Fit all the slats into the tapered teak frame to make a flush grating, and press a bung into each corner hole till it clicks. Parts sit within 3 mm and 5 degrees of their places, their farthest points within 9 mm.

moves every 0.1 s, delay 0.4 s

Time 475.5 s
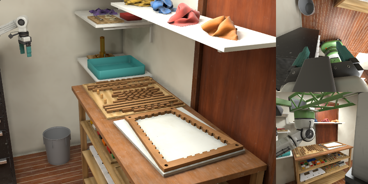C521 R308661838500600500566500425094e232633836

hold
R500501500
R500505501501500498500
R500512502501499495500
R500519503502499491500
R502523505504499488500
R503525506507498486500e477525466
R504525507509498485500
R506521509510498484500
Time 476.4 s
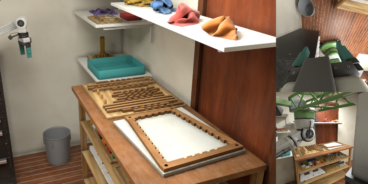C521 R308663838503600501566499425094e230635834

R507516510512498485500
R507510511513498486500e491528458
R507504510513499487500e495526460
R506500509512499490500e498521468
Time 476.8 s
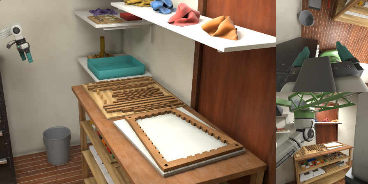C521 R310674841522597510567492426094e221646820

R505498507509498493500e500514477
R503498505506499496500e501509486
R501499502
hold
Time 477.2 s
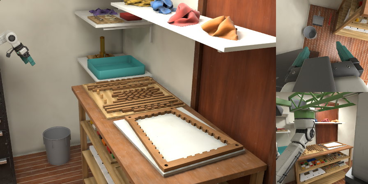C521 R313679845542587527567491426094e216658802

hold
R500500500e503505496
Re513516489
Re522525483
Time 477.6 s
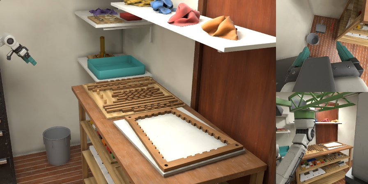C521 R314679848547581535567493426094e216663796

Re526528481
Re528527481
Re530525482
R500500500500499500500e532523483
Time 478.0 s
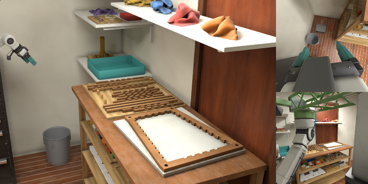C521 R314679848547581535567493426094e219665793

Re533521484
Re534519485
Re535516485
Re536514486
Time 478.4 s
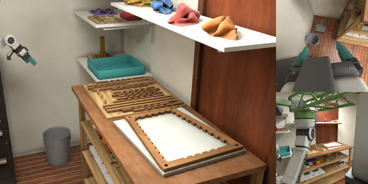C521 R314679848548581535567493426094e230677785

R499499500e537512487
Re537511488
R500500500e534508490
Re521504494
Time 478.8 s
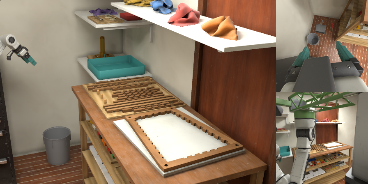C521 R314679848548580535567493426094e245685778

hold
hold
hold
hold
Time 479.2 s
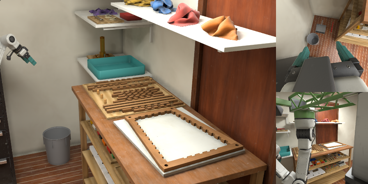C521 R314679848548580535567492426094e260689773

R501500499
R504500498499500499500
R507499497499500497500
R511499495498500496500
R513499494497500496500
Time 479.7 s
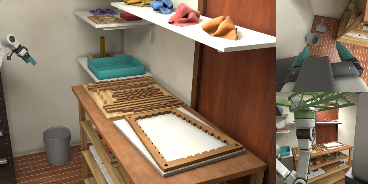C521 R314679848547581535567493426094e262690772

R517498493497500495500
R520497492497500494500e513502497
R522495491496501493500e518502496
R525492490496501492500e520501497
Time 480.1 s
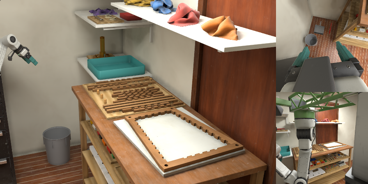C521 R318679846551579534567488427094e264690771

R527490490496501492500
R530487490496500491500
R532483491496501490500e522499500
R533479491496501489500e523498503
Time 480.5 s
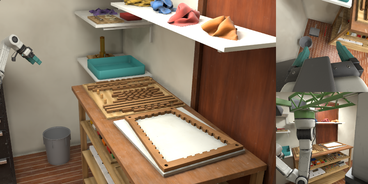C521 R327677842558576529565478427094e270691770

R534475492497501488500e525497504
R535471492497502488500e527496506
R534466493497502488500e527494510
R533462495498502488500e527493513
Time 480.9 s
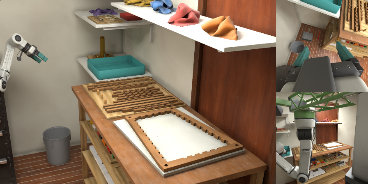C521 R340671838568569524560465428094e279690769

R532458495499502488500e527492516
R531454495500503488500e526490519
R528451495501503488500e524488522
R525450495502503489500e522487524
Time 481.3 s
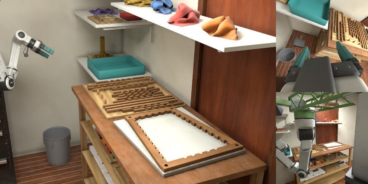C521 R354658835580557519551452429094e291689772

R522449494502503490500e520485528
R519448493503504491500e518483531
R516450493504504493500e515481533
R514452492505504494500e511480534
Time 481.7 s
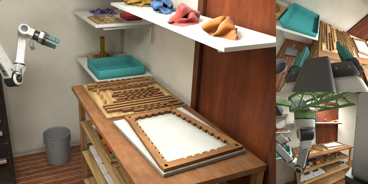C521 R367638833589543516540444427094e302684780

R511455491506503495500e506479536
R509460489506503497500e502478537
R507466489506503499500e499477537
R506472489507503501500e495476537
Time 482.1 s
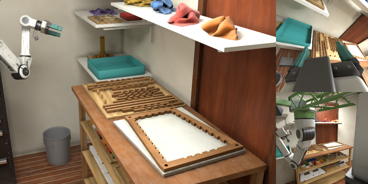C521 R375616830594531513529444423094e310677793

R505478490507503503500e491475537
R503485490507502504500e487474535
R502492492506501506500e483475534
R501498494506500507500e480475533
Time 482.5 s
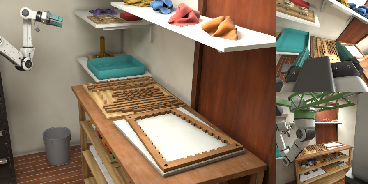C521 R379600825595527511524450417094e312667809

R500505497505499509500e478475530
R499511499505498510500e476475528
R497515502504497511500e473475526
R494520505504497512500e472476523
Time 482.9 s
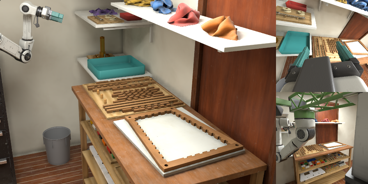C521 R380595822593533513526461412094e307657824

R492523507503496512500e471477520
R490526509502495512500e471478517
R488528511502495512500e471479514
R486529513501494512500e472480512
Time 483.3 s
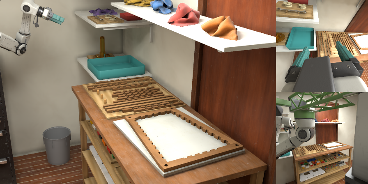C521 R379600822587546519535472411094e297646837

R484529514500494512500e473481510
R483528514500494512500e474482509
R482526514500494511500e476483507
R482525513500494510500e477485505
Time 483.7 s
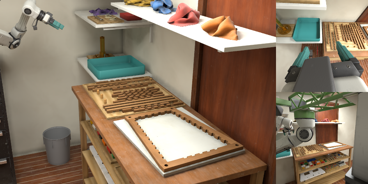C521 R375612826576559527545482413094e285637844

R481523512500494509500e480486503
R482521511500494508500e481488503
R483518509499495507500e484490502
R485515508499496506500e486491501
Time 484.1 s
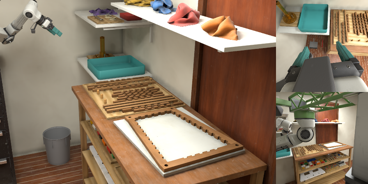C521 R368624833562571534556491417094e273629848

R488512507499497505500e490493500
R491509505500497504500e492495501
R493506503e494495500
R496503501500499501500e497498500
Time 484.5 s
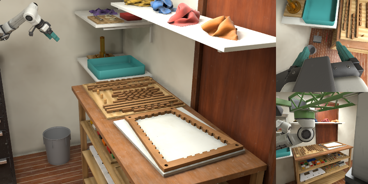C521 R360633837551577538563497422094e265624849

hold
hold
R500499500
hold
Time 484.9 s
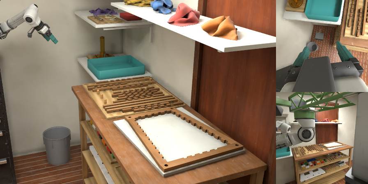C521 R357636839546579540565500424094e261622850

R500500500
R500505500e500505500
R500514500e500513500
R500521500e500521500
R500525500e500525499
R500527500e499526499
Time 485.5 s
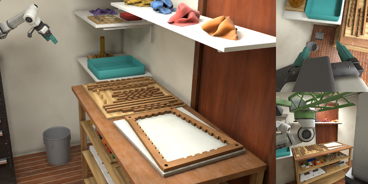C521 R356637839546579540566500425094e261622850

R500524500e500524499
R500521499e500522500
R500520499e501520500
R500518500e501518501
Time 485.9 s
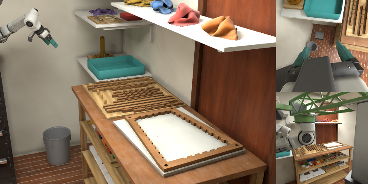C521 R357645839546580540566500425094e261630849

R500511500e502513502
hold
hold
hold
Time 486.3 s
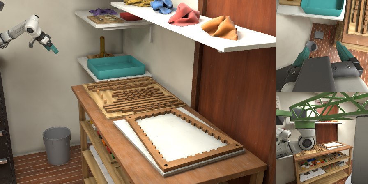C521 R357655839546579540566500425094e261640849

hold
hold
B501499500
B503495498
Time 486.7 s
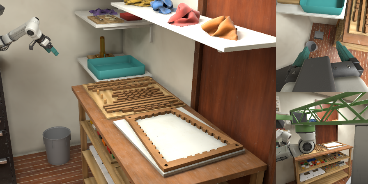C521 R357658839546579540566500425094e261643850

B507489496
B512484494
R500500500 B516478492
B519472490
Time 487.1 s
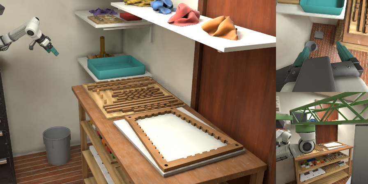C521 R357658839546579540566500425094e261643850

B522467489
B525463487
B528458485
B531454484
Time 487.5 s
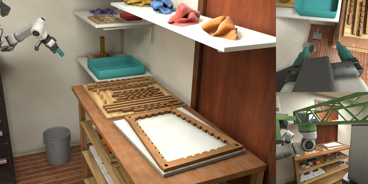C521 R370658834547579539564500423094e272643847

B533451483
B535448481
B537445480
B538443480
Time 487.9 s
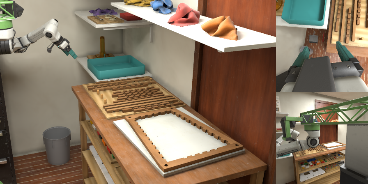C521 R391658823548579537561500421094e297643839

B539443480
B539442480
B539442479
B538442479
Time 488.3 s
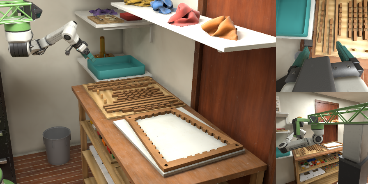C521 R429658802550580534556500417094e331643826

B538444480
B537446481
B535449482
B532452483
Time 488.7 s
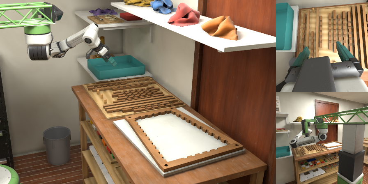C521 R465658779552580530550500414094e369643810

B530455484
B528459485
B525463487
B522468489
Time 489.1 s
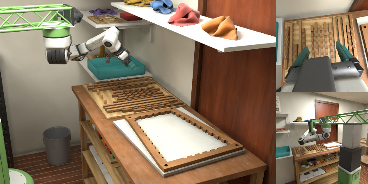C521 R497658757554580527545500411094e403643792

B518474491
B514479493
B510485494
B506491496
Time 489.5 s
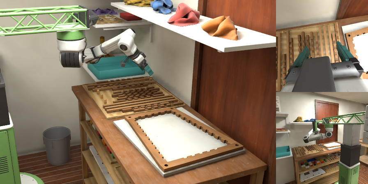C521 R519658739555580525541500409094e428643777

hold
hold
hold
hold
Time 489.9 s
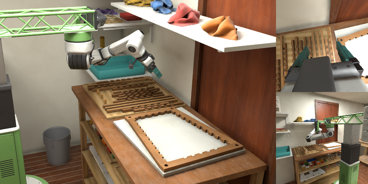C521 R530658729556580524539500408094e441643769

R494503509499500501460
R488506519499500503460
R481510531498500505460
R476514539497501507460
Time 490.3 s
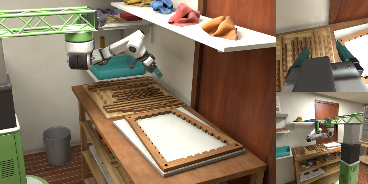C521 R530658729556579524539500408094e442643768

R473516545496501508460e456507498
R472516546497501508460e459504497
R472516546497501508461e464505495
R472516546497500508500e468503495
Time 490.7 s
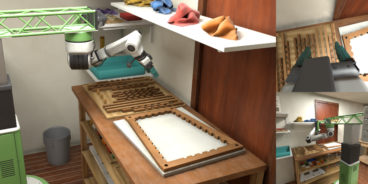C521 R524661739551583522539500408079e434645769

R472516546497500508500e473500495
R471515546497501508500e477499496
R471515546497501508500e481499496
R471515546497500508500e487495498
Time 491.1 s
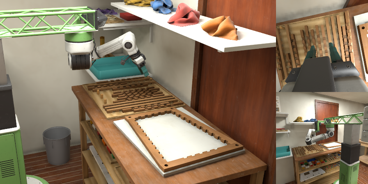C521 R513668759541589517537500407043e416649767

R472515546497500508500e489493499
R472516546497501508500e493494500
R472515546497501508500e497491502
R471515546498500508500
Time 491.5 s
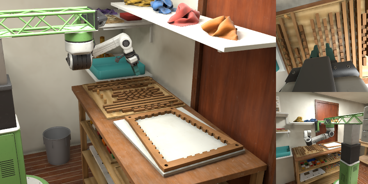C521 R501675779531594512536500407027e406649766

R471515546498500508500
R472515546497501508500
R472515546497501508500
R472515545498501508500
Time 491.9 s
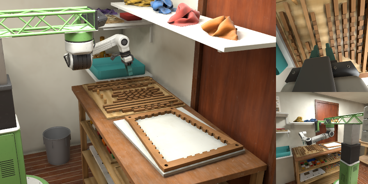C521 R489682799520598507535499406027e403646766

R475517541499500508500e518487507
R480519534499500507500
R488518522
R495515510500500502500
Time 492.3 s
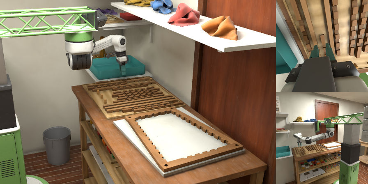C521 R477689819508600502534499406027e406642768

R499510503
R500506501
hold
hold
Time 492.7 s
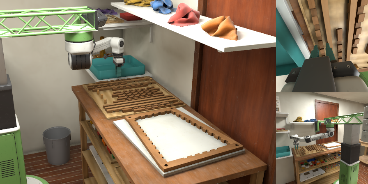C521 R469696831500600499534499406027e414639770

hold
hold
hold
R504501501
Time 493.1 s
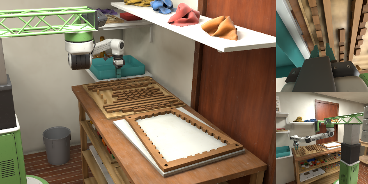C521 R469699832500600500534500406027e415640770

R508503502
R507508501
R502511501
R500508500
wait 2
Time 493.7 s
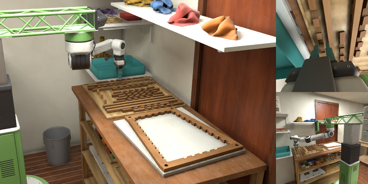C521 R471700832500600500534500406027e417640770

hold
hold
hold
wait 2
R499499500500500499474
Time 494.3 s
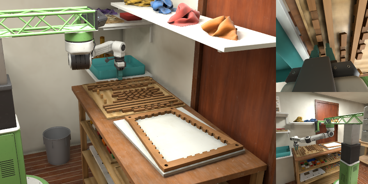C521 R471702832500600500534500406027e418641770

hold
hold
hold
hold
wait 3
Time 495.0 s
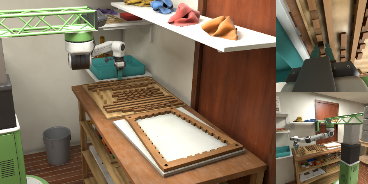C521 R471702832501600500534500406019e417642769

R500494499
R500483499
R501474497
R504472491
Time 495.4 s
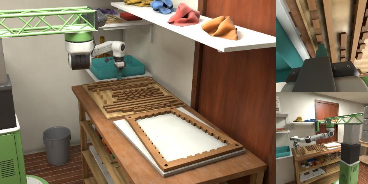C521 R471702832501600500534500406000e417642769

R509477479e489492500
R514487465e487500499
R518496455499500500500e486508496
R520500450e490512496
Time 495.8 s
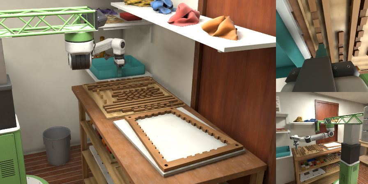C521 R471696832501600500534500406000e416639770

R521500447498499500500e494513496
R522500446e498514496
R522500446e501512497
R522500447498499500500e503502500
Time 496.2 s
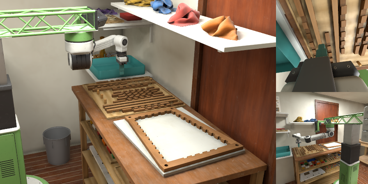C521 R477690818500600500534500406000e411639769

R522500447e506497502
R522500447498499499500e508502501
R522500446e512500502
R522500447e516494504
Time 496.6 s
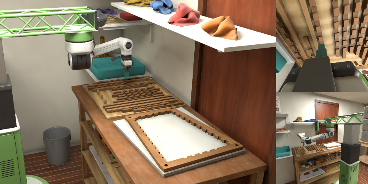C521 R485690796500600499535499406000e409644768

R522500447498500500500e521496504
R522500447498499500500e525502503
R521500447
R521499448
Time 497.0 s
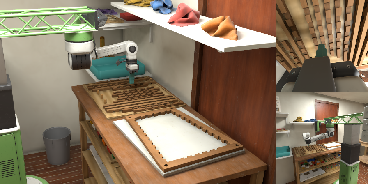C521 R494690773501600497536497407000e412644768

R522499448498500499500
R522500447498499499500e537506497
R521500447
R521499447499499500500
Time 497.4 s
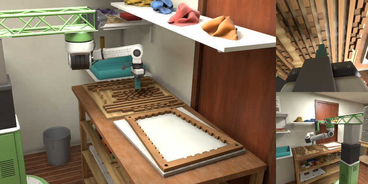C521 R503690750501600496537496407000e423644769

R522500448
R522500448498500500500e546504487
R521500447e546502485
R521500447499499499500e547502481
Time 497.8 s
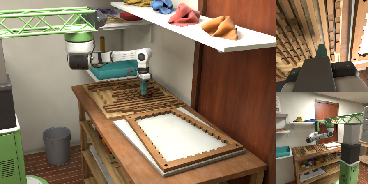C521 R512690728502600495538494408000e439646768

R521500447499499499500e546503478
R521499448e546501475
R522499448499499500500e545501472
R522499448498499499500e543501468
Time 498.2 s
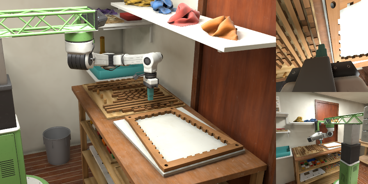C521 R521690705501600493539493408000e459648762

R521500447e540501466
R521500448e539498464
R521500448499499500500e537497462
R521499448e534496460
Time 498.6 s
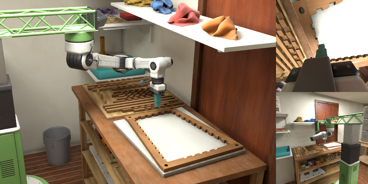C521 R529690685502600492539492408000e479648751

R521499447499500499500e531496458
R522500447499500499500e528496457
R521500448498499499500e526495454
R521499448e522494455
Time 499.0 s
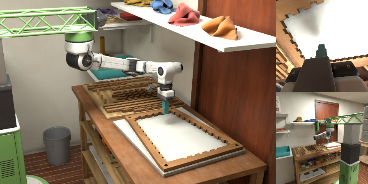C521 R539690660502600490541490409000e496648735

R521499448e520493452
R522500448499499499500e517492451
R522499448e514491449
R522499448499499499500
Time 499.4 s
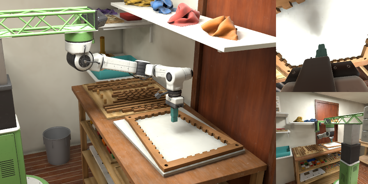C521 R548690637503599489541489410000e509646715

R521500450
R520501454498500499500
R516503463
R511506476
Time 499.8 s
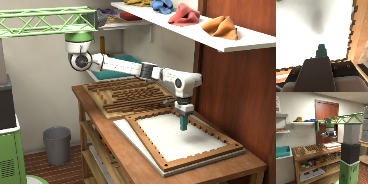C521 R556690617503599488542488410000e516642694

R506507488500499499500
R503505496
R501503500
R500501501
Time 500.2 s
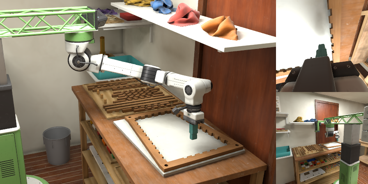C521 R564690594503599486543486411000e518639672

hold
hold
hold
hold
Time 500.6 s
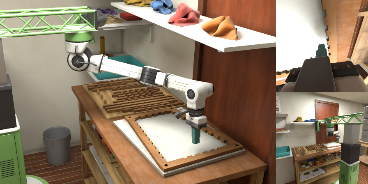C521 R566693591504599486543486411000e517639667

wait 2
R497494507500500500526
R493489516
R488491530500501500500
R483496542
R480499550501501501500e495510553
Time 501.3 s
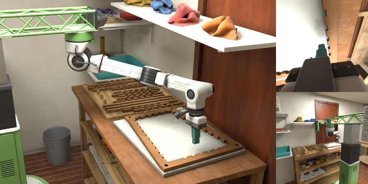C521 R566693592504599486543486411000e517639668

R478500553e491509555
R477500553e487510554
R478500554502501501500e484510551
R478500553e482508548
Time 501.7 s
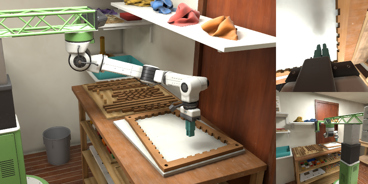C521 R560690606505599486542486411012e517642682

R478501553e478508548
R478500554501500501500e475507547
R478500554502501501500e473506545
R478500553e470505543
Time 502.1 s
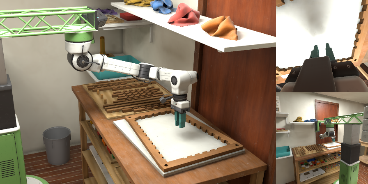C521 R551690629504599488541488410026e512646705

R478500553e467505541
R478500553501501501500e464504540
R479500553e464494540
R479499553502501501500e462485541
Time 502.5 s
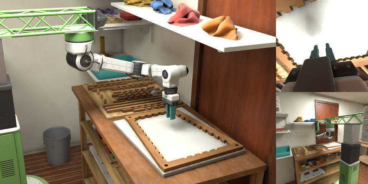C521 R542690651504599489541489409026e502649725

R478500553e459488537
R478500553e455495532
R478500553501501501500
R478499552
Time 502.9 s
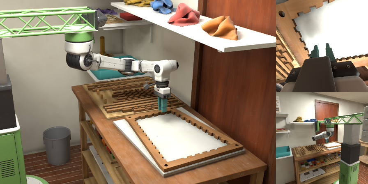C521 R533690674503599490540490409026e487650744

R479500552
R479500553501500500500e452495518
R478500553502501500500e454492515
R478499553e454493512
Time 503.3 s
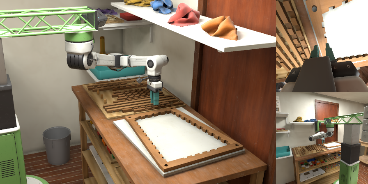C521 R524690697502600492539492408026e468647758

R479500552e457495508
R479500552501500501500e459494506
R478500553502501501500
R478499553
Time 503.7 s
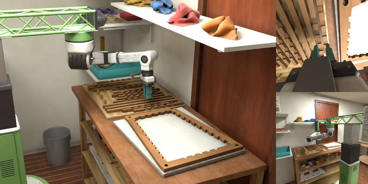C521 R515690720502600493538493408026e448646766

R479499552
R479500552501500500500e470492500
R478500553502501500500e473489500
R478499553
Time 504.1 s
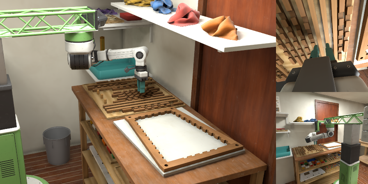C521 R506690743501600494537494407026e429644769

R479499553502501501500
R479500552
R479500552e488492499
R478500553501500500500e491490500
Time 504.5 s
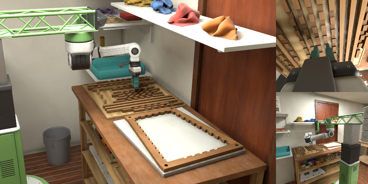C521 R497690766501600496536495407026e416641770

R478499553502501500500e493491500
R478499552e498493501
R479499552502500500500e503494502
R479500553e507492503
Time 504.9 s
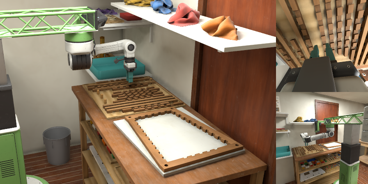C521 R489690788501600497535497407026e409638769

R479501552502501500500
R481503548
R484507541
R489511527502500501500
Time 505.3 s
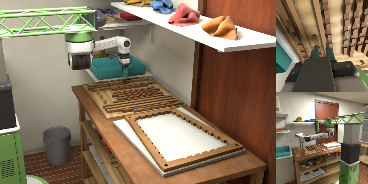C521 R480690811501600498535498406026e408635769

R495513513
R500511504
R501507501500500500500
hold
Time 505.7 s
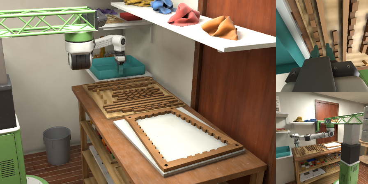C521 R472692830501600499534499406026e414633771

hold
hold
R502506501
R504514503
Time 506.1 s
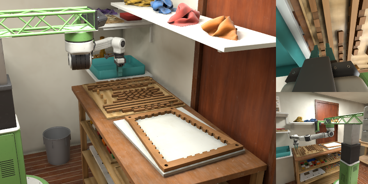C521 R471696832500600500534500406026e416634771

R506522503
R505525503
R503521502
R501513501
R500506500
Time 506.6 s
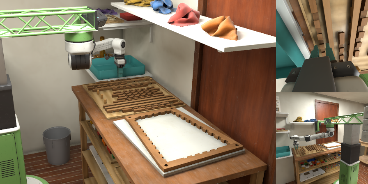C521 R472699833500600500534500406026e418636771

hold
hold
R500499499500500500474
hold
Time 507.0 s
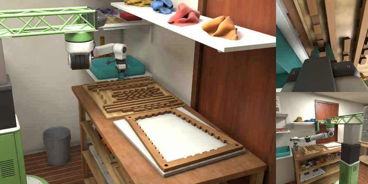C521 R474707834500600500534500406026e422640770

hold
hold
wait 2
R500498500
R500488500
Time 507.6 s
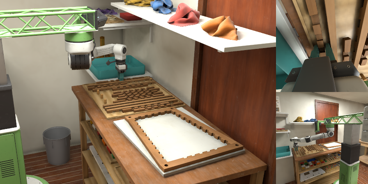C521 R474708834500600500534500406023e422640770

R501478499
R503472494
R506472486
R511480473
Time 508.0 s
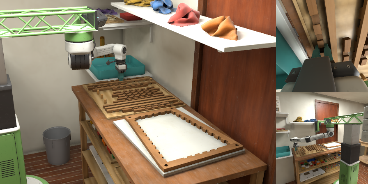C521 R474708834500600500534500406018e422640770

R516492460499499500500e482502497
R520499451e484506496
R521499448e487507496
R521500447498500499500e492508497
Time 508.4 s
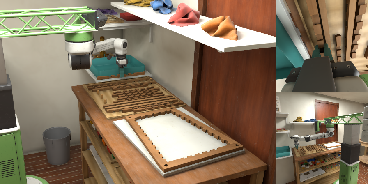C521 R475696830500600500534500406018e418636771

R521500446
R522500446498499500500
R522500446498499500500
R522500447e508506500
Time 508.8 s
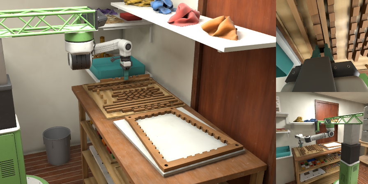C521 R484695809500600500534500406018e411638769

R522500447498499499500
R522500447
R522500447
R521500447499500500500e521505501
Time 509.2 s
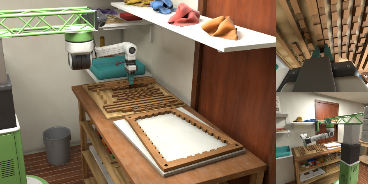C521 R492695786501600498536498407018e411642768

R522500448498499500500
R522499448
R521499447
R521499447499500500500
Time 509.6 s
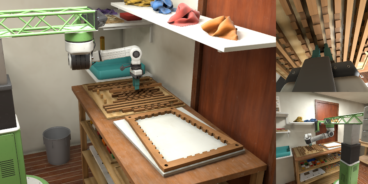C521 R501695763501600497536496407018e417646768

R521500447498499500500e537506495
R522500447e539504494
R521499448499500499500e541505491
R521499448499500499500e543506488
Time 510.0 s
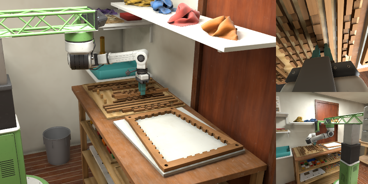C521 R509695744501600495537495407018e430649768

R521499447e544505486
R522500447498499500500e545504483
R522500448
R521499448499499499500
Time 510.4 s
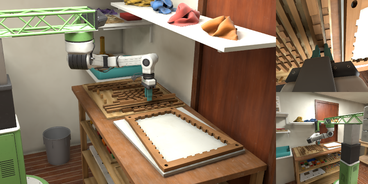C521 R519695718502600494538494408018e447651765

R521499447
R521500448499499499500e542500471
R521500448e541498469
R521499448498500499500e539498467
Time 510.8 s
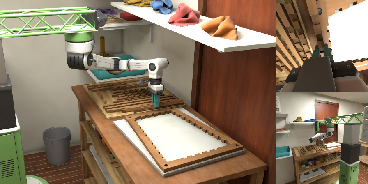C521 R528695695502600492539492408018e466653757

R522499447e537499464
R522499448499499500500e535497462
R521500448499499500500e533496459
R521500448499499499500e530496458
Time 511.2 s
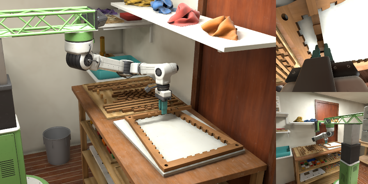C521 R536695676502600492540491409018e484653744

R521499447e527494457
R521499447499500499500e525493455
R522499448498499499500e522492454
R522499448e519491453
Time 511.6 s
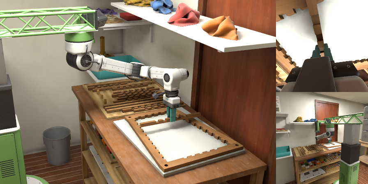C521 R546695650502599490541490409018e500652727

R522499448
R522499448499500499500
R522499449
R520500452499499499500
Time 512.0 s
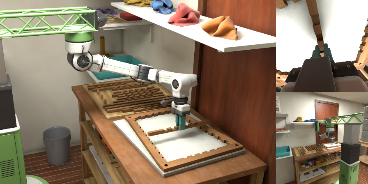C521 R555695627503599488542488410018e511649707

R518502457499499499500
R514504470
R508506483499500499500
R504506494
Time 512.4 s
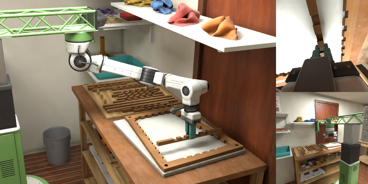C521 R563695605503599488542487410018e516645684

R502504498e500498499
R501502500
hold
hold
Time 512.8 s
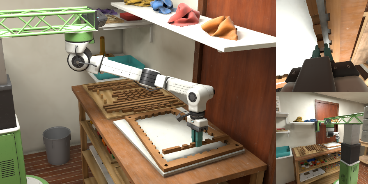C521 R568698593504599486543486411018e516642668

hold
hold
hold
hold
R499499500
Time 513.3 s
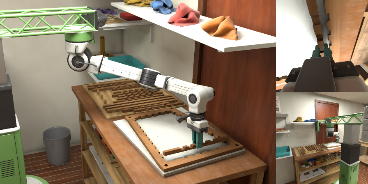C521 R568699593504599486543486411018e516642667

R497499500
hold
R499500500
R500504499
R500508499
R501507500500500499500
R502504501
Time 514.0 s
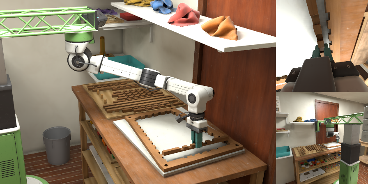C521 R568698593504599486543486411018e516642668

R502502502500500499500
R500502502501500499500
R499502503
R498502504501500500500
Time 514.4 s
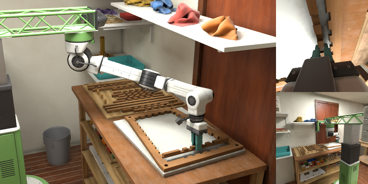C521 R568701593505599486543485411018e516643668

R499504503505500502500
R499506501510500505500
R500511500510500505500
R500514500507500504500
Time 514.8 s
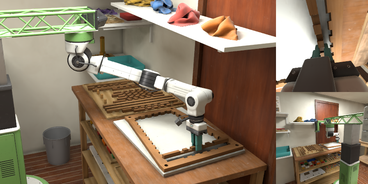C521 R568702593506599487543485411018e516644668

R500514500504500502500
R500512501
R500509501
hold
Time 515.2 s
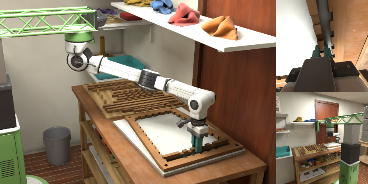C521 R568704593501600498543497410018e515641660

R500504501
R500502501
R500501501
hold
hold
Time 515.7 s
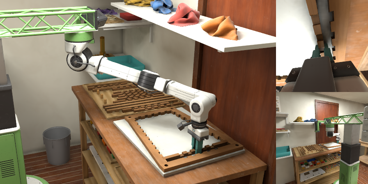C521 R568706593500600500543500410018e514641656

R500501500501500499510
R500501500501500499507
hold
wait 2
R500500500500500500500
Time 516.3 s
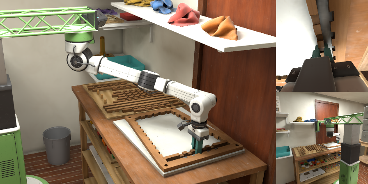C521 R568706593500600500543500410018e515641656

R500494500
R500484500
R499475504
R495472509
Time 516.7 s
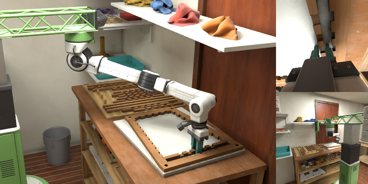C521 R568706593500600500543500410025e514641656

R491477521e507495533
R486487534500501500500e506502547
R482496545
R479500550
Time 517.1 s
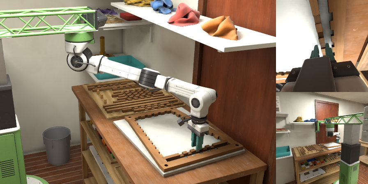C521 R567699595500600500543500410025e515639658

R478501552
R477501553500501501500e489511558
R478500552e486508555
R478500553e483509552
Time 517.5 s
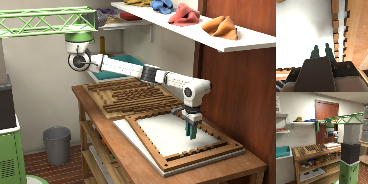C521 R561694610501600500543500410025e518640677

R478501552e480508550
R478501552
R478500552500501501500e475500549
R478500552e473492550
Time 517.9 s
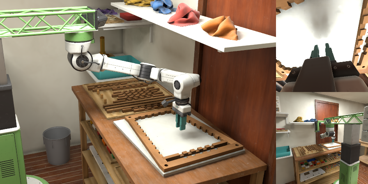C521 R554694629501600500542499409025e514645701

R478500553e470493547
R478500552e466499543
R479500552501501500500e463501540
R479500552e460500538
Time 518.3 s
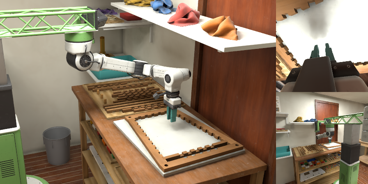C521 R544694654501600500541499409025e504647723

R478500552500501501500
R478500552
R479500551
R479499551501501500500e455495526
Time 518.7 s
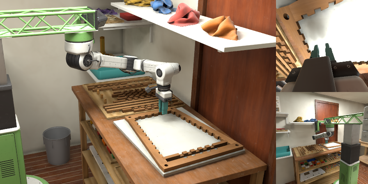C521 R535694677501600500540500408025e490646742

R479499551e453494524
R479500552e452495520
R478500552e452496516
R478500552e453495513
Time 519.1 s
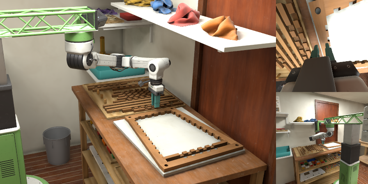C521 R527694697500600500540500408025e471647757

R479500551500501500500e455495510
R479499551e458495507
R480501549e461495505
R482505545
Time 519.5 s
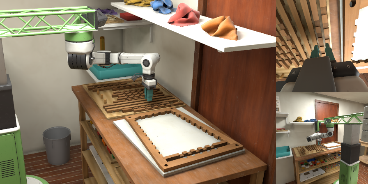C521 R517694722500600500539500408025e450645766

R486510533
R492513518
R497512506
R500507501
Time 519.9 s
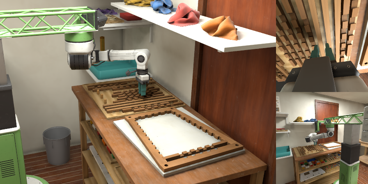C521 R508695743500600500538500407025e432643770

R500503500
R500501500500501500500
hold
hold
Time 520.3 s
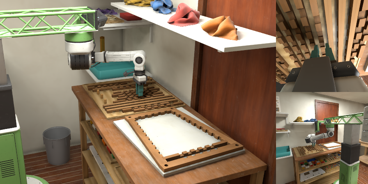C521 R505700750500600500538500407025e425645769

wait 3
R500507500
R500515499
R499516499
R499512500
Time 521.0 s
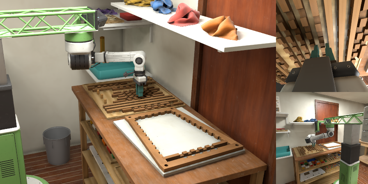C521 R505700750500600500537500407025e425645769

R500506500
hold
R500500500
hold
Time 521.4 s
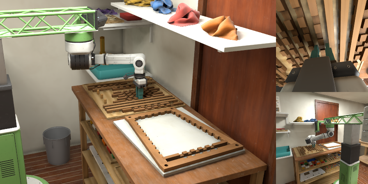C521 R505705750500600500537500407025e424648768

R500500500500500500476
hold
hold
hold
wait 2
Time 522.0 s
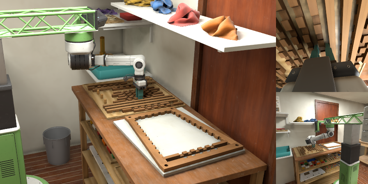C521 R505707750500600500537500407025e424649768

R500498500
R500489500e501490503
R500479499
R502472494
R505472486500499500500
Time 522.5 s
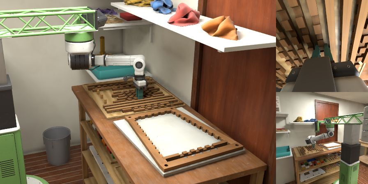C521 R505707750500600500537500407018e424649768

R511481473
R515491461499499500500
R519498452498500500500e535504497
R520499449498500500500e539504495
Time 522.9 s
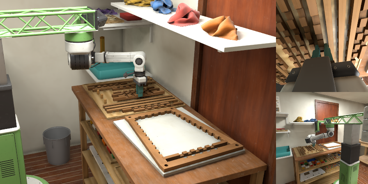C521 R506699749500600500537500407017e425644769

R521500448e542506492
R521500448498499499500e542507489
R521500448e544507486
R521499448498499499500e545506483
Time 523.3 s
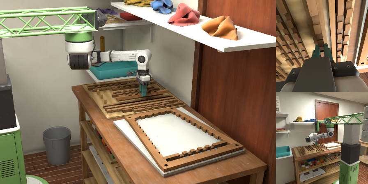C521 R512694734500600499538499408017e437644769

R521499448e546505480
R521499448498499500500e545504478
R521500448e544504475
R521500448498500499500e542503472
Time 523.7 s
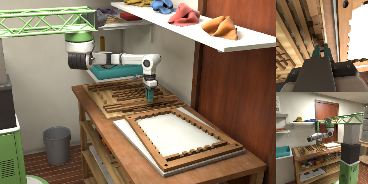C521 R520694712501600497539497408017e455646764

R521500448498500499500e540502470
R521499448498499499500e539501467
R521499448e537500466
R521499448498499499500e535499463
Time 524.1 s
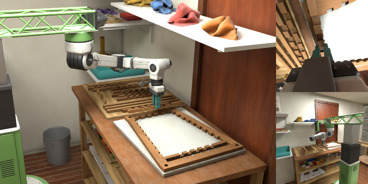C521 R529694689501600495540495409017e475648754

R521499448e533498461
R521499448498500499500e530499459
R520500448498500499500e528496458
R520500449498499499500
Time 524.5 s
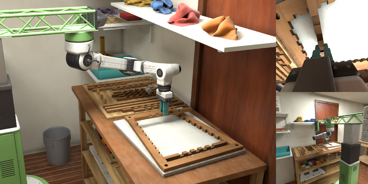C521 R538694667502600493541493409017e492648739

R521499449
R521499449499499499500
R521499448498499499500
R521499449e515491451
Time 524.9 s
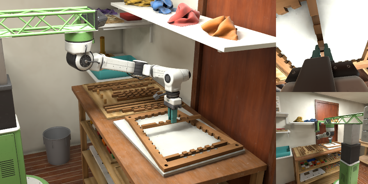C521 R545694647502600490541490409017e505647721

R520500453498500499500e512490454
R518501459e508492458
R513504471499499499500
R508506483
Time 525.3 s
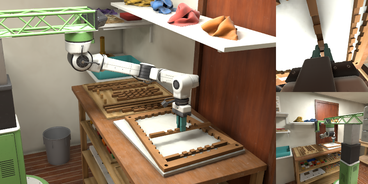C521 R554694625503599489543489410017e514646701

R504506493
R501504498
hold
hold
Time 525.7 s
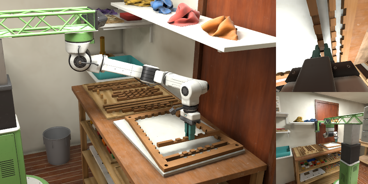C521 R562695604503599487543487411017e517642682

hold
hold
hold
R500500501
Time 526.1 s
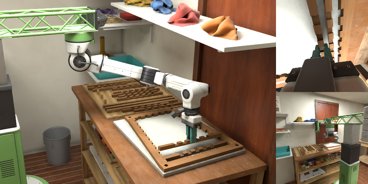C521 R563697602504599486543486411017e517643680

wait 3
R500504500
R501509501
R502508501500500499500
R502504501
R501501501500501498500
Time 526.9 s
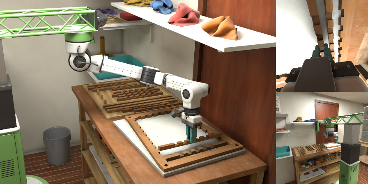C521 R563697603504599486543486411017e517643681

R500501501501501498500
R500501502
R499501503501500500500
R499503502505500502500
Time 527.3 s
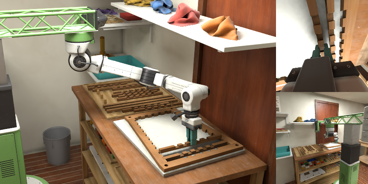C521 R564700603505599487543486411017e517645681

R499506501509500504500
R499510500510500505500
R500511500507500504500
R500511500504500502500
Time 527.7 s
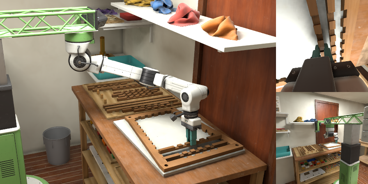C521 R563701603506599487543486411017e517645681

R500509500
hold
hold
R499505501
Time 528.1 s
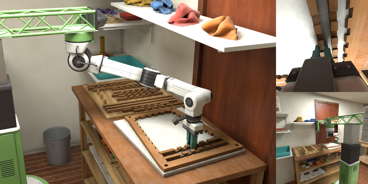C521 R563705603500600499543499410018e517643672

R499502501
R499501501
hold
hold
R500501500501500500510
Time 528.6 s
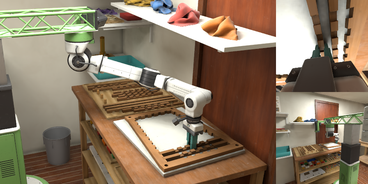C521 R563705603500600500543500410017e517643671

R500501500501500500508
hold
hold
hold
hold
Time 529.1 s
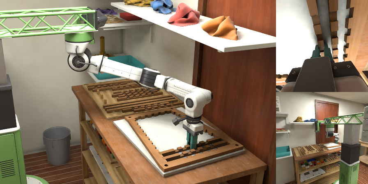C521 R563705603500600500543500410017e517643671

R499494500
R499483500
R498476505e503487509
R495475513e503487519
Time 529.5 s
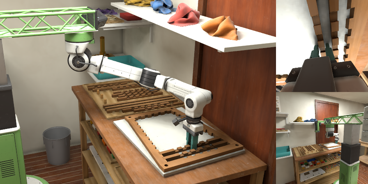C521 R564705603500600500543500410025e517643671

R490481525
R485491538500501500500
R482498548
R480500553e490508556
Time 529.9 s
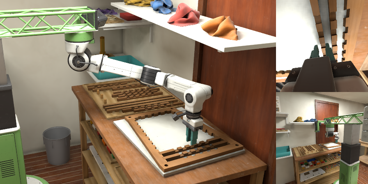C521 R563699604500600500543500410025e517640673

R480500553e486506556
R480500553500501501500e483506553
R479500553e479507551
R479500554e476506550
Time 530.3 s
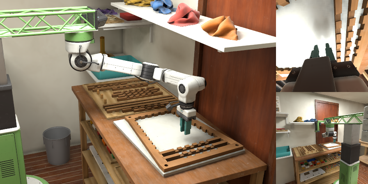C521 R557694622501600500542500409025e517641691

R480500554e473505548
R480500553500501501500e470505546
R480500553e468502544
R480500553
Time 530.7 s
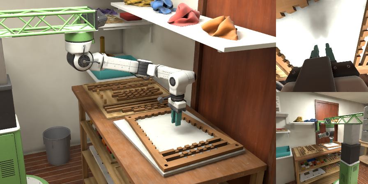C521 R548694645501600500542500409025e510644714

R480500553
R479500553501501500500
R480500553e458498535
R480499553e457496532
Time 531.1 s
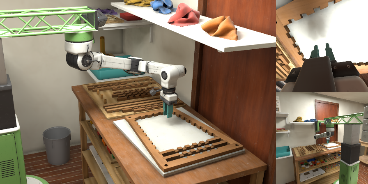C521 R541694665500600500541499409025e497646734

R480499553e456498528
R480500552500501501500e455498525
R480500552e454497522
R480499553e454496519
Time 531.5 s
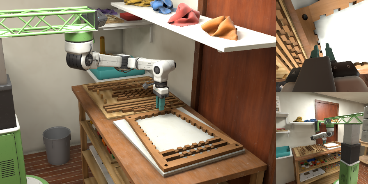C521 R532694691501600500540500408025e480646751

R480500553e455495516
R481500553500501500500e456494513
R481500553e458494510
R480499553
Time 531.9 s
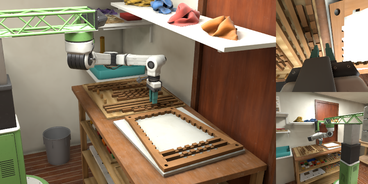C521 R524694713500600500539500408025e461645762

R480499552501500500500
R480499552501501500500
R480500553e470494502
R480500553e471491502
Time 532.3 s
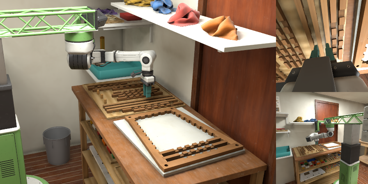C521 R515694736500600499538499408025e442643768

R481502550
R482505546
R487509535
R493512519
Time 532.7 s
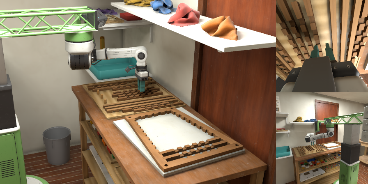C521 R507694759500600500537500407025e427641770

R497512507501501500500
R499508502
R500504500500500500500
hold
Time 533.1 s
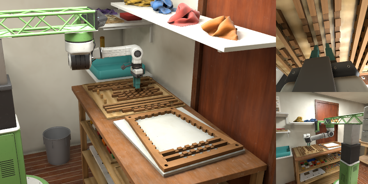C521 R501697776500600500537500407025e419641770

hold
hold
hold
hold
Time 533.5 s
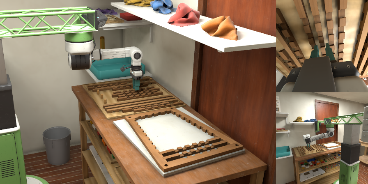C521 R500700777500600500537500407025e418643769

R501499499
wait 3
R500507500
R500515500
R500516499e499506498
R499512499e500503499
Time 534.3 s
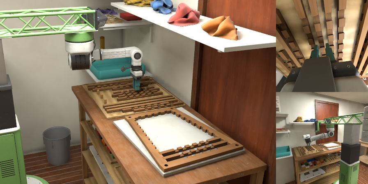C521 R501700777500600500537500407025e418643769

R499506500
R500502500
hold
hold
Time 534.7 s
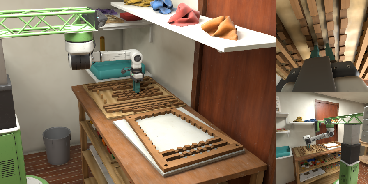C521 R501705777500600500537500407025e418645769

R500500500500500500475
hold
hold
hold
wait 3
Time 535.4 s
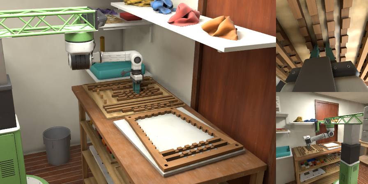C521 R501707777500600500537500407025e418645769

hold
R500494499
R500483499
R501474497
R503470491
R508476479
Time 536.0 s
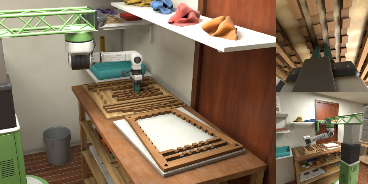C521 R501707777500600500537500407017e418645769

R513487464499500500500e512495502
R517496453498499500500e517501501
R518499448e522505500
R519500447498499500500e526508499
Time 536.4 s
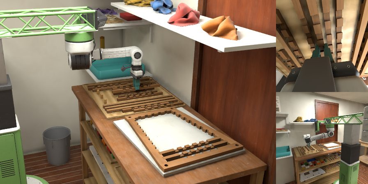C521 R501699776500600500537500407017e419641770

R519500446e529507498
R520500446498500499500e533507496
R520500446498500499500e534507495
R519499446
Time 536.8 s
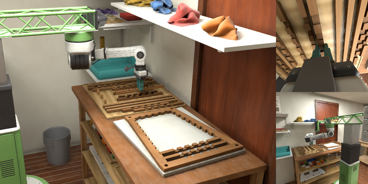C521 R508694757500600499538499407017e426641770

R519499446498499500500
R519500446
R520500447498499499500e543505485
R520499446e544502483
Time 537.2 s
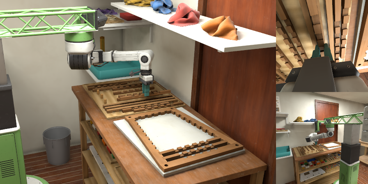C521 R516694734501600497538496408017e440644768

R519499446e544503480
R519499446498500500500e544505476
R519499447e542503475
R519500447498499499500e541502472
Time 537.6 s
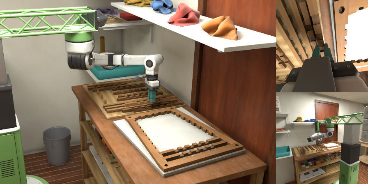C521 R524694711501600495540494408017e458647763

R520499446e540501469
R520499446498499499500e539501465
R519500446e537500463
R519500447498499499500e534500462
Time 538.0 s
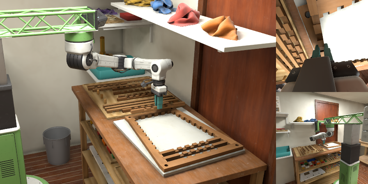C521 R532694687501600493540493409017e477648753

R520499447e532498460
R520499447498500499500e530497457
R519499446e527496456
R519499446498499499500e525496454
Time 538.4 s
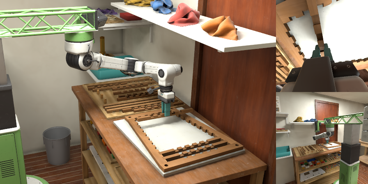C521 R540694664502600491541491409017e494649738

R519499446e522495453
R519500449e518494454
R518501453498499499500e515494455
R514503462
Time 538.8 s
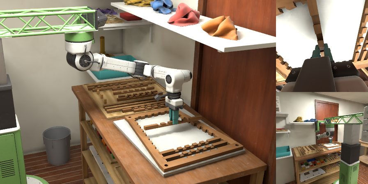C521 R547694644503599489542489410017e506647719

R509505475
R505506488
R502505496
R501503500
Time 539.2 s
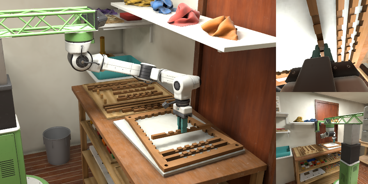C521 R556695619503599487543487411017e514645699

hold
R500500500
hold
hold
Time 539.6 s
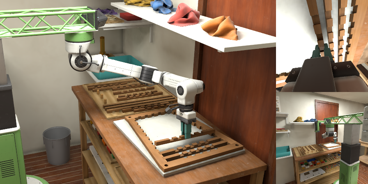C521 R558697612504599486543486411017e516645692

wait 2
R500504501
R501509501
R502508501500500499500
R502504501
R501502501500500499500
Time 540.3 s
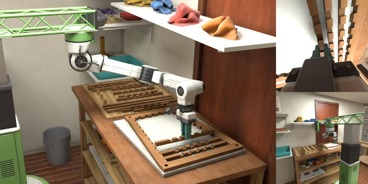C521 R558698611504599486543486411017e515646691

R500502501501500499500
R499501502
R498502503501500500500
R498504502505500502500
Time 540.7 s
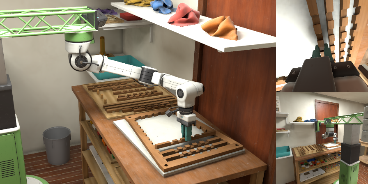C521 R559700612506599486543485411017e515647692

R499506501509500505500
R499510499510500505500
R500514499507500503500
R500514499504500502500
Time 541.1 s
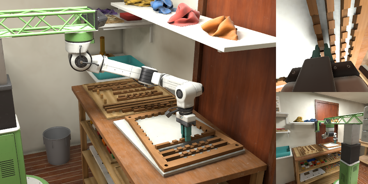C521 R559701612506599488543486411017e515647692

R500512500
R500508500
R500507500
R499505500
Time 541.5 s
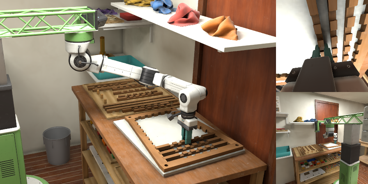C521 R559704612500600499543499410017e516645684

R499502500
R499501500
hold
hold
R500501499500500500510
R500501499500500500508
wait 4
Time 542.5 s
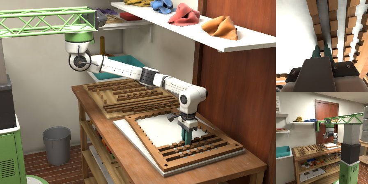C521 R559705612500600500543500410017e516645683

R499494500e502493502
R499484500
R499476505
R497474513
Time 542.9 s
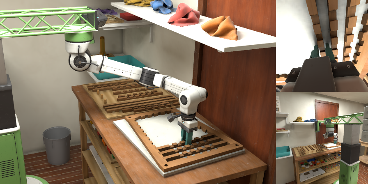C521 R559705612500600500543500410025e516646683

R494480525500501500500
R490490538
R488497548e489504548
R487500553500501500500e486504550
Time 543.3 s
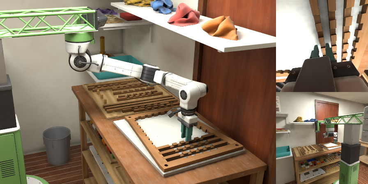C521 R558698614500600500543500410025e517642684

R487500554e482505550
R487500554e480504547
R487500554501501501500e477503546
R486500554e474503545
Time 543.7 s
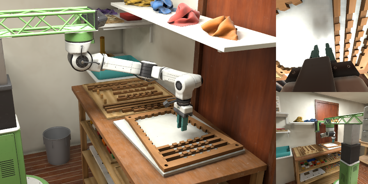C521 R554694631500600500542500409025e515642700

R486500554500501500500e472503542
R487500553500501500500e470500541
R487500553
R487500554500501501500
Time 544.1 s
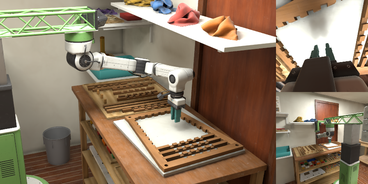C521 R549694654500600500541500409025e506644721

R487500554500502501500
R487500554e464498531
R487499554501501500500e464497528
R487499554e463496526
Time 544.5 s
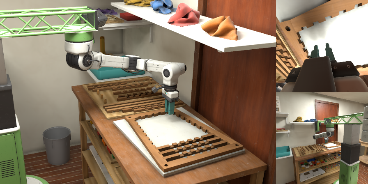C521 R544694674501600500540500408025e494644739

R487502551e465497522
R489506546500501500500e468500517
R492509534e476503511
R495512519e486504505
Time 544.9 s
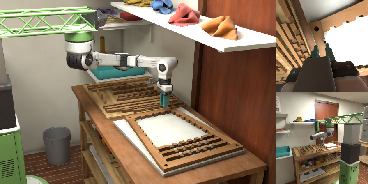C521 R538694701500600500538500407025e478644753

R498511507
R500507502
R500504500
hold
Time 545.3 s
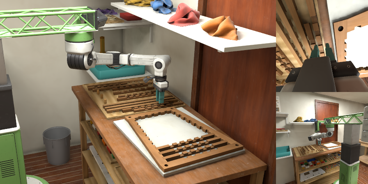C521 R534697718500600500537500407025e465644761

hold
hold
R499500502503500501500
R498500504507500503500
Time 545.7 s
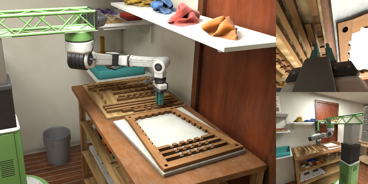C521 R534700719500600500537500407025e463646761

R496500507511500505500
R495500509514500506500
R495500510516500507500e522476495
R496499510516500507500e525467494
R496498509514500505500e521469494
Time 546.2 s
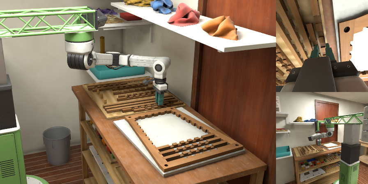C521 R534700720499600503537503407025e465645761

R497499507510500504500e516476494
R498503504506500502500e509488496
R499506501502500501500e505498497
R500505498
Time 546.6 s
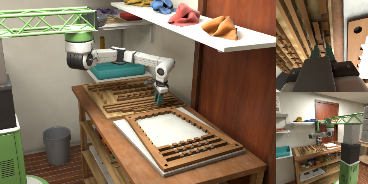C521 R532701724489596527535529411025e473635759

R502502496500500500500
R503503494
R503502494
R502499494
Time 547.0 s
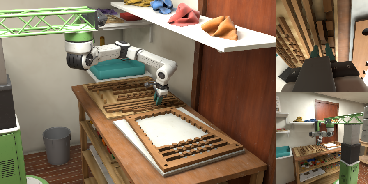C521 R531702726486592536534539414025e478629757

R502496494497500499500
R503496493493500497500
R503499492490500496500
R503501491488500495500
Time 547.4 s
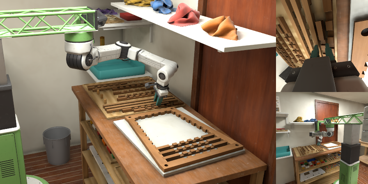C521 R531702725485592537534540415024e479629756

R504500490486500494500
R504499490485500493500
R504498490485500493500
R504499492488500495500e485508506
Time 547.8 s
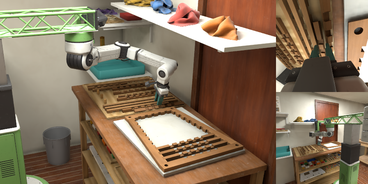C521 R533700723488595530535532412025e477630757

R503500494491500497500e489506504
R502499497495500498500
R500500499
R500500499499500499500
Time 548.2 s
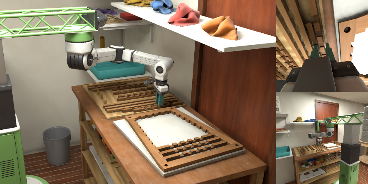C521 R534700718497600509537510408025e469636761

hold
hold
R499490500
R499482502
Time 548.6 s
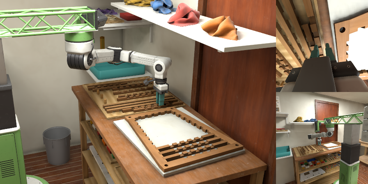C521 R535700717500600501537501407025e466638762

R498487506
R497498508
R497507507
R498512503
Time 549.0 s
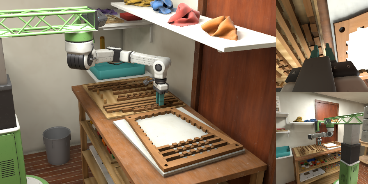C521 R535699717500600500537500407025e466637762

R500511501
R500507500
hold
hold
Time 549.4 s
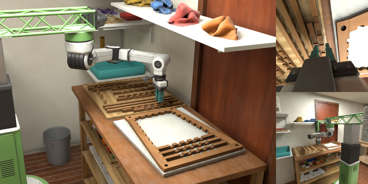C521 R534697720500600500537500407025e464636763

hold
R497501506502500501500
R495503512503500502500
R494504515504500502500
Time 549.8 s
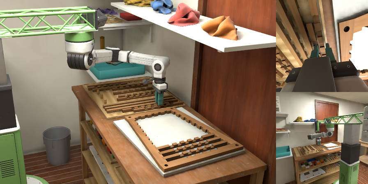C521 R534700720500600500537500407025e463639763

R494505514503500501500e495495503
R496506509502500501500
R498506503
R500504499
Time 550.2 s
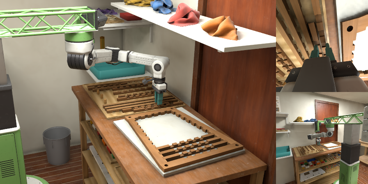C521 R533701721499600502537502407025e463638763

R500502498
R501502497
R501502496
R501502496
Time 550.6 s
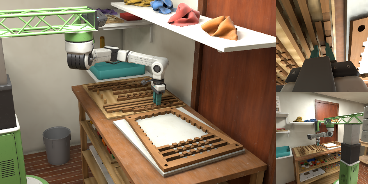C521 R531703726497600505537506407025e461637764

R501502496
R501502495
R501502495
R501502496
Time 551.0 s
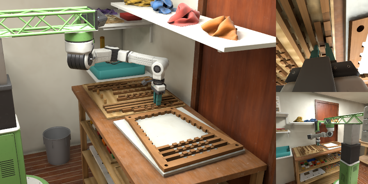C521 R531703726498600505537506407025e462637764

R502502495
R502502494
R502501494
R502498493499500499500
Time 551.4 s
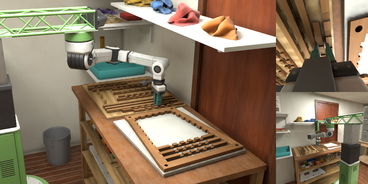C521 R532703725497600506537506407025e463637764

R502494493
R504492489497500499500
R506492485496500498500
R505495488497500498500
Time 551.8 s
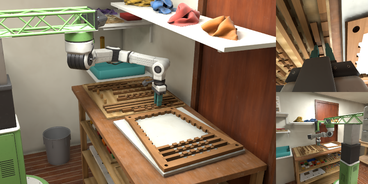C521 R532703723498600506537506407025e464638763

R503497493498500499500
hold
hold
hold
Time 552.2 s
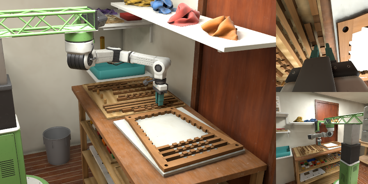C521 R534701719499600502537502407025e465638762

R499500502503500502500
R498500505507500503500
R496500509511500504500
R495500512514500506500e517481495
R495500513516500507500
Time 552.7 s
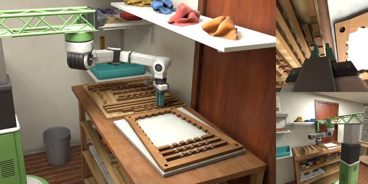C521 R535700717500600500537500407025e466639762

R495499513516500507500
R495499511513500505500
R496500508510500504500
R498503505506500503500
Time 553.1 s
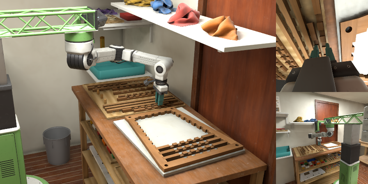C521 R533700720494599515536516408025e471633760

R499506502503500501500
R500505499
R502502496
R502501495
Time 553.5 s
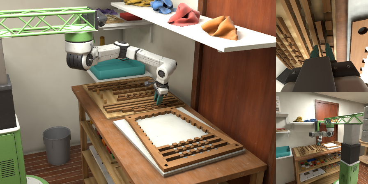C521 R532700725487593534534536413025e477629757

R503501494
R502498494
R502495494497501499500
R503496494493501498500
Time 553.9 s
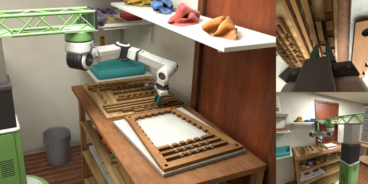C521 R531702726486592537534539415025e479629756

R503499493491500496500
R503500492488500495500
R503500490485500494500
R504499490485500494500e481510509
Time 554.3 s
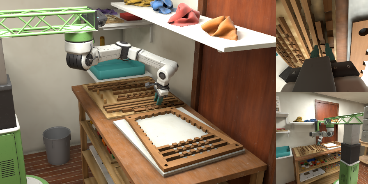C521 R532701724486592536534539414025e479629756

R504499490486500494500
R504499492488500495500
R502499494491500496500
R502499496495500498500
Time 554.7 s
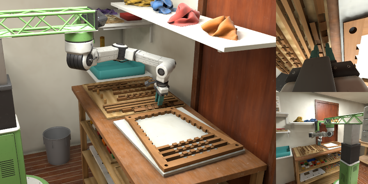C521 R533701721492598520536521409025e473633759

R500500498497500499500
hold
hold
hold
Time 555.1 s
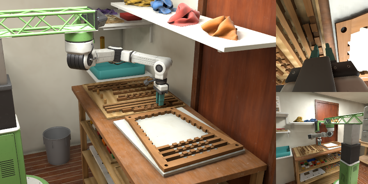C521 R535700717499600502537503407025e467637762

R499500500499499497500
R497499499498498494500
R495499499496497490500
R493499499495496487500
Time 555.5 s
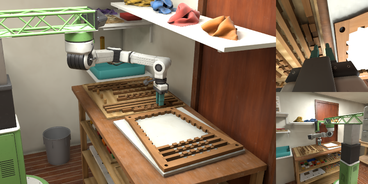C521 R535700717500600500537500407025e466638762

R492498499494496485500
R492498498494497484500e459515506
R492498498494497484500
R492498498495498485500
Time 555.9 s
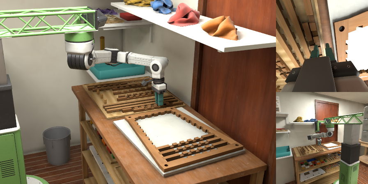C521 R534700717508600497539494408025e460641764

R492498499496498485500
R492497499496499485500
R493497499497499488500
R496499499498500492500
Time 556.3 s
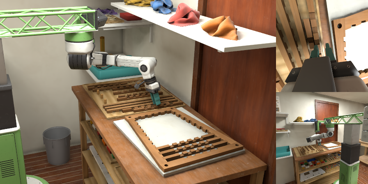C521 R530700716531594489540476411025e442648767

R498504499499500496500
R499508500
R499506502
R498502504
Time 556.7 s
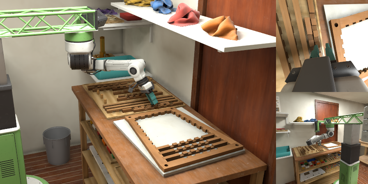C521 R527699716550585484536463414025e426656765

R498500504500500500500
R498501505
R498501505
R498501505
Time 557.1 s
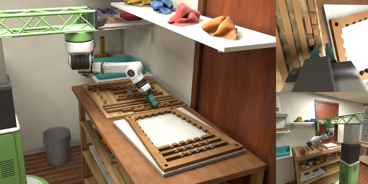C521 R527701716553583484534461414025e422659764

R499497503
R501493501501500502500
R503495499501500506500
R505499500502500510500
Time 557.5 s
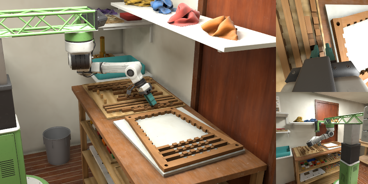C521 R526701718553583483534461414025e420659764

R507501501504501514500
R508502502505502516500e545474507
R509501502505503517500
R508501502505503517500
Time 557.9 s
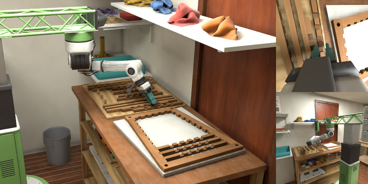C521 R526699718550585484536463414025e423656765

R508501502506503517500
R508501502507503516500
R507500502506504514500
R505499502504503510500
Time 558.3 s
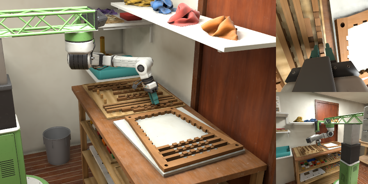C521 R529700719529595489540478411025e441647767

R502499501503502506500
R501500500502501503500
hold
hold
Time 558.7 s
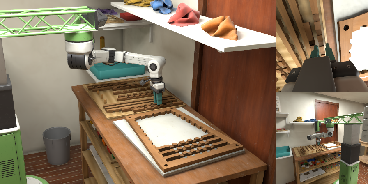C521 R533700720506600497539495408025e459639765

hold
hold
hold
R500507500
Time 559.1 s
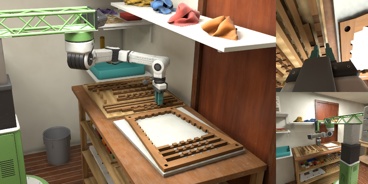C521 R534700720500600500537500407025e463638763

R500515499
R500516499
R500512500
hold
R500502500
Re500497501
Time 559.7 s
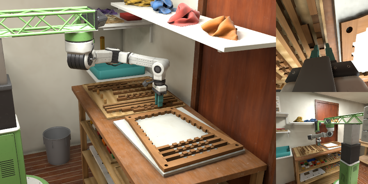C521 R534704720500600500537500407025e463640763

hold
hold
R499499499500500500475
hold
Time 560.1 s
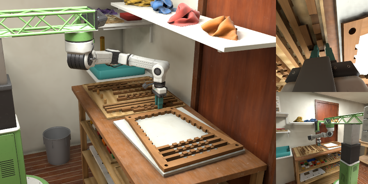C521 R534707720500600500537500407025e463641762

R500500500
hold
hold
hold
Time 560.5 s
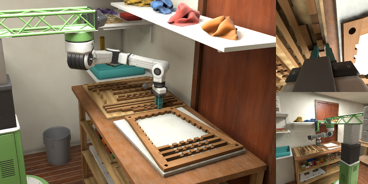C521 R534707720500600500537500407025e463641763

R500498500
R500489500
R500478499
R501472493
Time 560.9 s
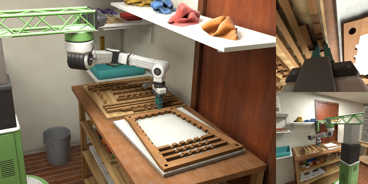C521 R534707720500600500537500407018e463641763

R503472485499500500500
R506481470498500500500e519491493
R509491458498499500500e528495487
R511498449498499500500
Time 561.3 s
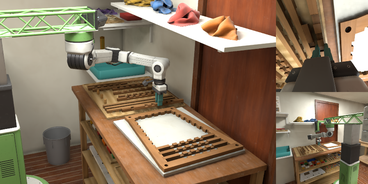C521 R534701720501600500537500407017e463639763

R512499445498499500500
R512500444497499499500
R512500444497499499500e534503474
R512500444497499499500
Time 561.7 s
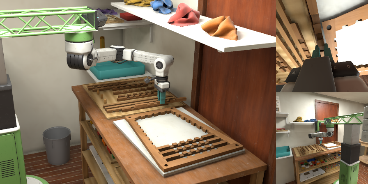C521 R537694705500600498538498407017e471635760

R512499444498499499500
R512499444497499499500
R512499445497499499500e530502464
R512500445497499499500e529500462
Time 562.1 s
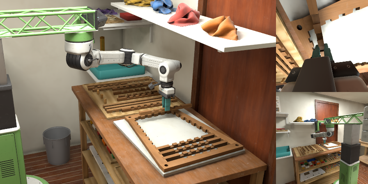C521 R541694681501600495539495408017e486637749

R512499444498499499500e527501460
R512499444498498499500e525501458
R511499445497498499500e522500458
R511501449497499499500e518501460
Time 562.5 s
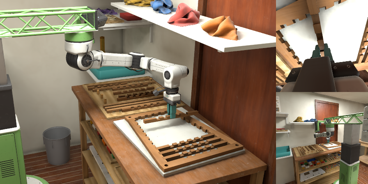C521 R546694658502600491541491409017e499639734

R510502454e515501461
R507504467498500499500e510502471
R504507481
R502507493
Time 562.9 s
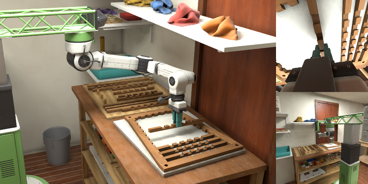C521 R551694634503599488543488410017e510639716

R500504497
R500501500
hold
hold
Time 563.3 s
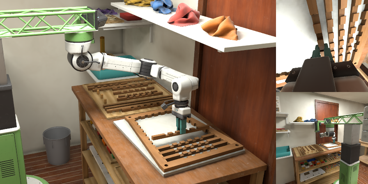C521 R554697621504599486543485411017e514640704

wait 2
R499504500500499500500
R499509500
R501508501
R502504501501500499500
R501502501
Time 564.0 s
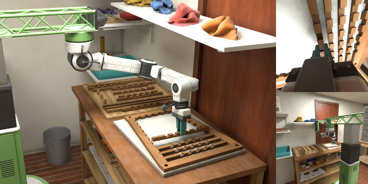C521 R554698621504599486543485411017e514641703

R500502500500500499500
R499502502
R498502503501500500500
R498504503506500503500
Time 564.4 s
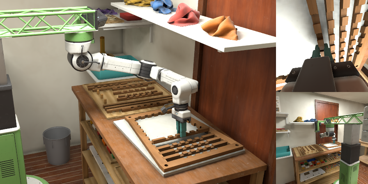C521 R554700621505599487543486411017e514642703

R499506501510500505500
R499510499509500505500
R499514499507500503500
R500515499504500502500
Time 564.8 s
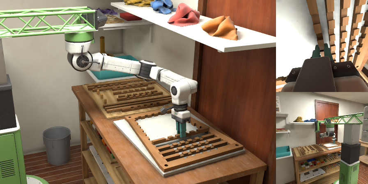C521 R554701622506599486543485411017e514643704

R500513500502500501500
hold
hold
R499505500
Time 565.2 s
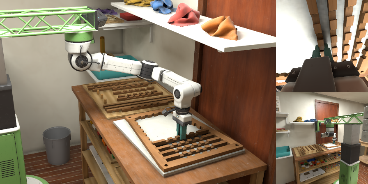C521 R554704622501600498543498410017e516641696

R499502500
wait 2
R499501500500500500510
R499501500500500500508
hold
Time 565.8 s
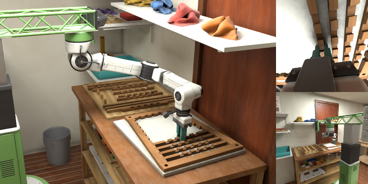C521 R554705622500600500544500410017e516641695

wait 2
R500500499
R500494500e502493500
R500484500
R499476505
R495474512
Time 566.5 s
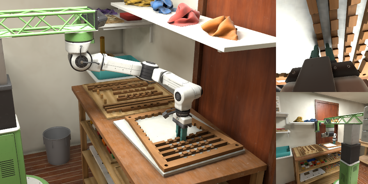C521 R554705622500600500544500410025e516642695

R491480524
R487490537500501500500e490496538
R484497547e484499547
R481500552e480500549
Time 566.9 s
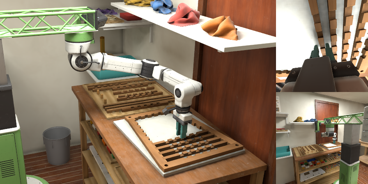C521 R554701622500600500543500410025e517638696

R481500553501501500500
R481500553
R481500553500501501500
R481500553500501501500e467500544
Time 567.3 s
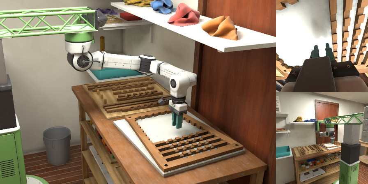C521 R549694637500600500543499410025e513636712

R481500552e465496542
R482500552e463497539
R482500553500501500500e460499536
R481500553e457498534
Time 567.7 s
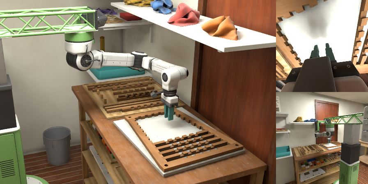C521 R541694660500600500542500409025e501637732

R481499553e456495531
R481499553501501501500
R481500552
R482500552
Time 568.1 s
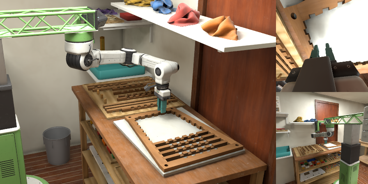C521 R533694683500600500541499409025e485636750

R482500553500501500500e455496517
R481500553e454494515
R481500553e456494512
R482499553e459494509
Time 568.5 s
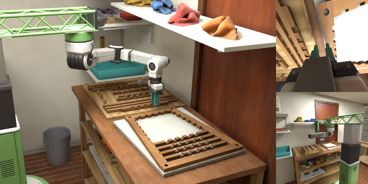C521 R525694705500600500539500408025e466635763

R482499553501501500500
R481499552
R482502550e467506501
R484506545e473510499
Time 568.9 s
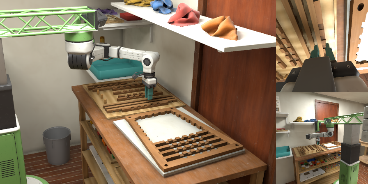C521 R518695728500600500538500408025e446633769

R488510534500501500500e482512498
R493512519e490511498
R498511507
R499508502
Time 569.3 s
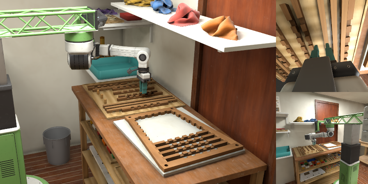C521 R510694751500600500537500407025e430633771

R500504500
hold
hold
hold
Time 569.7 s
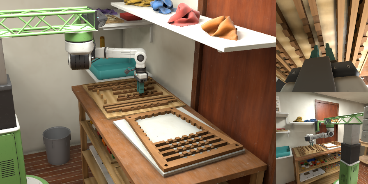C521 R507699760500600500537500407025e425638771

R500508500
R500515500
R500516499
R499511500
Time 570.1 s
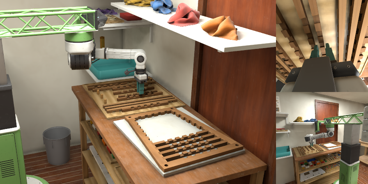C521 R507700761500600500537500407025e425638771

R499506500
R500502500
hold
hold
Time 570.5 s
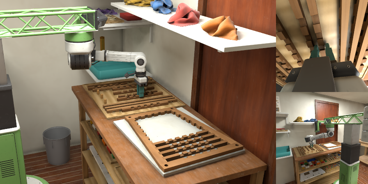C521 R507706760500600500537500407025e425641770

R500500500500500500475
hold
hold
hold
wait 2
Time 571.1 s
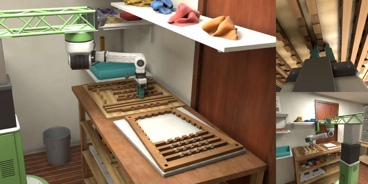C521 R507707760500600500537500407025e425642770

R499497500
R499488500
R500478499
R502472494
R505472486e508485503
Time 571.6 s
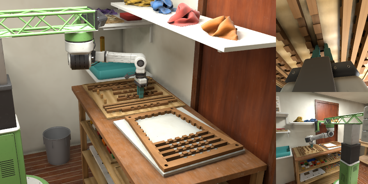C521 R507707760500600500537500407017e425642770

R510481471499499500500e515490502
R514492459498499500500e522499500
R517499450498499500500e529505498
R518499447498499500500e531507497
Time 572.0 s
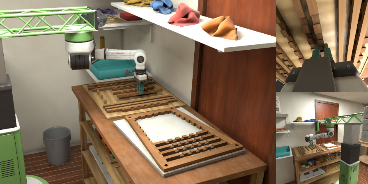C521 R507699760500600500537500407017e425639771

R518500446e535507495
R518500446498500499500e536507493
R518500446498499499500e538507491
R518499446498499499500e541507488
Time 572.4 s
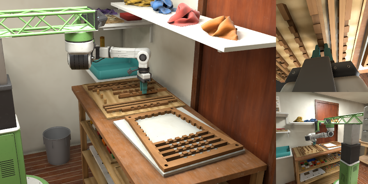C521 R512694744500600498538498408017e434637771

R518499446498499500500e542506486
R518499446497499500500e543506482
R518499447e543507479
R518500447498500499500e542505477
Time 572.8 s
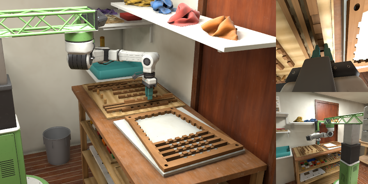C521 R520694721501600496539496408017e450640767

R518500447498499499500e542504474
R519499447498499499500e541504471
R519499446498499499500e540503468
R518499446498499499500e538500467
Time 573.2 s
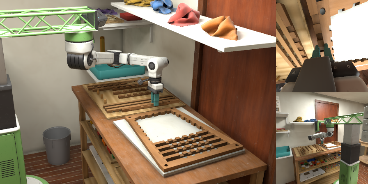C521 R527694697501600493540493409017e468642759

R517500446498499499500
R518500447498500499500
R518499447498500499500
R518499447498499499500e529498459
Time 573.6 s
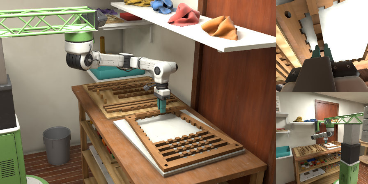C521 R534694677502600491541491409017e486644747

R517500450e525498460
R515502456498499499500e520498464
R510505469
R506506482
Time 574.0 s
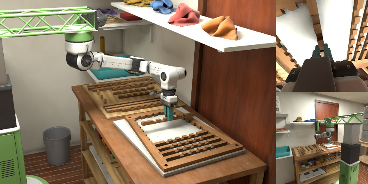C521 R542694651503599488542488410017e501645730

R503506493
R501504498
R500502500
hold
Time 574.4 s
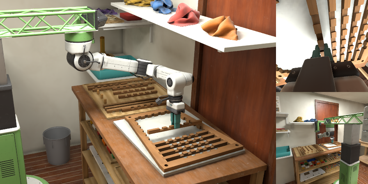C521 R548696633504599486543486411017e510644714

hold
hold
hold
R499504500
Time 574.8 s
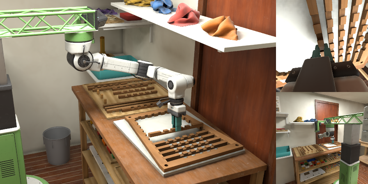C521 R549697631504599486543486411017e510645713

R500509501
R501508501
R502503501500500499500
R501501501
R500501501501501498500
R499501502
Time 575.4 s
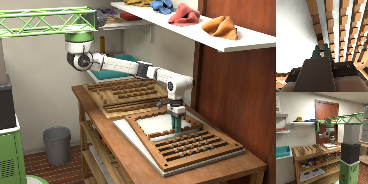C521 R549700631504599486543486411017e510646713

R498501502
R498503502505500502500
R499506501510500505500
R499510500510500505500
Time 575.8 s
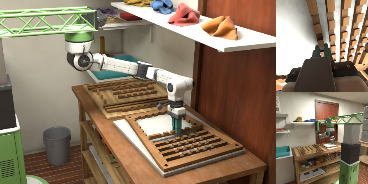C521 R550701631505599487543486411017e509647713

R500512500507500503500
R500511500504500502500
R499509500
R499508500
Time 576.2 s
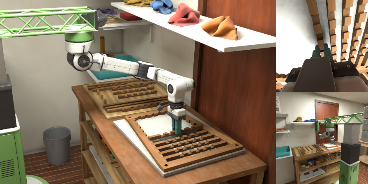C521 R549702631503600493543493410017e511645709

R499507500
R499504500
R499501500
hold
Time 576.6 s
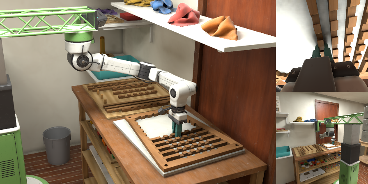C521 R549705631500600500543500410017e513645705

hold
R499501500500500500510
R499501500500500500508
Re500497502
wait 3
R500494500
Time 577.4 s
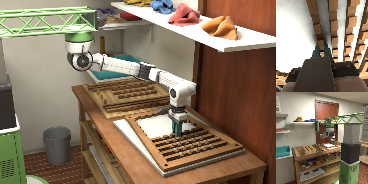C521 R549705631500600500543500410021e513645705

R500484500
R498476504
R495474511
R490480523
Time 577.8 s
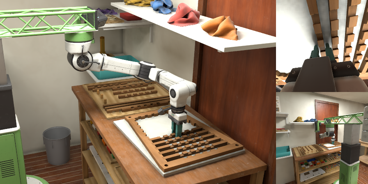C521 R549705631500600500543500410025e513645705

R485490536500501500500e486496536
R482497546e480499543
R479499550500501501500e475501546
R478500551500501501500e471501546
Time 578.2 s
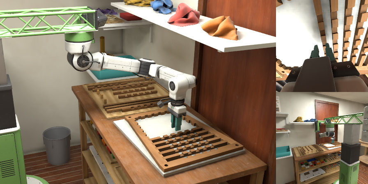C521 R548696635500600500543500410025e513641708

R479500551
R479500551501501500500
R479500551
R479500551500501500500e459498538
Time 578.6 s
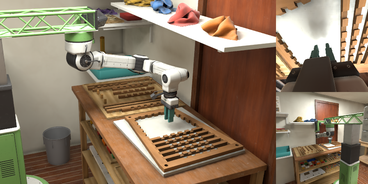C521 R540694654500600500542500409025e505640726

R479500551500501501500
R479499551500501501500
R479500551500501500500
R479500551501501500500e453495526
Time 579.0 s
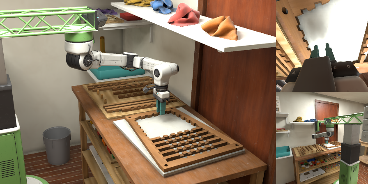C521 R531694676501600500541500409025e490641744

R479500551e453491523
R480501548500501501500
R482505543500501500500
R487510532
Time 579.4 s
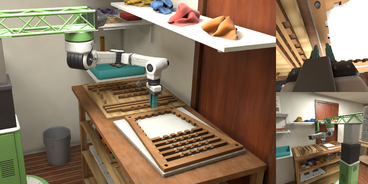C521 R523694699500600499539499408025e470641759

R492513518
R497511507
R500507501
R500503500
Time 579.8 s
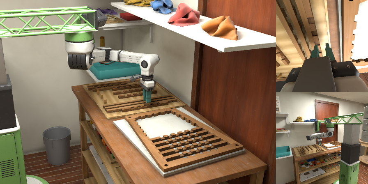C521 R515696718500600500538500408025e450639767

hold
R500500500
hold
hold
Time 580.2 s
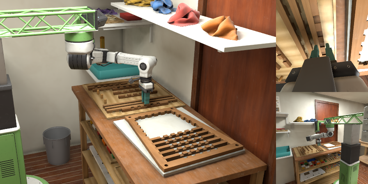C521 R514700721500600500538500408025e445642768

R497501505501500501500
R494503511503500502500
R493504515504500502500
R494505513503500501500
R497506508502500501500
R499507503e500500500
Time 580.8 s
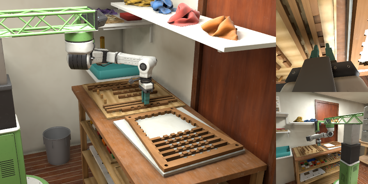C521 R513701722500600501538501408025e445642768

R500504499e502498500
R500502498
R501502497
R501502496
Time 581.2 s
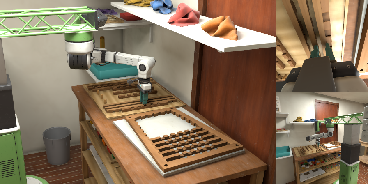C521 R511703727498600505538506408025e443641769

R501502496
R501502496
R501502496
R501502496
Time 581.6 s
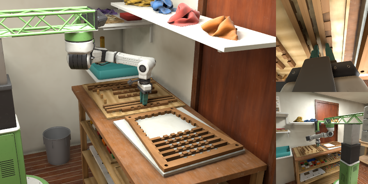C521 R511703727498600505538506408025e443640769

R502502496
R502502496
R501502496
R501502496
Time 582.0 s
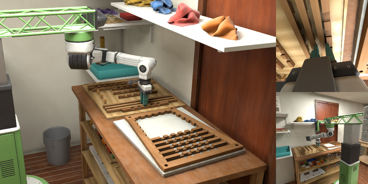C521 R512703726497600505538506408025e444641768

R501502496
R501502496
R501502496
R501501496
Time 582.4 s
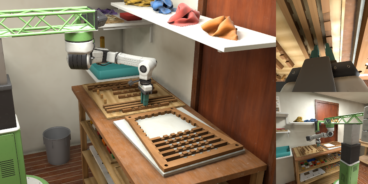C521 R512703725497600505538506408025e446641768

R502498495
R503494493499501499500
R504491489497500498500
R506492485496500498500
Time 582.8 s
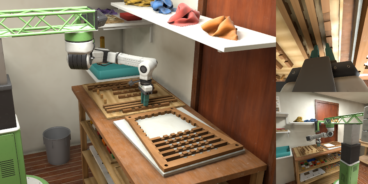C521 R513703724497600505538506408025e447641768

R505496487497500499500
R503498493498500500500
hold
hold
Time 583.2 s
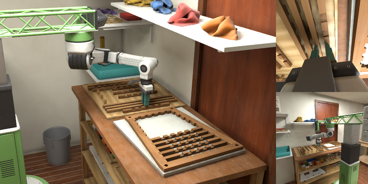C521 R514701721499600503538504408025e448641767

hold
R500508500
R500515500
R500516500
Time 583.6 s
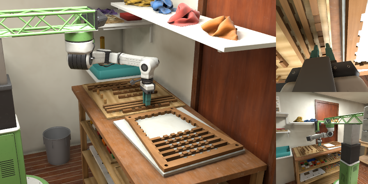C521 R515700717499600500538500408025e450642767

R499512500
R500506500500500499500
hold
hold
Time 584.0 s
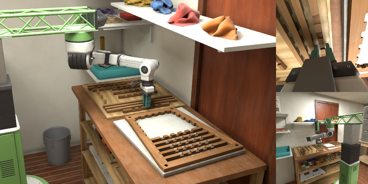C521 R515704717499600500538500407025e449644766

R499500500500500500475
hold
hold
hold
hold
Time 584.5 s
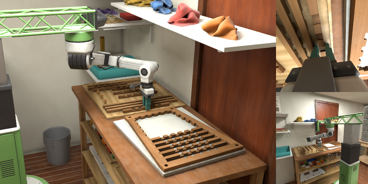C521 R515707717500600500538500407025e449646766

hold
R500498499e502495501
R500490499
R501480499
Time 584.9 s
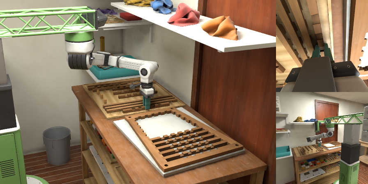C521 R515707717500600500538500407018e448646766

R502473496
R504472488499500500500
R510480476
R515490464498499500500e534500489
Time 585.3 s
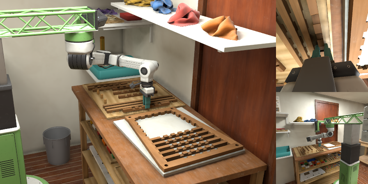C521 R515704717500600500538500408017e449645766

R518497455497499500500e540504484
R519499451497499499500e542506480
R520500449497499499500e542505478
R520500449497499499500e541505475
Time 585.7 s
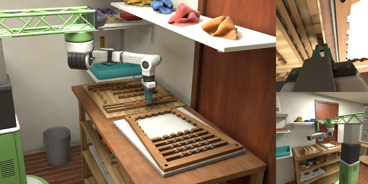C521 R518695710500600499538499408017e455641766

R520500449497499499500e540505472
R520499450497499499500e538505470
R520499450497499499500e536505468
R520499450497499499500e534503467
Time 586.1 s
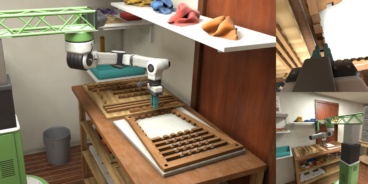C521 R525694691501600495540495408017e472642757

R520500449497499499500e533502464
R520500450497499498500e530501464
R518500454497499498500e525501466
R515502461498499499500e520501470
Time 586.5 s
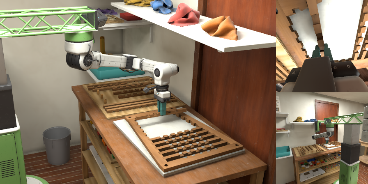C521 R535694667502600491541491409017e489644744

R510505473498499500500
R506506485
R503505494
R501504498500500499500
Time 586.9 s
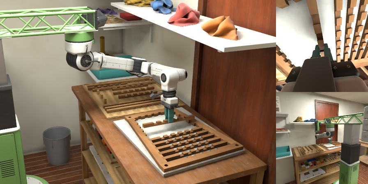C521 R542694646503599487542487410017e502645729

hold
hold
hold
hold
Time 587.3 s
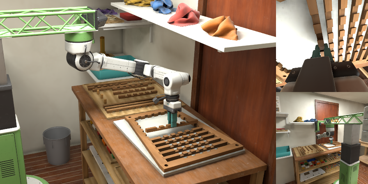C521 R545697640503599486543486411017e505646722

R499504500
R499509500
R501508501
R502504501500500499500
R501502501500500499500
R500502501501500499500
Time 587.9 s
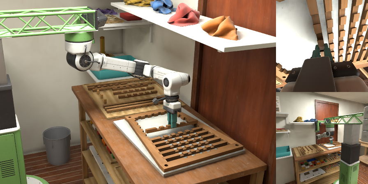C521 R545698640504599486543486411017e505647722

R499502502
R498502503
R498503502505500502500
R499506501509500505500
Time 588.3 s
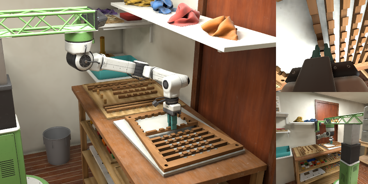C521 R545700640506599486543485411017e505648722

R499510500510500505500
R500513499508500504500
R500514500
R500512500
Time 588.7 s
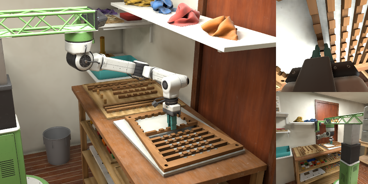C521 R545701641505599488543487411017e505648721

R500508500
hold
R499505500e500500500
R499502500e501497500
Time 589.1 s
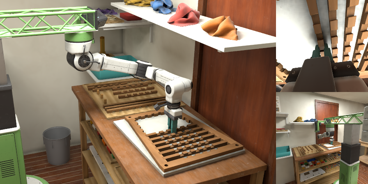C521 R545705641500600500543500410017e509647715

R499501500
hold
hold
R500501500500500500510
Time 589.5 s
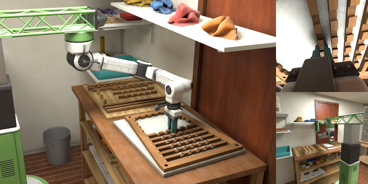C521 R545705641500600500543500410017e509646715

R500501500500500500509
hold
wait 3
R499494500
R499484500
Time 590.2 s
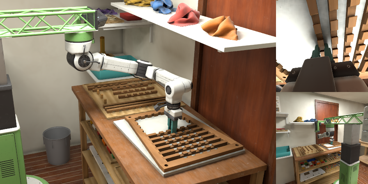C521 R545705641500600500543500410024e509646715

R499477504
R496475510
R492480522
R488489536500501500500e484494532
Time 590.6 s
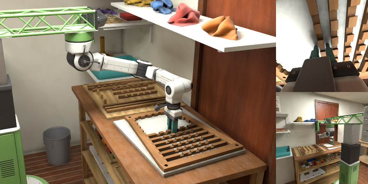C521 R545704641500600500543500410026e509645715

R484497546e476498540
R482499550e471500542
R482500551e467501541
R482500551500501500500e465501538
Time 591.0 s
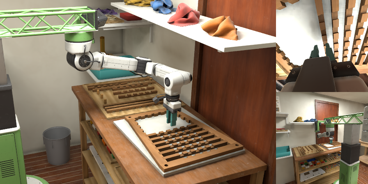C521 R543695645500600500543500410026e508642720

R482500551e462500537
R482500551e460498535
R483499551501501501500
R482500551
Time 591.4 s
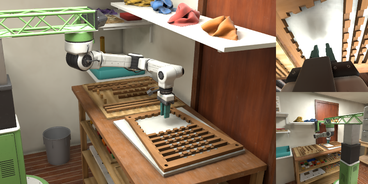C521 R537694663500600499543499410026e496641738

R482500551
R482500551e454497524
R483500551500501500500e455492521
R482500551
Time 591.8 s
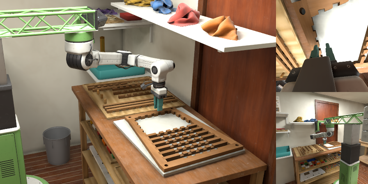C521 R530694686501600499542499409026e479641754

R482499551
R482499552
R483500552501501500500
R483500551e461493507
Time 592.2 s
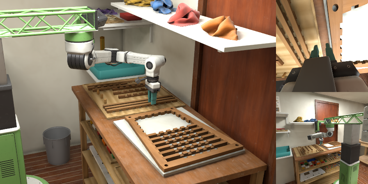C521 R522694710500600500540500408026e459639764

R482500551e464491505
R482500551500501500500e467492503
R482500551
R482499551
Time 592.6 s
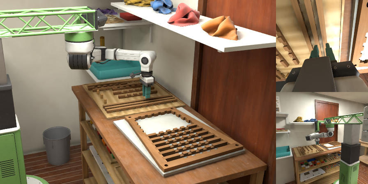C521 R514694733500600500539500408026e440638770

R483499551
R483499551501501500500
R483502548e484496499
R485506543e489498499
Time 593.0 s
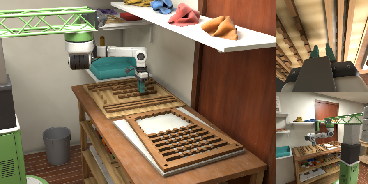C521 R507694755500600499538499408026e426635771

R489510531e494501499
R494513516
R498511506
R500507501
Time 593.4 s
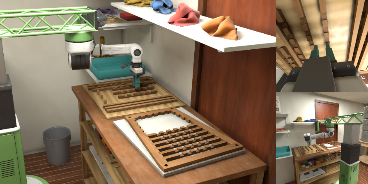C521 R500695776500600500537500407026e417635771

R500503500
hold
hold
hold
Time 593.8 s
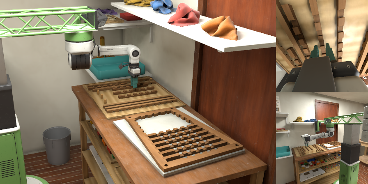C521 R497699785500600500537500407026e416636770

R500507499
R500515499
R500516500
R500512500
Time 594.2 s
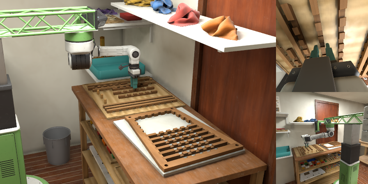C521 R497700785500600500537500407026e416637770

R500506500
hold
R500500500
hold
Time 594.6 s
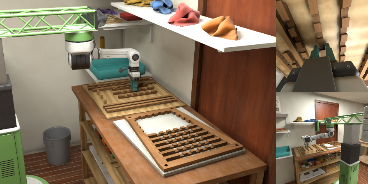C521 R497706785500600500537500407026e416639770

R500500500500500500474
hold
hold
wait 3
R500498499
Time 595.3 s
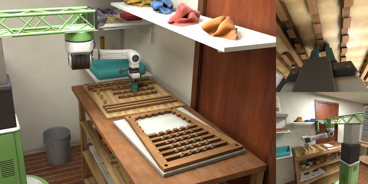C521 R497707785500600500537500407026e416640770

R500489499
R500479499
R502473495e499484503
R504472488e503482504
R508480474499500500500
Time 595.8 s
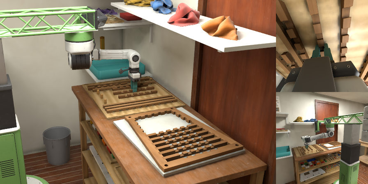C521 R497707785500600500537500407017e416640770

R513490462498500500500
R516497453498500500500
R517500449498499500500e516503501
R517500447498499500500
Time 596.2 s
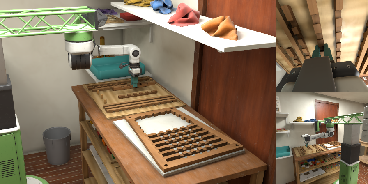C521 R498697783500600500537500407017e416635771

R517499448498499500500
R517500448498499499500
R517500448498499499500e528506498
R517500448498500500500e532506497
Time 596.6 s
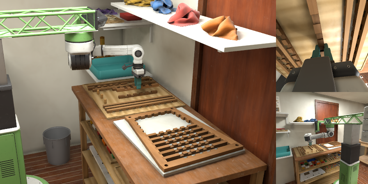C521 R504694764500600498538498408017e421635771

R517499448498500500500e534505496
R517499448498499499500e536505494
R518499448498499499500
R518500448
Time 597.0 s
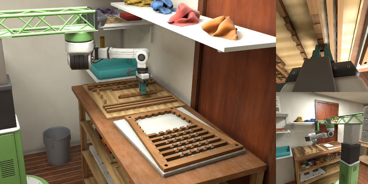C521 R511694742501600496539496408017e432638771

R517500448498500500500
R517499448498499499500e542505484
R517499448498499499500e542503482
R517499447498499499500e542504479
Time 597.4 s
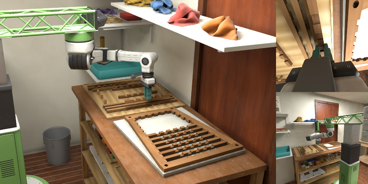C521 R518694719502600493540493409017e448640768

R517500448498499500500e542505475
R517500448498500500500e541504473
R517500448498500499500e540503470
R518499448498499499500e538503468
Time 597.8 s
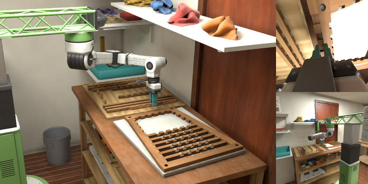C521 R525694697502600491541491409017e466643761

R517499449498499499500e536502466
R515501453498499499500e530501469
R513502459
R510504471
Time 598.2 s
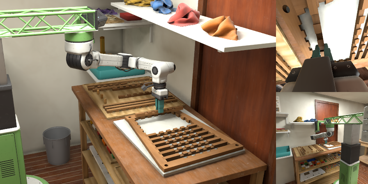C521 R532694674502599489542489410017e484645748

R506506483499500500500
R502505494
R500504498
R500502500
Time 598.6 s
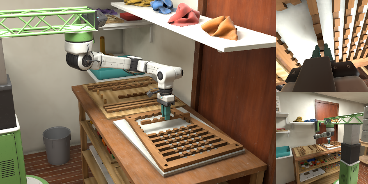C521 R539695654503599486543486411017e498645734

hold
hold
hold
R500504500
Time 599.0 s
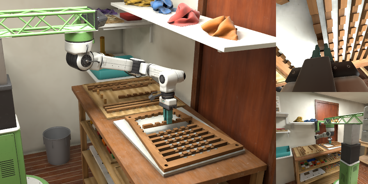C521 R540697649503599486543486411017e500647731

R500508500
R501508501500500499500
R502504501
R501502501501500499500
R500503501501500499500
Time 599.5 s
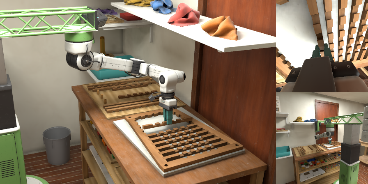C521 R540698649503599486543486411017e500647731

R499502503
R498502504501500500500
R499504503505499503500
R499506501509499505500
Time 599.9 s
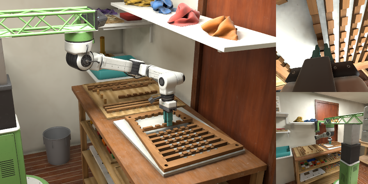C521 R541700650505599486543485411017e499648731

R500510499510500505500
R500514499508500504500e511495486
R500514499
R500512500
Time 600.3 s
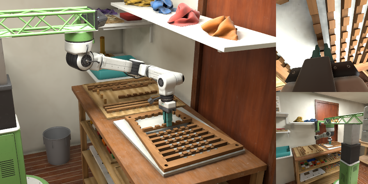C521 R540701650506599487543486411017e499648730

hold
hold
R500504500
R500502500
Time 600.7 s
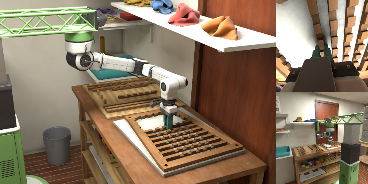C521 R540705650501600500544500410017e504646725

R500501500
hold
hold
R500501500500500500510
R500501500500500500509
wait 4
R500494499
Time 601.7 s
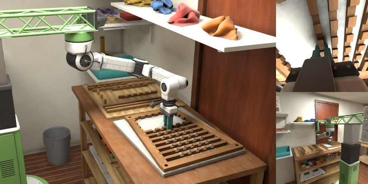C521 R540705650500600500544500410017e504646724

R500484499
R497477503
R493475510
R488480522e489490521
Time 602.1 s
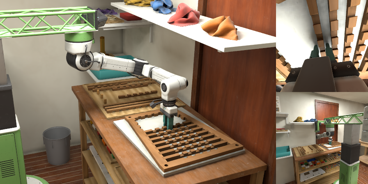C521 R540705650500600500544500410026e504646724

R481489534500501500500e479493532
R475497542e470498539
R473500546e464501540
R472500547e460501539
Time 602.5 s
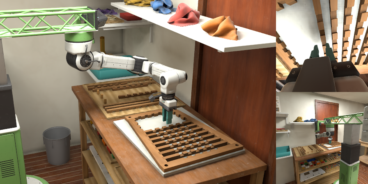C521 R539696653500600500544499410026e504642727

R472500547501501501500e457500538
R472500547e455499534
R472499547e451499532
R472500547e447496531
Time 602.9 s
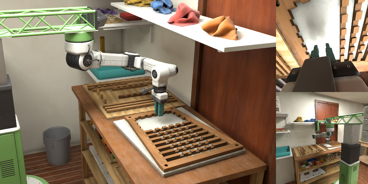C521 R528694671501600499543499410026e492641742

R472500547500501500500
R472499547
R472500547
R473500547e442493514
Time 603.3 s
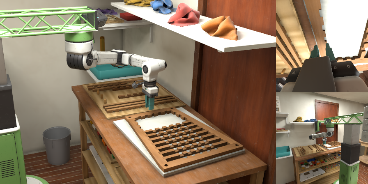C521 R517694692500600500542500409026e472641758

R473500547500501501500e443491510
R472499547e443490506
R472500547
R472500547501501500500
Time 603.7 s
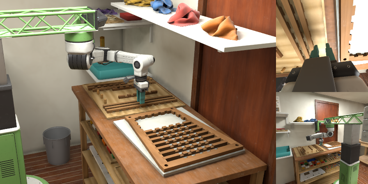C521 R505694712500600500541499409026e448640768

R472500547
R472499547
R473500547e459493491
R473500547e462490491
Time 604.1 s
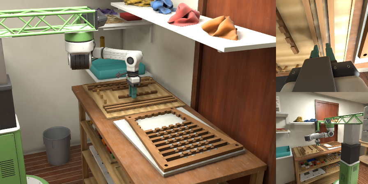C521 R493694733500600499540499408026e423636771

R472500547500501500500
R472499547
R473499547
R473500547e479494491
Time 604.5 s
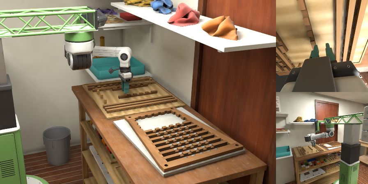C521 R482694753500600500539500408026e402634768

R472500547501501500500e482492492
R472500547
R472500547
R474502544
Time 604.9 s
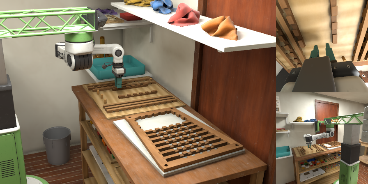C521 R470694773500600499539499408026e389632764

R476506540
R483509529501501500500e500501500
R491512516
R497511506
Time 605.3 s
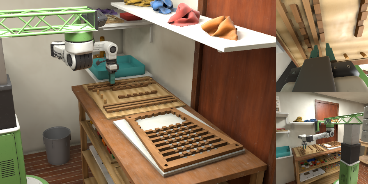C521 R458694794500600499538499407026e383630761

R500508501
hold
hold
R500500500
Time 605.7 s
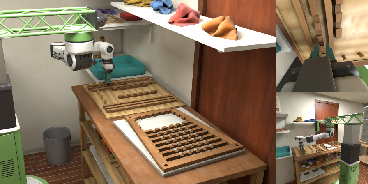C521 R452698804500600500537500407026e383631761

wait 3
R500507499
R500515500
R500516500
R500512500
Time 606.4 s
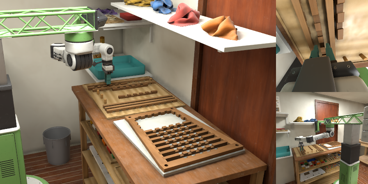C521 R452700805500600500537500407026e383633761

hold
R500502500
hold
hold
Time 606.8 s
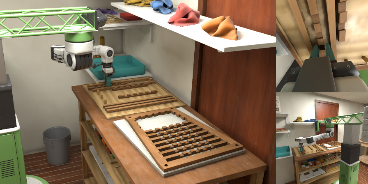C521 R452705805500600500537500407026e383635760

R500500500500500500474
hold
hold
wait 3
R500494500
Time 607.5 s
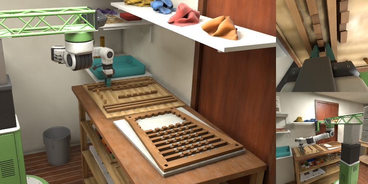C521 R452707805500600500537500407026e383637760

R500484500
R501475497
R504471492e497482501
R510475482499500500500e500485502
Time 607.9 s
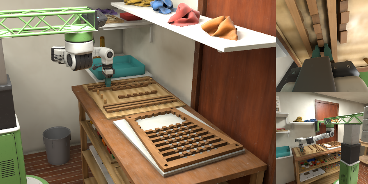C521 R452707805500600500537500407017e383637760

R518486470e502493502
R524495460498499500500e505499503
R527498455e508503504
R528500453498499500500e510504505
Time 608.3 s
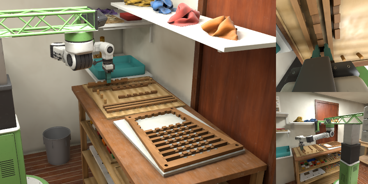C521 R454696802500600500537500407017e382632760

R528500452e512505506
R528500452498500499500e516505507
R528500452498500499500e519506508
R528500452498499500500e524505510
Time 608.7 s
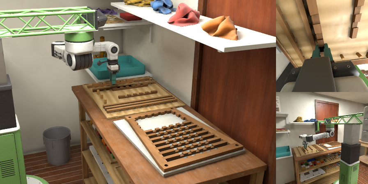C521 R464694785500600499538499408017e384630762

R528499452498499500500e528507510
R528499452e532507510
R528499452498499499500e535507509
R528500452e540508508
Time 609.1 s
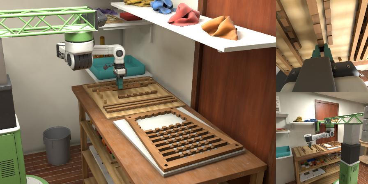C521 R475694764501600496539496408017e391632765

R528500453498500500500e544508507
R528500453498500500500e547509505
R528499452498499499500e548508503
R528499452498499499500e550507500
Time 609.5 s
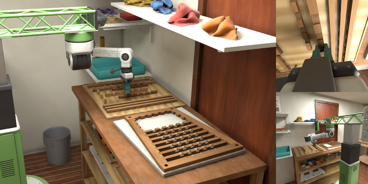C521 R487694744501600494540494409017e405635769

R528499452e553507497
R528500453498500500500e554508493
R528500452498499499500e554507489
R528499452498499499500
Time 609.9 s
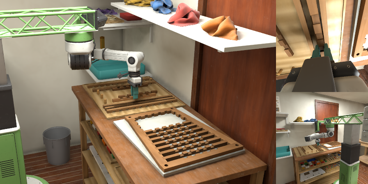C521 R499694723502600492541492409017e425638771

R528499452
R528500453499500499500
R528499453498499499500e550504475
R527499453e548501473
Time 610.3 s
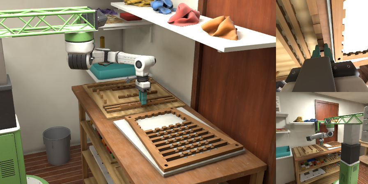C521 R509694705502599490542490410017e448641767

R528499452498499499500e546501470
R527500454e541502469
R524502459e535502470
R519503468499500499500e525502476
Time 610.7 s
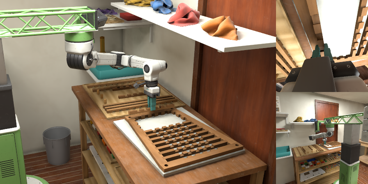C521 R523694682502599488543488410017e471644758

R512505479e515503484
R506506490
R502505496
R501503500
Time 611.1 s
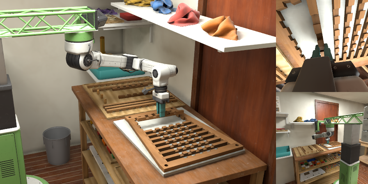C521 R533695663503599487543487411017e489644744

hold
hold
hold
hold
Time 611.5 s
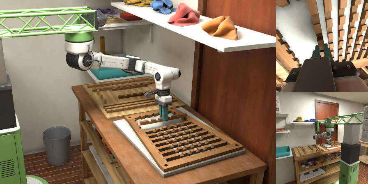C521 R536697659504599486543486411017e493645739

hold
R499500500
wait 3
R500504500
R500508500
R501507501
R502503501500500499500
R501502501500500499500
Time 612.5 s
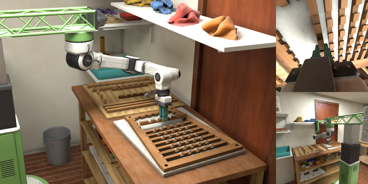C521 R536698659504599486543486411017e493646739

R500502501501500499500
R498502502
R498502503
R498503502504499503500
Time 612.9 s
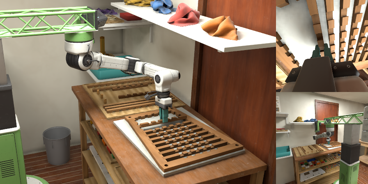C521 R536700659505599486543485411017e493647739

R499506500509500505500
R499511499510500505500
R500513499508500503500
R499514500
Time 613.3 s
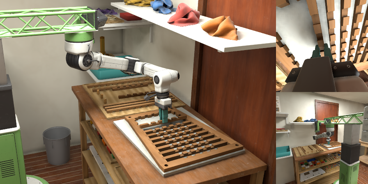C521 R536701660506599487543485411017e492647740

R499512500
R499508500
R499507500501500501500e501500499
R499504500e502497499
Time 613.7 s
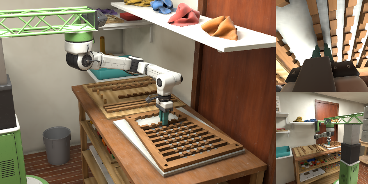C521 R536704660500600498543498410017e498645734

R499501500e500499501
hold
hold
hold
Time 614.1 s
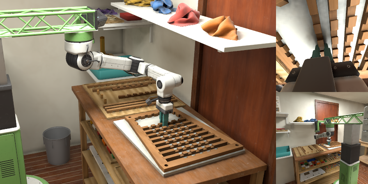C521 R536705660500600500543500410017e498645733

R499501500500500500510
R499501500500500500509
hold
hold
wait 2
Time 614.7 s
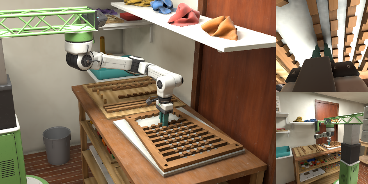C521 R536705660500600500543500410017e499645733

R500494499
R500485499
R499477504
R497474511
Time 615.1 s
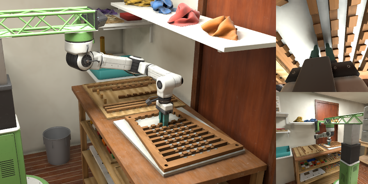C521 R536705660500600500543500410026e498645733

R493480521
R489489534500501500500e478492527
R486497544e468493535
R485499549500501500500
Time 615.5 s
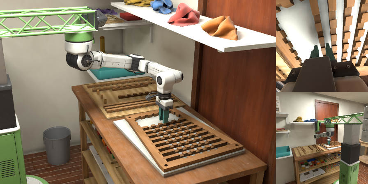C521 R535700660500600500543500410026e499642734

R484500550
R484500551500501501500
R484500551e457496528
R484500551500501500500e456493525
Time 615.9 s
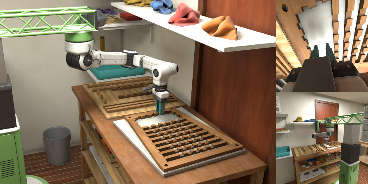C521 R531694676500600500543500410026e490639745

R484499551
R485499550500501500500
R485500551
R484500551501501500500e459493512
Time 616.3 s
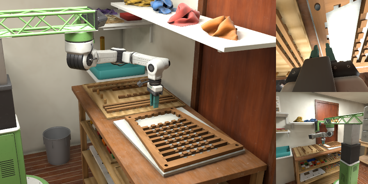C521 R524694698500600500541500409026e472638759

R484500551501501500500
R484500551
R484500551500501500500
R485499550e467493504
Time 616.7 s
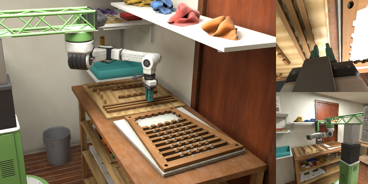C521 R518694720500600499540499408026e452637767

R485499550
R484500551501501501500
R485502548
R487507541500501500500e483500499
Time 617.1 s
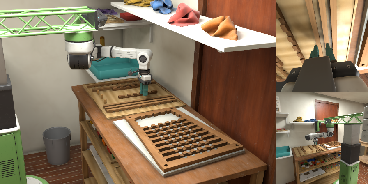C521 R511694742500600499539499408026e435635771

R491511529
R495512515
R498510505501500500500
R500507501
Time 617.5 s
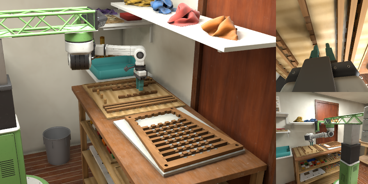C521 R505695763500600500538500407026e424633772

hold
hold
R500500500
hold
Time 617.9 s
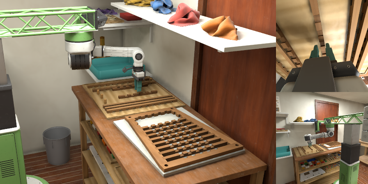C521 R503700769500600500537500407026e421635771

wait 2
R500507499
R500514499
R500516500
R500512500
R500506500
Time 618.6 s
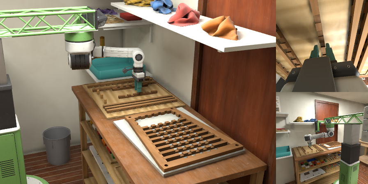C521 R503700769500600500537500407026e421636771

R500502500
hold
hold
R500499500500500500474
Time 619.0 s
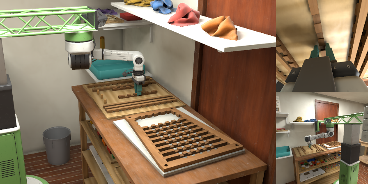C521 R503706769500600500537500407026e421639770

hold
hold
hold
hold
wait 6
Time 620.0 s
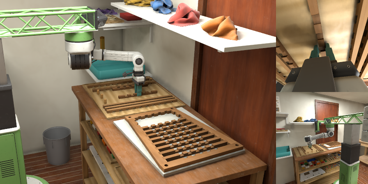C521 R504707769500600500537500407026e421639770

hold
R500498499
R500490499
R500480499e499486503
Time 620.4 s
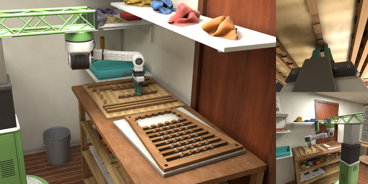C521 R504707769500600500537500407017e421639770

R501473496
R503472489
R507480475499500500500
R510490463498499500500
R513497454497499499500e517502500
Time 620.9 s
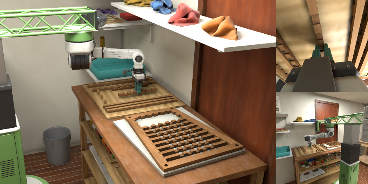C521 R504701769500600500537500407017e421637771

R515499449497499499500
R515500448498499500500
R515501448498499500500
R514500448497499499500e530506496
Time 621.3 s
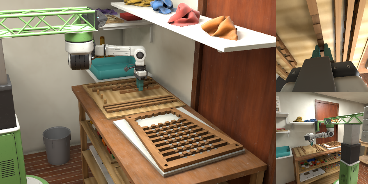C521 R507694757500600498538498408017e424634771

R514499448497499499500
R515499448497499500500
R515500448498499500500
R515500448498499499500e539506489
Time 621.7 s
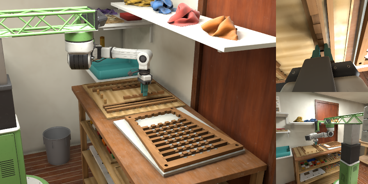C521 R513694735501600495539495408017e435636771

R515499448497499499500e540505486
R515499448e540504485
R515499448498499499500
R514500448497499499500
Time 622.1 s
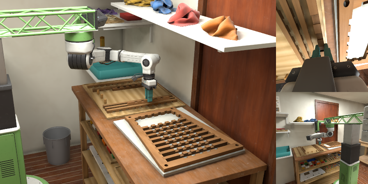C521 R519694712501600492541492409017e450639767

R514500450497499499500
R513501454498499499500e536504475
R511502460498499500500e530502478
R508505473
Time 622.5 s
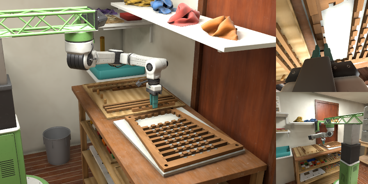C521 R525694690503599489542489410017e468641760

R505506484
R502506493
R500504499500500499500
hold
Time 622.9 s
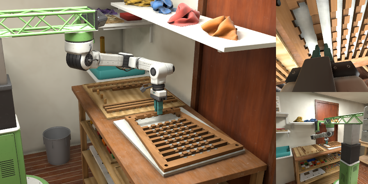C521 R530695671503599486543486411017e483643750

R500500500
hold
hold
hold
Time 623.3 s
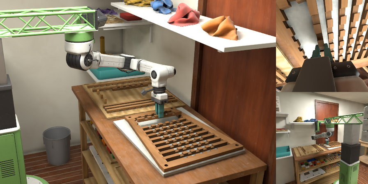C521 R531697669504599486543486411017e486645747

R500504500
R500508500
R501507501
R502504502500500499500
R502503501500500499500
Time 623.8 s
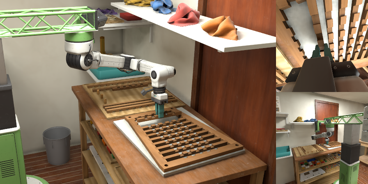C521 R531698668504599486543486411017e486645747

R500502500501500499500
R499502502
R498502503501500500500
R498504503505500502500
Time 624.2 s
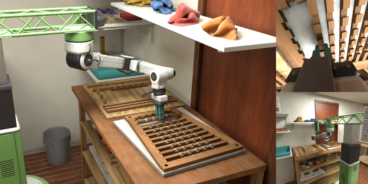C521 R532700669505599486543485411017e485647747

R499506501510500504500
R500511499510500505500
R500514499507500504500
R500514500504500502500
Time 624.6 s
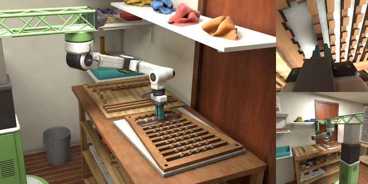C521 R531701669506599487543486411017e484647747

R499512500e503500497
R500509500e501501499
R500508500
R500505500
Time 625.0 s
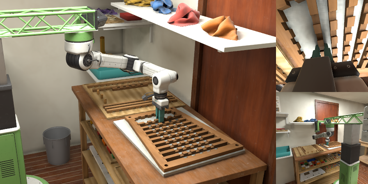C521 R531704669501600498543498410017e491645742

R500502500500500500500
hold
hold
R500502500500500500510
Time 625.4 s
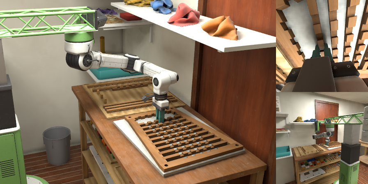C521 R531705669500600500543500410017e492644742

R500502500500500500508
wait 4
R499497499
R499489500
R499480501
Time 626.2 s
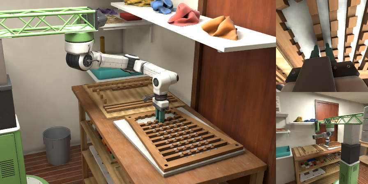C521 R531705669500600500543500410025e492645742

R498475507
R495476515
R491484529e480489521
R487494540500501500500e469492528
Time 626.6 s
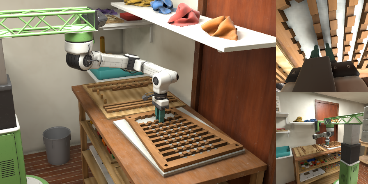C521 R531702669500600500543500410025e492644742

R484498548e460495531
R483500550e456497530
R483500551500501500500e455497526
R484500551e454497523
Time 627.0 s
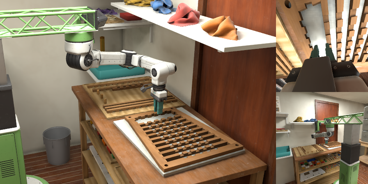C521 R529694678500600500543500410025e488639747

R484499551e454495520
R483500551501501500500e454496517
R483500551e457495513
R483500551500501501500e457494511
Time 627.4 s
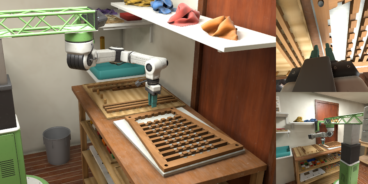C521 R522694700500600499542499409025e469637760

R484500551e458494509
R484500552500501500500e460495506
R484499551e462496504
R483499551e466495502
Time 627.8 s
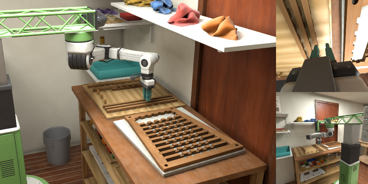C521 R516694719500600500541500409025e449636768

R483500551501501500500e469494501
R484500552e473502499
R484499551
R484500551
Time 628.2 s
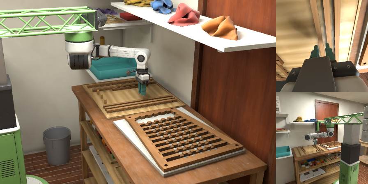C521 R508694744500600499540499408025e432634771

R483500551501501500500
R483500551
R483499551
R484500550500501500500
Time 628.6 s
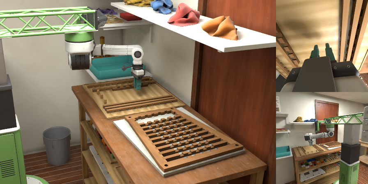C521 R502694763500600499539499408025e420634771

R486504545
R488509537
R492512523
R497512510
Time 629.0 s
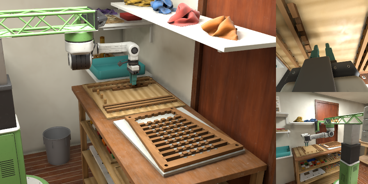C521 R495694788500600500538500407025e414633771

R500509503
R500505501
hold
hold
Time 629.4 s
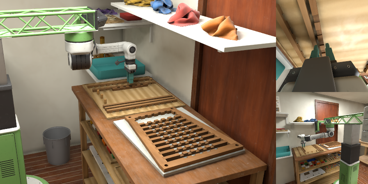C521 R490698802500600499537499407025e414635770

hold
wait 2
R501500499
hold
hold
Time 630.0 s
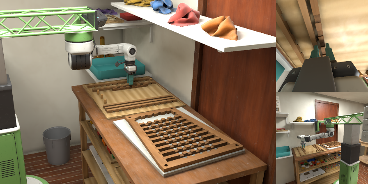C521 R490700802500600500537500407025e414637770

hold
R499499501503500502500
R498499504507500503500
R497500507511500504500
R496500509514500506500
R496500510516500507500e503497501
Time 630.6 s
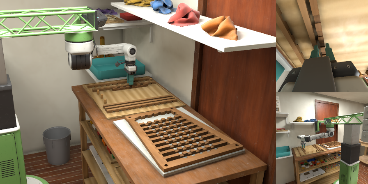C521 R491700802500600500537500407025e415637770

R496499510516500506500e502500500
R496499509513500505500e504497501
R497499506510500504500e502501500
R499503503506500503500e503505500
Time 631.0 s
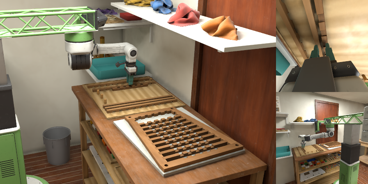C521 R489700805494599514537516408025e415634771

R500506501503500502500
R500506499
R501502496
R502502495
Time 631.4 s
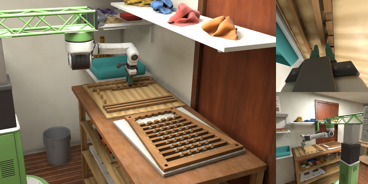C521 R488700808487593534535536414025e416634771

R502501495
R501498496499501499500
R501495497498500499500
R501494497495500498500
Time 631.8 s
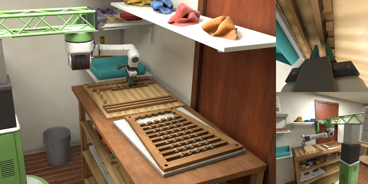C521 R488702808485592536534539415025e417635771

R502497494492500497500
R503500492488500495500
R504500490486500494500
R504499490485500493500
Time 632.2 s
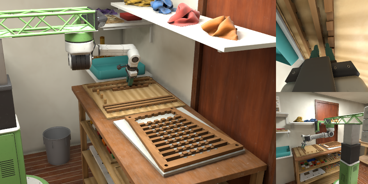C521 R489701807486593535535538414025e416635771

R504499490486500494500
R503500492488500495500
R503500494491500496500
R501499497495500498500
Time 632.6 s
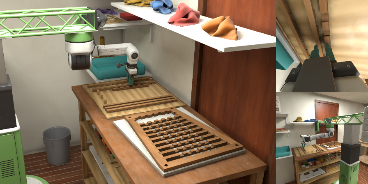C521 R490700804492598520536521409025e415637770

R500499498
R500500499499500500500
hold
hold
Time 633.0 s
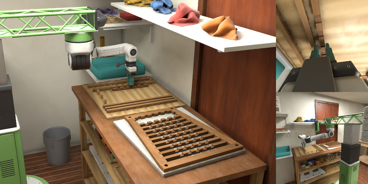C521 R491700800499600502537502407025e415641769

hold
R500507500500501500500
R500514500
R500516500500501500500e500505498
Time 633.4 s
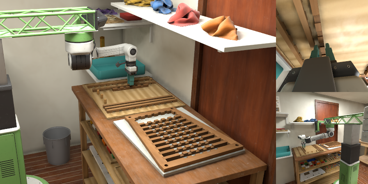C521 R491700800500600500537500407025e415642769

R499512500501501500500
R500506500
R500502500500501500500
R500500500
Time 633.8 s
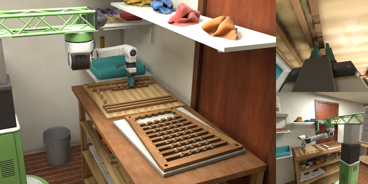C521 R492703800500600500536500407025e415643769

hold
R500500500500500500475
hold
hold
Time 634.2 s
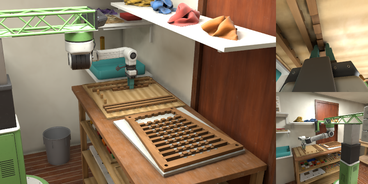C521 R492707800500600500535500406025e415644768

hold
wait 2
R500497499
R500488499
R500478499
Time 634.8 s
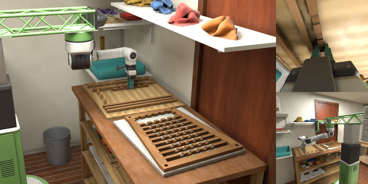C521 R491707800500600500535500406018e415644768

R501472494
R504472485499499500500
R509482470e500492502
R513492457498499500500
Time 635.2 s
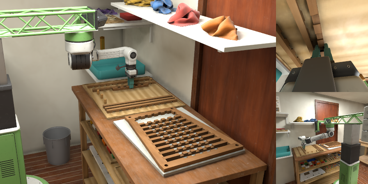C521 R492705800500600500535500406017e415643769

R516498449
R516499446497499499500
R517500444e511509499
R517500445497499500500e515507500
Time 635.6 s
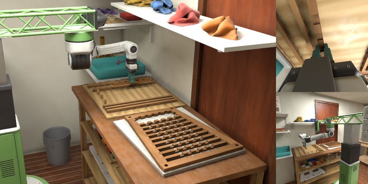C521 R493694793500600500536500407017e414639770

R517500445497499500500e518507500
R516500445498499500500e521509499
R516499444498499499500e524509498
R517500444497498499500e527508498
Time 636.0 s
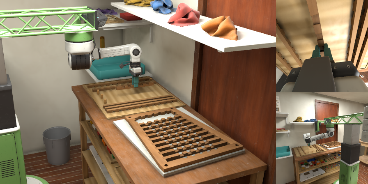C521 R500694770501600497537497407017e417643769

R517500445e531509497
R517499445498499500500e535510495
R517499445497499500500e537509493
R517499445497499499500
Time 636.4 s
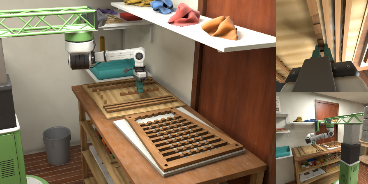C521 R507694747501600494539494408017e426646769

R516500445498499499500
R516500445498499499500
R517499445498499500500e545506483
R517499445498499500500e545503481
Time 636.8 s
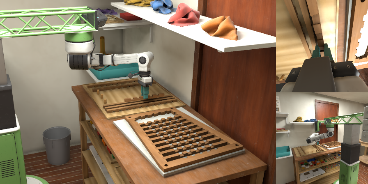C521 R514694723501600491541491409017e441650766

R516501448498499499500e541504479
R514502454498499499500e534506480
R510504468e524505484
R506506481e513505490
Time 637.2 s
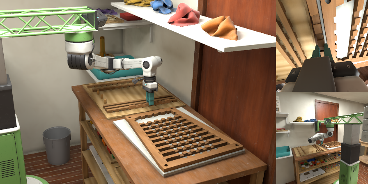C521 R520694699502599488542488410017e459653760

R502506491499500500500e504504495
R500504497
R500502500
hold
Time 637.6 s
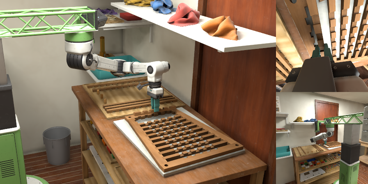C521 R526695680503599486543486411017e474655751

hold
hold
hold
R500504500
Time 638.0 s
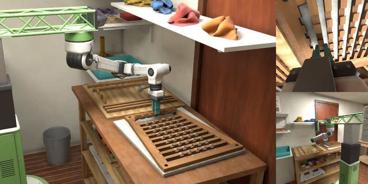C521 R527697678503599486543486411017e475656750

R500508500
R501507501500500499500
R502504501
R501502501501500498500
R500502501
R499502502501500499500
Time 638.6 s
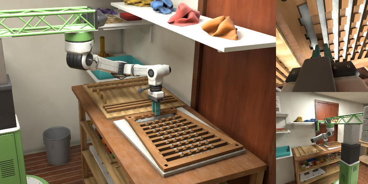C521 R527699678503599486543486411017e475657750

R498502503
R498503502505500502500
R499506501510500505500
R500510499510500505500
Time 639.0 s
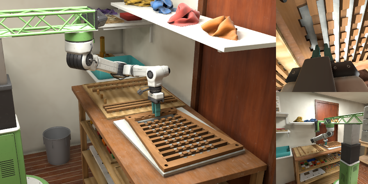C521 R527700678506599487543485411017e474658750

R500514499507500503500
R500514499504500502500
R500512499
R500508499
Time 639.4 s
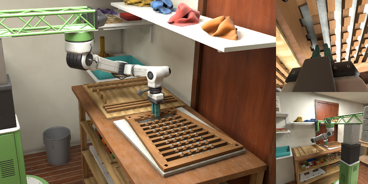C521 R527701679503600493543492410017e477656749

hold
R500504499
R500501499
hold
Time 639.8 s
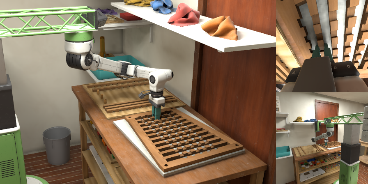C521 R527705679500600500543500410017e481656746

hold
R500501499500500500510
R500501499500500500507
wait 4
R500494500
R500484500e505485504
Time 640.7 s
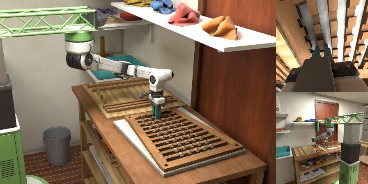C521 R527705679500600500543500410019e481656746

R499476504500500498500e505471510
R497474511502500496500e499470514
R493480522504501493500e485479519
R490490533505502489500e469487525
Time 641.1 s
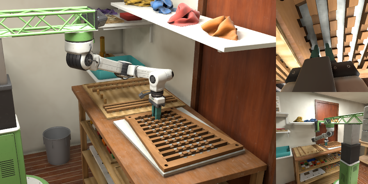C521 R527704678500600500543500410024e481656746

R487497542507502486500e457491529
R486498546508502484500e449491529
R486499545507502484500
R487501542507502485500
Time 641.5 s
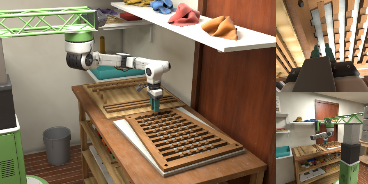C521 R525694685508600504542500409024e480645752

R490504532505502489500
R494507520503501493500
R498508510
R499506503501500499500
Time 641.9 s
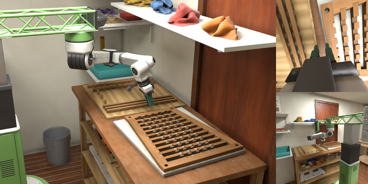C521 R520694704531594513540500408024e458641764

R500503500
hold
hold
hold
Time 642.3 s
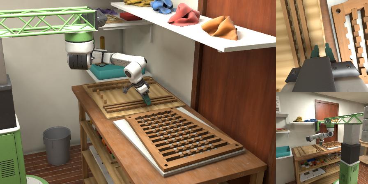C521 R518697712540590516538500408024e444643768

R500500500
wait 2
R496501507
R493502516e479494505
R489502524e469491506
R488503527e464493505
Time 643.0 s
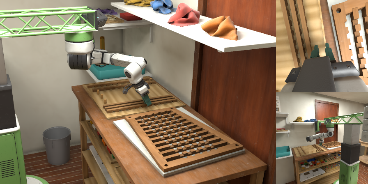C521 R518697712540590516538500408024e443643768

R490507523e470497502
R494511514
R497512506
R499511502
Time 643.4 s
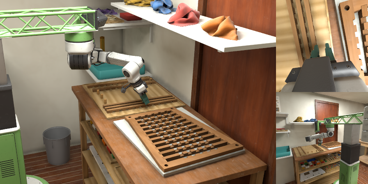C521 R514698720540590516538500408024e436641770

R500506500
hold
R500500500
hold
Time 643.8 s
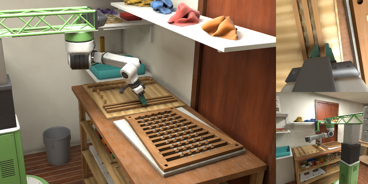C521 R512703725540590516538500408024e427641770

R500500500500500500476
hold
hold
hold
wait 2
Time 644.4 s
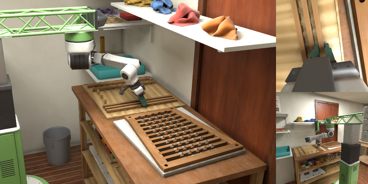C521 R512704725540590516538500408024e426643770

R500498499
R500489499
R500479499500501500500
R503473496500503500500
R507473491501505500500
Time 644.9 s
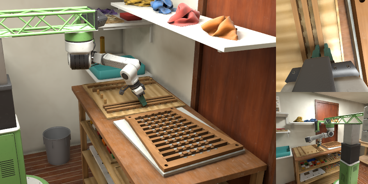C521 R512704725540590516538500408017e426643770

R513482482501509500500e524486502
R518492475502513500500
R522497470502516500500
R523499467502518500500
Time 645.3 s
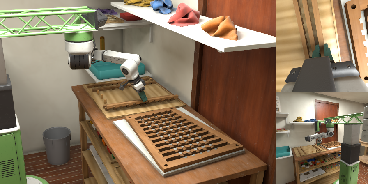C521 R513695724540590515535500406017e428639771

R523500466501518500500e537498493
R523500466501518500500e536497492
R523499467502518499500e536496490
R523499467502518499500
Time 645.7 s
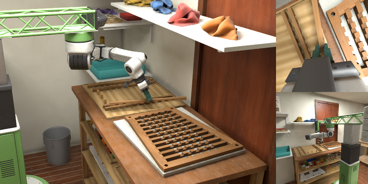C521 R521692713543590509516503401017e440635770

R523500466502518499500
R523499466502517499500
R523499467501517499500e532496485
R523499467501518499500
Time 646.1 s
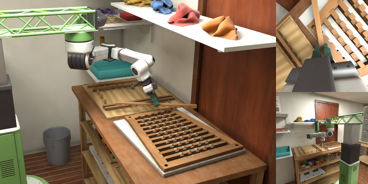C521 R531692698544590500489505401017e456634767

R522499467501518498500
R522500466502518498500
R523499466502518499500
R523499466501517499500e528499479
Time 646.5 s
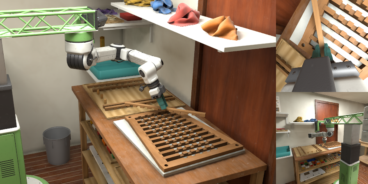C521 R541692684544590490463508407017e471633760

R522499467501517498500e525498480
R522499467501518498500e524500479
R522499467501518498500e523501478
R522499467500517498500e522504476
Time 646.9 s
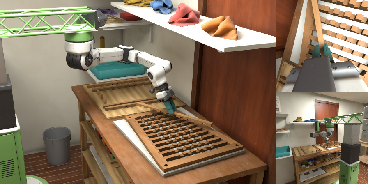C521 R550692669541589481440511421017e483633752

R521500469500516498500e519504478
R518501473500514498500
R513502480501511498500
R508503487500507499500
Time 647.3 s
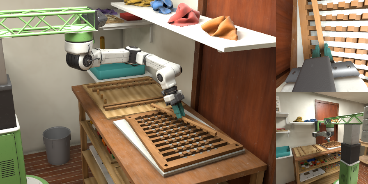C521 R560692654537589472422514440017e494633743

R504504494500503499500
R501503499
R500502500
hold
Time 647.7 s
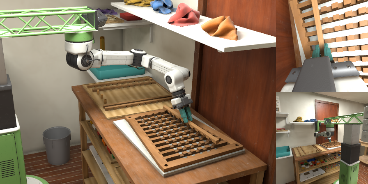C521 R566693644533588466412516456017e501635733

hold
hold
hold
R499504500
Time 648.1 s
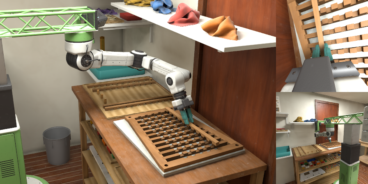C521 R567694643533588465411516457017e502636732

R499509501
R499509502
R499504503501500501500
R499502502
R499502500501500501500
R497502498
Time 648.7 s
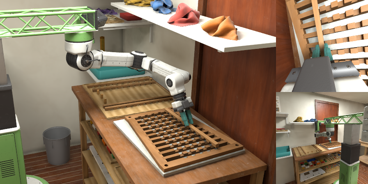C521 R567697643533588465411516457017e502637732

R496502498500500501500
R498503498497500506500
R500504499495500510500
R501506500495500510500
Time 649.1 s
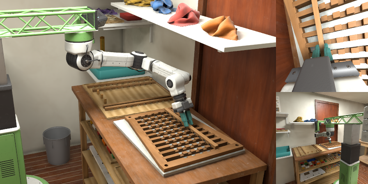C521 R567698644532589467411516457017e502638731

R501507500496500507500e501507496
R501509500498500504500
R500510500
R500509499
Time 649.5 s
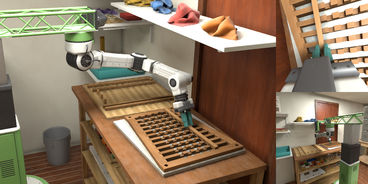C521 R567699644524590463410506457017e502640731

R500507500
R500506500
hold
R500503500
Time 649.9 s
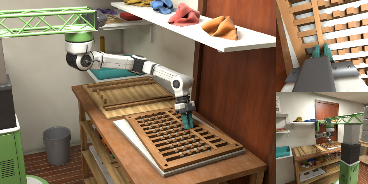C521 R567702644519590461410500457017e502642729

R500501499
hold
hold
R500501500500500500510
R500501500500500500509
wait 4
R500494500
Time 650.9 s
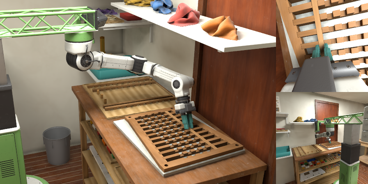C521 R567702644519590461410500457017e502643729

R499484500
R496478505500497500500
R492480511500493500500e494484514
R487487519500489500500
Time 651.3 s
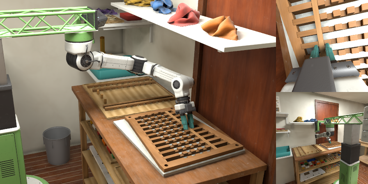C521 R567702644519590461410500457026e502643729

R482494526500485500500
R478499531500482501500
R478499532500481501500e475494528
R478499532500482500500e475492526
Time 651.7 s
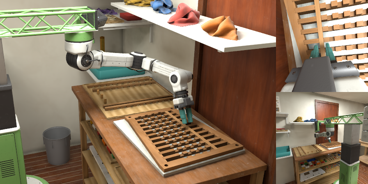C521 R565694647522590462413500451026e501638732

R477500533500482500500e473494525
R476501533500481500500e473496522
R477500533500481500500e472497521
R477500533500481501500e472496520
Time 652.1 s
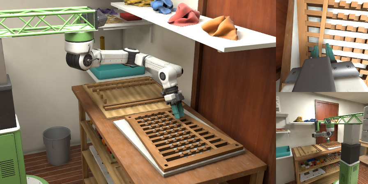C521 R556694660531590469429500430026e492636744

R477500533500481501500
R476500533500481501500
R476500533500481500500
R476500533500481500500e470499513
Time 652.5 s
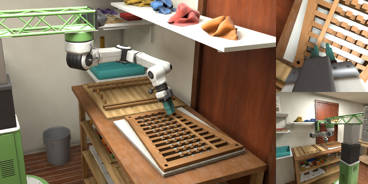C521 R546694674539590478451500413026e480634755

R476500533500481501500e470496513
R476500534501481501500
R476500533501481500500
R476499533500481500500
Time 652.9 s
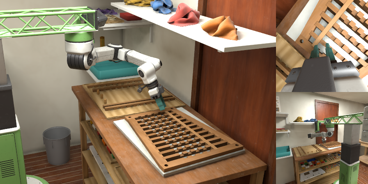C521 R536694689543590490478500402026e467634762

R476499533500481500500
R476501532500482501500e469498506
R478502529500484501500
R483505523500487500500
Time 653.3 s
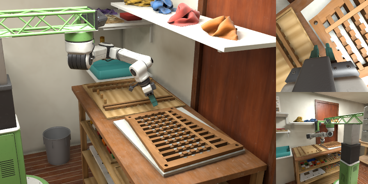C521 R526694703544590503506500400026e453633768

R489508515500491500500
R494509508
R498507502
R500504500
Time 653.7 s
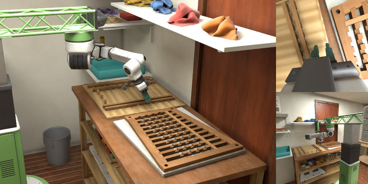C521 R517694717541590513531500405026e439633771

R500501500500499500500
hold
hold
hold
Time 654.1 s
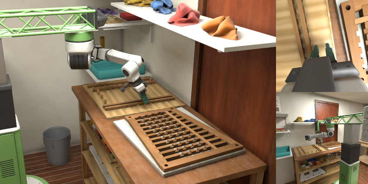C521 R514697720541590515536500407026e434636771

hold
R497500507
R493501516
R489502524e473491501
R488504527
R490507523
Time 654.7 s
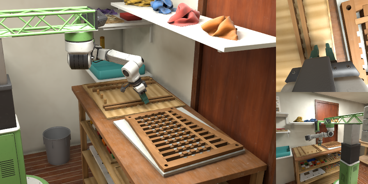C521 R514698720540590516537500407026e434636771

R494510515
R497512506
R499511502
R500507500
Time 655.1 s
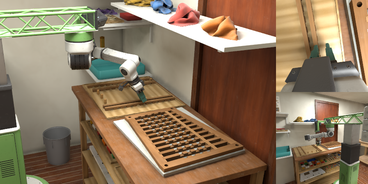C521 R511699729540590516537500407026e423634771

hold
hold
hold
R500499499501500500474
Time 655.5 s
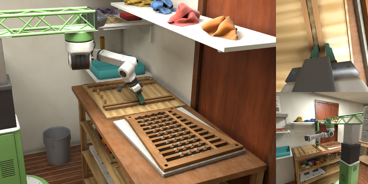C521 R509704733540590516537499407026e419636771

hold
hold
R500500501
hold
hold
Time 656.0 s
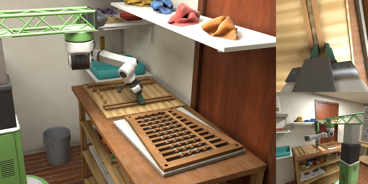C521 R509704733540590516537500407026e419636771

R500494500
R500484500
R502476497500502500500e498500500
R504472493500504500500e502500500
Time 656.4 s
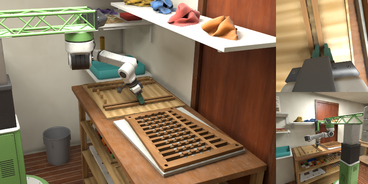C521 R509704733540590517537500407017e419636771

R508477484500507500500
R514487474501511500500
R518496467502515500500
R520499464502517500500
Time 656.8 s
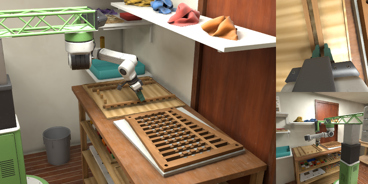C521 R509698732540590516536500407017e419635771

R521499462502518500500e541497498
R521499461502518500500e543496496
R521500461502518500500e542498494
R521500461502518499500e541500491
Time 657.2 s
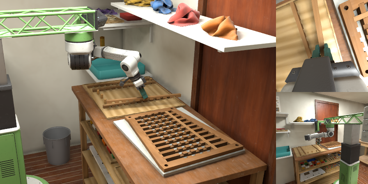C521 R515692722542590511521502402017e428634771

R521499461501518499500e539501489
R520499461501517499500e539500487
R520499461502517499500e538500487
R520499461502518499500e538498484
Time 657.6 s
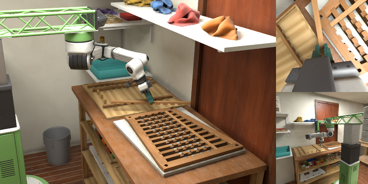C521 R523692706544590502495505400017e446633769

R520499462501518499500e536497482
R520499462501518498500
R520500461501518498500
R520499461501517498500
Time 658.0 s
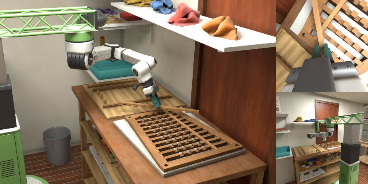C521 R532692689544589493469508405017e464633764

R520499461501517499500e532498477
R520499461501518498500e530498476
R520499462501518498500e528499475
R519499462501517498500e526501475
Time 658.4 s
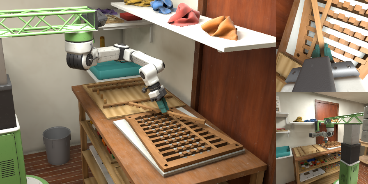C521 R541692672542589483445510417017e478633756

R518499463501517498500e525502473
R517500466501516498500e521503476
R514502473500512498500e516503480
R509504482500508499500
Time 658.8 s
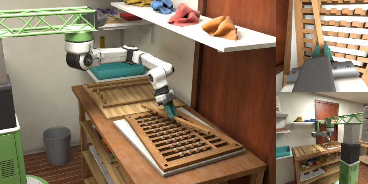C521 R549692656538589474425513435017e491632745

R505504490500504499500
R502504496
R500503499500501500500
hold
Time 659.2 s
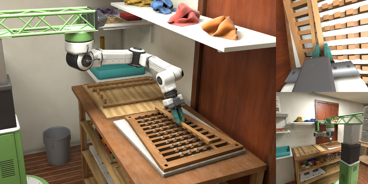C521 R556693641534588467413516453017e501633735

hold
hold
hold
hold
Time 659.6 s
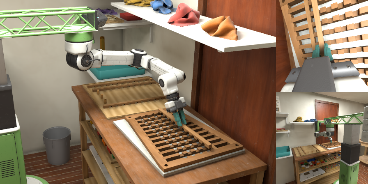C521 R557695638533588465411516457017e502635732

R500499501
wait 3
R499505500
R499510500
R499509502
R499504503
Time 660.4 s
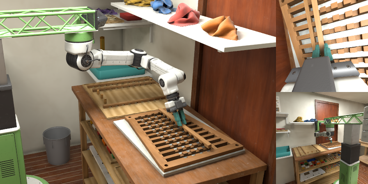C521 R557694639532588465411516457017e502635733

R499502502501500500500
R498502500501500501500
R497502499
R496502498500500502500
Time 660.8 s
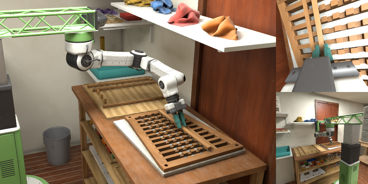C521 R557698639532588465411516457017e501636733

R497504498498500506500
R498506498496500511500
R500507500495500511500
R501509500496500508500
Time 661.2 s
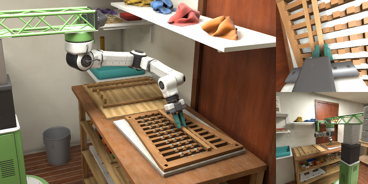C521 R557698639533588466411516457017e501636733

R500511500498500505500
R500513500e501503497
R499512500e501501498
R499508500501500500500e501503497
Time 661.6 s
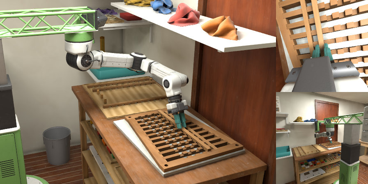C521 R557699639521590461410503457017e501640732

R499507500e500504498
R499506500
R500504500
R500502500
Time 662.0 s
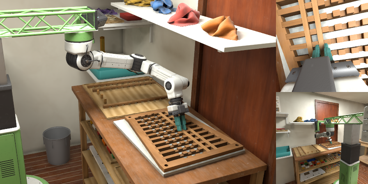C521 R557702639519590460410500457017e501641731

hold
hold
R500502500501500500510
R500502500501500500509
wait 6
R499494500
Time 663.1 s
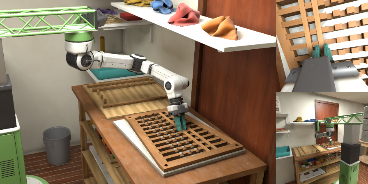C521 R557702639519590460410500457017e501642731

R499484501
R497478505500497500500
R493479512500494500500
R489486522500489500500e487487521
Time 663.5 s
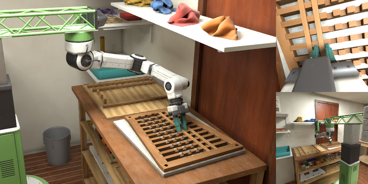C521 R557703639519590461410500457026e501642731

R484493530499485500500e480491526
R481498536499482501500e474493530
R480500538500481501500
R480500538500481500500
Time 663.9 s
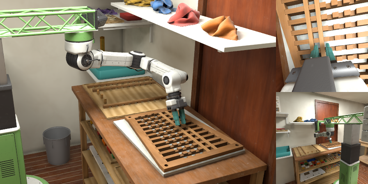C521 R555695643522590462413501451026e500638734

R480500538500482500500
R479500539500482501500e469496523
R479500539501481501500e469494522
R479500539501481500500e467496521
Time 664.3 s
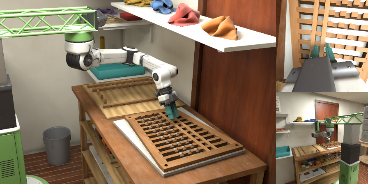C521 R548694658531590469429500430026e490634746

R479500539500481500500e465498519
R479500539500481500500e464498518
R479500539500481500500
R479500539500481501500
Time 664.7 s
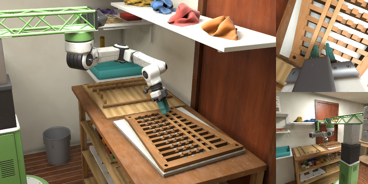C521 R539694675538590479451500413026e476633757

R479500539500481501500
R479500538500481500500e464499509
R478500539500481500500e462495509
R478499539501481500500
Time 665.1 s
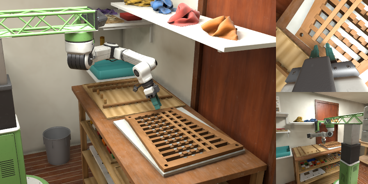C521 R530694692543590490478500403026e460633765

R478500539501481501500
R479501537500482501500e462509502
R480502535500483500500e460519499
R485505528500487500500e471518496
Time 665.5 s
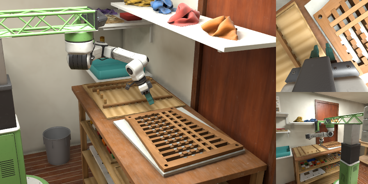C521 R521694709544590502506500400026e444632770

R491508518500492500500
R495509509500495500500
R498506503
R499504500
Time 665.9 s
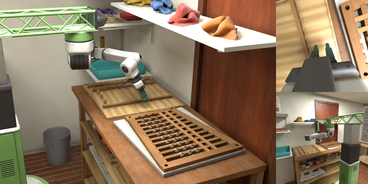C521 R513694725542590513531500405026e427636771

hold
hold
hold
hold
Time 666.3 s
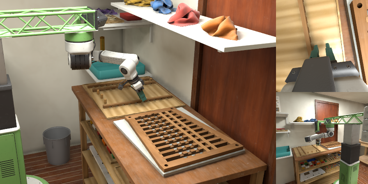C521 R511698728541590516537500407026e422640770

hold
R497500508
R494501516
R490502524
R488504527
R490507523e478494497
R494510514e488499497
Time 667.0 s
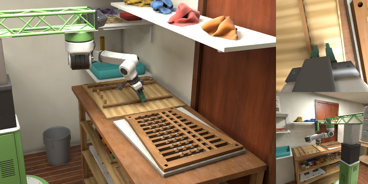C521 R510698729541590516537500407026e421640770

R497512506
R499511502
R500507500
hold
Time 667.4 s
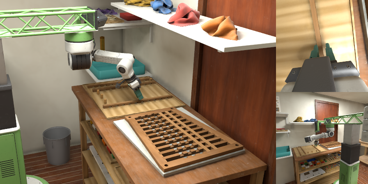C521 R506700740541590516537500407026e410638769

hold
hold
R500499500500500500474
hold
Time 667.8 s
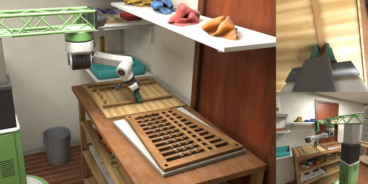C521 R506704741541590516537500407026e408640768

hold
hold
R500500499
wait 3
R500494500
R500484500
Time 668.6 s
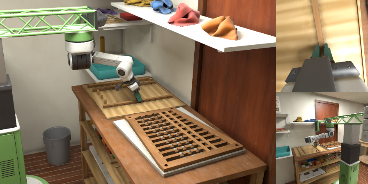C521 R506704741541590516537500407018e408640768

R501476497501502500500
R503472492501504500500
R508477483501507500500e513501502
R512487471501511501500e522512502
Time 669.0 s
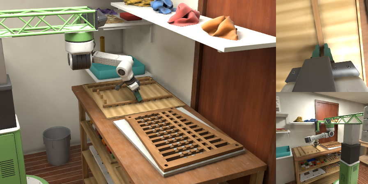C521 R506703741541590516537500407017e408639769

R516496463501515500500e531508502
R518499458502517500500e538500504
R518500456502518500500
R518500456502518500500
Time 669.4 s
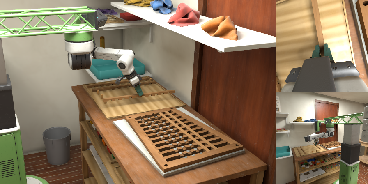C521 R508693736541590514530501405017e411636770

R519499456502517499500
R519499455502518499500
R518499456501518500500e546498493
R518499456501518500500e546496491
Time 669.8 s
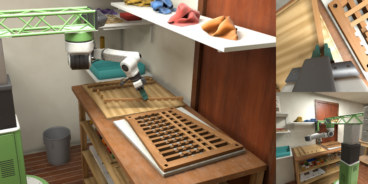C521 R515692718543590506505504400017e426638771

R518500456502518499500e545499488
R517500456502518498500e543501485
R517499456501517499500e542500484
R518499456501517499500e542500481
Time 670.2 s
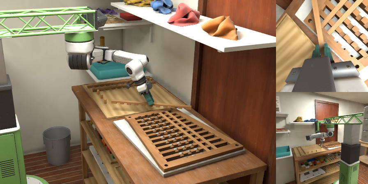C521 R523692699544590496479506403017e446638769

R518499456501518498500e540499479
R518499456501518498500e538499478
R517499456501518498500e536499476
R517499456501518498500e535499473
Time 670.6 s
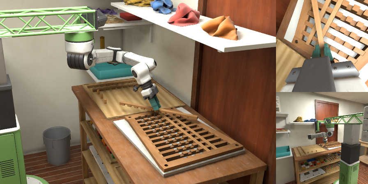C521 R530692680543589487454509412017e465638762

R517499456501517498500e533499473
R517499457501517498500e531499472
R517499458501517498500e528499473
R516500462501516498500e524500474
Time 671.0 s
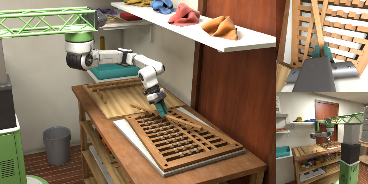C521 R538692661540589477432512428017e482637752

R512501469500512499500e518502478
R507504479500508499500e511504485
R504505489500505499500e505503493
R502504496
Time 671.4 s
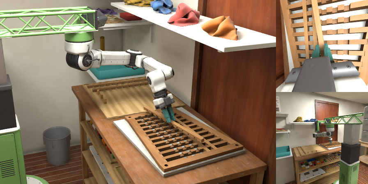C521 R545692642535588469416515447017e495637740

R500502499
hold
R500500500
hold
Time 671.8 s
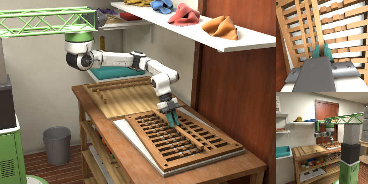C521 R548694634533588465411516457017e501638733

hold
hold
R500504500
R499509500
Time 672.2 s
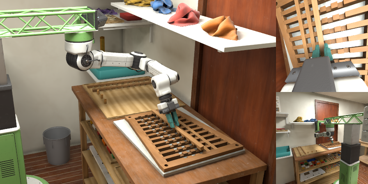C521 R548695634533588465411516457017e501638732

R499509502
R498504503
R499502502501500501500
R499502501502500501500
R497502499
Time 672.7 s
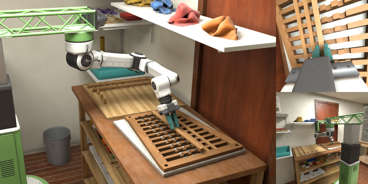C521 R548697634533588465411516457017e501640732

R496502498501500501500
R497504499498500506500
R498505499495501512500
R500507500495500512500
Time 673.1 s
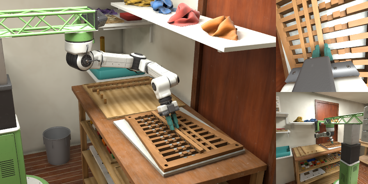C521 R548698635532588466411516457017e501640732

R501509501497500508500
R500510500498500504500
R500510500
R500511500e500502499
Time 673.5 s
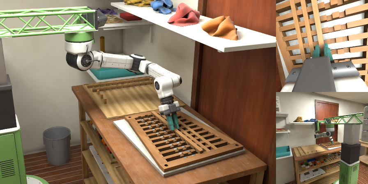C521 R548699635523590463410506457017e500642732

R499509500
hold
hold
R499504500
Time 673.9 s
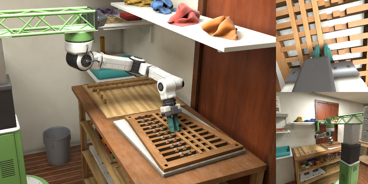C521 R548702635519590460410500457017e500645731

R499502500
hold
hold
R499502500501500500510
R499502500501500500509
hold
R500501500
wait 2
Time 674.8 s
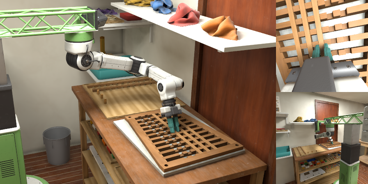C521 R548702635519590460410500457017e500645732

R500494500
R499483501
R497478508500498500500
R493480518500495500500
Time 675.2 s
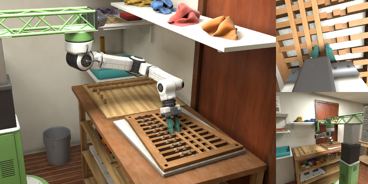C521 R548703635519590461410500457026e500645731

R488486531500491500500e481491526
R483493543500488500500e470493535
R481499551500486501500e461498539
R480500553500485501500e456498539
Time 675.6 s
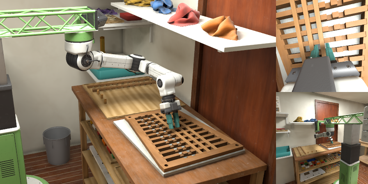C521 R547696637520590461411500455026e500642733

R479500553500485500500e453497536
R479500554500486500500
R480500554500486500500
R480500554500485501500e447497525
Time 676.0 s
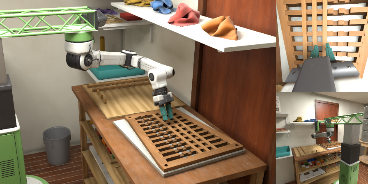C521 R540694656526590466421500439026e488640747

R479500553500485501500e446495521
R479500554500485500500e444497516
R479500554500486500500e443495513
R479500554501486500500
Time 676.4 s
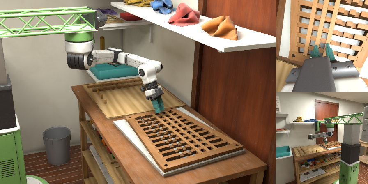C521 R532694679534590472436500423026e466639761

R479500554501485500500
R479500554500485501500
R479500554500485501500e450494499
R479500554500485500500e452494496
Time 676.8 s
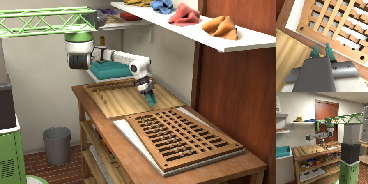C521 R523694703539590480454500411026e442638770

R479500554500485500500e454495494
R478500554500485500500
R478499554501485500500
R479500555501485500500
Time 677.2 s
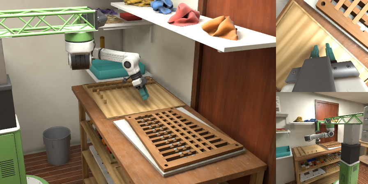C521 R514694726542590489475500403026e419636771

R479500554500486500500e473495491
R478500554500486500500
R478499554500485500500
R478500554500485500500
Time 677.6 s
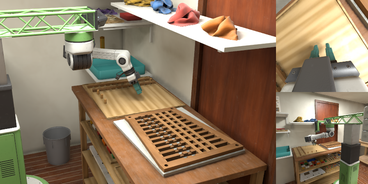C521 R505694750544590499497500400026e400635768

R479501552500485500500e489496495
R480502549501486501500e491498496
R484504538501490500500e495501497
R490508524500494500500
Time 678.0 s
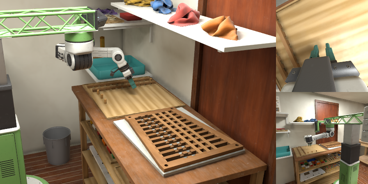C521 R496694773543590508519499402026e390634764

R495509512500496500500
R499506504
R500503500
hold
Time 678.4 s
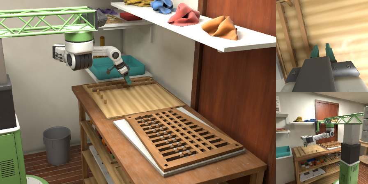C521 R489695792541590515535500406026e385634762

hold
hold
R500500500
hold
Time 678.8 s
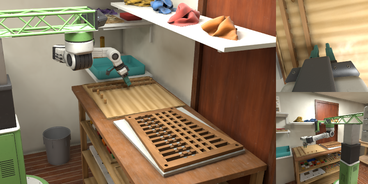C521 R488698794540590516538500407026e385635761

hold
R496501507
R493501516
R490502524
R489503527
R491507523
R494510514
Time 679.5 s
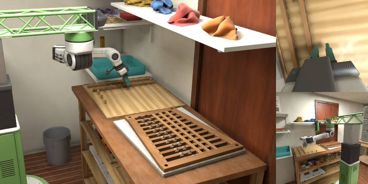C521 R487698796540590516537500407026e385636761

R497512506e502504500
R499511502
R500507500
hold
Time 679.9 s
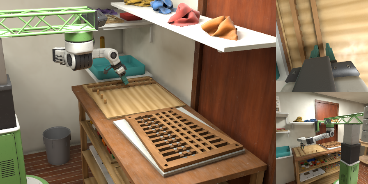C521 R483700806541590516537500407026e385638761

hold
hold
R500499500500500500474
hold
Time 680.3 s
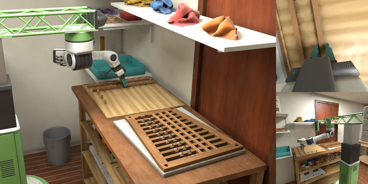C521 R483704807541590516537500407026e386640761

hold
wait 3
R500498500
R500489500
R501479498
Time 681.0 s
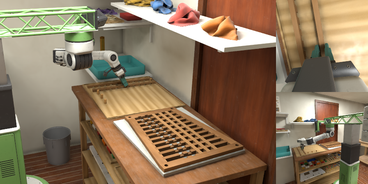C521 R483704807541590516537500407018e386640761

R502473493501502500500
R505473485501504500500
R510481472500507500500e497486501
R514491459500510500500e499491501
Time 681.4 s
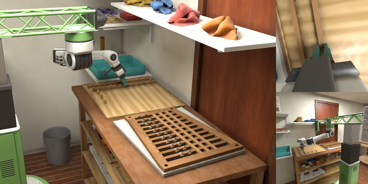C521 R483703807540590516537500407017e386639761

R517498450501512501500e500497501
R518500447502513500500e504499502
R518500446501514500500e506499503
R518500446501514500500e510499505
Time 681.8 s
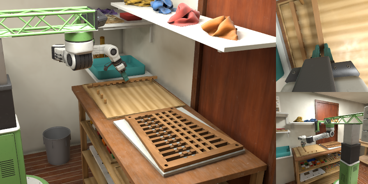C521 R485693800541590515532501405017e384634761

R518499446501513500500
R518499446501513500500
R518499446501513500500
R518500446501513500500e524500510
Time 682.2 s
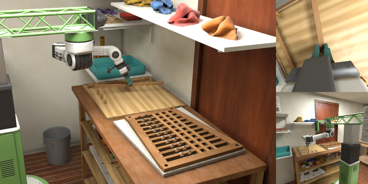C521 R492692778543590509514503401017e385632762

R518500446501513499500e528500510
R518499446501514499500e533502510
R518500446501514500500e539504510
R517499446501513500500e543504509
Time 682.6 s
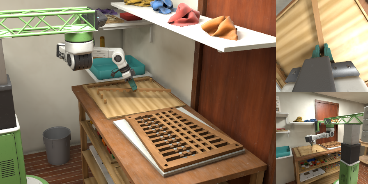C521 R499692758544590503497505400017e392633765

R517499446501513499500e545505507
R517499446501513499500e550505505
R518500446501513499500e554506502
R518500446501514499500e557507498
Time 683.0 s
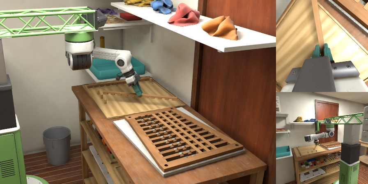C521 R507692731544590495475507404017e406634769

R517499446501514499500e559506494
R517499446501513499500e560506490
R517499446501513499500e561504485
R517499447501513499500
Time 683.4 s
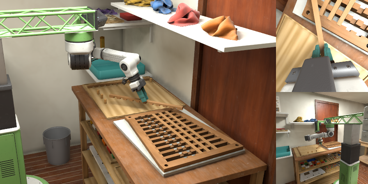C521 R514692708544589488457509410017e428636771

R517499446500513499500
R517499446500513499500
R517499446501513498500e553502470
R517499447501513498500e549500468
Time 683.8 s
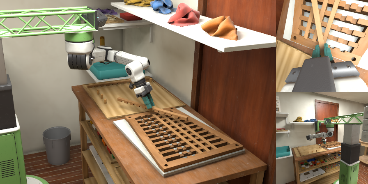C521 R521692688542589482442511419017e454638767

R517499447500513498500e545500464
R517499447500513499500e541500464
R515500450500512499500e536501463
R513501457500511498500e529500466
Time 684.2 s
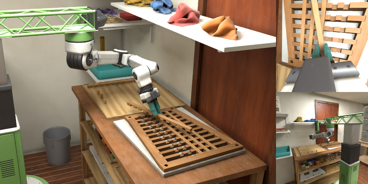C521 R529692662538589474426513434017e478640755

R509503469500508498500e519501476
R506504481500505499500e511502484
R503504491e504504493
R501503498
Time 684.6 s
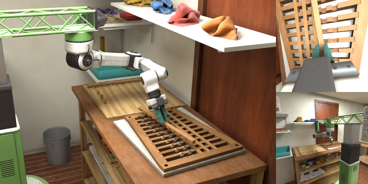C521 R536692639534588468415515450017e496640738

R500502500
hold
hold
hold
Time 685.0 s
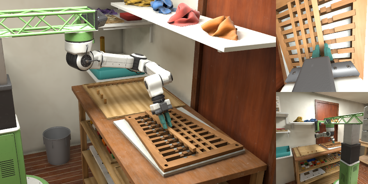C521 R539694629533588465411516457017e502641731

R499504501
R499509501
R499508502
R499504503501500500500
R499502502501500501500
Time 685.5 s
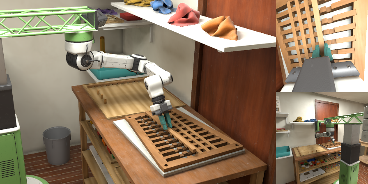C521 R539695629533588465411516457017e501641731

R499502500501500501500
R497502498
R496502498501500501500
R497504498498501506500
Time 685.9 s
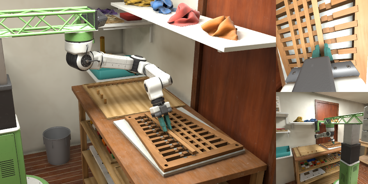C521 R538698630533588466411516457017e501643731

R499505499495501511500
R501506500495500511500
R501508500496500508500
R500510500
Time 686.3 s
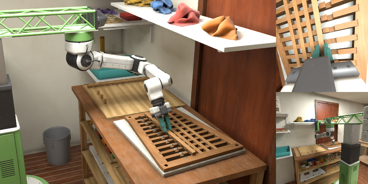C521 R538698630533589467411517457017e501643730

R500512500
R500510499
R500509499500500501500
hold
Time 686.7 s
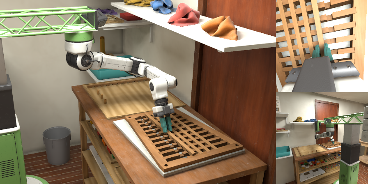C521 R538700630520590461410502457017e499647731

R499506500
R499504500e502498498
R499502499
hold
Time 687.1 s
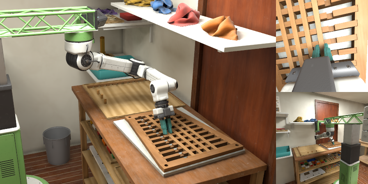C521 R538702630519590460410500457017e499649731

hold
R499502500501500500510
R499502500501500500509
hold
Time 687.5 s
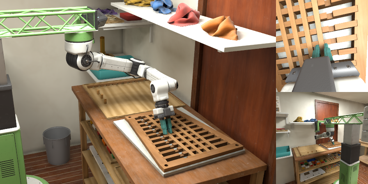C521 R539702630519590460410500457017e499648731

hold
hold
hold
R500498500
R500489500
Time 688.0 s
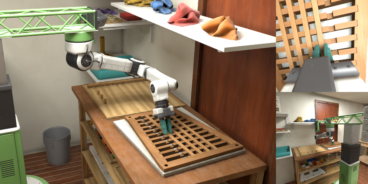C521 R539702630519590460410500457017e499648731

R499479503500499500500
R496478512500497500500
R492482523500494500500
R487490537500491500500e476492531
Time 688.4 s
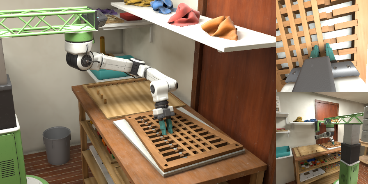C521 R538703630519590461410500457026e499648731

R484496547500489500500
R482500552500488501500
R482500553500487501500
R482500554500487500500e450498535
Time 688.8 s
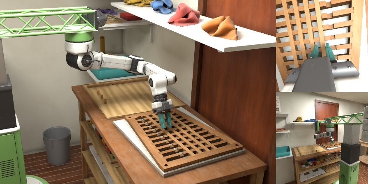C521 R537695635521590462412501453026e497644736

R481500553500487500500e447495533
R481500553500487500500e444497528
R482500553500487500500e443496523
R482500554500487501500
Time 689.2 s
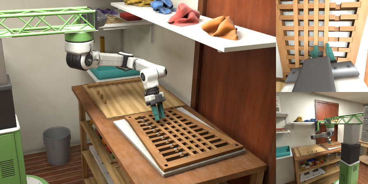C521 R530694657527590466422500438026e480643752

R481500554501488501500
R481500553501488500500
R482500553500487500500
R482500554500487500500e443493502
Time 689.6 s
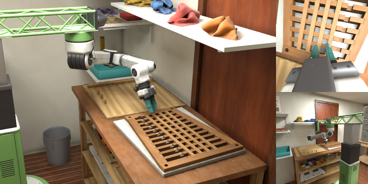C521 R522694680534590472435500424026e456642765

R481500554500487500500e447490498
R481500554500487500500
R481500554500487500500
R481500554500487500500
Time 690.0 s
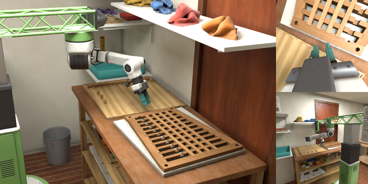C521 R515694703538590478451500413026e430641770

R482500554500487501500
R482499554500487501500e467492491
R481499554501487500500
R480500554501487500500
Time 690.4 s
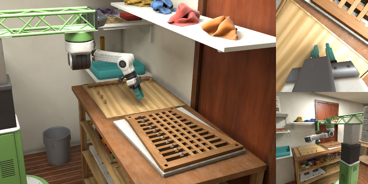C521 R507694726542590486468500405026e407638769

R481500554500487500500
R481500554500487500500e482499491
R481500554500487500500e485496493
R481500554501487500500e490497495
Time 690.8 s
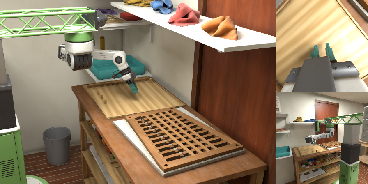C521 R499694750543590494487500401026e392636764

R480500554501487500500e492498496
R480499554500487500500e494499497
R480500553500487500500e498499499
R482502549500488500500
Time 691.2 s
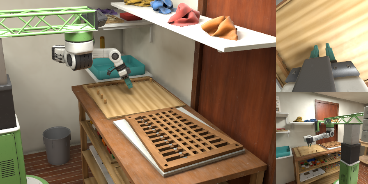C521 R491694773543590502506500400026e384635761

R484503543501489500500
R489506530501492500500
R494509517
R498508507
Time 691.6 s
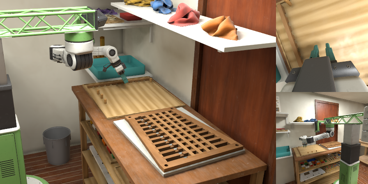C521 R484694794543590510523499403026e382635759

R500505501500499500500
R500502499
hold
hold
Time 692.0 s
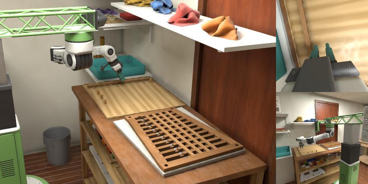C521 R478696810541590516536500407026e383637760

hold
hold
hold
R497501507
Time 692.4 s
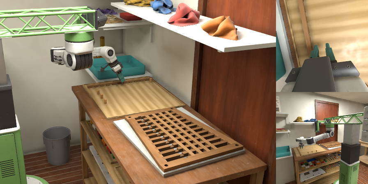C521 R478698811541590516537500407026e383638759

R494502516
R491503524e506501503
R489503527e507500504
R490506523
R494510514
R497512507
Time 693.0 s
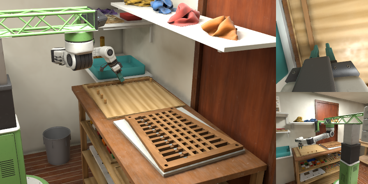C521 R476699815541590516537500407026e384639760

R499511502
R500507500
hold
hold
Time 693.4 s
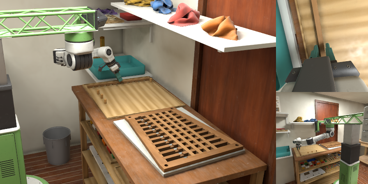C521 R473702823541590516537499407026e386640761

hold
R500499500500500501474
hold
R500500499
hold
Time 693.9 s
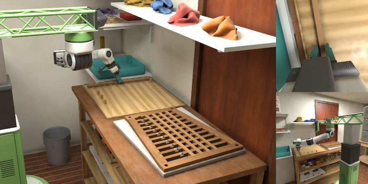C521 R473704824541590516537500407026e387642760

hold
R500500500
R500494500
R500484500
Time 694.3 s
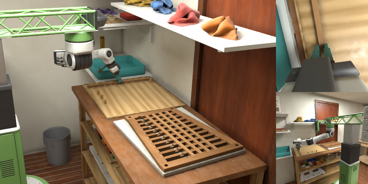C521 R473704824540590516537500407018e387642761

R501475497501501500500
R503472491501502500500e493483500
R507477479500505500500e492485499
R512487465500508500500e490492496
R516495455501510500500e490497495
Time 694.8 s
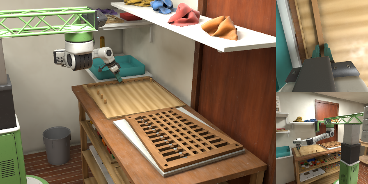C521 R473701824540590516537500407017e387641761

R517498450501511500500e491499495
R518500447501512500500e493500496
R518500446500512500500e497501498
R518499447501512500500e500499500
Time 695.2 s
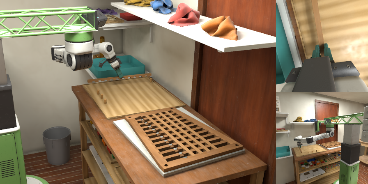C521 R476693815541590514530501405017e383635760

R518499447501512500500e501500501
R518500447501512500500e505500503
R518500446500512500500e508500505
R518499446501512500500e511499507
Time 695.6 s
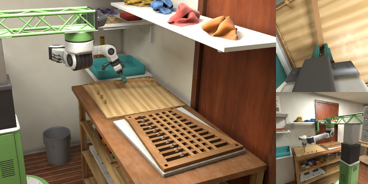C521 R483692793543590509514503401017e380635759

R517499447501511500500e514500508
R517499447501511499500e518502508
R518500447501512499500e523502510
R518500447501512500500e529503512
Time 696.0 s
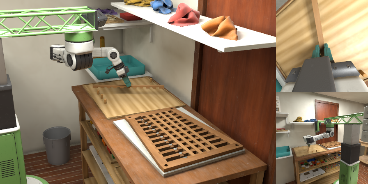C521 R490692770544590503496505400017e382635760

R517499447500512500500e532504512
R517499446500512499500e535503512
R517500446501512499500e541506511
R517500447501512499500e547506509
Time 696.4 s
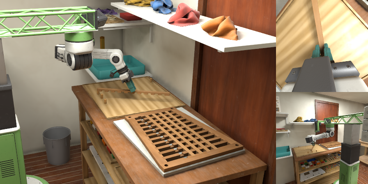C521 R496692750545589498482507402017e390635764

R516499447501512499500
R516499447501511499500
R516499446501511499500
R515499446501512499500
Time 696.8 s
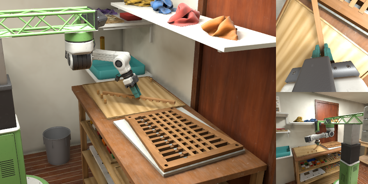C521 R505692724544589490463508408017e406637769

R515499446501512499500
R515499446500512499500e564505486
R514500446500512499500
R514499447501512499500
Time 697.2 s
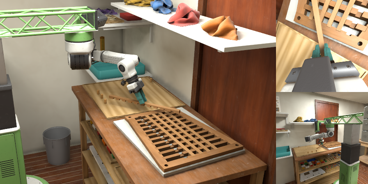C521 R511692701543589484448510415017e429640770

R514499446501511499500
R513499446500511499500
R513500446500512499500e552502466
R512499446500512498500e549499463
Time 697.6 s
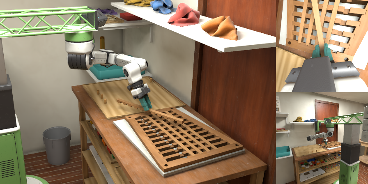C521 R517692678541589478434512426017e456643765

R512499446500511498500e546498459
R511499449500511499500e539501460
R511500453500510499500e533500462
R508502463500508499500e524500469
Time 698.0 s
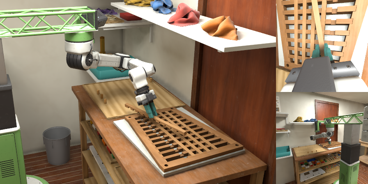C521 R523692654537589472422513439017e481645751

R505503475500506499500e514502479
R503504487
R501504495
R500503499
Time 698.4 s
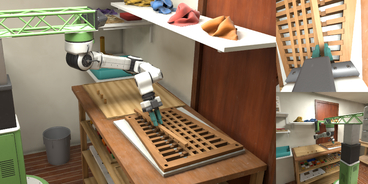C521 R528692632534588467414515452017e498645734

R500501500
hold
hold
R500505500
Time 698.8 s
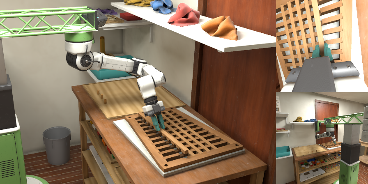C521 R529694625533588465411516457017e502646728

R500509500
R499508502
R498504503501500500500
R498502502
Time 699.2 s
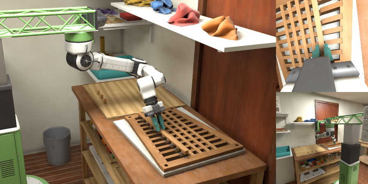C521 R529695625533588465411516457017e502647728

R499502500502500501500
R498502499
R497502498500500501500
R498504499498500506500
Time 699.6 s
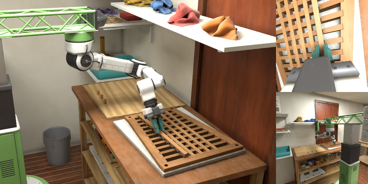C521 R529698626533588466411516457017e501648728

R499505500495501511500
R501507500495500511500
R501507501496500508500
R501509500
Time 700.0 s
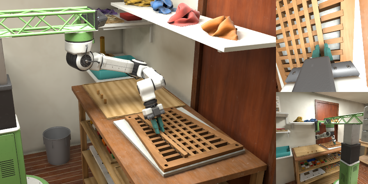C521 R529698625532589466411516457017e501648727

R500511500
R500511500
R500510500
hold
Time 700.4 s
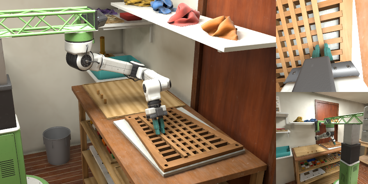C521 R529700625520590461410502457017e499652729

R500507500
R500504500
R500502500
hold
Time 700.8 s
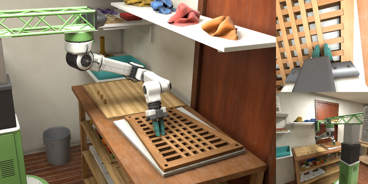C521 R529702625520590460410500457017e498653729

hold
R500502500501500501510
R500502500501500501509
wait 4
R500495500e503493501
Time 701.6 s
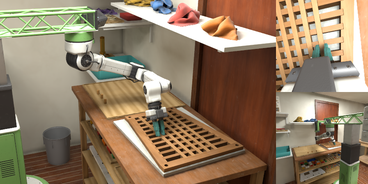C521 R529702625519590460410500457017e498654729

R500487500
R500477500
R499469500
R500469500
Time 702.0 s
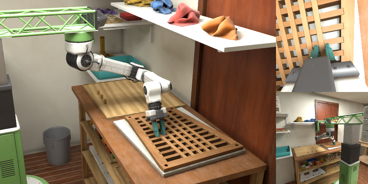C521 R529703625519590461410500457026e498654729

R500477499
R500487499
hold
hold
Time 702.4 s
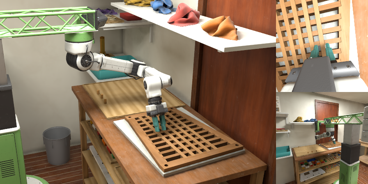C521 R529694626519590461410500457026e500648729

hold
hold
B500501500
B501509500
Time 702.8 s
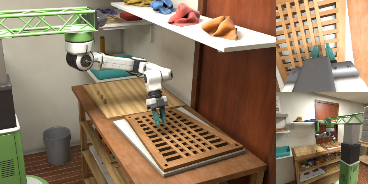C521 R529687625519590461410500457026e502645729

B503522500
B506537500
B507547499
B508552499
B508551500
B507545500
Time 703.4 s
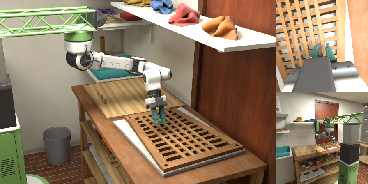C521 R528688630519590461410500457026e501645733

B505534500
B503520500
R500500499
hold
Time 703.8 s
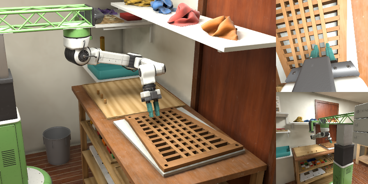C521 R522688651519590461410500457026e495645755

hold
hold
hold
hold
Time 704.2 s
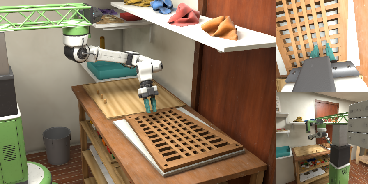C521 R520688661519590461410500457026e493645764

R500500511501497500503
R501501524502494501500
R502501538502491502500
R502501548503488502500
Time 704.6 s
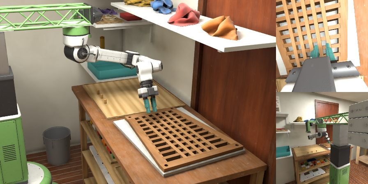C521 R520688661519590461410500457026e493645764

R502502555503486502500e470494534
R502502557504486502500
R503502557504486503500
R502501556503486503500
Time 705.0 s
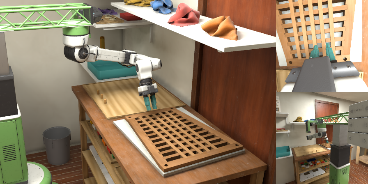C521 R521688673521591465415500448029e488645771

R502501557503486503500e466494526
R502502557503486504500e467493523
R502502557503486504500e468493520
R502501557503486503500e468494518
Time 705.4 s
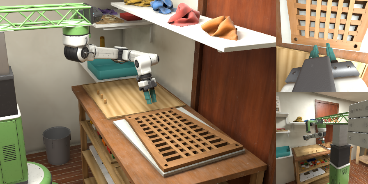C521 R522689697524594475427500431029e475643785

R502501557503486503500e470494515
R502502556502486504500e473494512
R502502556502486504500e474494511
R501502556502486504500e476496509
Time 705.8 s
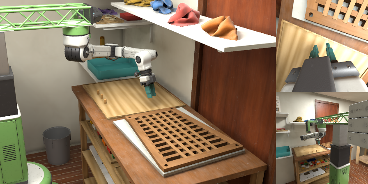C521 R523690722524596483443500418029e460641795

R501501556502486504500e480495507
R501501556502485504500e483494506
R501501556501485504500e485494505
R501502556501486504500e488494504
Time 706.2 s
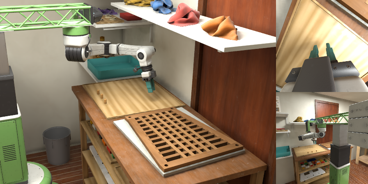C521 R524690746521597491462500408029e448638801

R502502556501486504500e491495503
R501501556501486504500e495494502
R501501556500486504500
R501501555500486504500
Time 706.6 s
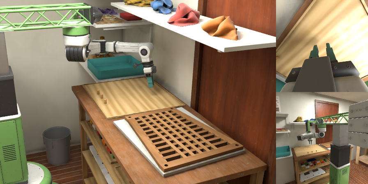C521 R525691767517598496480500402029e440636804

R501502555500486504500
R501501555500486504500e510492499
R501501555500486504500
R501501554500486504500
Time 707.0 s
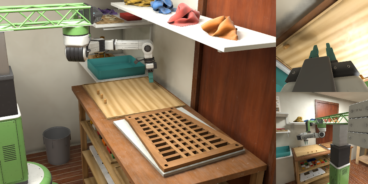C521 R526692794511599500503499400029e438634805

R501503550500487504500
R501506543500489503500
R501509529500493502500
R501510515500496501500
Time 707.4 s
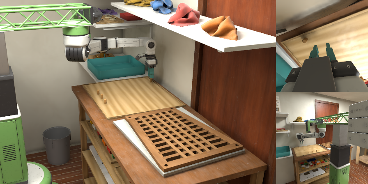C521 R527693818504600500524499403029e442632804

R501508506
R501505501
hold
hold
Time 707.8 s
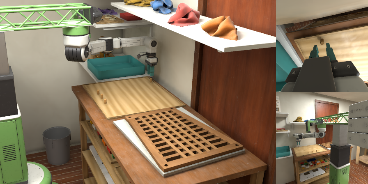C521 R527696834500600499538499407029e451632801

hold
hold
R500500500
hold
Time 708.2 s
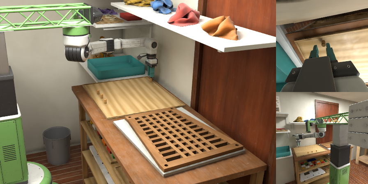C521 R527697834500600500538500408029e453633800

hold
R501506497
R501512495
R501514495
R500511498
R500506499
R500502500
hold
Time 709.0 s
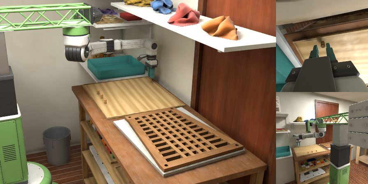C521 R528700834500600500538500408029e453634800

hold
R500499500501500500471
hold
hold
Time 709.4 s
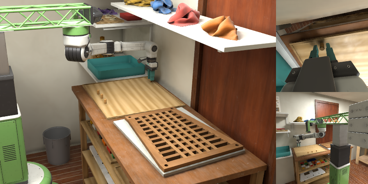C521 R528703833500600500538500408029e453636800

hold
hold
hold
R500495500
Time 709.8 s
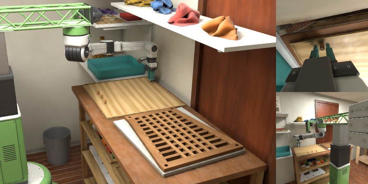C521 R528703833500600501538501408023e453636800

R500485500
R498475498e494486504
R496468494e490482506
R493470485499500500500e484488507
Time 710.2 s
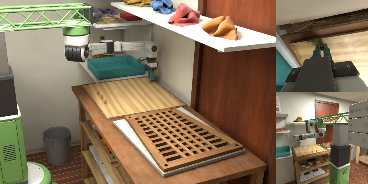C521 R528703833500600501538501408014e453636800

R487479474
R481490465
R477496458
R477499456
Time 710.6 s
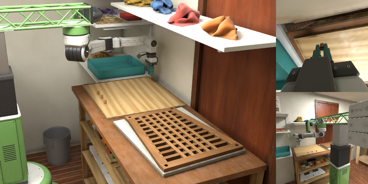C521 R527692831500600501538501408014e450631801

R478500458e474504504
R482501466
R487500477
R493500487
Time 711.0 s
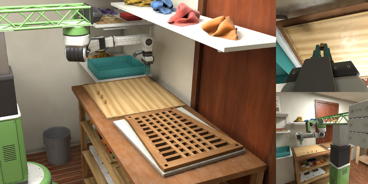C521 R518688816500600501538501408014e438631805

R498500494
hold
hold
hold
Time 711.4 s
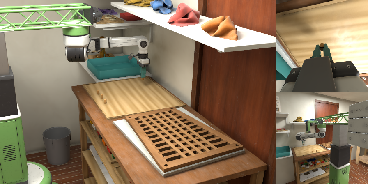C521 R512688804500600501538500408014e429633806

hold
Re501510498
hold
hold
hold
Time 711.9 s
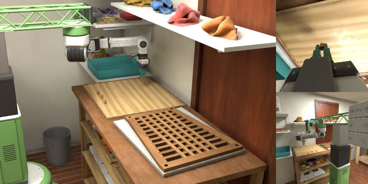C521 R511688803500600500538500408014e429633806

hold
B500497500
B500489500
B500480500
B499472500
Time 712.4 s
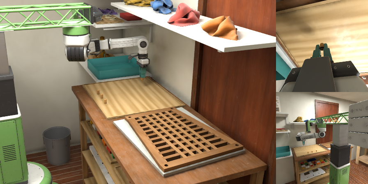C521 R511688803500600500538500408014e429636806

B499464500
B499456499
B499450499
B499445500
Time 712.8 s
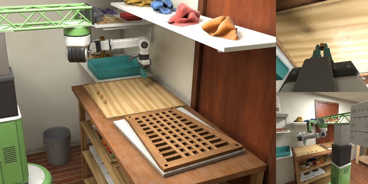C521 R514688797500600500538500408014e431636802

B499440500
B499437499
B499435499
B499434499
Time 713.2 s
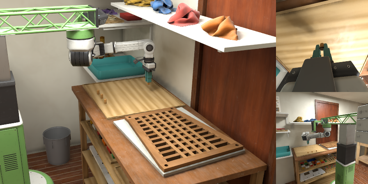C521 R521688778500600500538500408014e438636784

B499434499
B499436499
B499439500
B499444500
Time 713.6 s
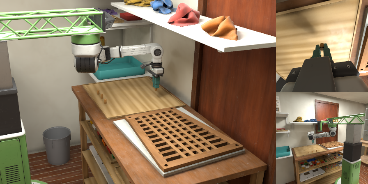C521 R531688755500600500538500407014e449636758

B499449499
B499454499
B500461500
B500470500
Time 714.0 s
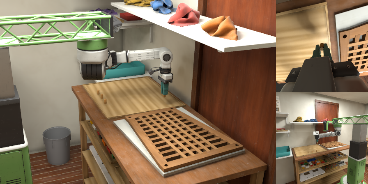C521 R543688725500600500538500407014e460636731

B500478500
B499486500
hold
hold
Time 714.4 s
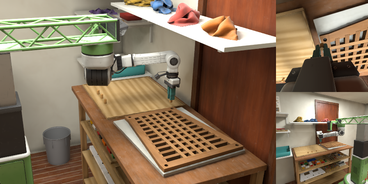C521 R551688707500600500538500407014e468636712

hold
hold
hold
R500501500
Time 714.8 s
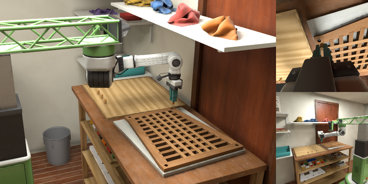C521 R552688702500600500538500407014e470636706

R501506499
R502512498500499500500
R502514498
R500511499
R500507500
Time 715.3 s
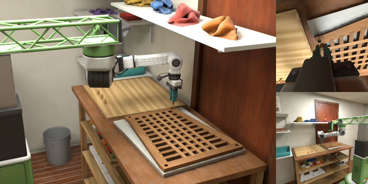C521 R552688702500600500538500407014e470636706

R500504500
R500502500
hold
hold
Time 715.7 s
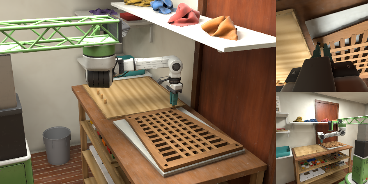C521 R553694702500600500538500408014e470639705

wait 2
R498501504
R496502509
R496502508
R498501505
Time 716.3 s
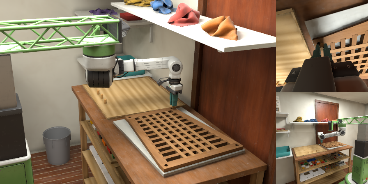C521 R553695702500600500538500408014e470640705

hold
R499500501
R499501500
R500502500
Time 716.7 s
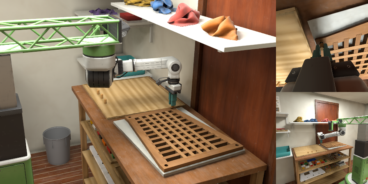C521 R552696705500600500538500408014e469640705

R500504500
R500505500
R500507500
R500509500
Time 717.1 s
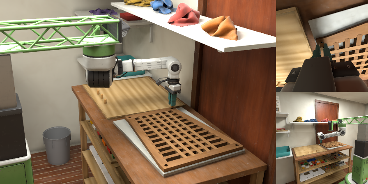C521 R551696705500600500538500408014e469640705

R499507499
hold
hold
hold
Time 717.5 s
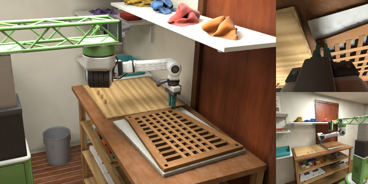C521 R551699705500600500538500408014e469641705

R500502500500500500510
R500502500500500500508
hold
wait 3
R500495500
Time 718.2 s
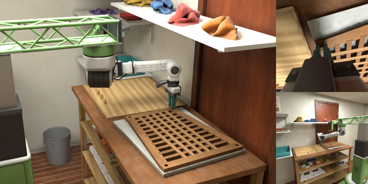C521 R551700705500600500538500408014e469642705

R500488500e500491502
R501486497e501491502
R502491493e503495501
R503498491e504499500
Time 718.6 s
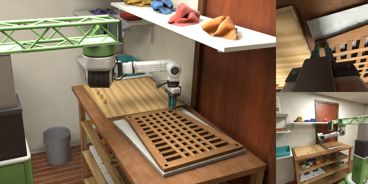C521 R551700705500600500538500408022e469643704

R503502493
R502505495
R501508497
R500510499
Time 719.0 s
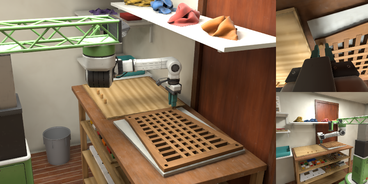C521 R552696704500600500538500408022e469640705

R500512500
R500514500
R500515499
R500512499
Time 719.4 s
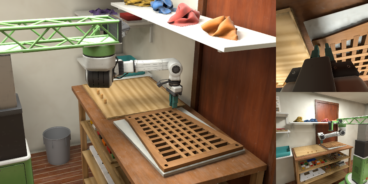C521 R553697702500600500538500408023e470641705

R500512499
hold
hold
R500502500498500500506
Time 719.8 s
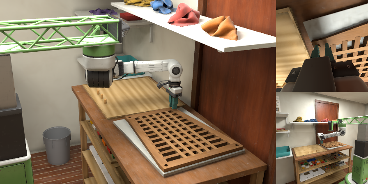C521 R553699702500600501538501408023e470642705

R497492501
R489484506
R479481512
R468489520e468490504
R459496525
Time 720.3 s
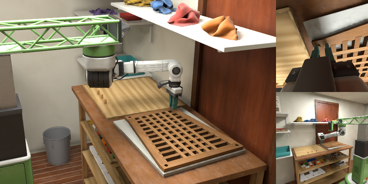C521 R553699702500600501538501408022e470642705

R454499528
R453500529
R453500529
R453500529e460498493
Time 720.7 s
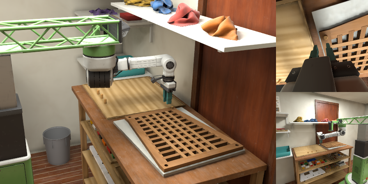C521 R542693708500600500539500408029e462639706

R453500529e462495492
R453500529
R453499529
R453499529
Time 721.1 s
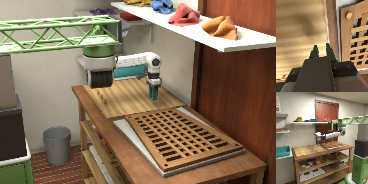C521 R522693721501600500538499408029e443639705

R453500529e473496490
R453500529e475494490
R453500529e479495491
R453500529e481496491
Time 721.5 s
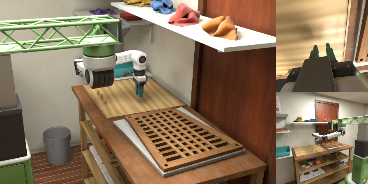C521 R502693734500600499538499408029e428638701

R453500529e484496492
R453499529
R454499529
R453500529
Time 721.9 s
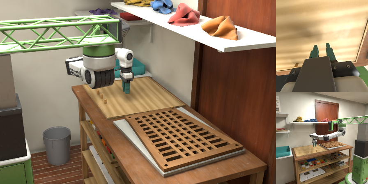C521 R482693746500600499538499408029e417636697

R453500528
R454500528
R458502526501500501500e502493502
R463504523
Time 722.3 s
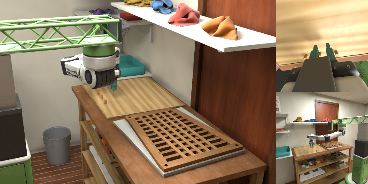C521 R465693758501600499538499408029e412635695

R475507515
R487509508
R496509503
R500506501
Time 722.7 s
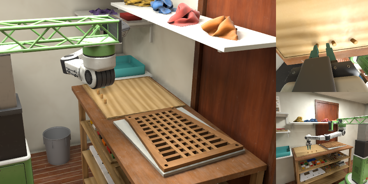C521 R443694771500600499538499408029e412633695

hold
hold
hold
hold
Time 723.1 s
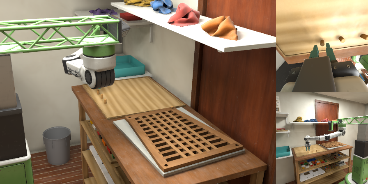C521 R438697774500600500538500408029e414633696

hold
R500506500
R500513499
R500515499
R500510500
R500505500
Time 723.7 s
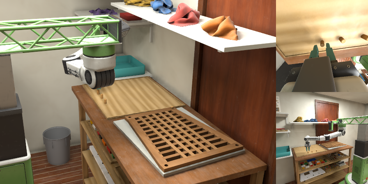C521 R438698774500600500538500408029e414634696

hold
R500500499
hold
R500500500500500500472
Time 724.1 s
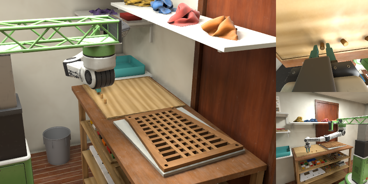C521 R438703774500600500538500408029e415637696

hold
hold
hold
hold
hold
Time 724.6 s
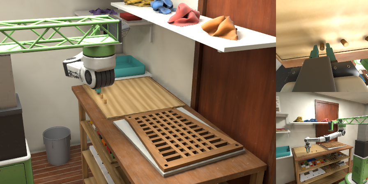C521 R438703774500600500538500408029e414637696

hold
hold
R500498500
R500489500
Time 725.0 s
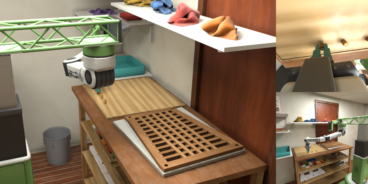C521 R438703774500600500538500408015e415637696

R501479499
R503471496
R508469492e491484497
R517478483e487489493
R527490474e486497491
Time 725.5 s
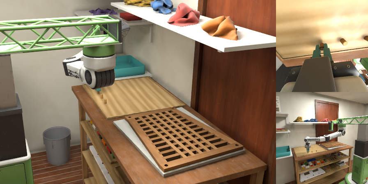C521 R439702774500600500538500408014e414636696

R535497467e488503492
R539498464e491506493
R541500462e494508494
R541500462e497505497
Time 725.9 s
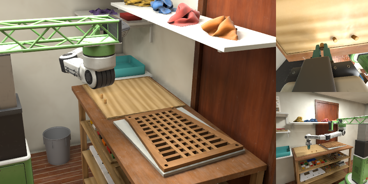C521 R444690769500600500538500408014e410631694

R541500462e501504500
R541500461499500499500e503506501
R541500461e508507504
R541501462e509506505
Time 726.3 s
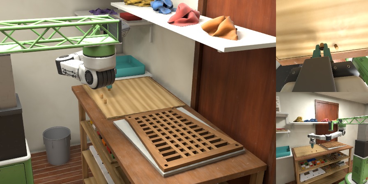C521 R460689753500600501538501408014e406633691

R541500463e514505508
R540499462e518504510
R540500462e521505511
R540500462e524505512
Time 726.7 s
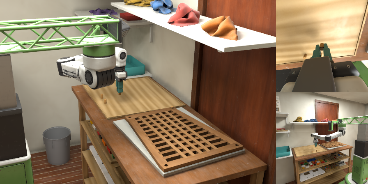C521 R477690737500600500538500408014e407635692

R540500462e528504513
R540500462
R540500462
R540499462
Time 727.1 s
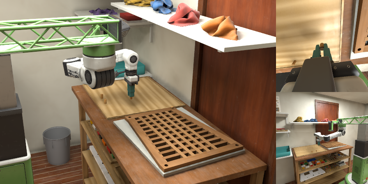C521 R494690720500600500539500408014e414637695

R540499462e540502512
R541500463e542500511
R541500462
R540500462
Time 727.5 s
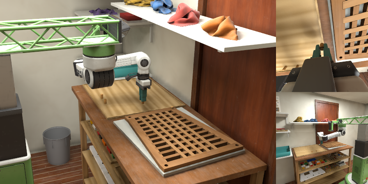C521 R511690704500600500539500408014e427639701

R540500462
R540499463
R540499462e552499498
R540500462
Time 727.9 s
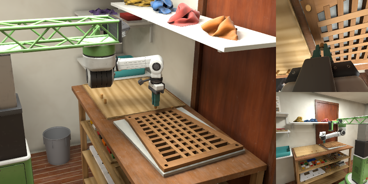C521 R528690687500600500538500408014e446640705

R540500462
R540500462
R540499462e552498484
R540499463e549497482
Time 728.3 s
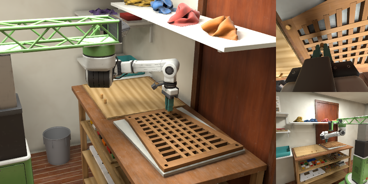C521 R545690671500600500538500408014e468641705

R540499463e548496479
R540500462e546497476
R540500462e545496473
R540500462
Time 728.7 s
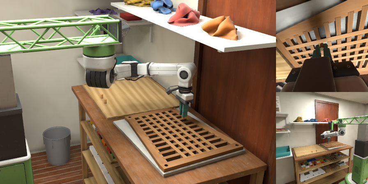C521 R563690654500600500538500408014e491641699

R540499462
R540499462
R540500463e536494463
R540500463e535492460
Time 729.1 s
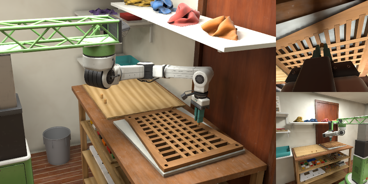C521 R580690638500600500538500408014e511639688

R540499463e533491457
R539500463e531493453
R536502466e526493454
R531506471
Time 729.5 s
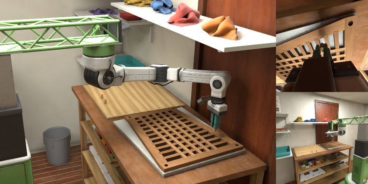C521 R597690622500600500539500408014e529638673

R521509481
R511511491
R504509498
R501505500
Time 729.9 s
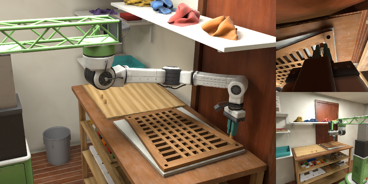C521 R612690606500600500538500408014e542634652

hold
hold
hold
hold
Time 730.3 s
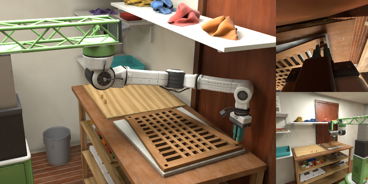C521 R617695602500600500538500408014e545635643

hold
R500503500
R500506500
R499507500
R499506500
R500508500
R500510500
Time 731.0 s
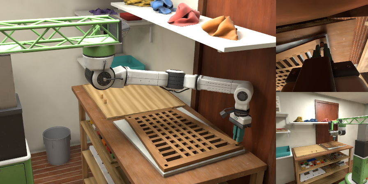C521 R617695602500600500538500408014e545635643

hold
hold
R500505501500500500510
R500505501500500500508
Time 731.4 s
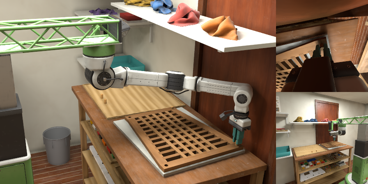C521 R617699602500600500538500408014e545637643

hold
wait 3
R500494500
R500486500
R499484502
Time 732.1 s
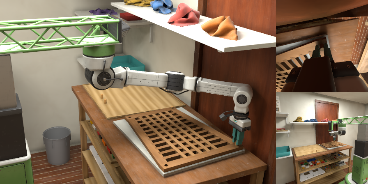C521 R617700602500600500538500408022e545638643

R497489506
R496497509
R497502508
R498505504
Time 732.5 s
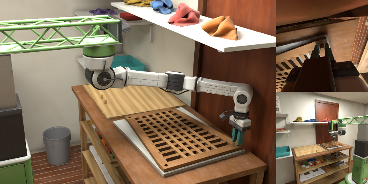C521 R617698602500600500538500408022e545637643

R499508502
R499512501
R499517501
R499517501e500504498
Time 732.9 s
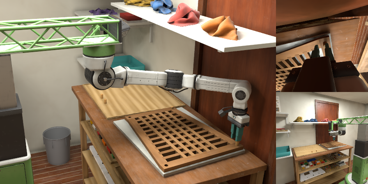C521 R616695605500600500539500408022e544637647

R499516502
R499517502
hold
hold
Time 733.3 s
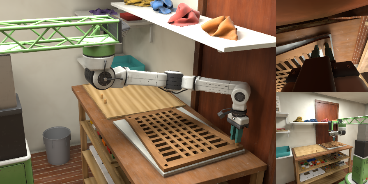C521 R615698605501600499538499408023e543638647

R498516503
hold
R498517503
R498519503
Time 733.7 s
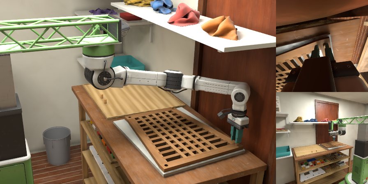C521 R616698605502600498538498408023e543637647

R498520503
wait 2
R498506503502500502506
R497496504
R491486508
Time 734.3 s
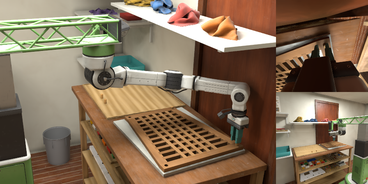C521 R616698605502600498538497408023e543638647

R484480513
R474486523501500500500
R465495530e475503544
R460499534e469505547
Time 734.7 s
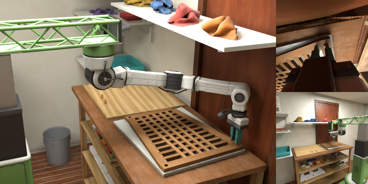C521 R615699606500600499538499408022e543638647

R459500535e466505545
R458500536
R458500536
R458500536
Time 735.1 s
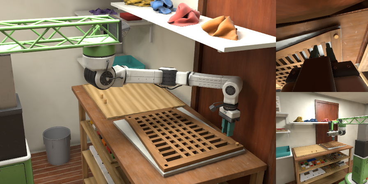C521 R605693615501600500538500408029e536637662

R458501536e458504533
R458501536
R458500536
R458500536
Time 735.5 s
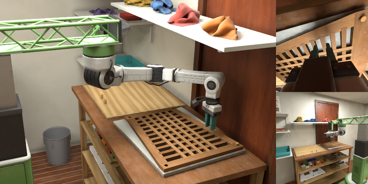C521 R588693630501600500538500408029e521640680

R459500536e451501522
R459500536e449498520
R459500536e449499516
R458500536e446500513
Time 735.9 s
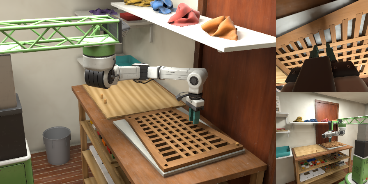C521 R570693646501600500538500408029e502642693

R458500535e447499509
R459499535e447498506
R459500536e448498502
R459500536e448498499
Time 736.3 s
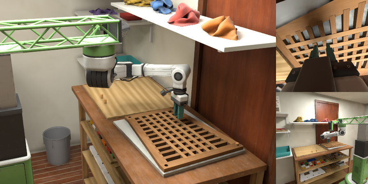C521 R552693662501600500538500408029e480643702

R459500536e449497496
R459500536e450494494
R458500536
R459499536
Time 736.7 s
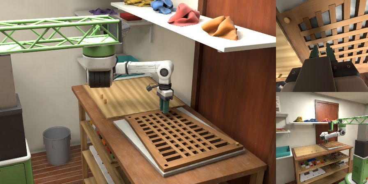C521 R535693677500600500538500408029e457642705

R459499536
R459500535
R459500535e463494485
R459500536e466492485
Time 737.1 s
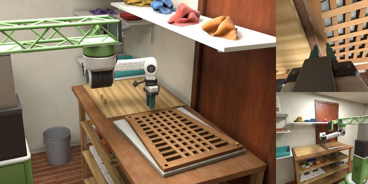C521 R519693691500600500538500408029e435641703

R458500536e470493485
R459500536e475495486
R459499536e478495487
R459499536501500500500e481495488
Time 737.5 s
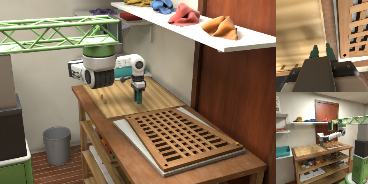C521 R500693709500600499538499408029e418639697

R459500535e483494489
R459500535
R458500536
R458499536
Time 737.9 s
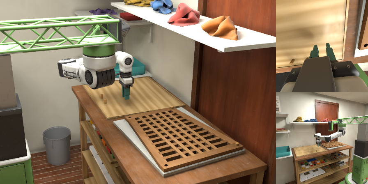C521 R482693724500600499538499408029e407637691

R459500535
R463502532
R468505528e502495503
R479508519e502498502
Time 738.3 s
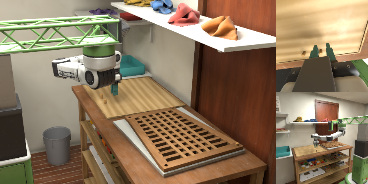C521 R465693740501600500538499408029e401635687

R489509510
R496508503
R499505501
hold
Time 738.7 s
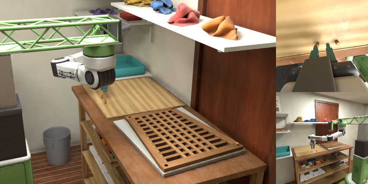C521 R450694753501600499538499408029e401634687

hold
hold
hold
hold
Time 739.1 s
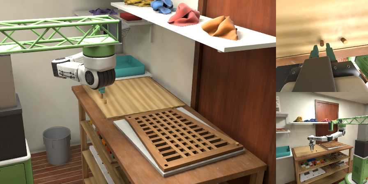C521 R446697757501600500538499407029e401635687

R501500499
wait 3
R500506500
R500513500
R501514499
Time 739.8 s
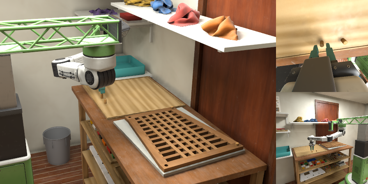C521 R446698757500600500538500408029e401635687

R500511499
R500506500
hold
hold
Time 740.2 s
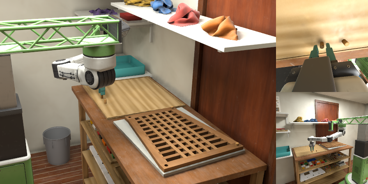C521 R446700757500600500538500408029e402637687

hold
R500499500500500500472
hold
hold
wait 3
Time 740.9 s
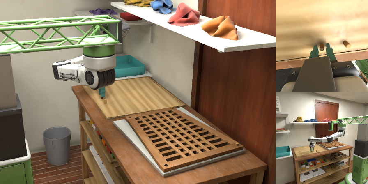C521 R446703757500600500538500408029e402638687

hold
hold
R500494499
R500484499
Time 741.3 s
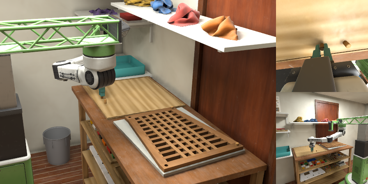C521 R446703757500600500538500408015e402638687

R501474498
R504469494e496481501
R512473485
R520484472
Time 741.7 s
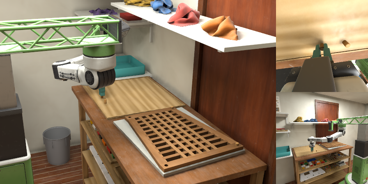C521 R446701756500600500538500408014e402638687

R528494462
R532499457
R533500455e496503496
R534500454e498502498
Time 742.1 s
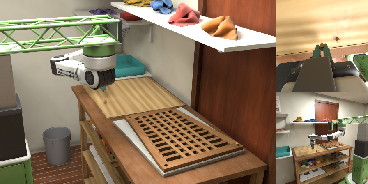C521 R450690752500600500538500408014e400632687

R534500453e502504501
R535500453e506506504
R534500454e510506507
R534500454e514505510
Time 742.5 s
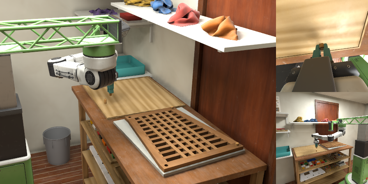C521 R461690736500600501538500408014e397633684

R534500454
R534500454
R534500454
R534500454e531506519
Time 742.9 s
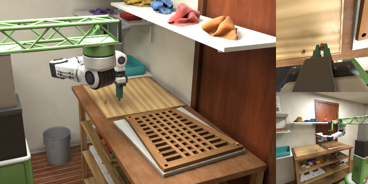C521 R477689713500600501538500408014e399635685

R534500454499500500500e536506520
R533500454e541507520
R532500453e546508519
R531500452e552498520
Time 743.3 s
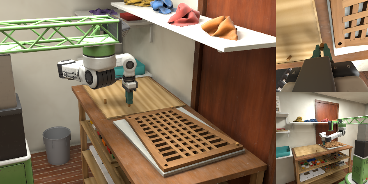C521 R492690694500600501538500408014e407638691

R529499452e554489520
R528499451e561494515
R526500450e564503509
R524500448
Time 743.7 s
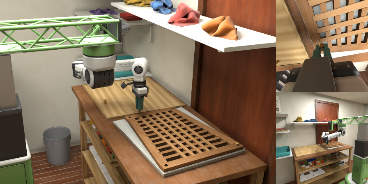C521 R505690673500600500538500408014e425641699

R522499448e569506498
R520500447e572492495
R517500446e573492488
R515500445e572500480
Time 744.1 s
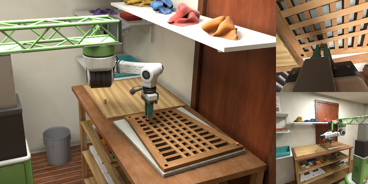C521 R517690652500600500538500408014e451639706

R513500444e570506472
R510500444e566508467
R508499444e562508462
R506499444499500500500e558505456
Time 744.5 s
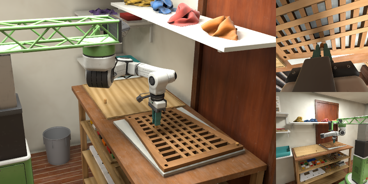C521 R524690629500600501538501408014e482638703

R504500443e557489453
R502500443e553486449
R502499443e545496445
R503499443e538502443
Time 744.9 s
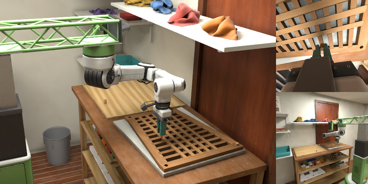C521 R528689605500600500538500408014e511641688

R503501446e531502445
R502504450
R502507461
R501511477
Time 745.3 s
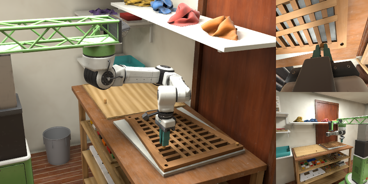C521 R529689580500600500538500408014e534638665

R501511491
R500508497
hold
R500501501
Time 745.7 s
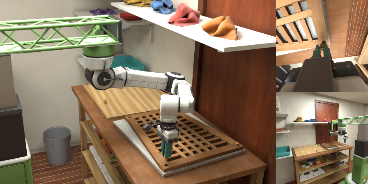C521 R530692562500600500538500408014e544639644

hold
hold
hold
hold
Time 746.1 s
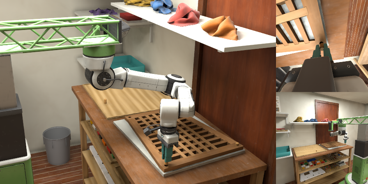C521 R530695560500600500538500408014e544642641

R500503500
R501506501
R501506501
R500506500
R500508500
R500511500
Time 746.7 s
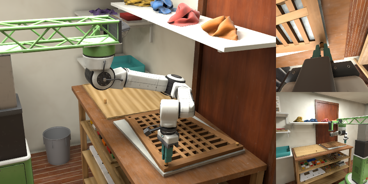C521 R530696560500600500538500408014e544642642

R500510500
hold
hold
hold
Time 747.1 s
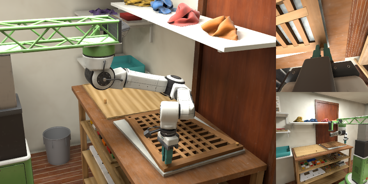C521 R530698561500600500538500408015e544643642

R500502499500500500510
R500502499500500500508
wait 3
R500499500
R500495500
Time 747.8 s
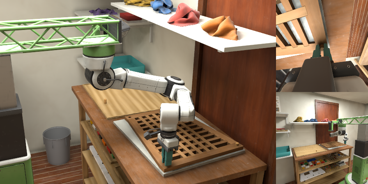C521 R530700561500600500538500408014e543645642

R500488500e503489500
R498486502e502490501
R496491506e499496505
R496498509e497499508
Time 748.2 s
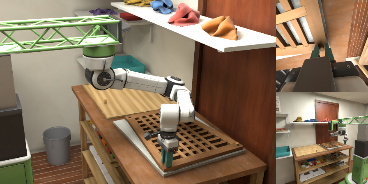C521 R530700561500600500538500408022e543645642

R497502508
R498505505
R499508502
R500511500
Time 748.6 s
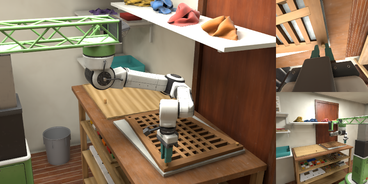C521 R529696562500600500538500408022e544642643

R500515500
R500518500
R500518501
R500516501
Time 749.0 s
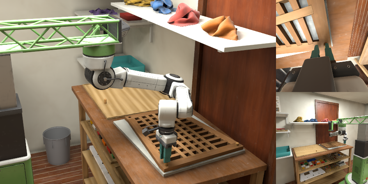C521 R529697564500600499538499407022e543643645

hold
hold
R500505501502500501506
R500495503
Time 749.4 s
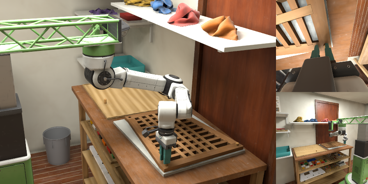C521 R529699564501600498538498408022e542644646

R499486511
R499480521e496485518
R498487535e487487534
R498495547e476491547
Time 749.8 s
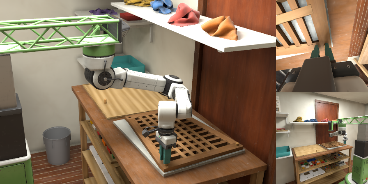C521 R529699564501600498538498407023e542644646

R497499553
R497500555
R497500555
R496500555e450492550
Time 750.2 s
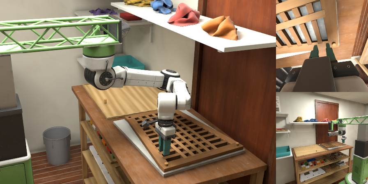C521 R528693575500600499538499407028e539640655

R494500555501500500500e447488545
R492500555
R491500554
R488500554
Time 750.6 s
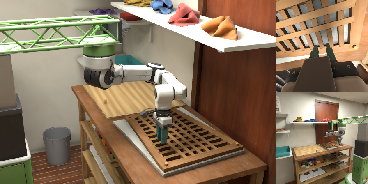C521 R528693599500600499538499407028e523639679

R486499553
R484499553e428495518
R482500552e426503511
R480500551e427505504
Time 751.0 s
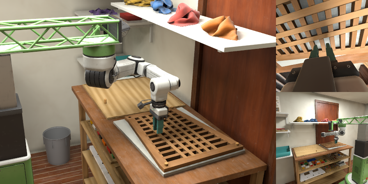C521 R524693622500600499538499407028e497635698

R478500550e428505498
R476500550e432499493
R473500549e437491489
R471500548e440487486
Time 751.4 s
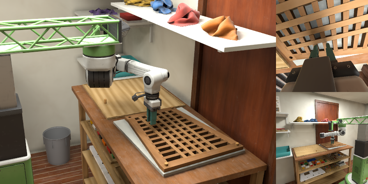C521 R517693645500600499538499407028e466633707

R470500546501500500500e444494482
R469500545e448499479
R467500544e453498477
R465499543
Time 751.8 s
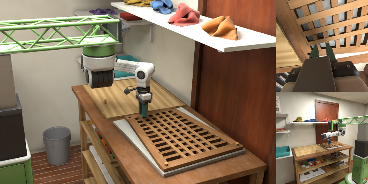C521 R507693666500600499538499408028e436633705

R465499543
R465500542
R465500542
R465500543e479494483
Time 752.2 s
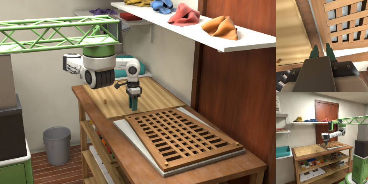C521 R493693686500600500538500408028e413631696

R465500543e483492486
R465500543
R465500542
R466500542
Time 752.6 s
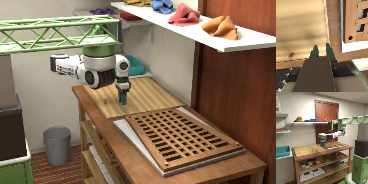C521 R478693704500600499538499408028e399629687

R468502539e497498497
R472504534
R481507522
R491510512
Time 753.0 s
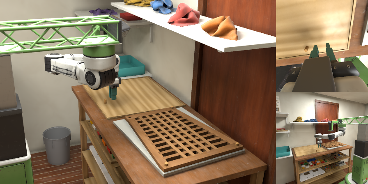C521 R464693723500600499538499408028e393627682

R497508505
R499505501
hold
R501501499
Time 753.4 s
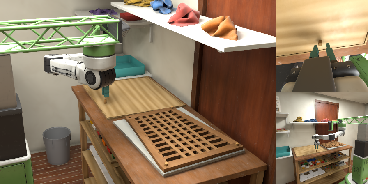C521 R453695735500600499538499408028e392628681

hold
hold
hold
R500507500
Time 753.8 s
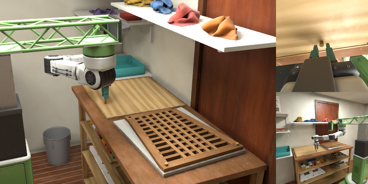C521 R453697736500600500538500408028e392629681

R500513500
R500514500
R500510500
R500505500
R500502500
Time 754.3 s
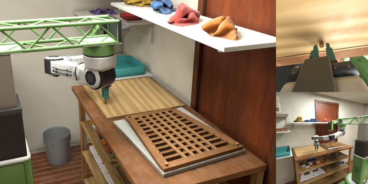C521 R453700736500600500538500408028e393630681

hold
hold
R500499500500500500472
hold
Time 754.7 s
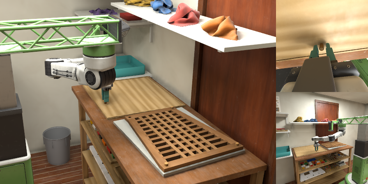C521 R453703736500600500538500408028e393633681

hold
hold
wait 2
R500498500
R500489500
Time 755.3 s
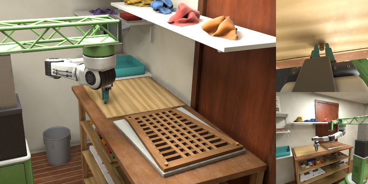C521 R453703736500600500538500408019e393633681

R500479499e497484500
R502471496e497480500
R506469490
R514478479
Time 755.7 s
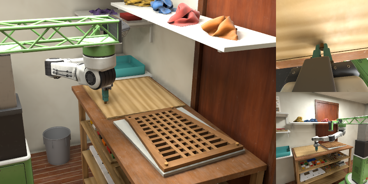C521 R453703736500600500538500408015e393633681

R521490467
R526497459e499498499
R529499455e502499502
R531500453e503500504
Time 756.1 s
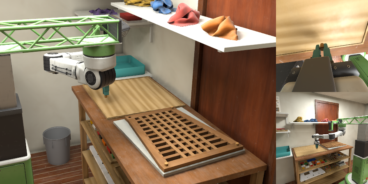C521 R455691733500600500538500408015e392626681

R531500452
R530500452
R530500453
R530499453e519504517
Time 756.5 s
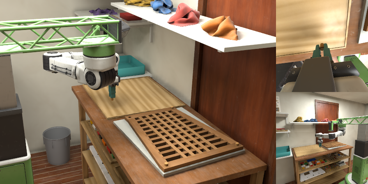C521 R466690715500600500538500408015e391625680

R530500453e526502521
R528503457
R524506463
R516509475
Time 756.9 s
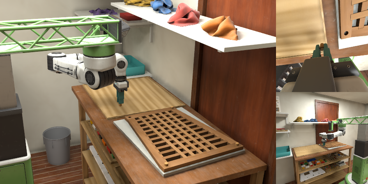C521 R479690695500600501538501408015e396626684

R508511488
R503509496
R501506499
hold
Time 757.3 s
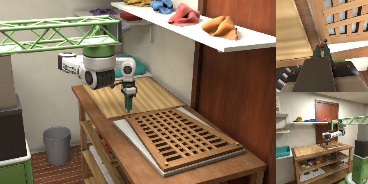C521 R490691678500600500538500407015e408629693

hold
hold
hold
hold
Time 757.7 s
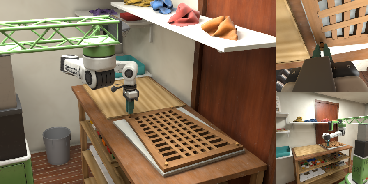C521 R491695676500600500538500408015e411632694

R500503500
R500506500
R500507500
R500506500
R500507499
R500509499
R500507499
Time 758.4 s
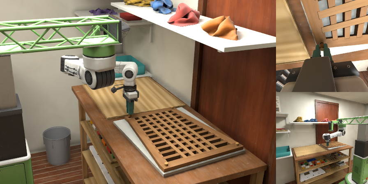C521 R491696676500600500538500408015e411633694

hold
hold
hold
R500501499499500500510
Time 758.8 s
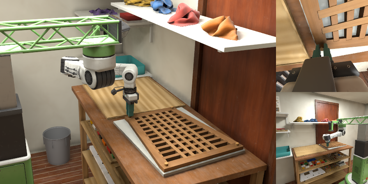C521 R491699676500600500538500408015e411635694

R500501499499500500508
hold
hold
hold
R500500500
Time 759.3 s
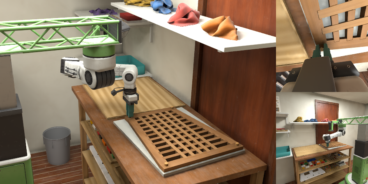C521 R491700676500600500538500408015e411635694

R500496500
R500489500
R500487497
R502492493
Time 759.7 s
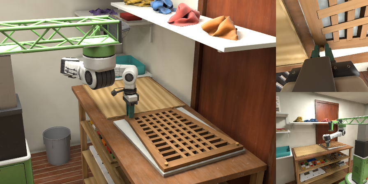C521 R491700676500600500538500408023e411635694

R504498491
R504502493
R502505495
R500508498
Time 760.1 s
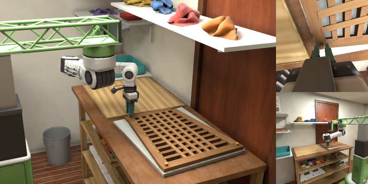C521 R491697675500600500538500408023e411634694

R500510499
R500515500
R500516500
R500515500
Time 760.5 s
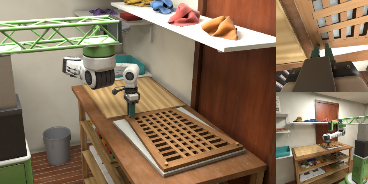C521 R492697672500600500538500408023e413635695

R500516500
hold
hold
R500500500500500500500
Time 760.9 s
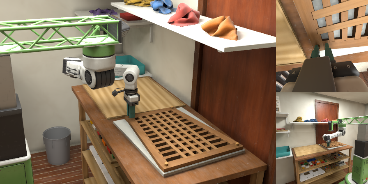C521 R492699672500600501538501408022e413636695

hold
hold
hold
hold
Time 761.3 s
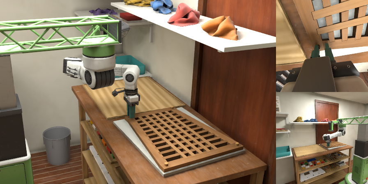C521 R492699672499600502538502408022e414636695

R500492500499500500540
R500482500500500500540
R500470500500500500540
R500462500500500500540
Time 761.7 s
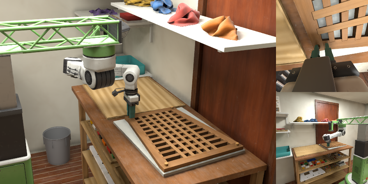C521 R492699672499600502538502408023e414636696

R500456500500500500537
R500455500e500470503
R500461500e501473502
R500469500
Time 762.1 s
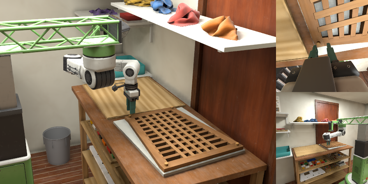C521 R492690672499600501538502408038e414632696

R500479500
R500487500
R500492500
R500496500
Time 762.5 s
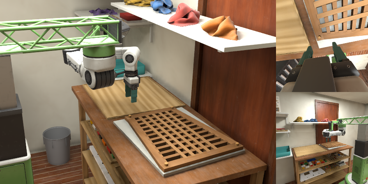C521 R492672673499600502538502408070e414620697

R500498500
hold
hold
hold
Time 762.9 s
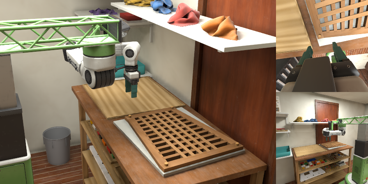C521 R492667672499600502538502408070e415616697

hold
hold
hold
hold
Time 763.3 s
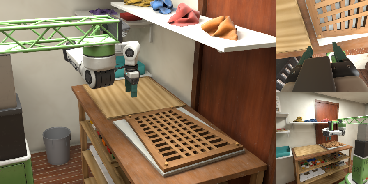C521 R492666673499600502538502408070e415616697

hold
hold
hold
hold
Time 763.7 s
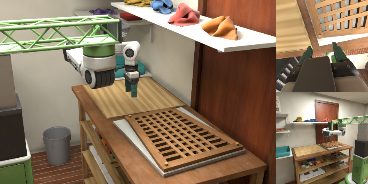C521 R492666673499600502538502408070e415616697

done
